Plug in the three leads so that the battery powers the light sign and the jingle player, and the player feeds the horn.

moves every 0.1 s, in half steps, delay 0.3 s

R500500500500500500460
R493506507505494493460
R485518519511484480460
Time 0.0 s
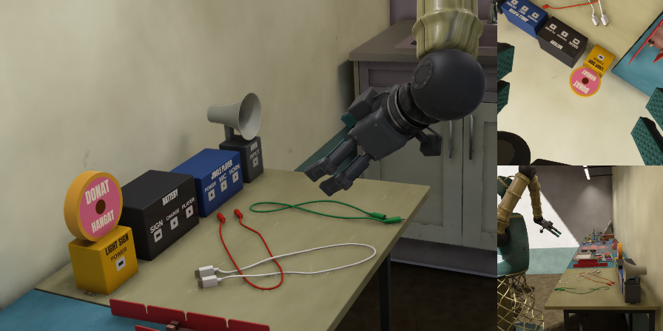C521 R523591498447557563447535423112e581476545

R475530530519472465467
R466540542524458449500
R461544547529448443500
R461546547531444442500
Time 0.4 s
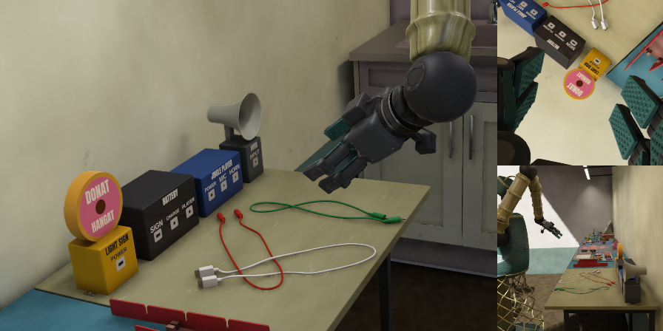C521 R520595501448560561462548421068e578479549

R461546547531442442500
R461546547529440443500
R461546547527438445500
R463546547526436445500
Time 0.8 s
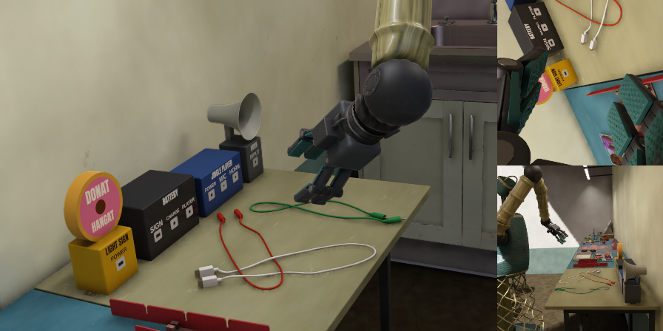C521 R511605512453569555519569430068e574486563

R463546547526434447500
R461544547524432449500
R461544547523432452500
R463544545521432454500
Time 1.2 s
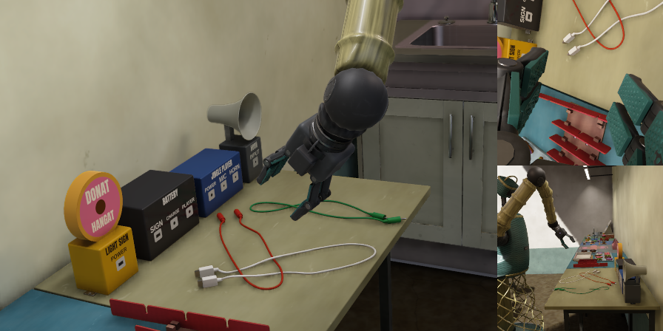C521 R503615522459577548572560466068e572494575

R463544545519430456500
R465544544517428457500
R465542544516430461500
R464542542514430463500e493544544
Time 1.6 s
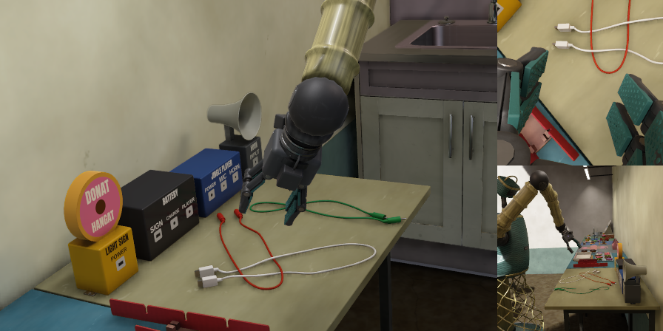C521 R495625532465584540594531517068e570501584

R464542542514428463500
R464542542513428466500
R464540542511428468500
R466542542509426470500
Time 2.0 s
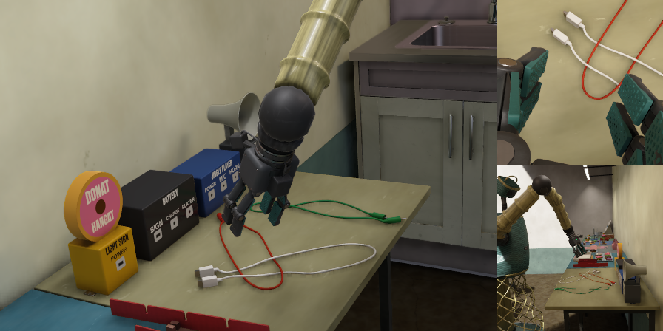C521 R487635541471590532576501565068e569510593

R464542542510426472500
R466544542508426472500
R466544540506426475500
R471538533503442481500
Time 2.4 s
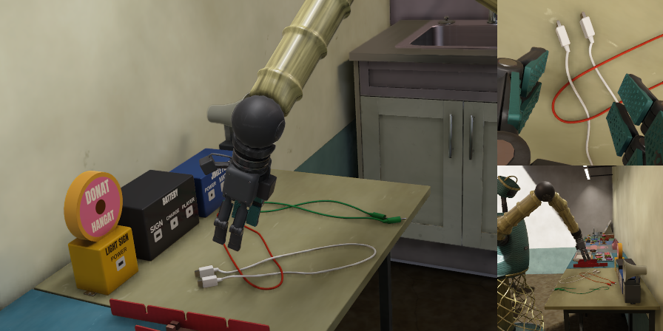C521 R480644551477594525529483594068e567521601

R478528526502462488500
R486516514501480494500
hold
hold
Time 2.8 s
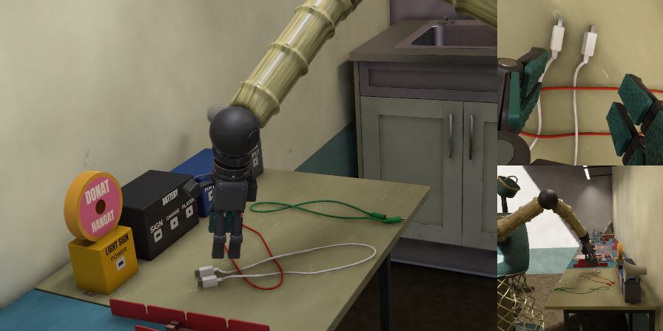C521 R473652558483597518485479597068e565531607

R502498500502500502500
hold
hold
R494522503500498500461
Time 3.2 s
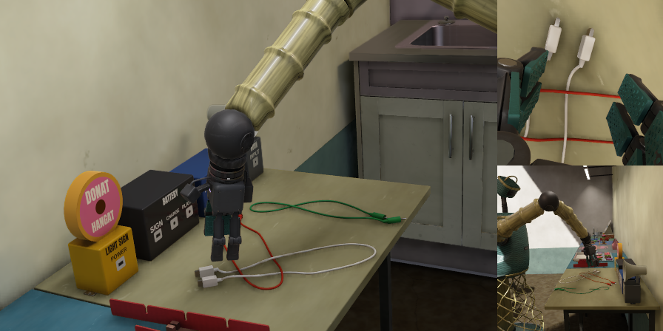C521 R473653559483597518481479596068e565532607

R489546508500496500500
R487558510500496498500
R489556508
R493540505500498500500
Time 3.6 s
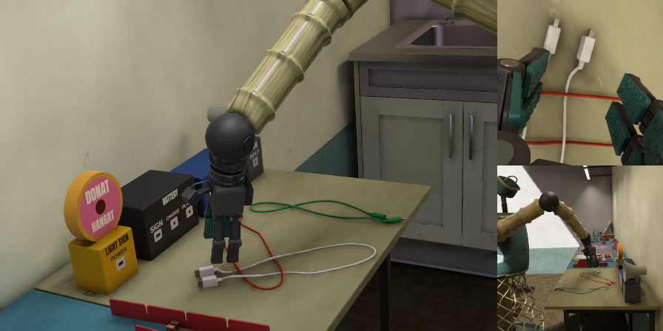C521 R472657559482597518480479596047e563535607

R498524502
R498508502
hold
hold
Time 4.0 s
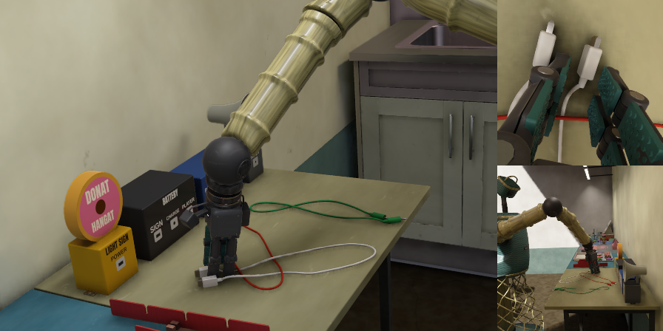C521 R470666561483597517478479595029e560541608

R500504500500500502471
R500500500
R498498502
R500496500
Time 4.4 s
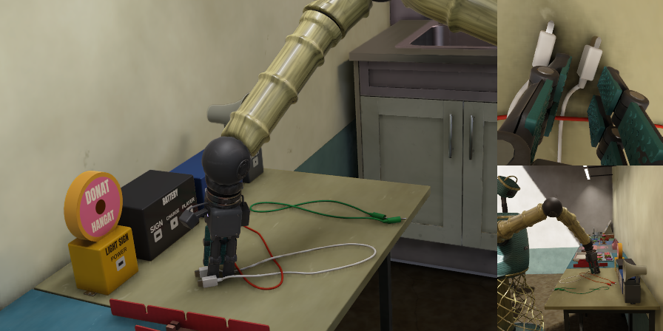C521 R470666561483597517478480595025e560541608

hold
hold
hold
R491478497496502503500
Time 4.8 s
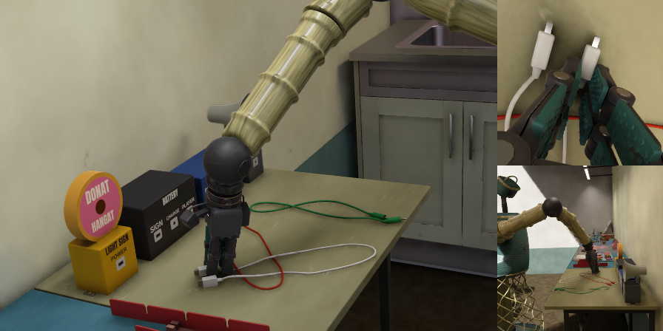C521 R470666561483597517478479595011e561541608

R483460493489506508500
R472462490470522527500
R466476487453536548500
R468486489448536551500e565548578
R472490490453530546500e561568577
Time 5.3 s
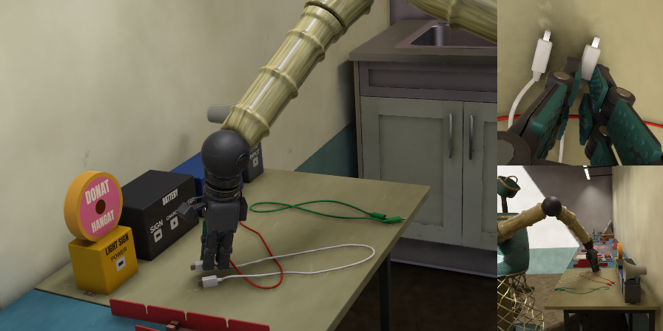C521 R467661560478597512483484597011e565540612

R472494488456526544500
R472498488454520540500e548592561
R470500489449514535500e545596553
R469498487446510531500e544610548
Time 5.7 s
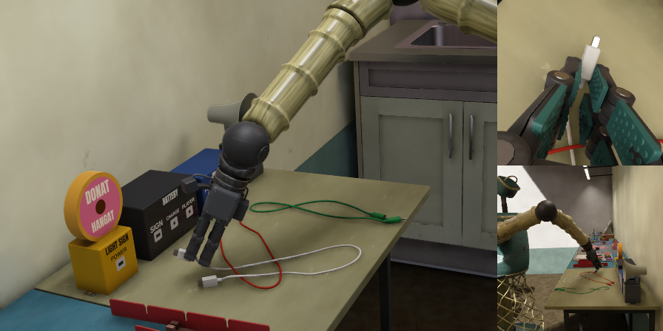C521 R460657558447584490509517598011e577553627

R469502487444502519500e525582528
R469504487442490505500e491516497
R466500487441484499500e458460468
R464502488440484494500e440456453
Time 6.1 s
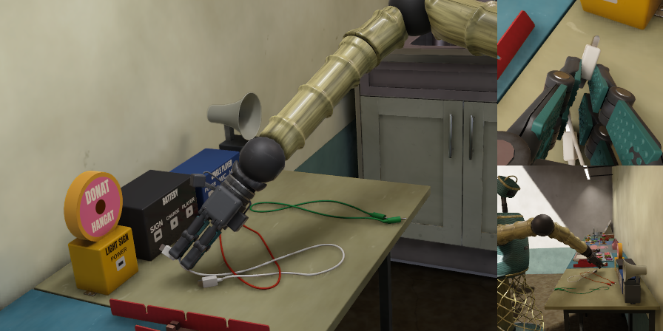C521 R454657555427562470511553584011e584571635

R464502492439484488500e440484455
R469508497439484484500e450534470
R470512501443488489500e470580489
R472516505449494496500e481600497
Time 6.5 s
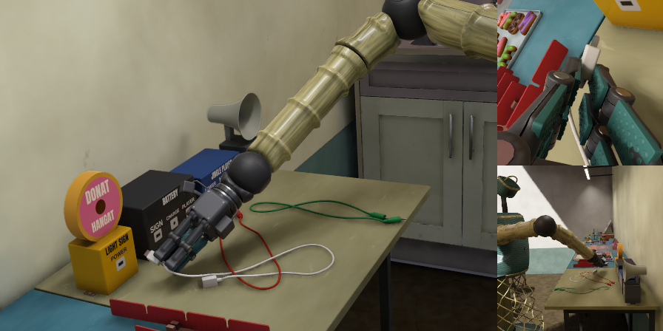C521 R446657552433543439505584554011e574565627

R477516506465498500500e487576496
R481514507484500501500
R490508504
hold
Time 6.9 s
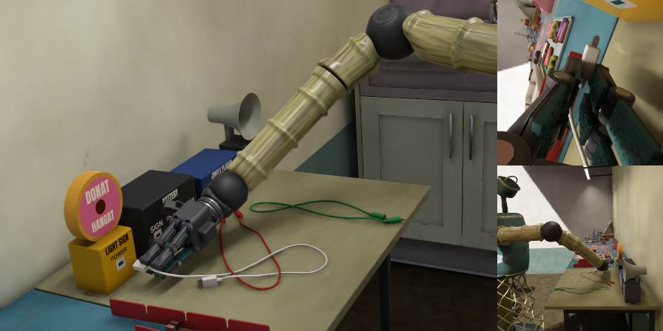C521 R440660553441519422509598518011e568581625

R500500500500502500500
hold
R498498500
R495496507
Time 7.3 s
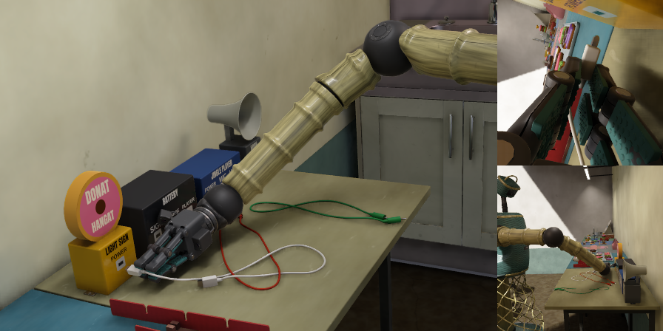C521 R438662554441516421508599514011e567583624

R490492514
R488494514
R487496508
R488498504
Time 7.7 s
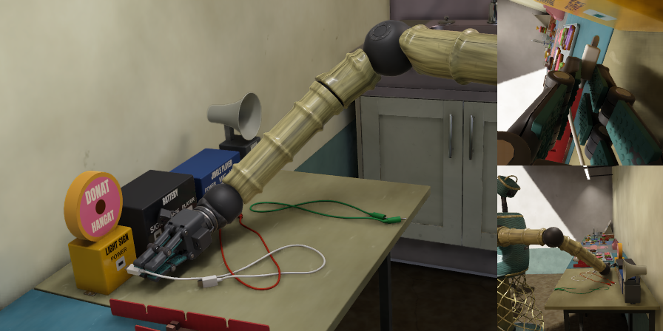C521 R438661555440516421508599514011e567582624

R488498502
R490500502
R490500504498500502500
R490502504493500505500
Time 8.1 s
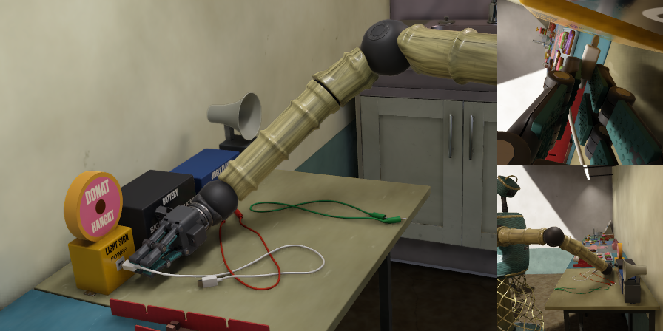C521 R435660557441516421508599514011e565582623

R490502504489502506500
R490502504485502507500
R492502503485502507500
R492502503491504506500
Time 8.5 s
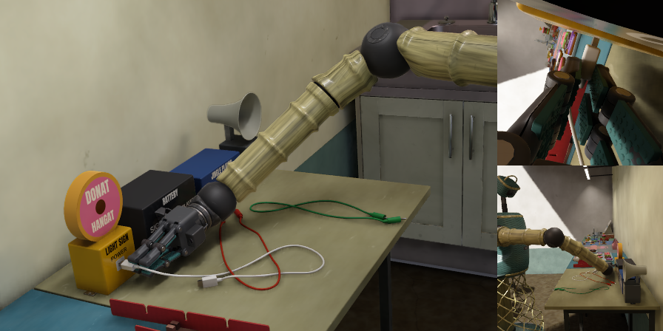C521 R435661557441511420505599510011e566587623

hold
hold
hold
R492498503
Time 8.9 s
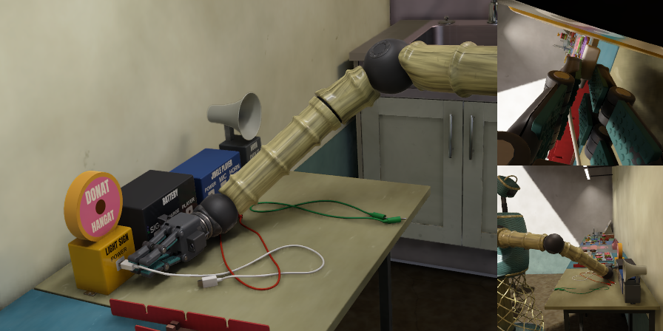C521 R435661557440502420500600502011e567593624

R490498504
R489498506
hold
R489498506500502500500
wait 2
R489500506498502500500
R489500506496502503500
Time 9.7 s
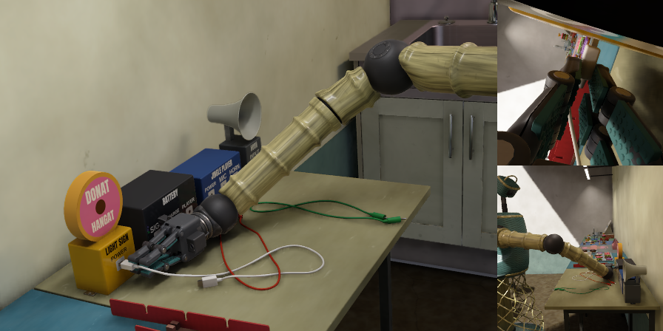C521 R435661557441502420501600502011e567593623

hold
R490498504500504500500
R490498504
hold
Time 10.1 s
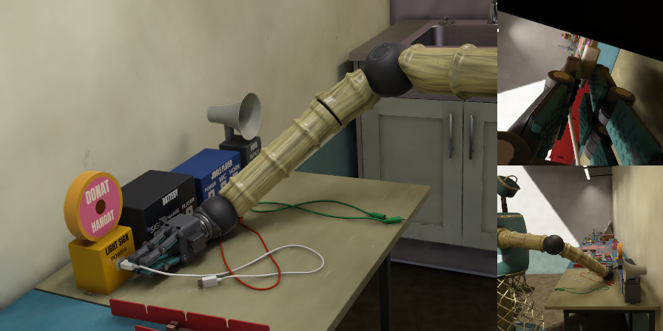C521 R434661557441500419500600500011e566594623

hold
R487500506
R483498509502502500500
R479498509
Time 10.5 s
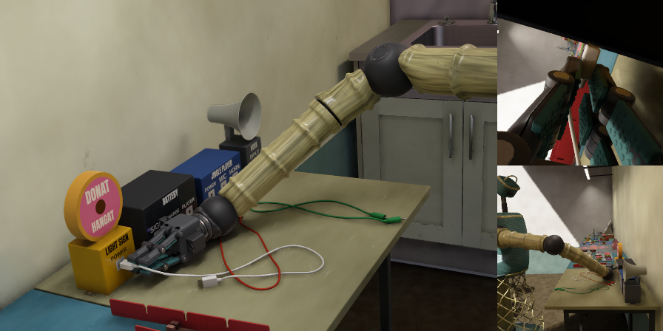C521 R434661557441500420500600500011e566594623

R478498512
R478498512
hold
hold
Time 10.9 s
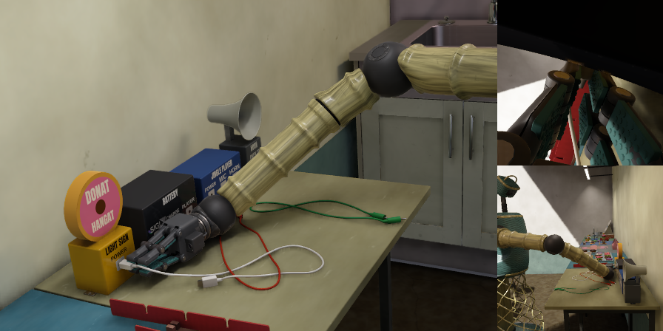C521 R433661558442501419501600501011e565594622

R479498509
R476498512
hold
hold
R483498507
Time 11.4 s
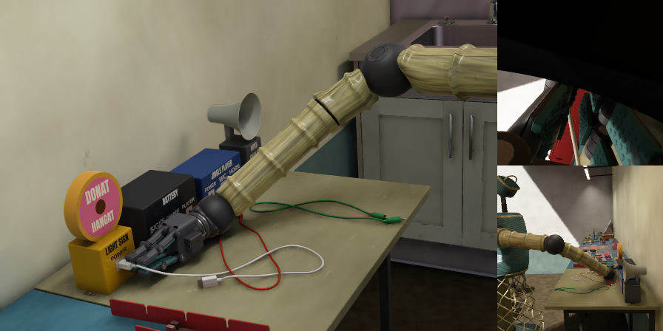C521 R433661558442501419500600501011e565594622

R488498504
R496498501
R502498498
hold
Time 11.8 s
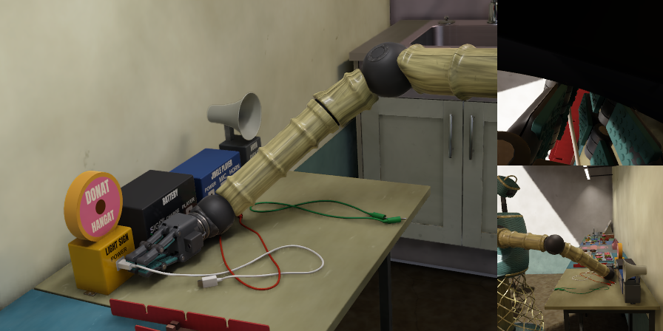C521 R433661558441501419501600501011e565594622

R502498498
hold
hold
R502498498500502500529
hold
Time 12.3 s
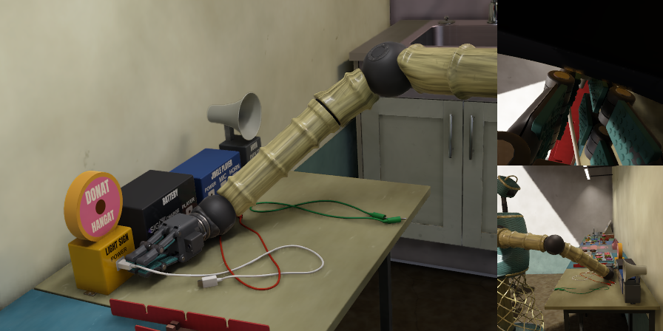C521 R433661558440501420501600501011e566594623

R502498500500500500500
hold
hold
hold
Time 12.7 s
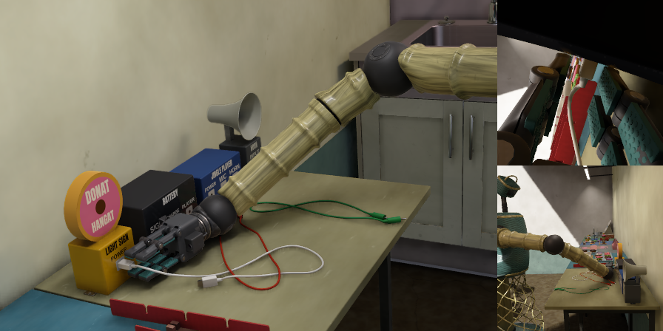C521 R434661558440501420501600501040e567594623

R502500498
hold
hold
hold
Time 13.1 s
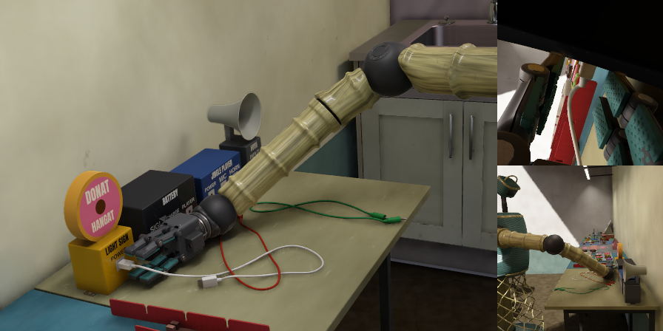C521 R434661558440501420501600501040e567594623

R514490514500500500508
R533480529501500496500
R549460537511502482500
R558448535522502464500e560388543
R558452545531504454500e560372533
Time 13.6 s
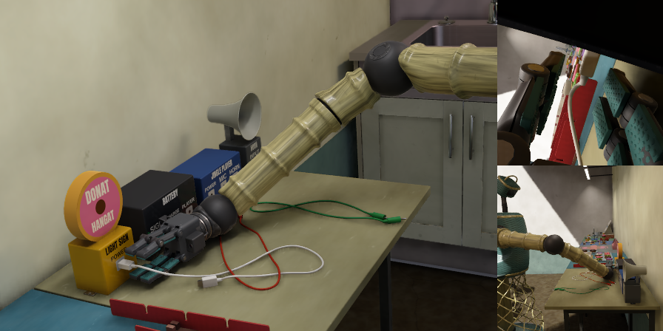C521 R436660560440501420501600501040e570591626

R555468562532506450500e542358507
R550478573534508448500e521342480
R551486579538512445500e505340459
R552488583540514447500e494342438
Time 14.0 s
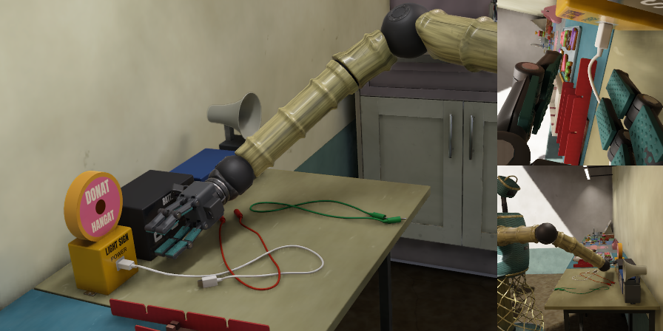C521 R448651569442530424527595516048e581565632

R552490585540518449500e473344409
R552492585543520451500e456346381
R551492587545522452500e443362359
R551496587548524456500e433388349
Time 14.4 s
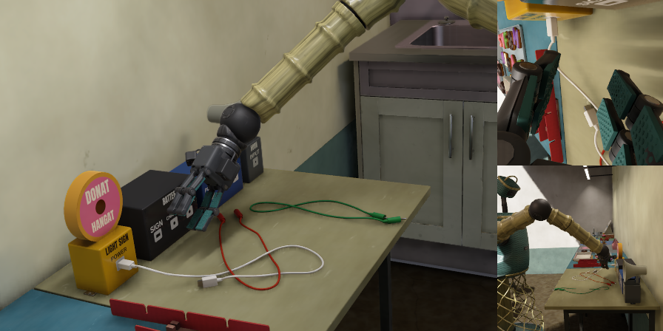C521 R460648586454567442562571533048e581533621

R550504585548526462500e426418344
R548514581547526462500e415452342
R544526574542524459500
R531532556535518466500
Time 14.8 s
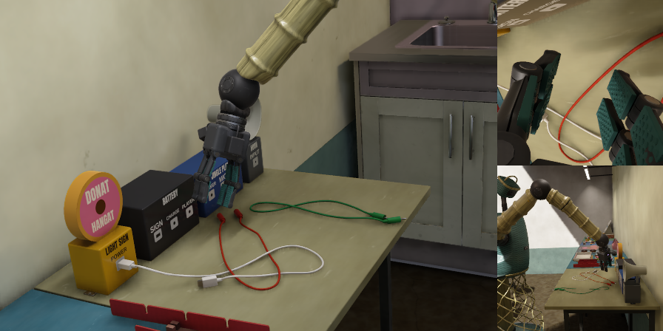C521 R471647604473593474586536537048e569510593

R519532540525512478500
R512522522514506488500
hold
R500500500
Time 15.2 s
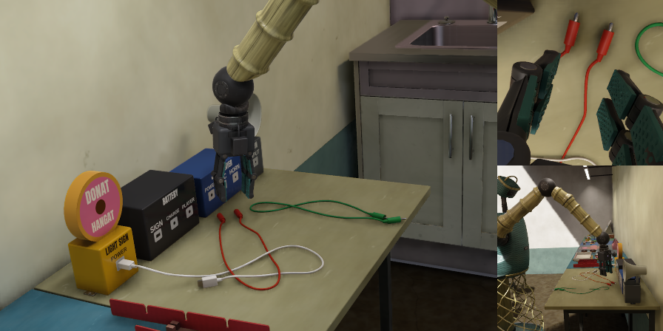C521 R480653618495600502596504528048e553511570

hold
hold
hold
R497522505496498499478
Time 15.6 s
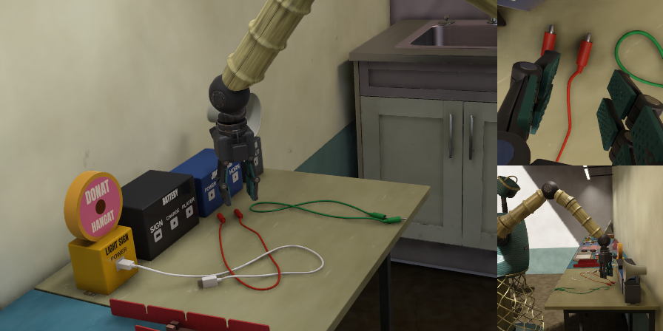C521 R481655620499600505596500527048e551512568

R493544509491494497500
R493554509489494498500
R497544505494496499500
R500530498498498500500
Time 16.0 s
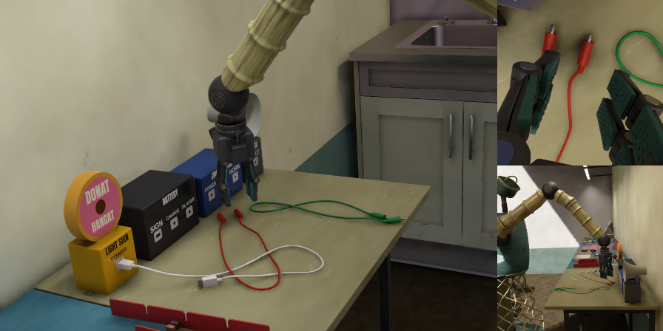C521 R480658621499600504596499528042e550516572

R500522498
R500514500
hold
hold
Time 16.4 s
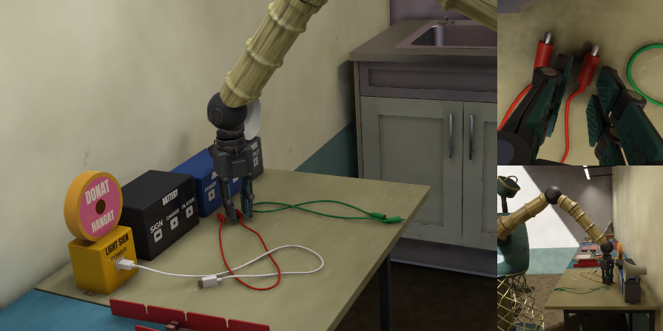C521 R480667621500600499595500531026e548522576

hold
R500502500500500500474
hold
hold
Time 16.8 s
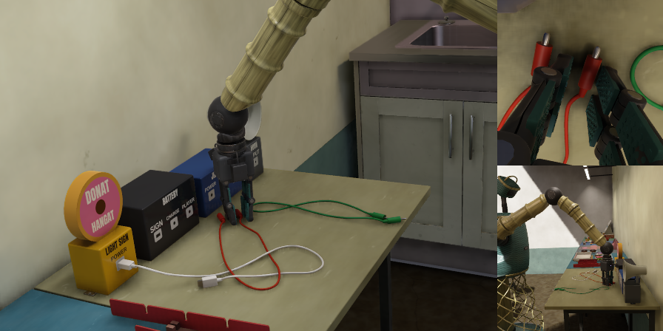C521 R480668622500600500595500531026e548522576

hold
hold
hold
hold
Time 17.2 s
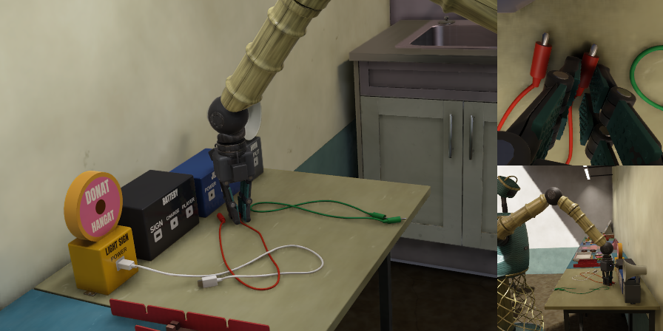C521 R480668622500600500595500531011e548522576

hold
R506478497500502500500
R513456494500508500500
R538448486500528500500
R565462475500548500500
R578484471498556500500
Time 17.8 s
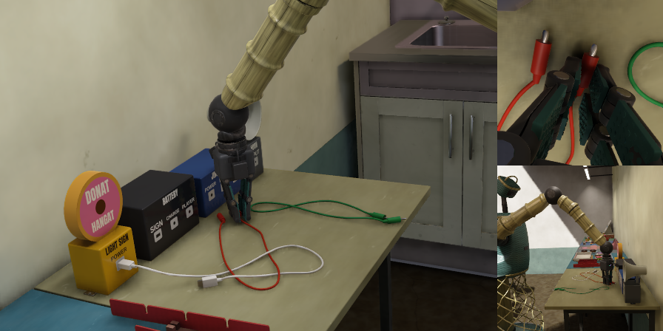C521 R481664621500600500596500528011e550518575

R580504471498556498500
R564528480500546498500
R540540485500532498500
R521540491500516498500
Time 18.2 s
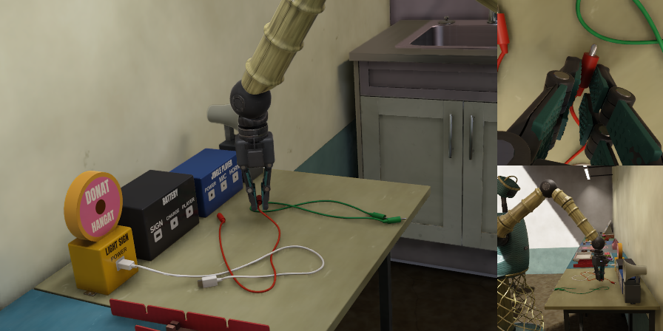C521 R496659615499600500599501490011e554508567

R510528496
R504512499
R500504500
hold
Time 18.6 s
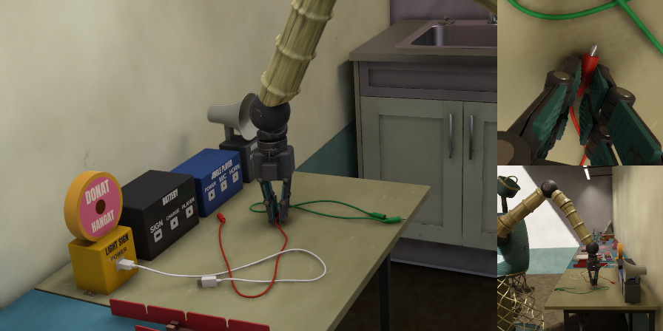C521 R502667613500600500597499475011e552510566

hold
R500498500500500500529
hold
hold
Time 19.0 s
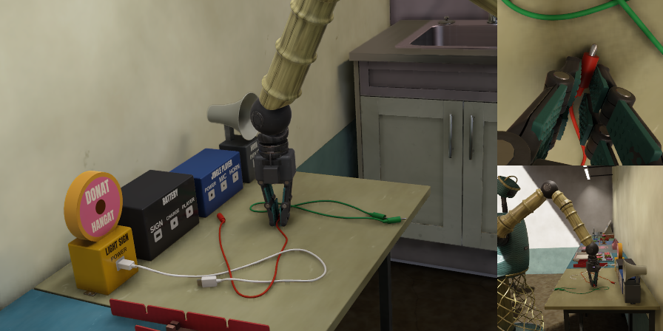C521 R502668613500600500597500475011e551511566

hold
R500500498
hold
hold
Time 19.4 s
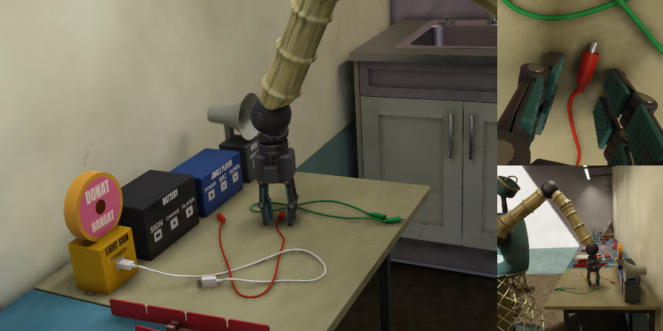C521 R502667613500600500597500475040e551511566

hold
Re508498515
Re520494535
Re528494548
Re529496552
R500500500e530498550
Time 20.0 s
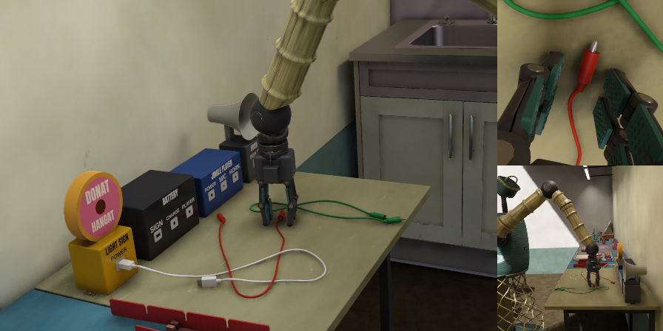C521 R502667613500600500597500475040e553510569

Re530500550
Re530502550
Re531502552
Re531506552
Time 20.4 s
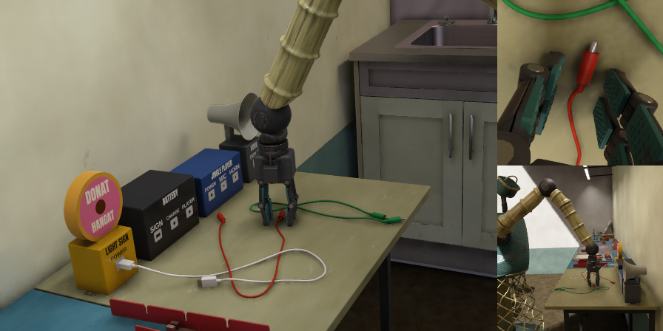C521 R502667613500600500597500475040e560510580

Re533508551
Re535510551
R500494500500500502528e533504543
R497474496505498507500e529480514
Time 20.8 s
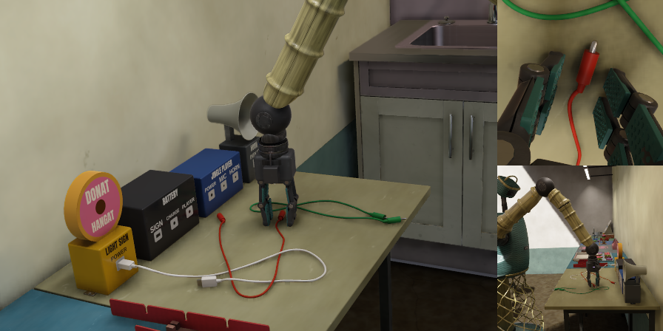C521 R502668613500600500597499476040e566511591

R494454487510490515500e523454478
R483444458517468519500e511440442
R475450435522448521500e494438414
R467462420526438520500e478446390
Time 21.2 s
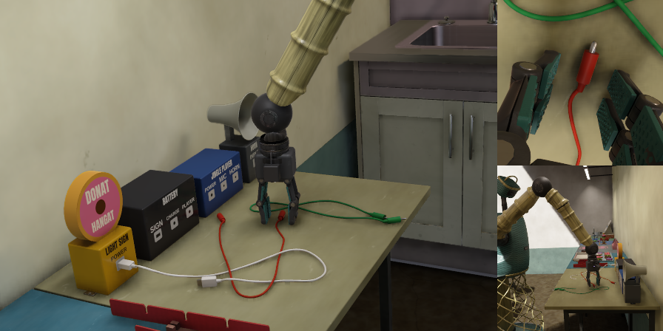C521 R502664613497600502597504477068e572507594

R466470416527436516500e469456382
R465476412526436508500e467468386
R465478410524436500500e474478403
R467482408521438491500
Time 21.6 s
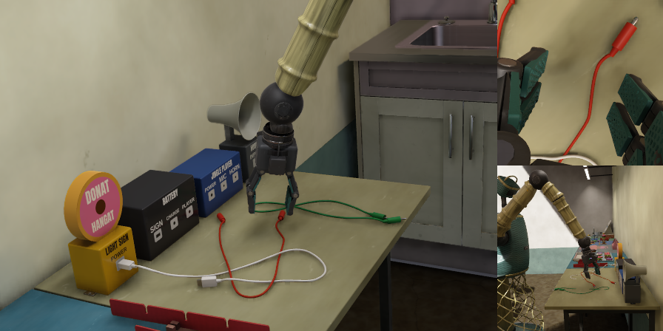C521 R496655599478597514597519517068e568495572

R467480410517438481500
R468482414514438475500
R466484414514436473500
R465490412512436476500e488528538
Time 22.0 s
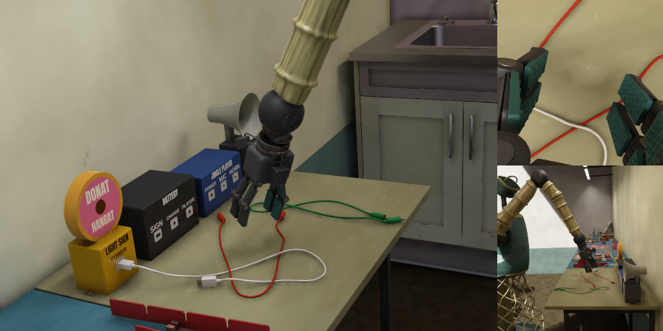C521 R489650580473595518578510562068e565492558

R463496411512438476500e476534524
R463512421513440480500e462540504
R466526430512444484500e456542491
R474532450509460490500e461536486
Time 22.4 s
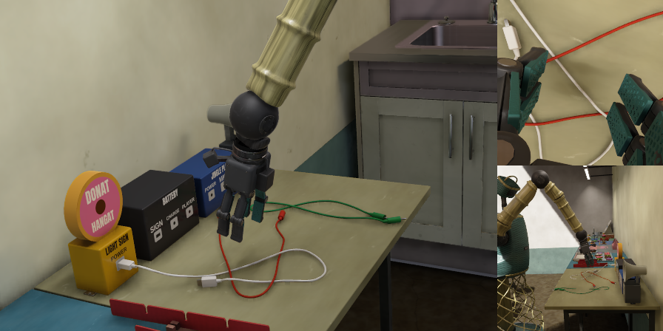C521 R481647561483597518540490591068e563497565

R481528471505476495500
R492518489
R498506498500498500500
hold
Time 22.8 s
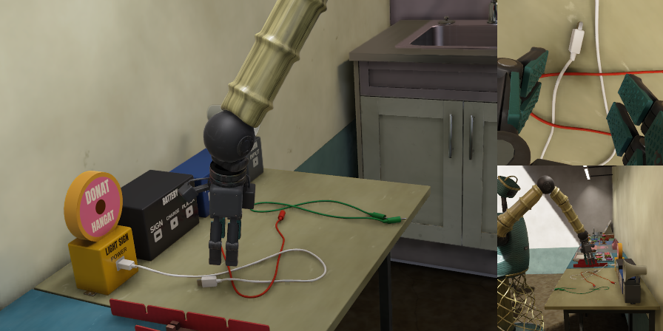C521 R474652548487597520504480598068e554505563

hold
R496514499500510500460
R493530497500522500460
R492542499500528500463
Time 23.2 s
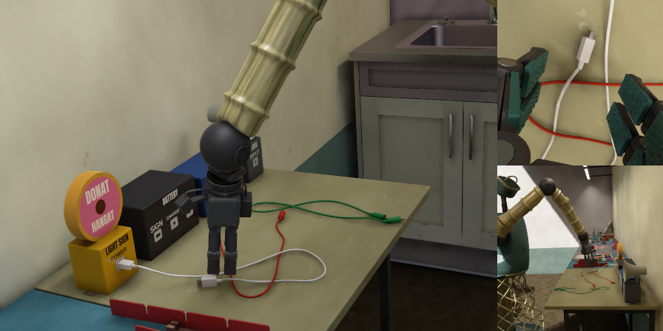C521 R474654547487597520501480598068e554506562

R492540503500526500500
R497532505500518500500e478524487
R499526504e485518496
R499522504e489514498
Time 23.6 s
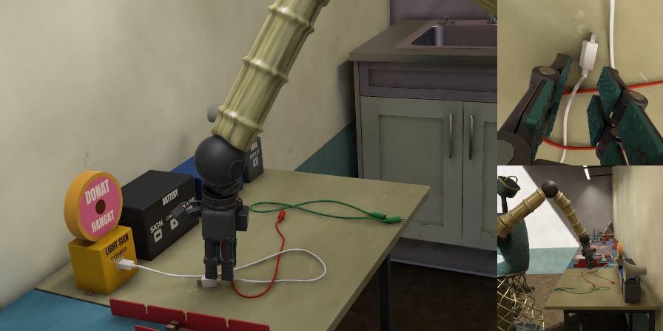C521 R472661547491597522519480596027e548511557

R499518504e491512497
R498512502e496508499
Re498504498
hold
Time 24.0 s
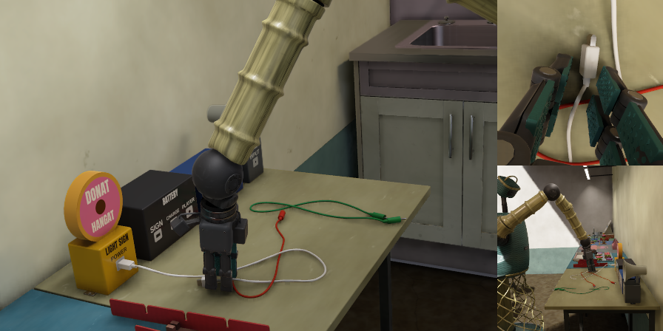C521 R472666548492597523522480595027e545514557

hold
R500504502502500502473
R500500502
hold
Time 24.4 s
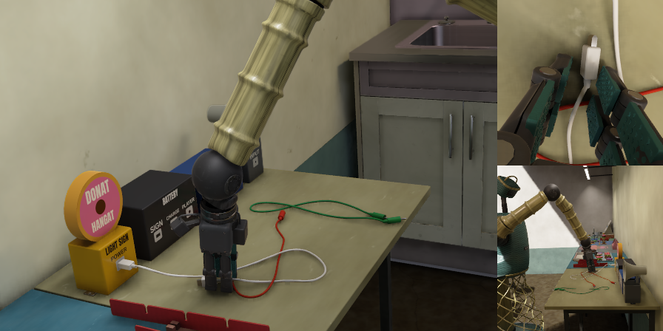C521 R472666548492597522522480596027e545514558

hold
hold
hold
hold
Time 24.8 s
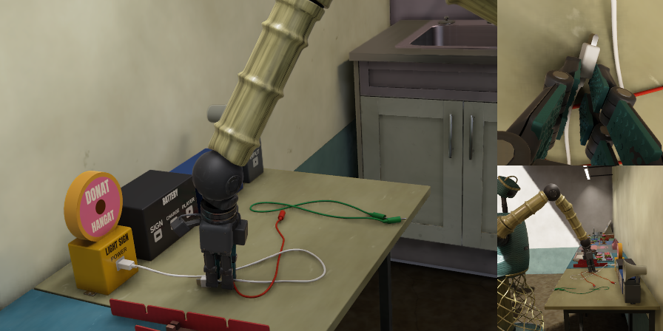C521 R472666548492597523522479595011e545514556

R500472500500500502500
R498444502497502509500e530460511
R494426511488506528500e555434511
R491428522475508549500e565422504
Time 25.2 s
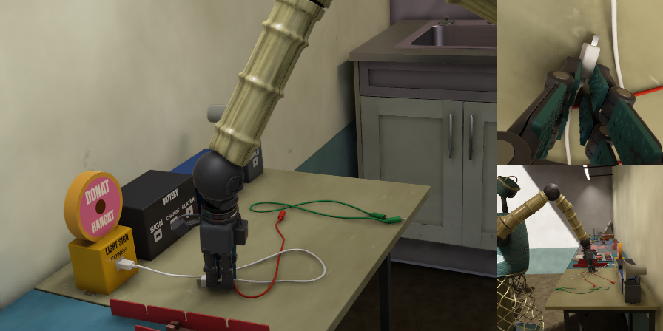C521 R472664549491597523522479595011e546512556

R490450524468508550500e555440499
R489478522464504540500e525466482
R489498522463502534500e501484453
R488496526463502534500e491498471
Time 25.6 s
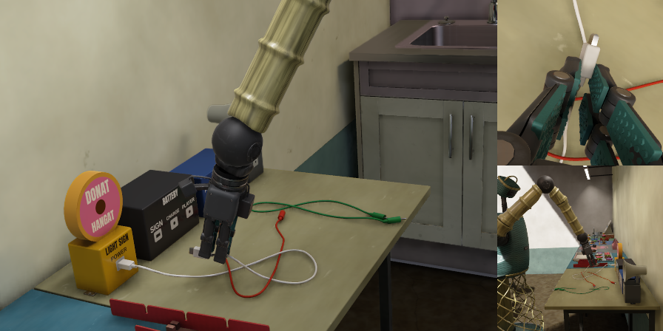C521 R470650552465593510530501595011e558498557

R484496537452500540500e493522542
R480500552440498544500e490550601
R480506564433494535500e489570619
R478506564434488521500e487584618
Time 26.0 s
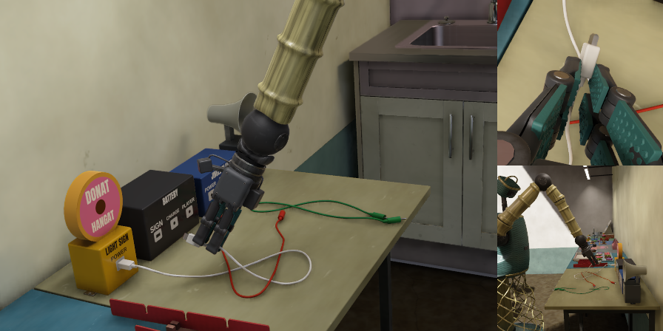C521 R467649558441579485526536589011e558498556

R477510560434482507500e492600623
R474522563432482493500e486618616
R472536563431482485500
R469542548438488492500
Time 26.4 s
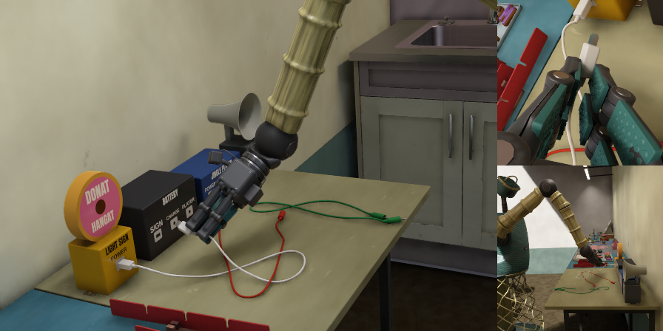C521 R462650570432552448511578562011e556515580

R472540527449494500500
R480532513470498505500
R487524510488502504500
R492512503
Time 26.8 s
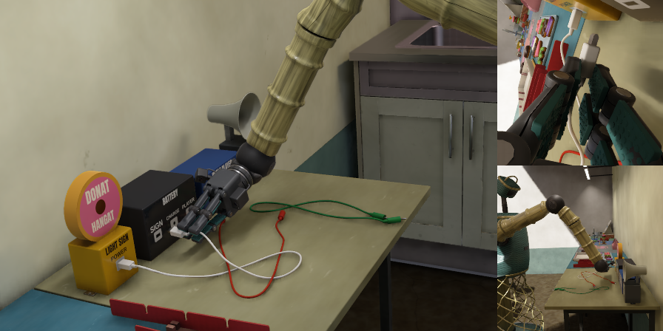C521 R456658581441526423512597523011e552543599

hold
R500500498500500500500
hold
R496500501
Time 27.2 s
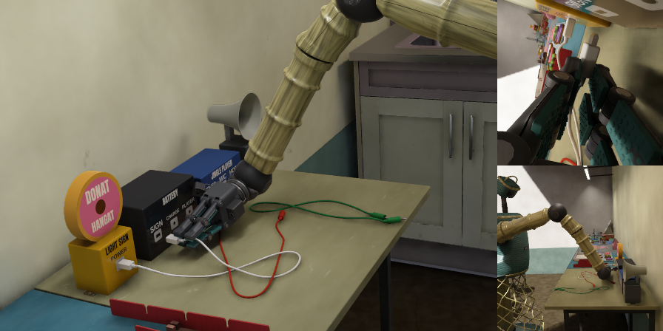C521 R455661582440521423510598518011e552549601

R489498506
R484496511
R482496511500498500500
R485498508
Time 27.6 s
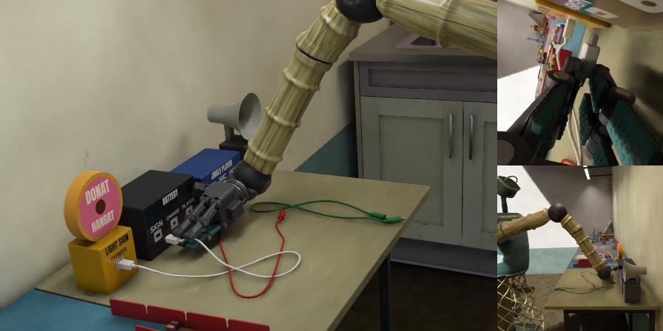C521 R454661583440520422510598518011e551550601

R489500506
R490500504498502500500
R490500504492502503500
R490502504487502508500
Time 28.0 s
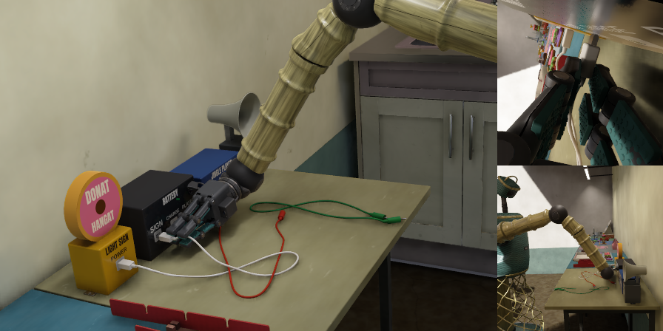C521 R451661584441520421510598518011e550552601

R490504504483504509500
R490502504483504509500
R490502504485504508500e510538525
R490502504487504506500
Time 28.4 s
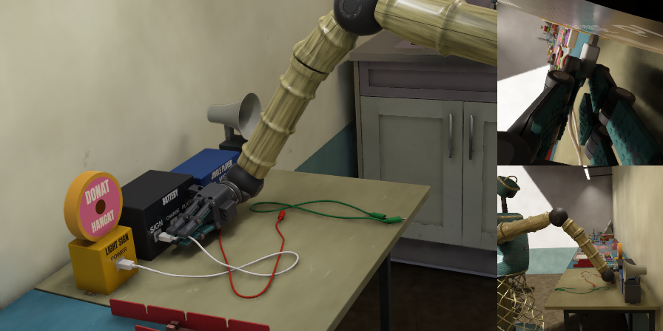C521 R451661584441511420506599509011e551558604

R490500504492504503500
hold
R490500504
hold
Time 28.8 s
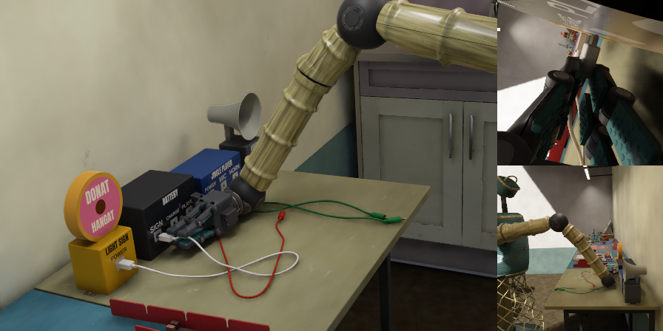C521 R451661584441501419501600500011e552564607

hold
hold
hold
R488502504
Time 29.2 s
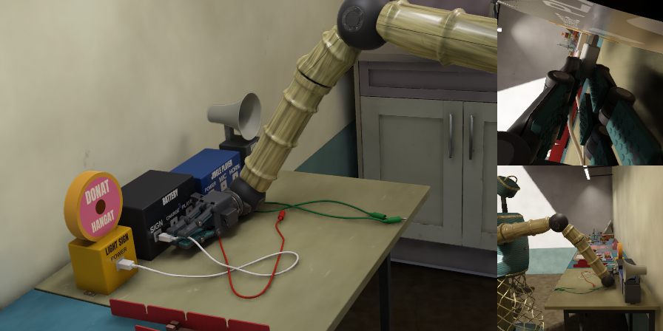C521 R451661584441501419501600500011e552564607

R487502504
hold
hold
R487502506496504501500
hold
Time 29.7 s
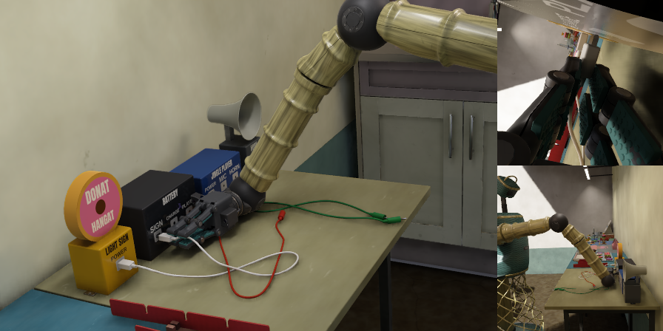C521 R451661584441501419501600500011e552565607

hold
R487502504
R492502501502506500500
R498502498506506497500
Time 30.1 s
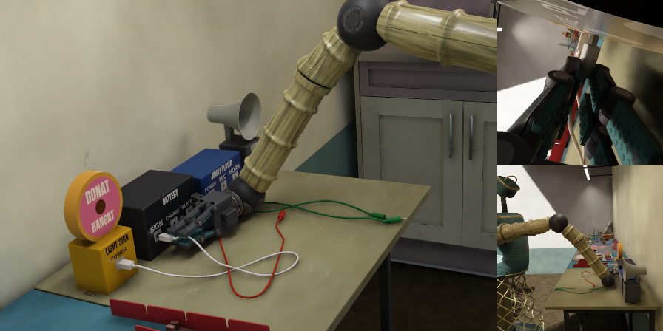C521 R451661585441500419501600500011e552565607

R501500496513504492500
R504498497518502489500
R506492497520500489500
R506492497519500491500
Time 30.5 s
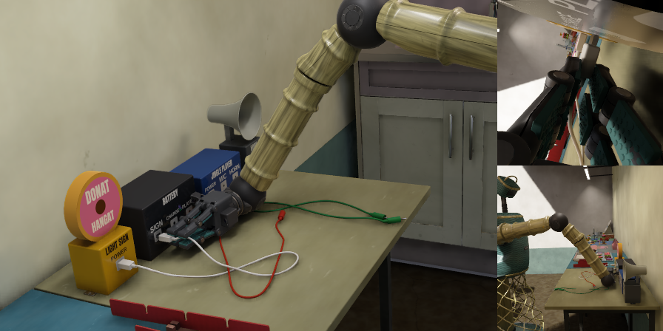C521 R451662584440504420502600503011e552561606

R502496500513500494500
hold
hold
R500500498489500506500
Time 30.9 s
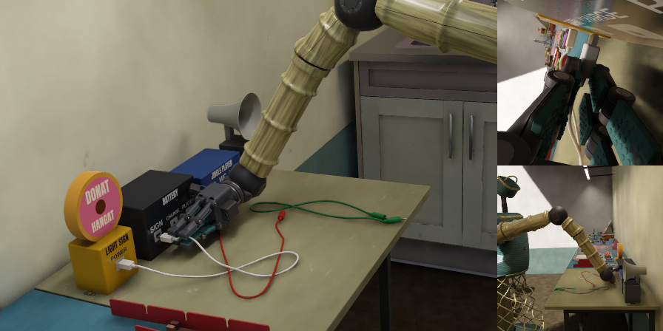C521 R452660584440519422510598516011e551551601

R500500498480500511500
R500504502478500514500
R501504506480500511500
R500502500487500506500
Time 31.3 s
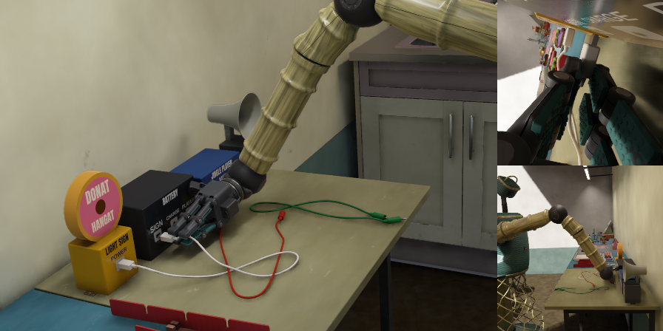C521 R452660584440515421508599513011e551555604

hold
hold
hold
hold
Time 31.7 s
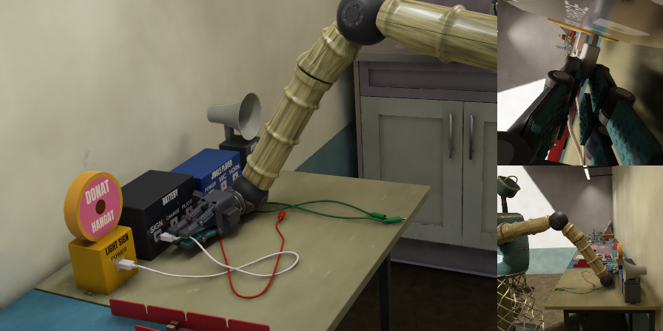C521 R452661584439502420501600501011e552562607

hold
R500498502
R498498502
R496500503
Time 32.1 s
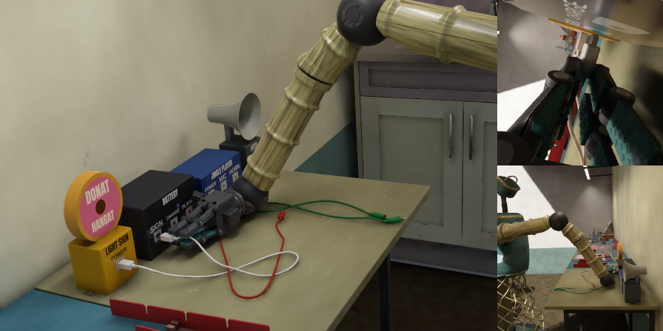C521 R452661584439502421501600501011e552562607

R494500503498500502500
R494500503
R494498503498500502500
R494498503
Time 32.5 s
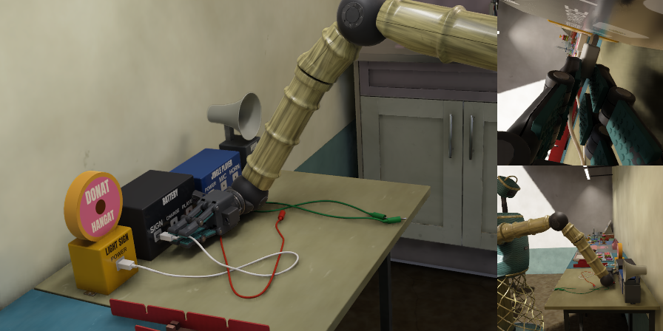C521 R451661585439502421501600501011e552563607

hold
hold
hold
hold
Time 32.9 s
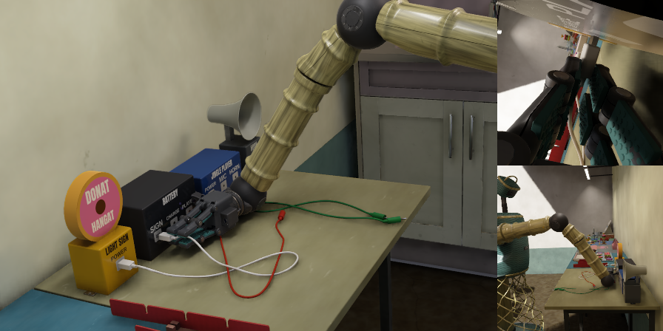C521 R451661585440501420501600500011e552564607

R491498506
R485498508
R480498511
R476498512
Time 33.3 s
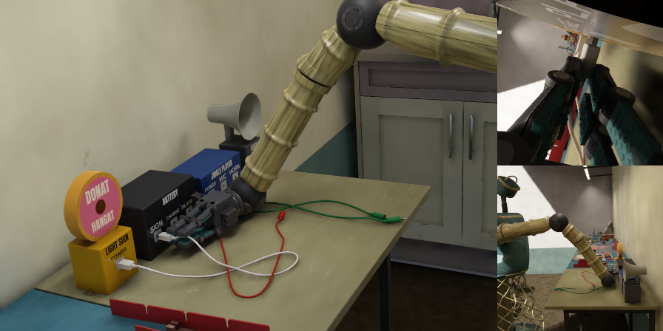C521 R451661585440501420501600500011e552564607

R476498512
R476500512
hold
hold
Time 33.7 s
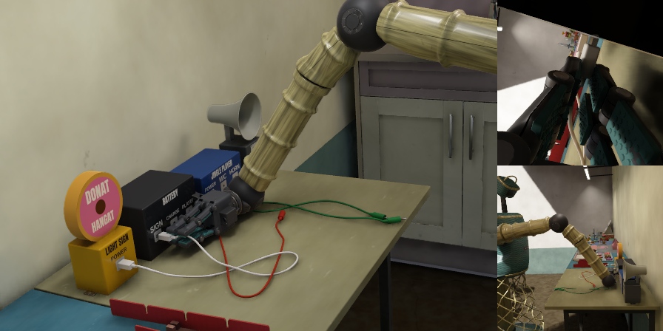C521 R450661585442500419501600500011e551565607

R474500512
R472500513
hold
hold
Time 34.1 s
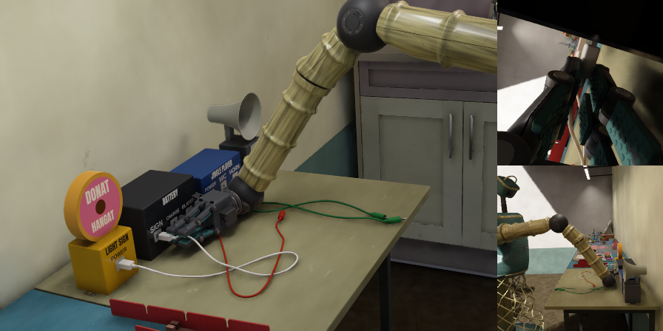C521 R450661585442500419500600500011e551566607

hold
hold
hold
hold
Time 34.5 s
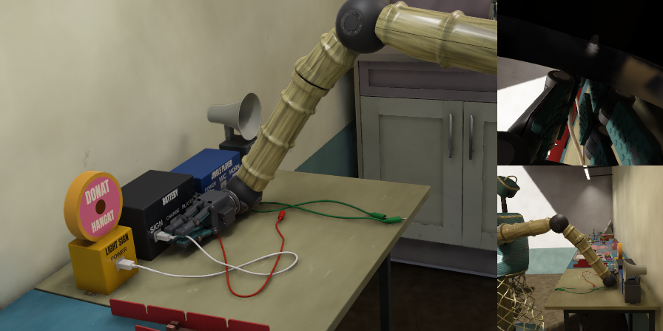C521 R449661586442500419500600500011e551566606

R481498509
R479498509
hold
hold
R485500507e505502507
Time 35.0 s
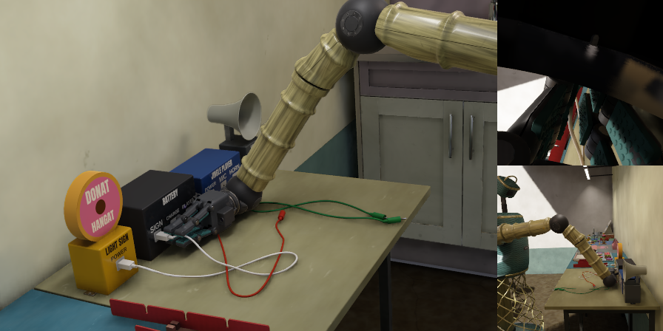C521 R449661586441500419501600500011e551566606

R492500503
R498500500
R504498497
R504498497
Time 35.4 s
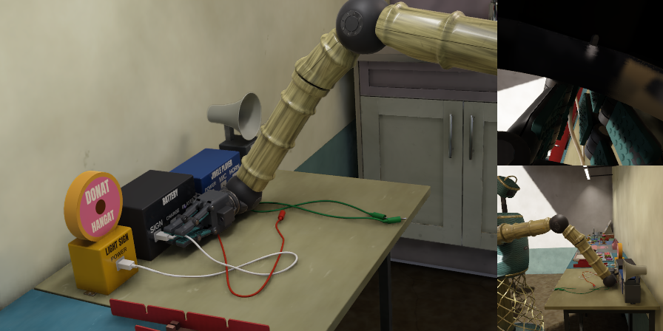C521 R449661586441500419500600500011e552566607

hold
hold
R504500497500500500529
hold
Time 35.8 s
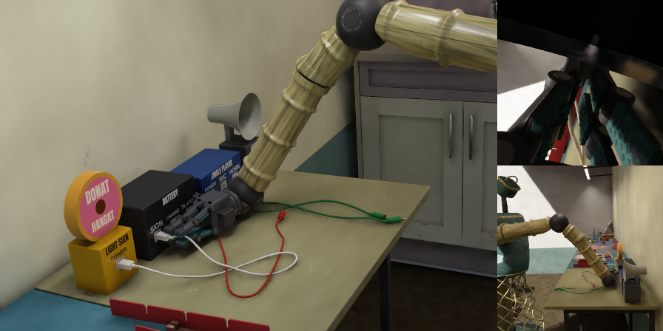C521 R449661586439500421501600500011e552564608

hold
hold
R500500500
hold
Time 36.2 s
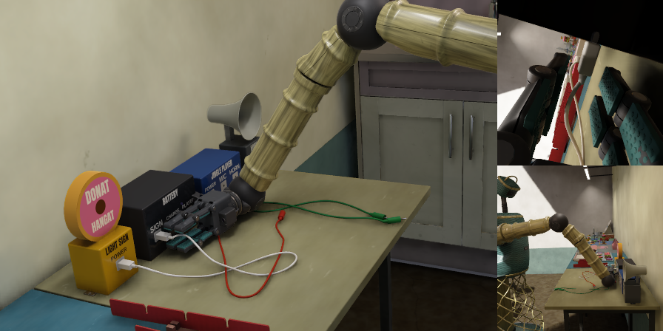C521 R450661586439501421501600500040e552564608

hold
hold
hold
hold
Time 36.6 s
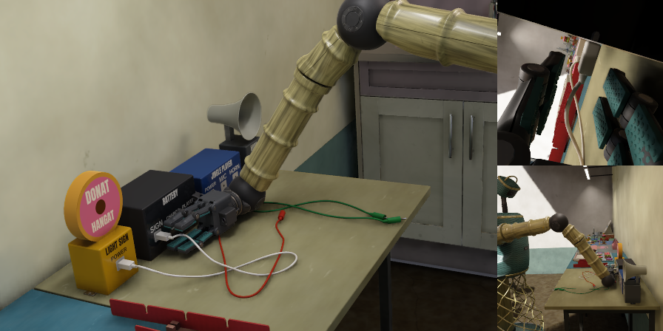C521 R450661586439501421501600500040e552564608

R514490514498502498508
R529480528499508496500
R533474529513532492500
R528474522526556486500
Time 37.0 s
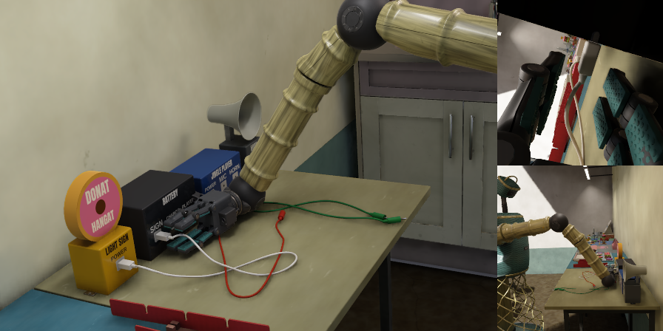C521 R451661587439500421501600500040e553563608

R525474514539562475500
R522478511549556468500
R520480511555548463500e512356415
R520486513554538459500e489372382
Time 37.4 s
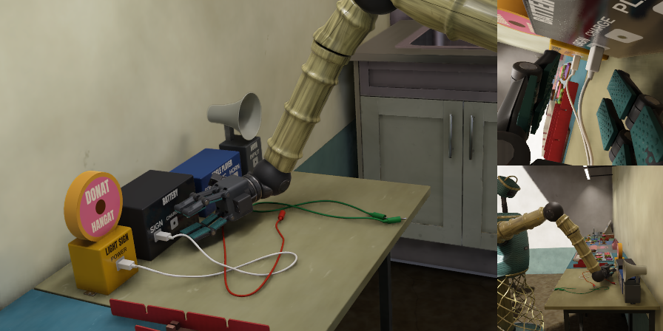C521 R457655592417519447514598514048e562540609

R521488517554530457500e478392366
R518490521553524453500e476414366
R518492525548522446500e477434372
R519492529545520442500e465454360
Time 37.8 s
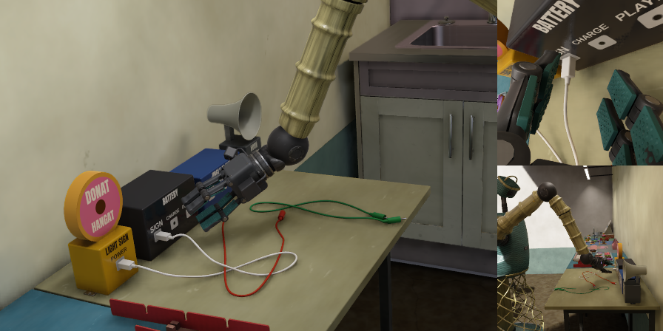C521 R462652595418556488548578540048e562513587

R517494530537516439500
R513496532524516437500
R512498539516518437500e475518474
R512502549499518441500e479536522
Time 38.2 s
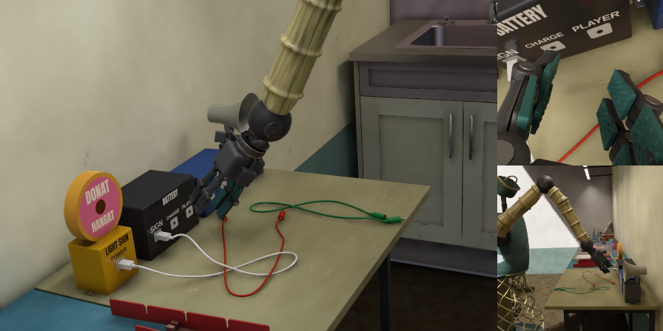C521 R467651601449584519578536551048e556502562

R509508553475520447500e492558588
R507514556466518463500e505564615
R504520552469512487500e515552603
R501516532482508499500e518532572
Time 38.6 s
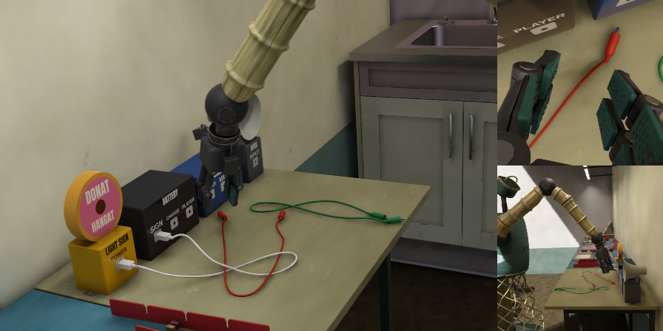C521 R471651610492598520592500540048e554509568

R500504510492504501500e509514533
hold
R498500500
hold
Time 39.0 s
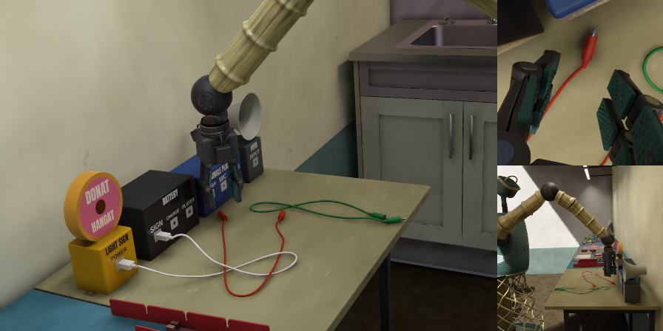C521 R472654617499600505594500534048e556516584

hold
R499520504500496502485
R497542509500492500500
R498556511500492500500
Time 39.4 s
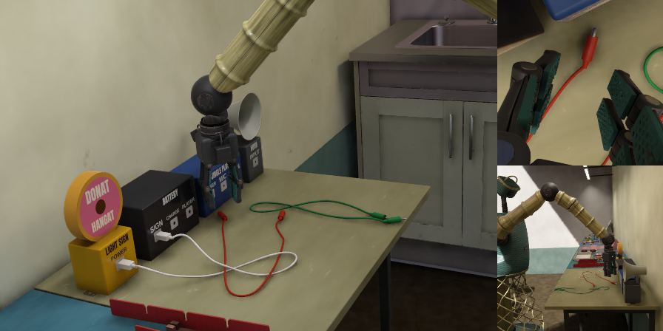C521 R472655618499600505594500534048e556516584

R500556510500494500500
R501540504
R500522500
R498508500
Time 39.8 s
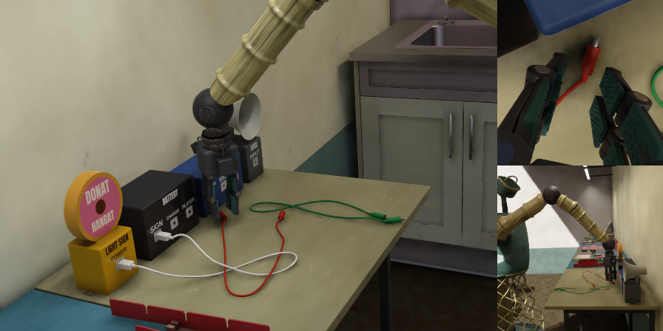C521 R471665620498600504592500539033e554524587

R500504500
hold
hold
R500504500502500502490
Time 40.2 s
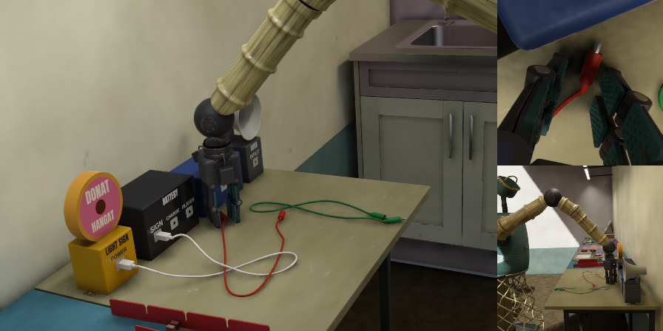C521 R471667620498600504592500539033e553526587

R500504500502500502490
R500504500500498500490
R500504498500500500478
R500504500
hold
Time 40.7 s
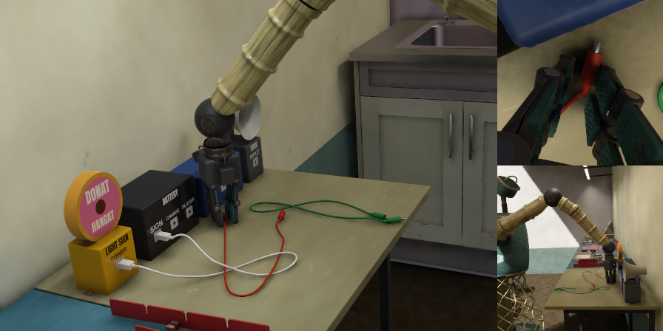C521 R471667620498600505592500539023e553526587

hold
hold
hold
hold
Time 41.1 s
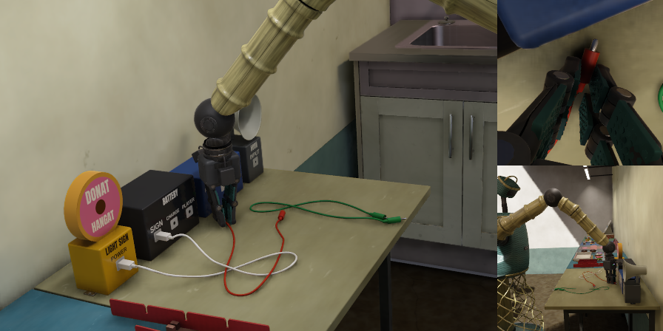C521 R471668620498600505592500539011e552526587

R505480491500494502500
R507456481500482502500
R502448465500452500500
R496462452500424498500e533480527
R494482450500420498500e528492532
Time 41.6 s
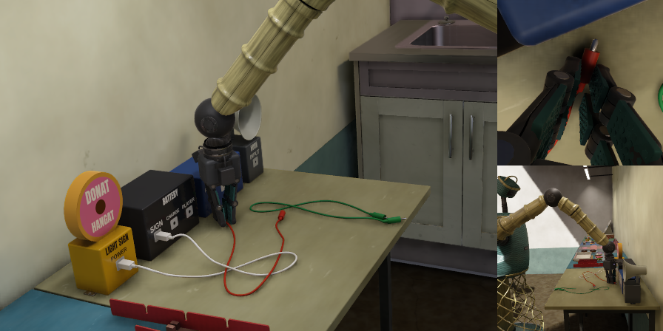C521 R472665619497600505591500542011e555521586

R495496454498434498500e519502527
R489502469498460500500
R484504486500484500500
R488504498
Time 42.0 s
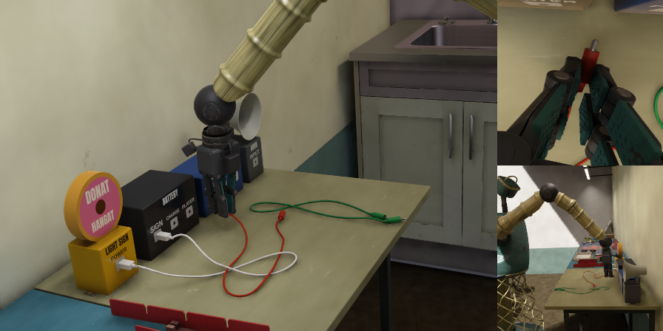C521 R471658609496600503559500581011e560519591

hold
R500498500
hold
hold
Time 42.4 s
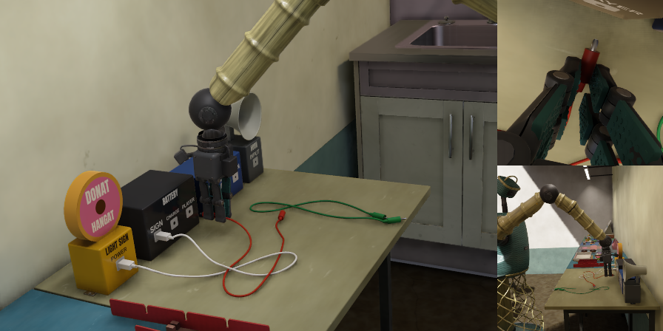C521 R469659606496600502548500588011e559521592

hold
R490498502
R482496503
R476496504
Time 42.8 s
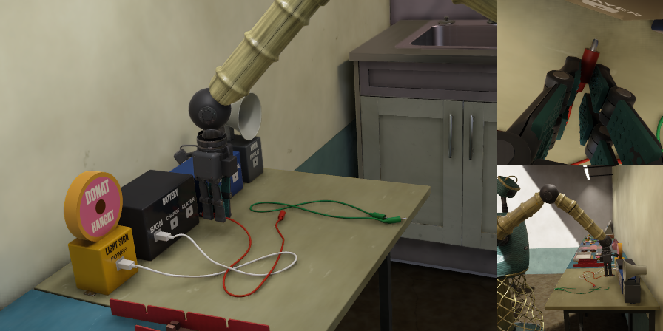C521 R469659606495600502548500588011e559520592

R476496504
R483498505500500502500
R488498504
R491498506
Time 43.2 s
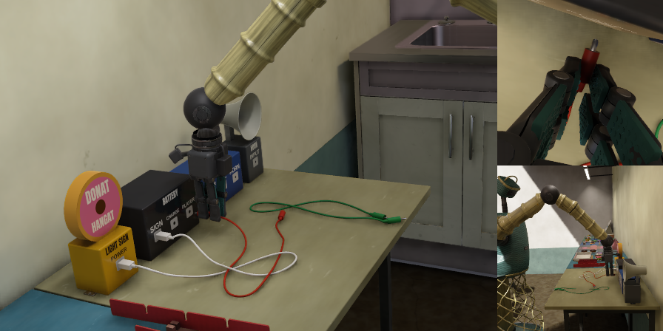C521 R465658607496600502548500588011e557523591

R491498506
R490498504
hold
hold
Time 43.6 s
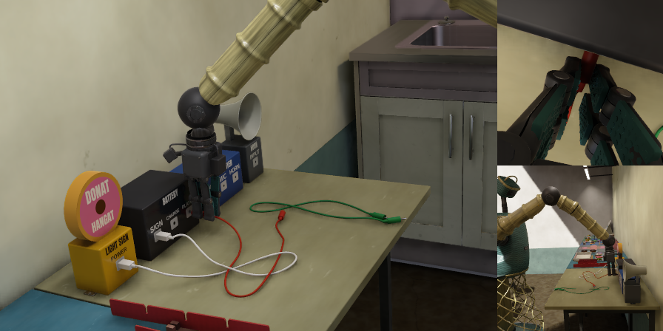C521 R463658608495600502548500588011e557524592

hold
R489500506
R485500508
R480500511
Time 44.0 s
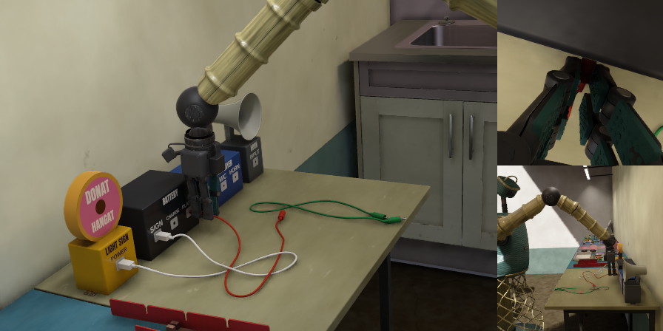C521 R462658608495600502549500587011e556524592

R478500512
R478502512
hold
hold
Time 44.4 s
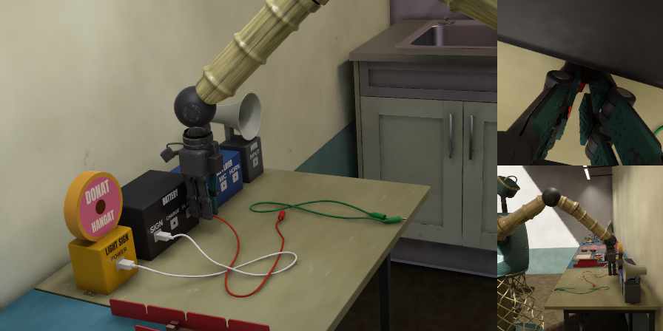C521 R461658609497600501548500587011e556526592

R494502503
R502502498
R504500497
hold
hold
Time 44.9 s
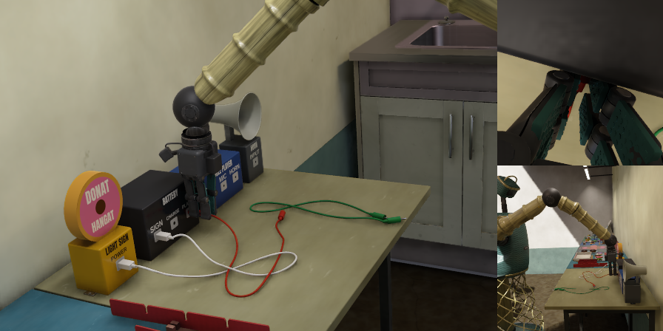C521 R461658609496600502548500587011e556525592

R502500498500500500540
R502500498500500500540
R504500497500500500540
R502498498500500500540
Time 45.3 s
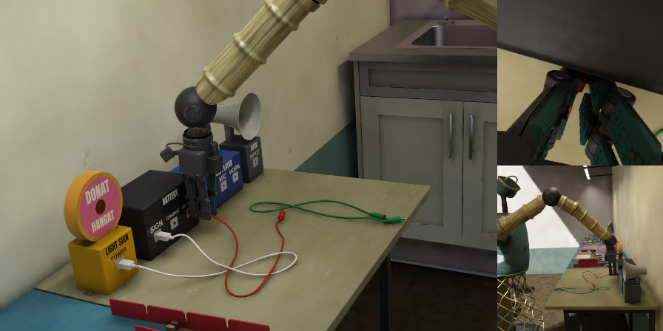C521 R461658609495600503549500587012e556525591

R500500500500500500517
R500500500
hold
hold
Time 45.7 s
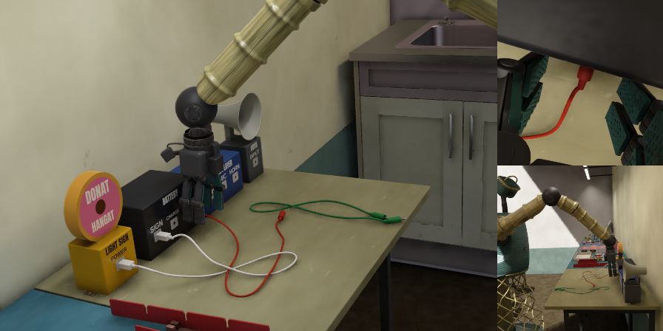C521 R461658609495600502549500587067e556525591

R515484492500502502500
R532468485501510504500
R552458485501536508500
R568462493502562510500e531418452
R576474504499578508500e526426447
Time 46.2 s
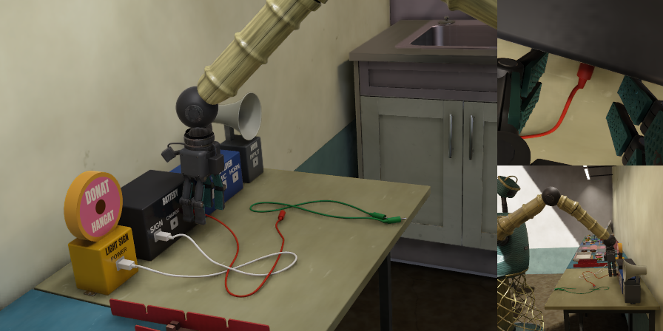C521 R463656608494600503550501587067e559519590

R579486511497582505500e518442448
R582496519494582499500
R582502521493582495500
R577512522492580491500
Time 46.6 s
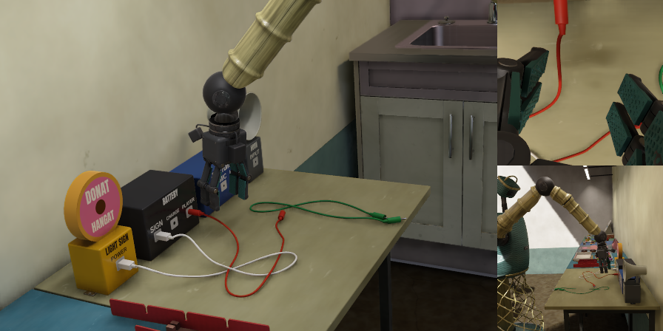C521 R478650607490599507584505554067e564504579

R568520519494574489500
R553524516496554490500
R538522510499532494500
R521512505500514498500
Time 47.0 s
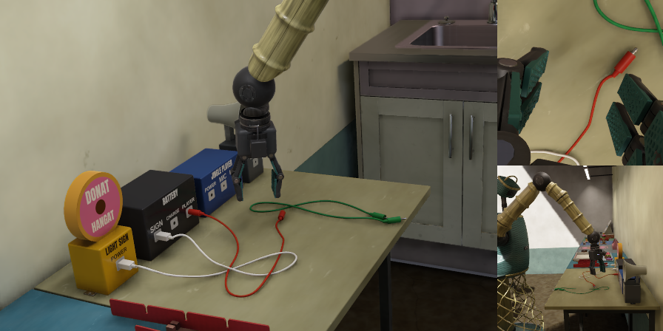C521 R495651611497600506600503497067e564500572

R506504501
hold
hold
R500522498500498500463
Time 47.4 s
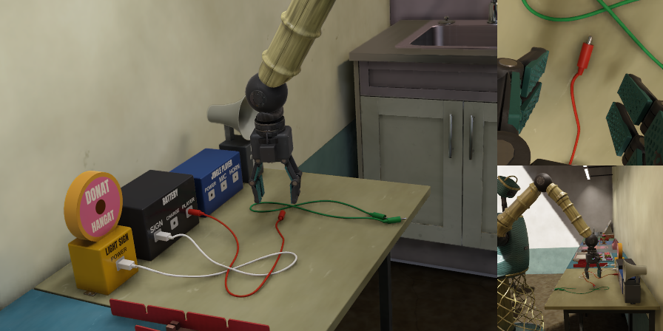C521 R502654613502600505597500475067e562501571

R502544498500496500500
R502556500500496500500e481534519
R500552502500496500500e481534519
R502538500e486526512
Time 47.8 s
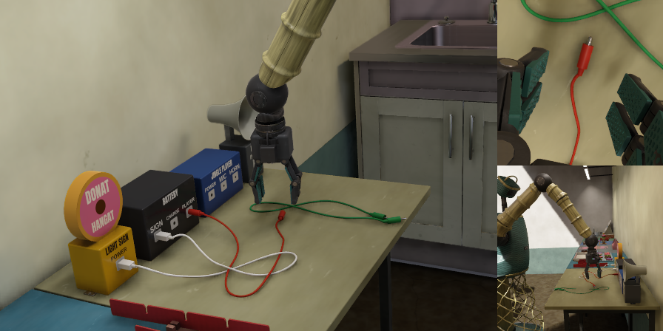C521 R502657613502600505597500476051e560503572

R500522500e489516506
R500510500e496506503
Re498504500
hold
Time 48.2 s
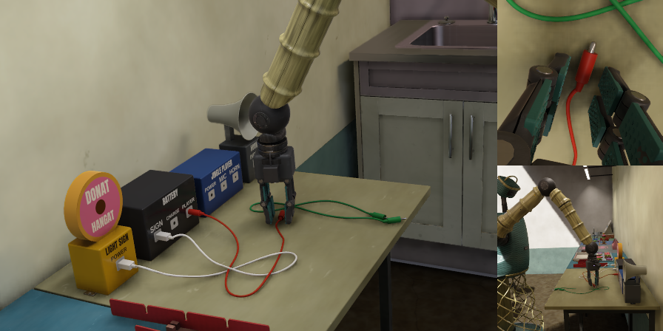C521 R503667613502600505598499478030e557509575

hold
R500504500502500500490
R500504500502500500490
R500504500502500500472
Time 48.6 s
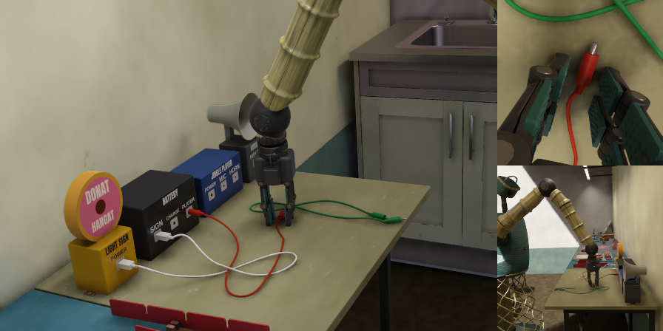C521 R502667613502600505598500478030e557509576

hold
hold
hold
hold
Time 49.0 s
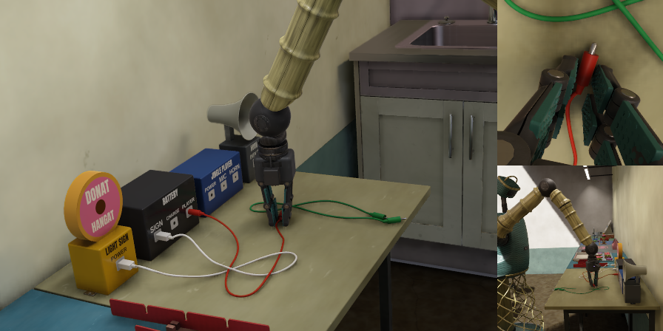C521 R502667613502600506598500478012e557509575

hold
R500504500500500500516
hold
hold
hold
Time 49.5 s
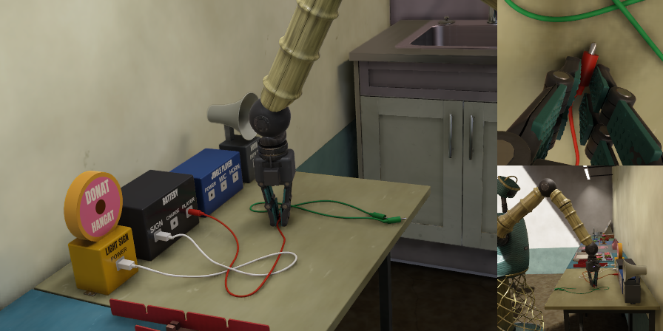C521 R502667614502600506598500478014e557509575

hold
hold
R502482498500500500508
R500462498
R500448498
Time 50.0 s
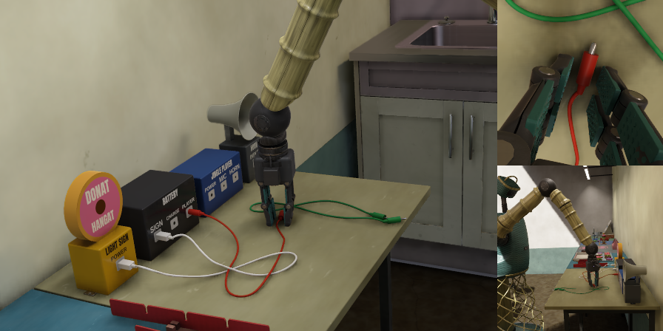C521 R502667613501600505598500478027e557509575

R499454496
R500474498
R500492500
hold
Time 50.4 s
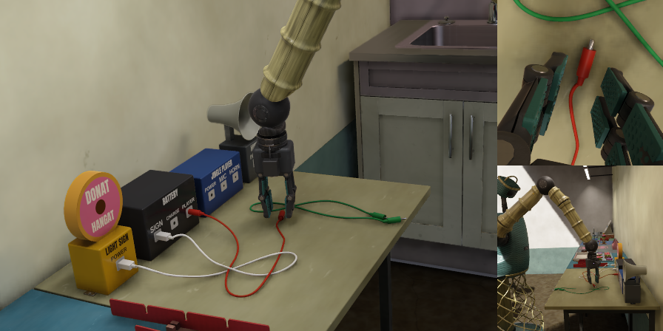C521 R502660613501600505598500478035e561503573

hold
R500516500500498500495
R500534500500496500500
R500544502500494500500
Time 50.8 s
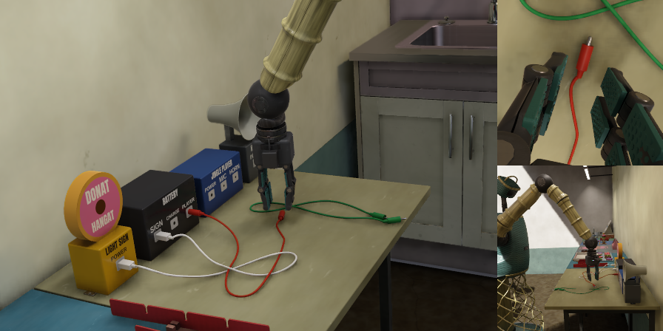C521 R502658613501600505598500478035e561502572

R500540502
R502528500
R502516500e493512507
R500508500e497506507
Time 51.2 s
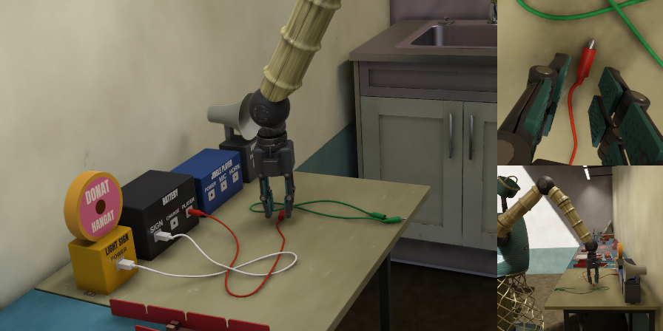C521 R502665613501600505598500481030e558508575

R500504500e498504502
Re498502500
hold
R500504500502500500490
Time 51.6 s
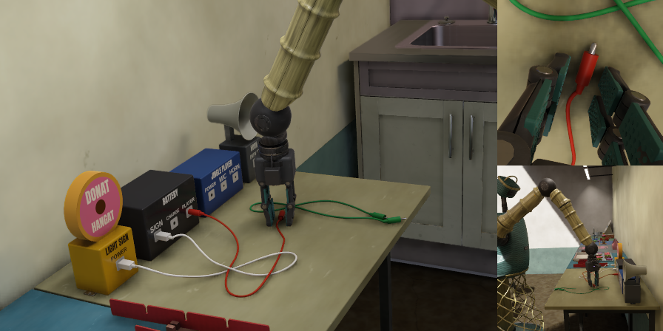C521 R503667613501600505598500481030e558509576

R500504500502500500490
R500504500500500500473
R500504500500500500500
hold
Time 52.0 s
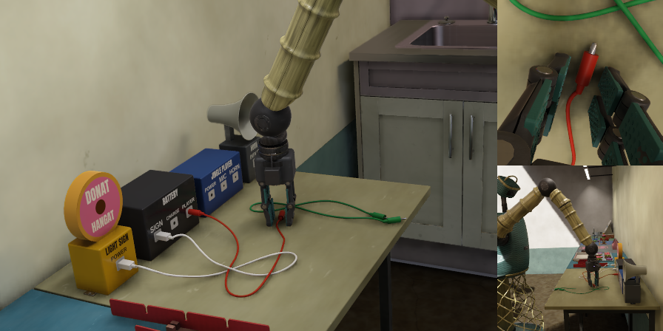C521 R503667613502600505598500482020e557509576

hold
hold
hold
R496480501502496500500
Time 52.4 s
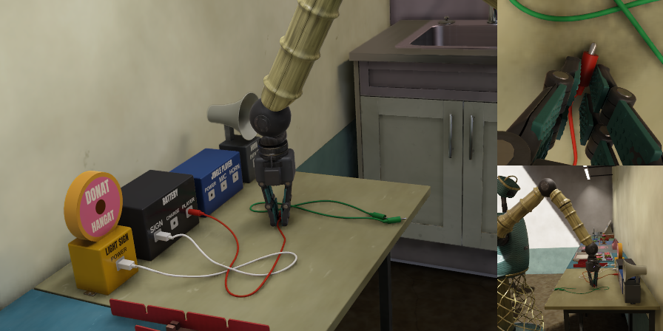C521 R503667614501600505598500482011e557509576

R491458506502486502500
R478450512501458504500
R465458520501428504500
R454476530502414502500e540512572
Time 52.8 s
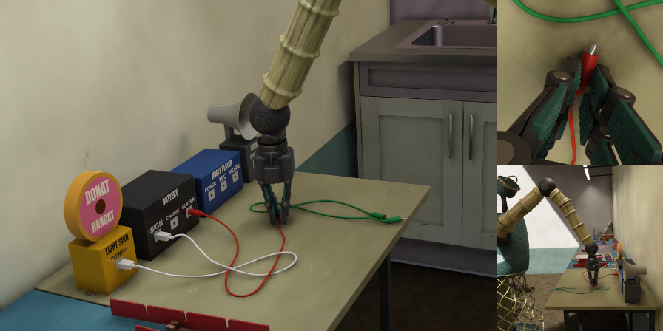C521 R501664614501600506599500486011e559506575

R447490533502410500500
R444498531500410498500
R448500531499414496500
R456504527500428498500
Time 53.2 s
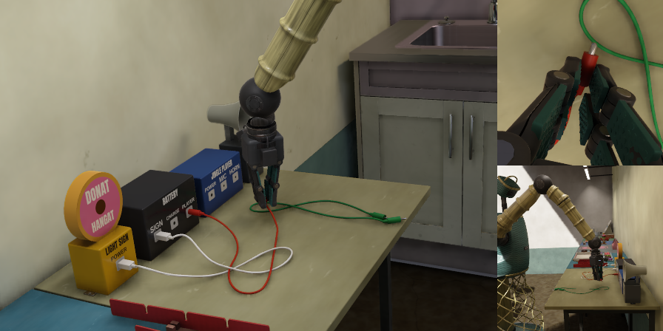C521 R492658619496600506590501544011e567508589

R463506522500444500500
R470504515500468500500
R478504512500488500500
R487502504
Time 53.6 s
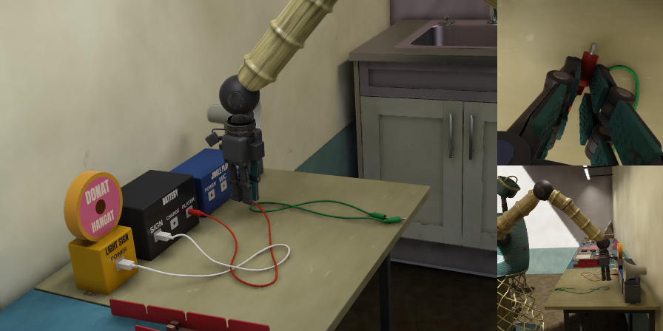C521 R482658626496600502553500585011e570519602

R496500501500500502500
hold
hold
R492498501
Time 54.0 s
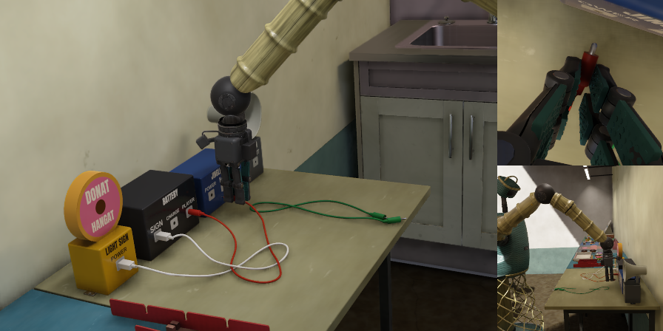C521 R479659627496600502549500587011e569522604

R482496503
R478494504
R478496504
R483498505
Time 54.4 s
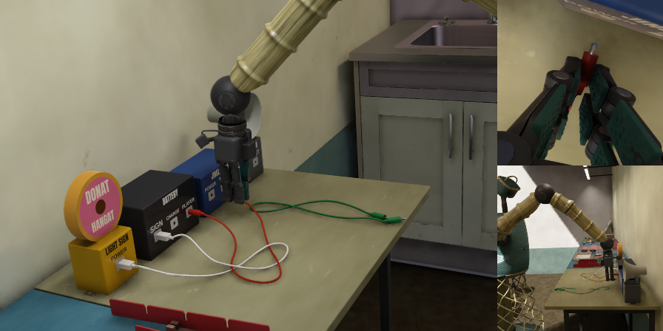C521 R478658628495600502549501587011e569522604

R487500506
R490500504
R492498503
R494498503
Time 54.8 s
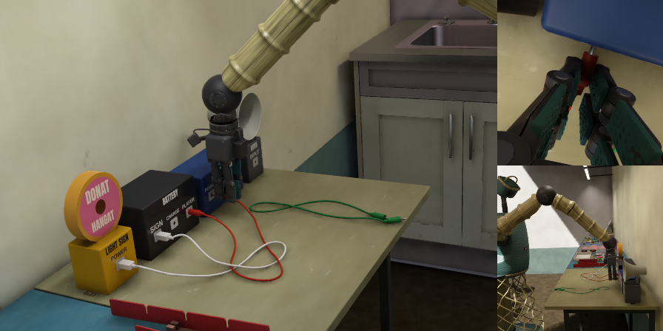C521 R474658629495600502549501587011e567525604

hold
hold
R490498504
R485498507
R481500509502500502500
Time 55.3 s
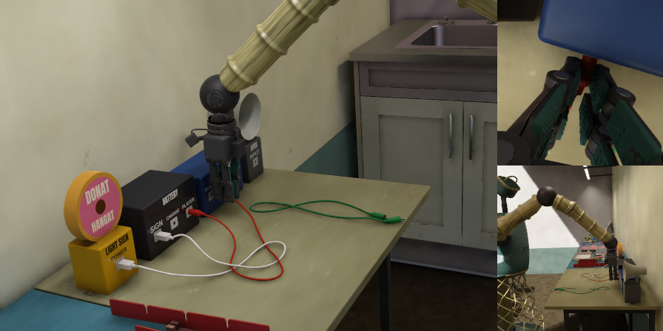C521 R473658629496600502549501587011e566525604

R480500511
Re499508506
hold
hold
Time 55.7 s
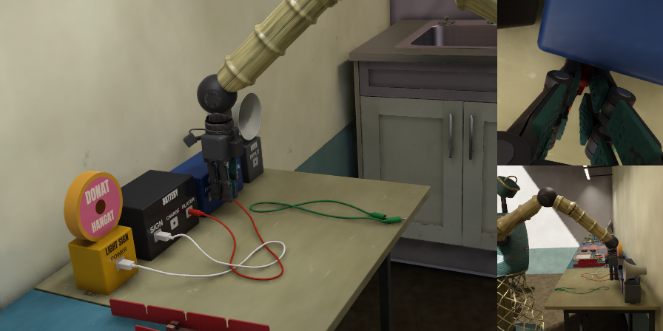C521 R472658630497600502549500587011e565527604

hold
R496500503
R504500499
R504500497
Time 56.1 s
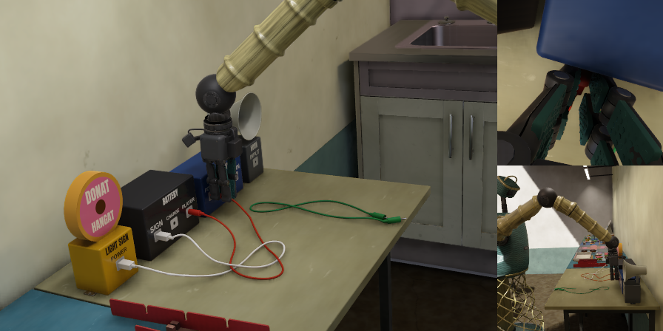C521 R472658630497600502549500587011e565527605

R504498497
hold
hold
R504498497500498500540
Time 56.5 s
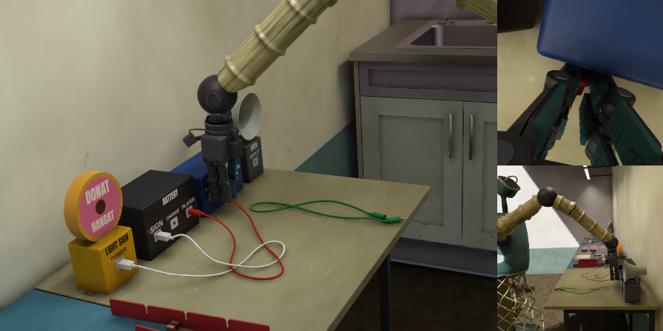C521 R472658630495600503549500587011e566526604

R504498497500498500540
R502498498500500500540
R500500500500500500536
hold
hold
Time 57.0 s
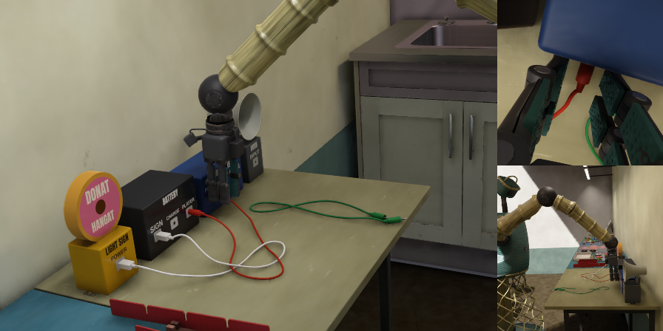C521 R472658630495600503548500588052e566526604

hold
hold
R515484492500498502500
R532468483503490504500
R549460480509464507500
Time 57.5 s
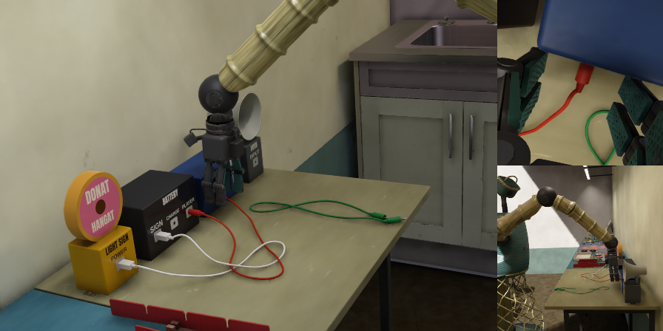C521 R472658630495600503548500588068e566526604

R563466478516438510500
R569476479520424511500
R574484480524420510500e570444509
R574488482526420508500e562446498
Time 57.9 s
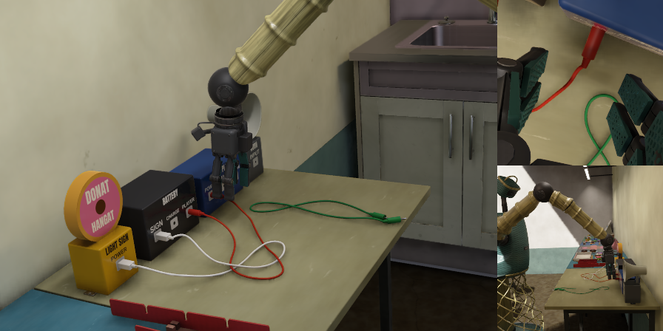C521 R480652626490599506531497595068e576514604

R574488484529420505500e547444480
R576488484530422499500
R578490481527422494500
R578492483522422484500
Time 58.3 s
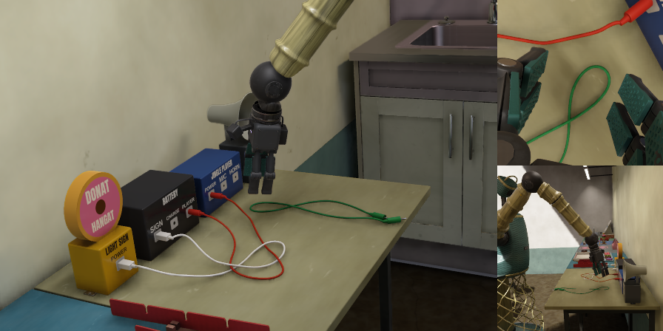C521 R496649622477596514473480594068e589501602

R579494485517422477500
R575496488510426472500
R573496488505428471500
R574498484501426469500
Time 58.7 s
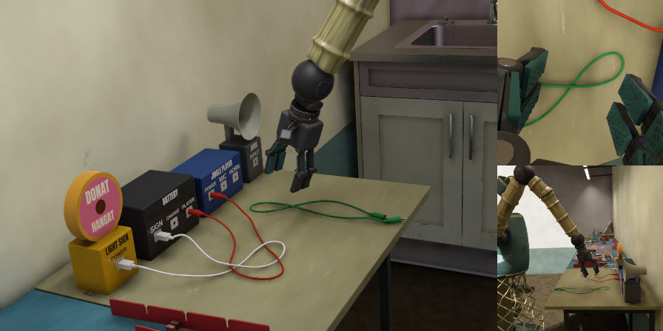C521 R513646618473595517424469557068e602495604

R576500484497424468500e589554577
R578504483493422471500e585560573
R578510483490420475500
R572520484489422480500
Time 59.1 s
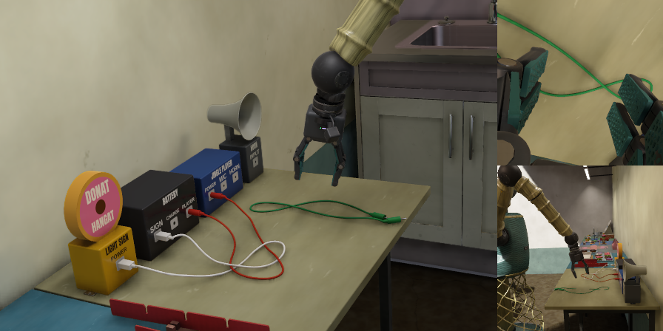C521 R529646615486599509401486505068e622503621

R566530483487426484500
R550532486490442489500
R535530492495462495500e520534523
R519520495497482496500e508520513
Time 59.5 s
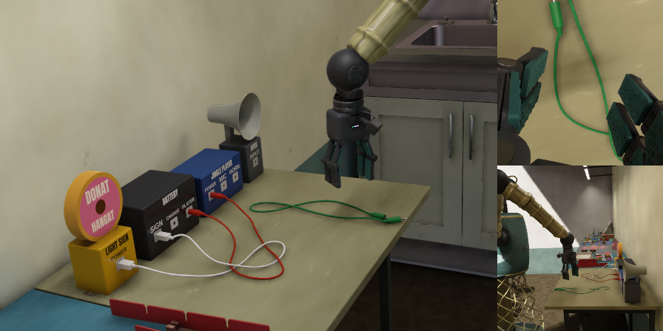C521 R545649611500600498414499449068e635514632

hold
hold
R500500498500500500500
hold
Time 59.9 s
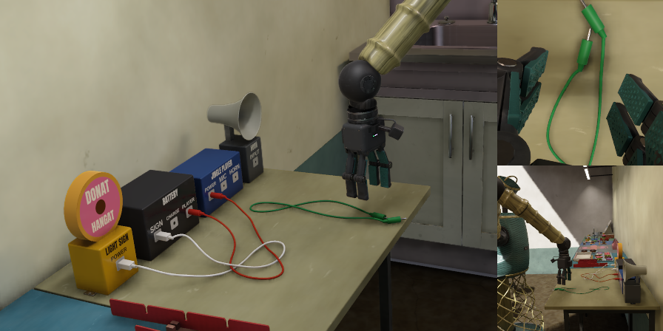C521 R552654609505600495429500429068e638519635

R500508500500498500460
R500526500500490500460
R500544498500484500460
R500554498500484500469
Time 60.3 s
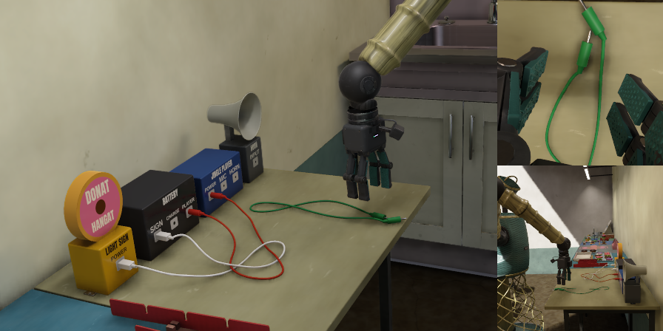C521 R552654609505600495429500429068e638519635

R500550498500488500500e476528512
R502534498
R502518498
R502508498
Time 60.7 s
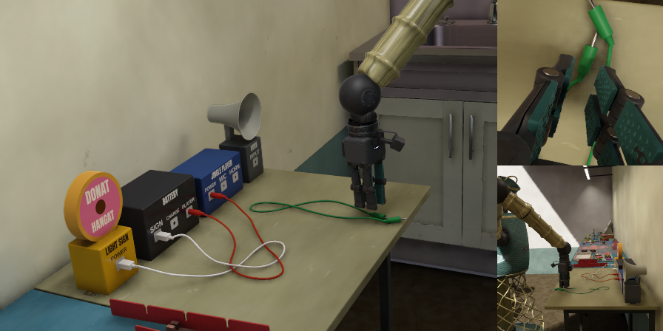C521 R552664609505600495437500422024e632524637

hold
hold
hold
hold
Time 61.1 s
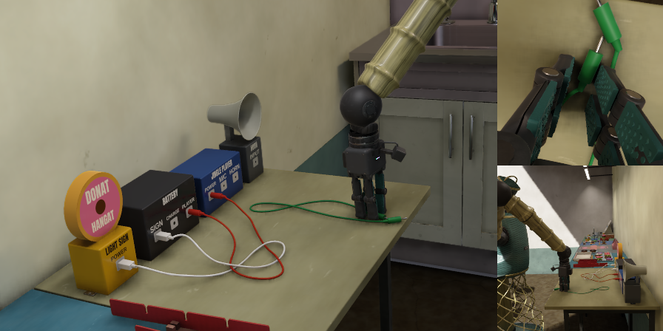C521 R552667609505600496438500422024e631525637

R500504498498500500476
hold
R500504498
hold
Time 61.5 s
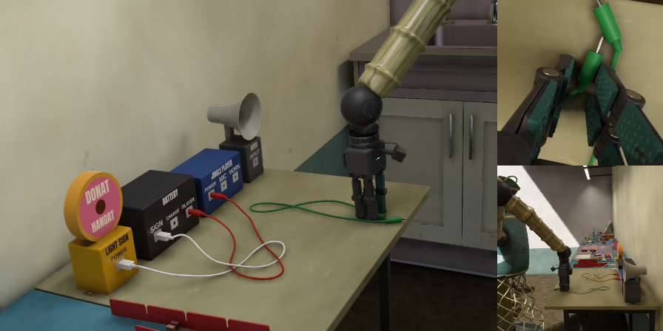C521 R552667609505600496438500422024e631525637

hold
hold
hold
R496482501500504500500
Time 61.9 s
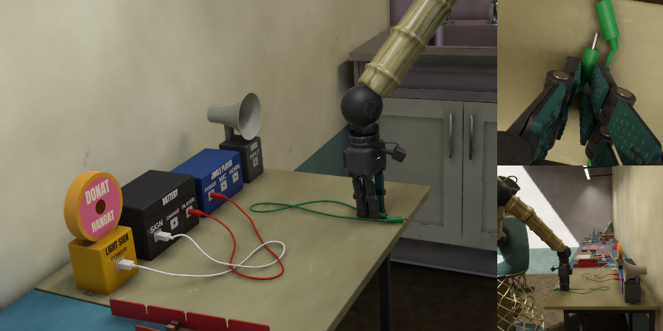C521 R552667609504600496438500422012e631525637

R490460504502512502500
R478450514507536507500
R465454524510564511500e498456476
R453466532511578516500e483458472
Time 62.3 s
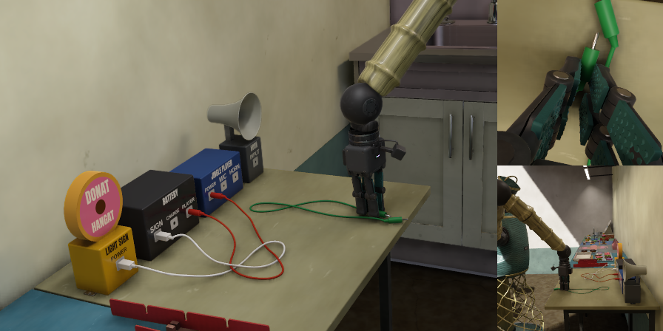C521 R551663610504600497435500424012e633523636

R447480537511580520500e469460469
R448490539510578523500
R448494539506576525500
R449498537502576526500e454474469
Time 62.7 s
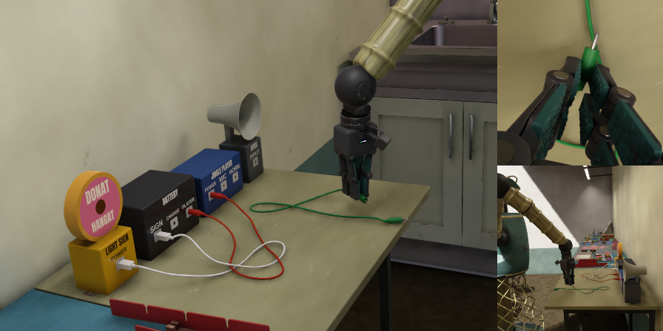C521 R542656616493600505406495467011e630514630

R449498537500574526500e455480473
R449500537496576523500e456492481
R448500539489578520500e462504490
R446500539482580515500e468518501
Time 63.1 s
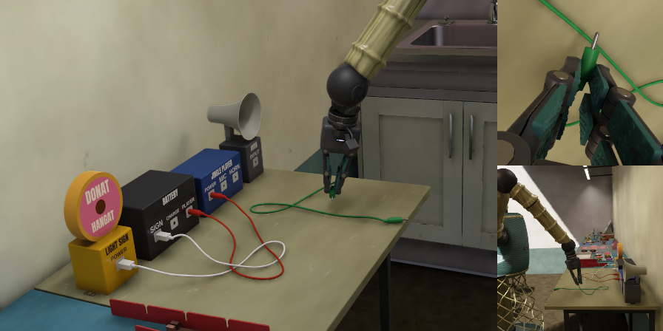C521 R531655625481597515405478522011e620508624

R446500539479580507500e471528511
R448502539476580504500e470534515
R448500539476580502500e465536512
R447500537478580500500e459534507
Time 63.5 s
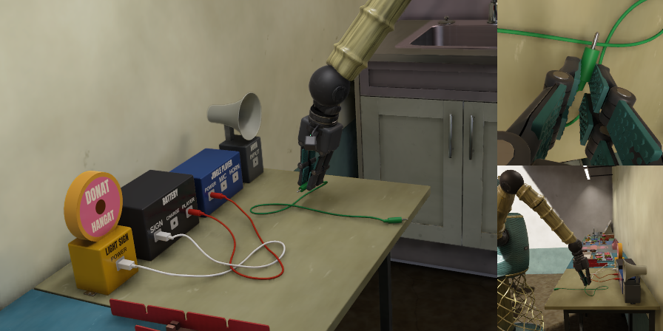C521 R519655633481597516437476574011e613512624

R447502537479580495500e452534502
R447506535481580495500e442534495
R447508533485580496500e440532490
R450508528489568498500e443528487
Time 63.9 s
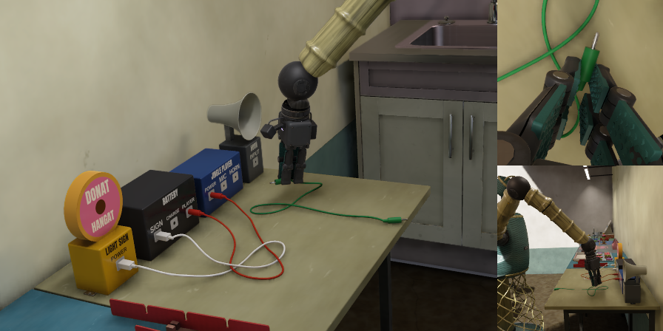C521 R508656642489599508492491599011e604519626

R457506523493552497500e451524488
R469508519496534499500e464520492
R476506514498516500500e477516496
R487504506500506500500e490510500
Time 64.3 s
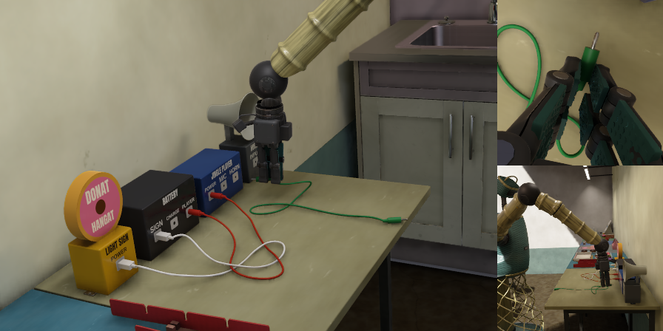C521 R498658649496600502541500591011e592526624

Re496502499
hold
hold
hold
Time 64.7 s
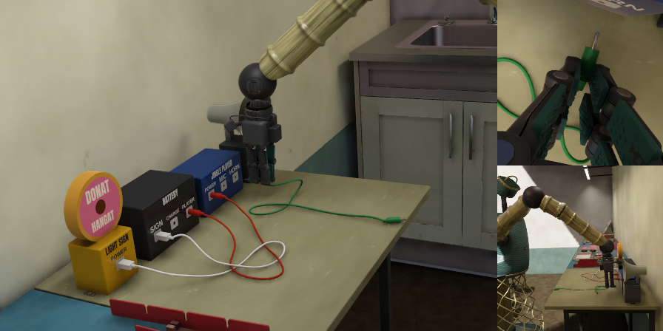C521 R494659651496600502548500588011e589528624

hold
R490498502
R480496503
R476496504
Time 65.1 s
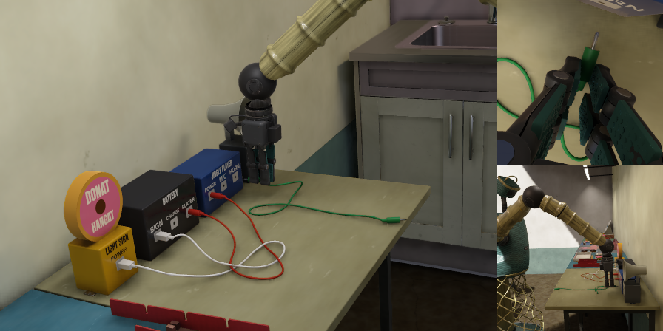C521 R494659651496600502548500588011e589528623

R479496506
R485498505
R489498506
R489500506
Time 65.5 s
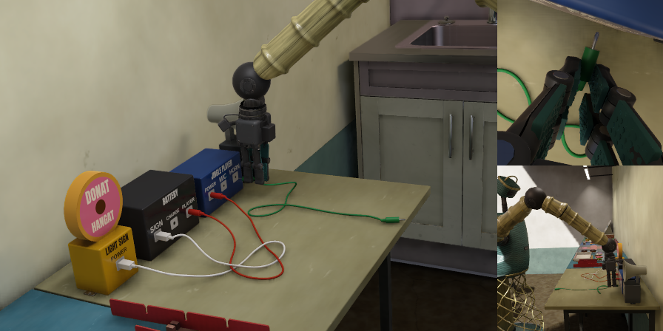C521 R490658652496600502548500588011e586530623

R487498506
R487500508
R487500508
hold
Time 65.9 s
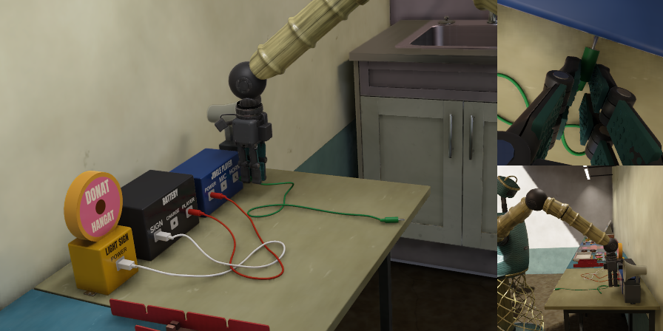C521 R489658652497600501548500588011e585532623

hold
R498498502
R508498497
hold
R505496495
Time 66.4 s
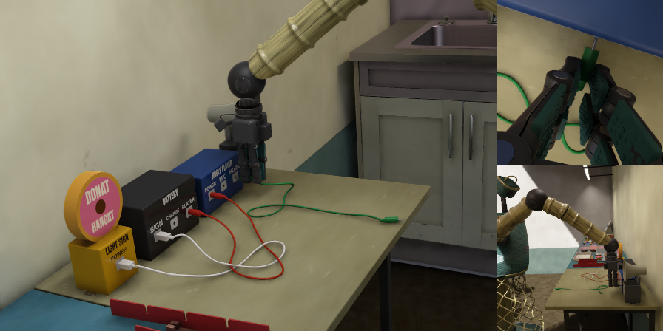C521 R489658652497600501548500588011e585531623

hold
hold
R496500503
R491500506
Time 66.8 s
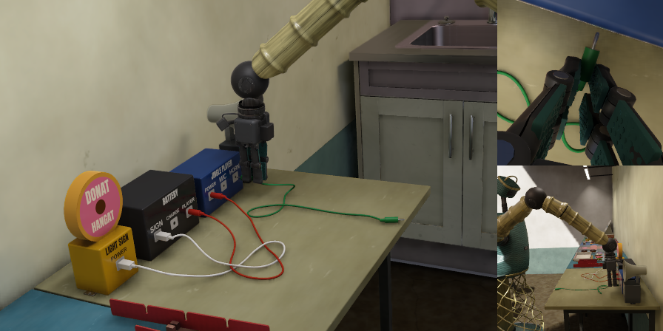C521 R490658651496600502548500588011e586529623

R489500506
R488500504
hold
hold
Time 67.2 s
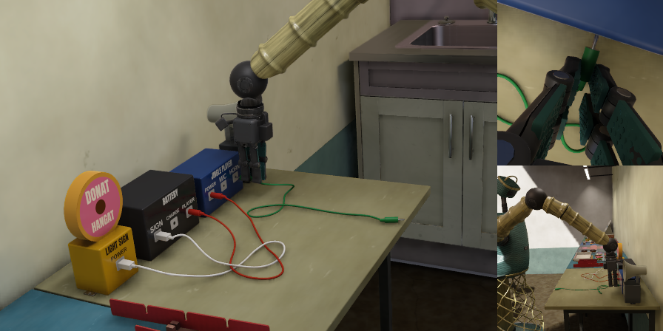C521 R489658652496600502548500588011e585531623

hold
R493500505
R487500508
R483500509
R483500509
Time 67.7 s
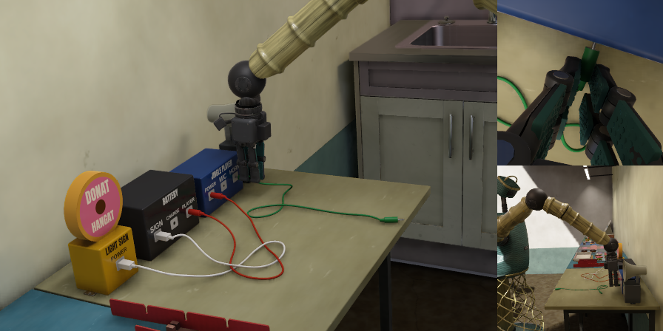C521 R488657653496600502548500588011e585531623

R482500511
R480502513
R480502513
hold
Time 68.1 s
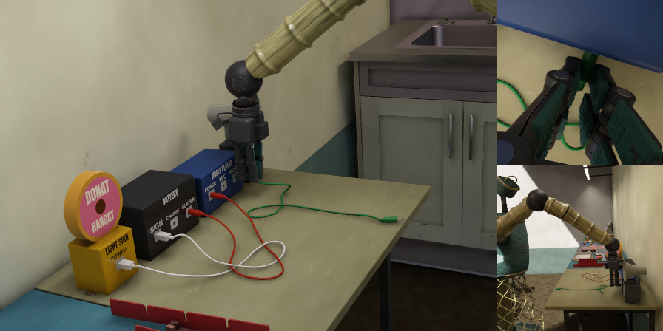C521 R487657653497600501548500588011e583533622

hold
R476502514
R474502516e497512505
R472502517
hold
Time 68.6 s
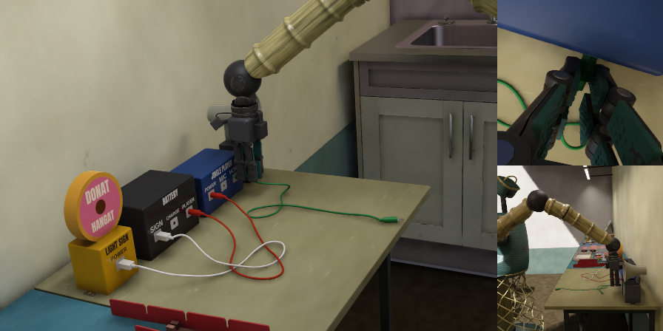C521 R487657653498600501548500588011e583534622

hold
R485500508
R493500505
R498500502
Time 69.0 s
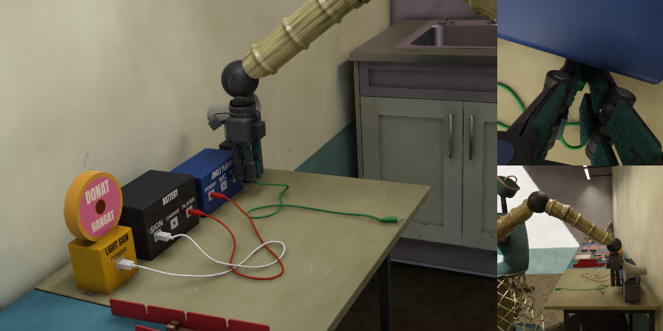C521 R486657654499600500548500588011e582535623

R504498497
hold
hold
R504498497500500500540
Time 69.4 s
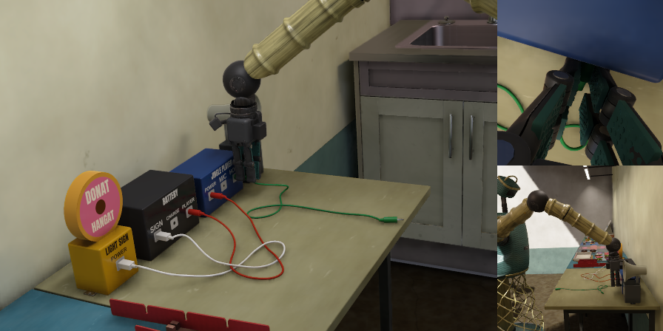C521 R486658654497600502548500588011e584533623

R504498499500500500540
R504498499500500500540
R500498498500500500536
hold
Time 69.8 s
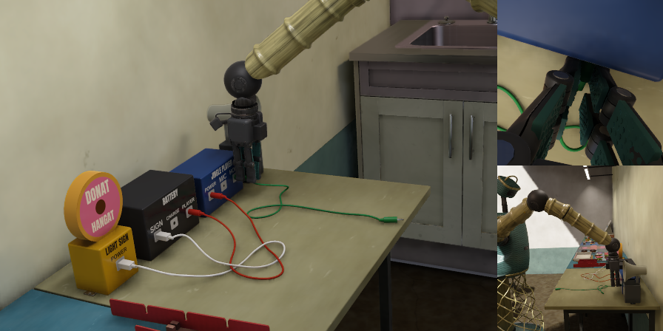C521 R486658654496600502548500588021e584532623

hold
R500500498
hold
hold
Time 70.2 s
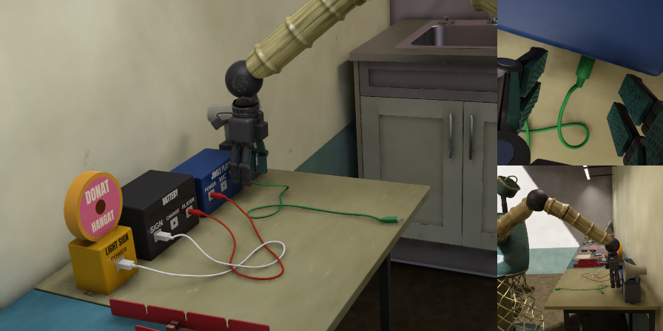C521 R487657654496600502548500588068e584532623

hold
R515484492501504504500
R531470481503512506500
R548462470506536511500
R556466458507560517500
R561474452506572521500
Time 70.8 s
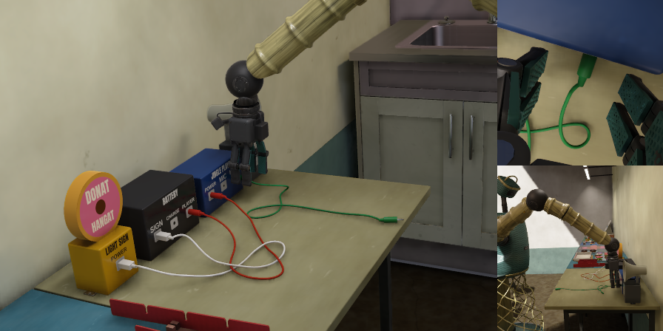C521 R489656653494600502550501586068e587527622

R563480451502576526500
R565486451500578526500
R565490449496580527500
R564492447492578526500
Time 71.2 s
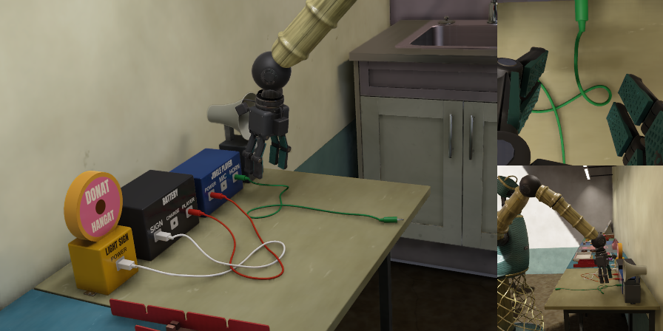C521 R501650643484598512582507557068e590505607

R565492449485578523500
R567492449480578513500
R567494449475578506500
R564496447472576501500e516474471
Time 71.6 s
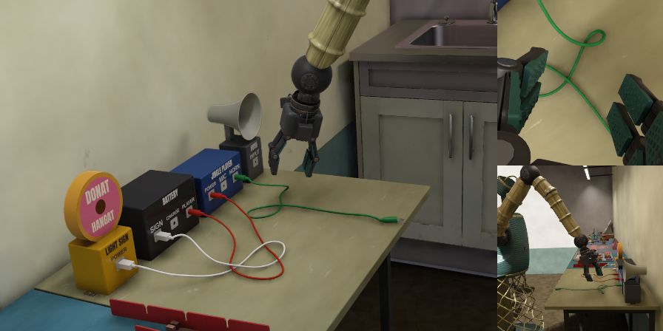C521 R515647632474594521596526501068e584490584

R564496445471576495500e517478477
R566498447470578489500e505482471
R566500447471578484500e495488466
R562506445475578484500
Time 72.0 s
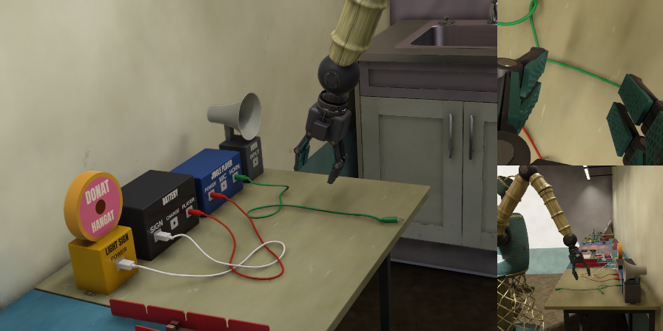C521 R529646621481597518578526443068e586484575

R562514445479578483500
R559524450485576484500
R554532457490570487500
R539534467494552491500
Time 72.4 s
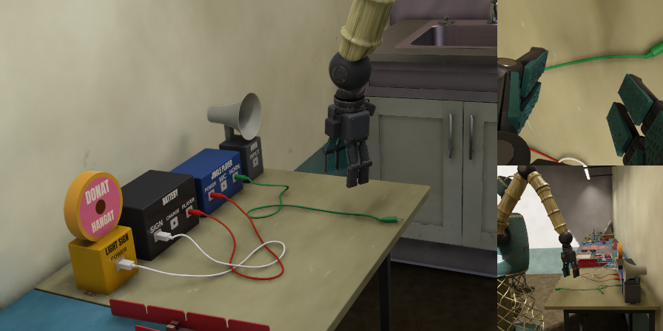C521 R544646610497600505533506406068e583482567

R527530479499532494500
R515518490500514498500
hold
hold
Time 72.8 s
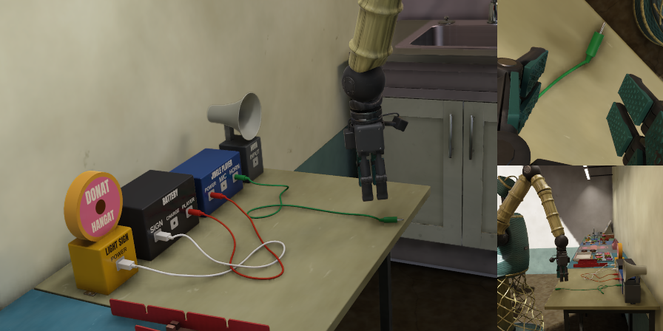C521 R554653602506600499488499401068e575485562

hold
R500514502500510500462
R505530505500520500500
R505540505500526500500
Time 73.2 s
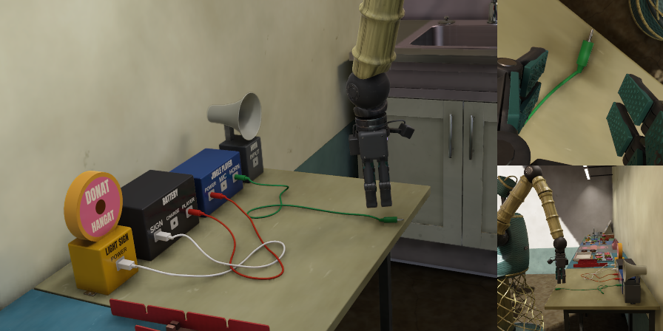C521 R555654601506600498484499401068e575485562

R503540504500528500500e478530526
R502534500500518500500e483526523
R502526500e489520520
R502522500e490516516
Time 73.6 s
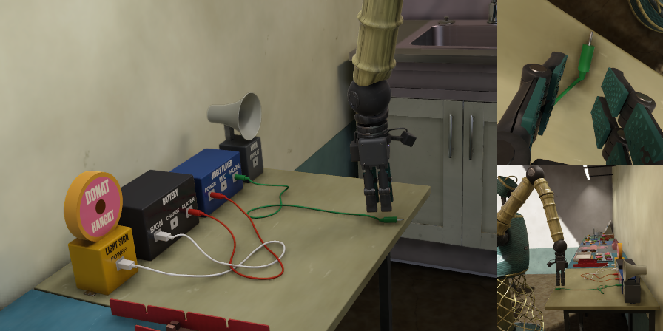C521 R556661602506600497469499405031e571491567

R502518498e492514513
R500512498e495508509
Re499502504
hold
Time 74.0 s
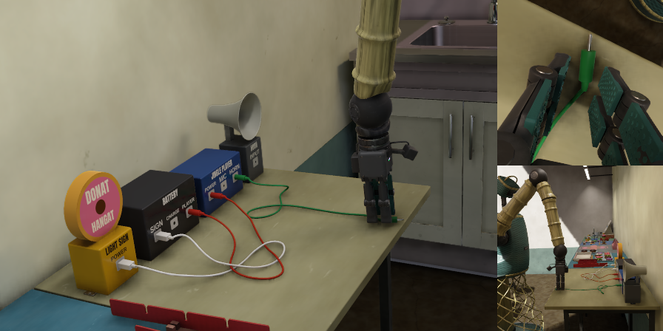C521 R556667602506600497464499407030e568495571

hold
R500504500500500498490
R500504500500500498490
R500504500500500500490
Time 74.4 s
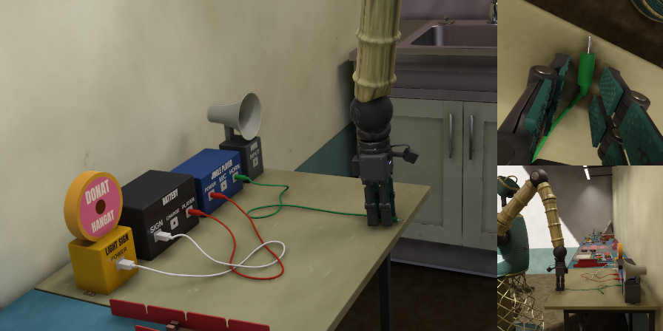C521 R556667602506600497464500407030e568495571

R500504502500500500479
hold
hold
hold
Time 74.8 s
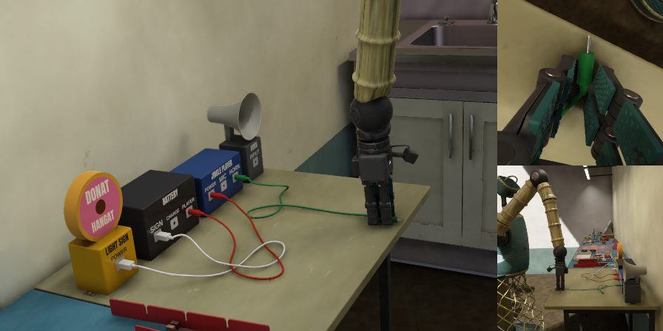C521 R556667602506600497464500407018e568495571

hold
hold
hold
R497478505502494500500
R492454511504484499500
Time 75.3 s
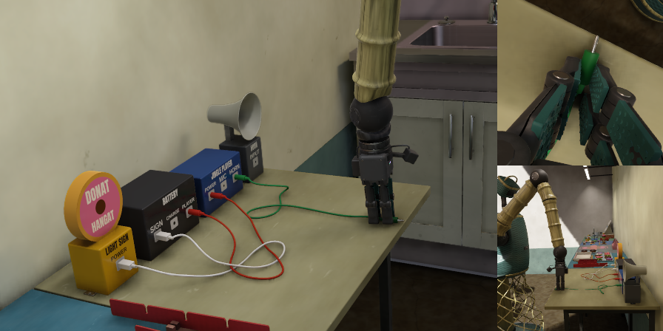C521 R556667602506600498464500407011e568495571

R480446528512460500500e516468459
R469454546518436499500
R459470561521422494500
R456484568525420492500
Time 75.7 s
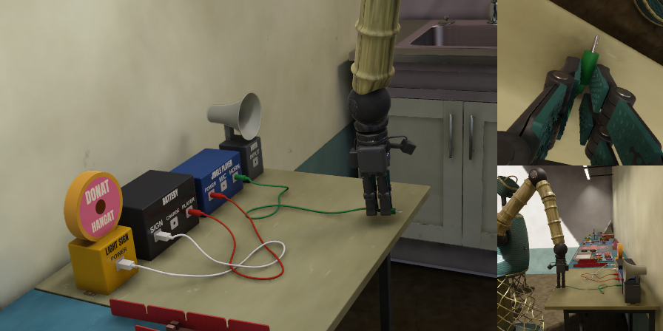C521 R554660605506600503478504402011e570490565

R454494566522420486500
R456498566519420479500
R458500568511422470500
R458502566506424463500e464538504
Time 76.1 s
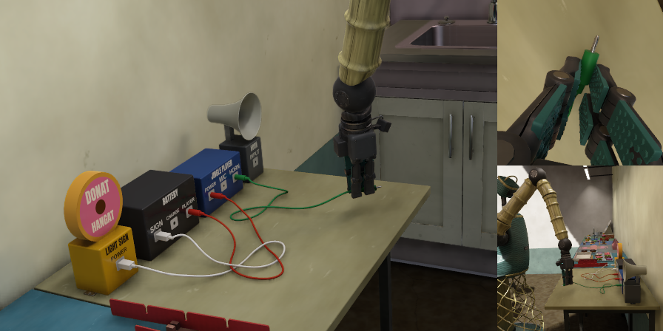C521 R545656619505598521537518409011e566491559

R458500564501424459500
R458500566499424458500
R458500568501424459500
R456500568504426461500
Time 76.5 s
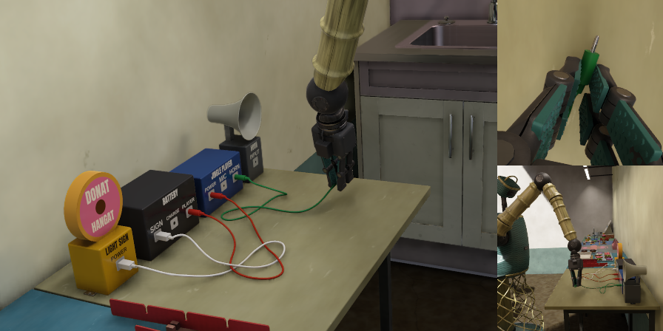C521 R536656633514594531584505446011e559499560

R456500566504426461500
R456500566501426459500e480538528
R456502566501428455500e483540531
R454502564501430453500e480544530
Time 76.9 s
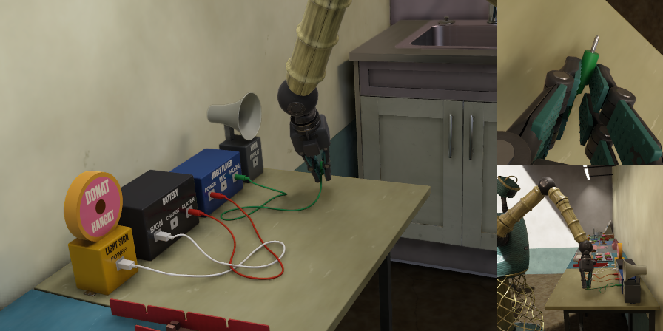C521 R527656648522588541597476498011e554507565

R451504561500432451500e480548530
R448506557500434451500e480550530
R449510547499444458500
R453510536500458465500
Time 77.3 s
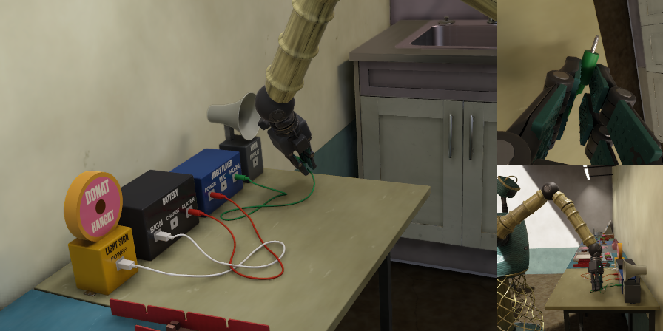C521 R517656662527580553571446545011e551516573

R463510522500474478500
R476508512500488490500
R489504506
R498502502500500500500
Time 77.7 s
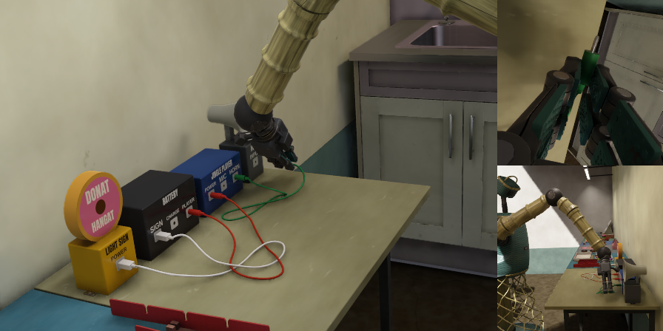C521 R507658671529574561537432564011e547526578

hold
R500498498
hold
hold
hold
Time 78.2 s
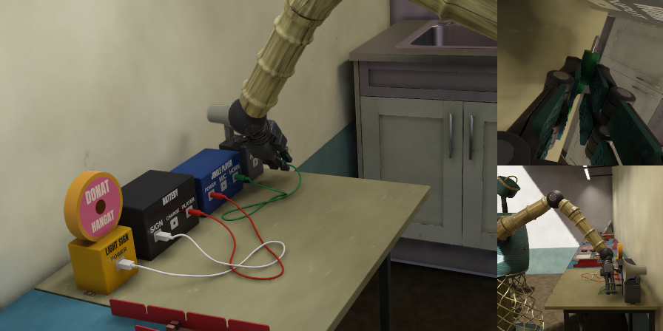C521 R506659672529573562535432564011e546527579

R500500498
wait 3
R488500502
R478500504
R477502506
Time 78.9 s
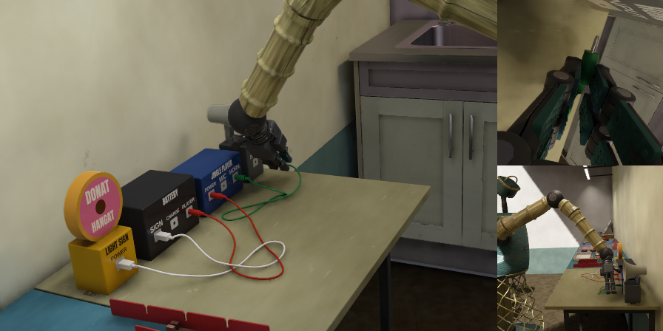C521 R506659672529573562535432564011e546527578

R481500507
R487500506
R491502506
R490502504
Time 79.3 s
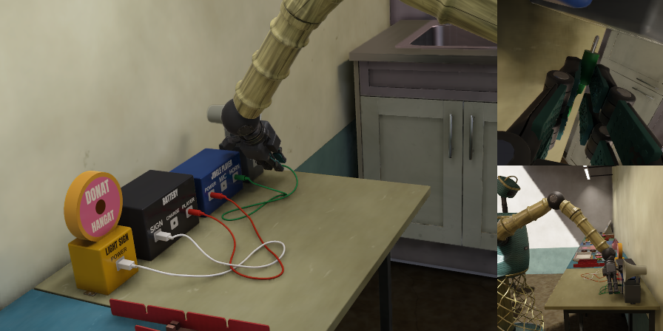C521 R502659673529573562535432564011e546530580

R490500504
hold
hold
R491500506
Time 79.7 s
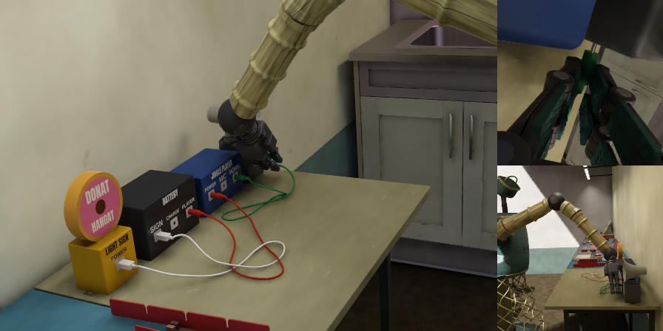C521 R500659674529573562535432564011e545532580

R487500506
R483500509
R483500509
R480500511
R478500512
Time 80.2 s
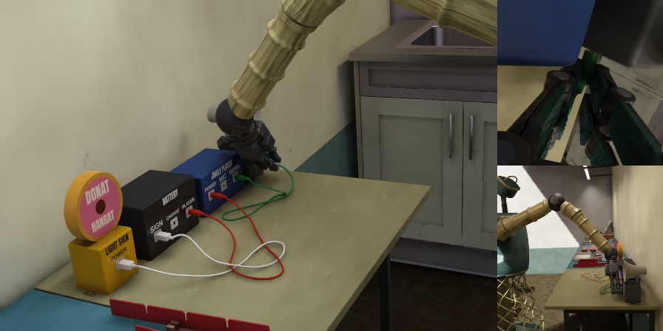C521 R499659674530573561536432564011e545533581

R480500511
hold
hold
hold
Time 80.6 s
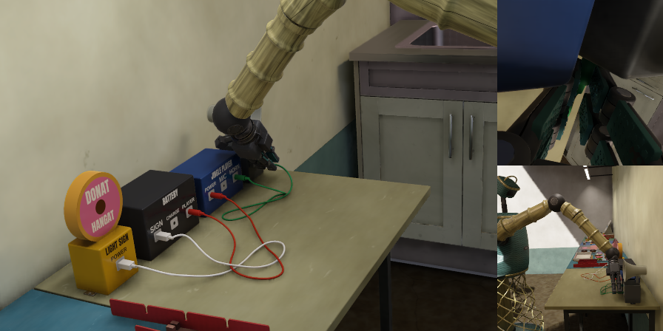C521 R498659675531573561535432564011e545534582

R494500503e504494501
R504500497
R506500497
hold
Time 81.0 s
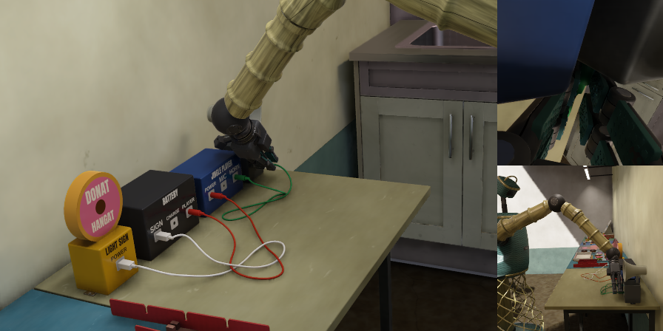C521 R497659675530573561535432564011e545534582

hold
R501498496500498500540
R503498495500500500540
R501498496500500498540
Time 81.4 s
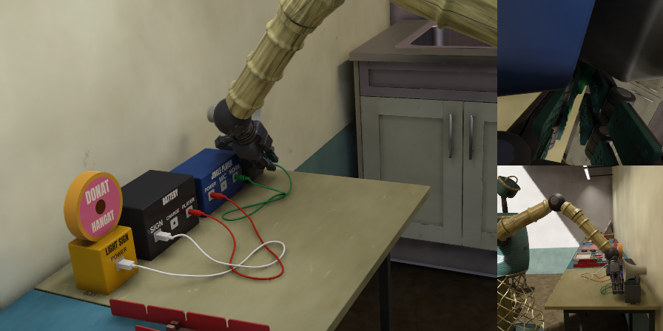C521 R498659675529573562536432564011e545533582

R500500498500500498533
R500500500
hold
hold
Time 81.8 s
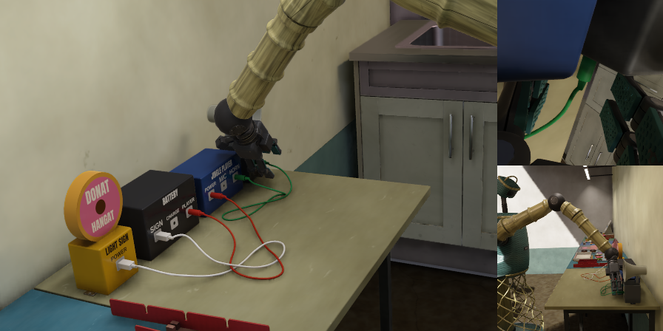C521 R498659674529573562535432564068e545532581

hold
hold
R510490488
R522480474497498505500
R533468464490496516500
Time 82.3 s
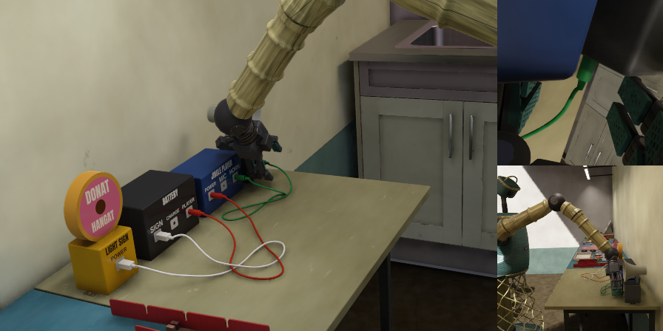C521 R498659675529573562535432564068e545532581

R544462460482494527500
R552460461477492534500
R555460463474490537500
R555460467474490539500e624404553
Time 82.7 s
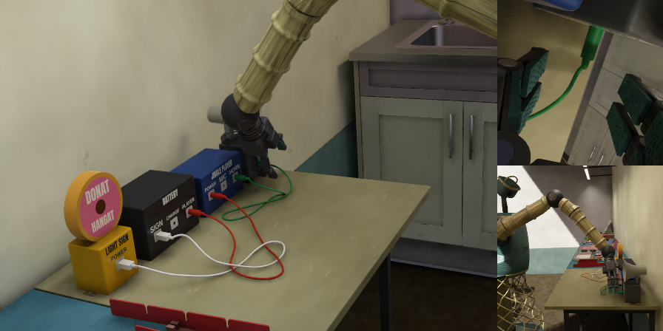C521 R503654669522578559539437568068e553518579

R558460470474490539500
R558462472476490536500
R552464473477492534500
R541472477482494527500
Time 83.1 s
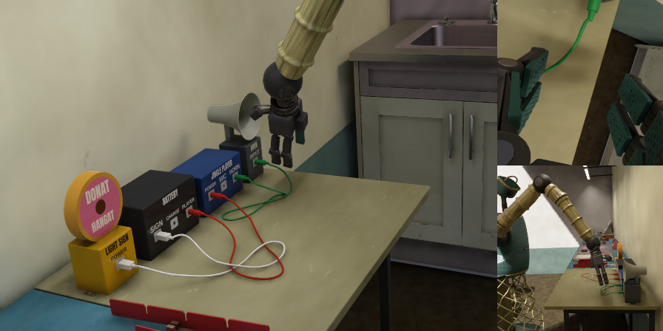C521 R515646661495589545547462580068e577497587

R530480483487494518500
R515490492493496509500
hold
hold
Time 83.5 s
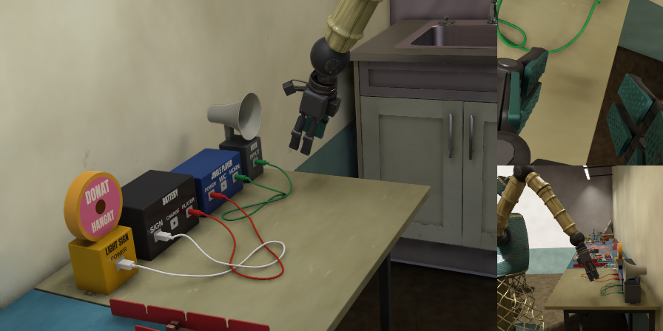C521 R525639656472591532549485586068e601489597

hold
hold
hold
R500500500
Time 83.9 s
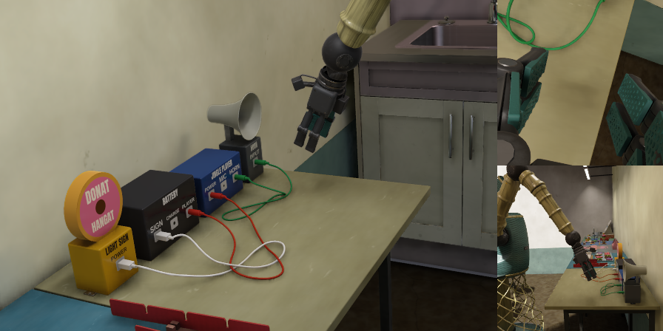C521 R526638655470591530548487587068e603489598

R500500502
hold
hold
hold
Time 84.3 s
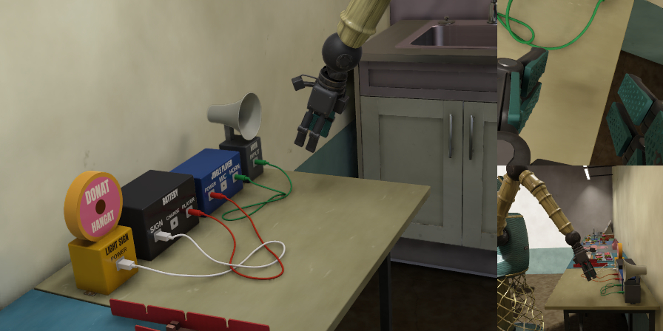C521 R526638655470591530548487587068e603489598

hold
hold
hold
hold
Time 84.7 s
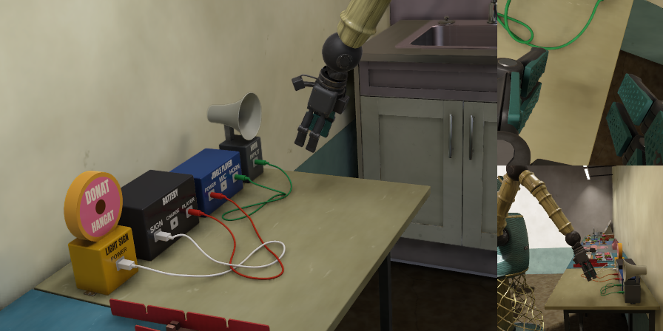C521 R526638656470591530548487587068e603489598

hold
hold
hold
hold
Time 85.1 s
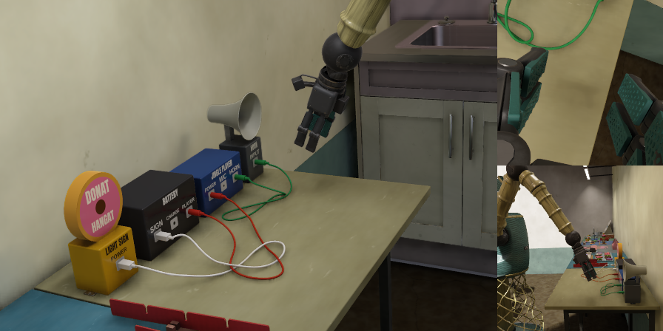C521 R526638656470591530548487587068e603489598

hold
hold
hold
hold
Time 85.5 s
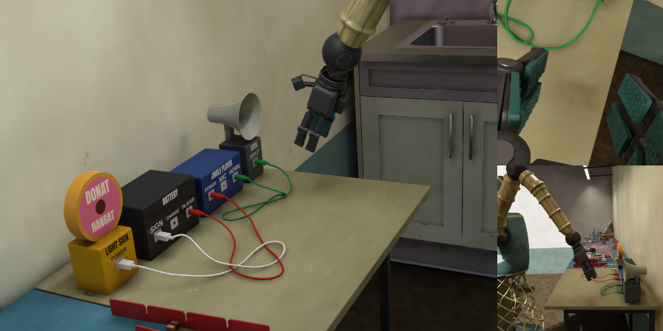C521 R526638656470591530548487587068e603489598

done
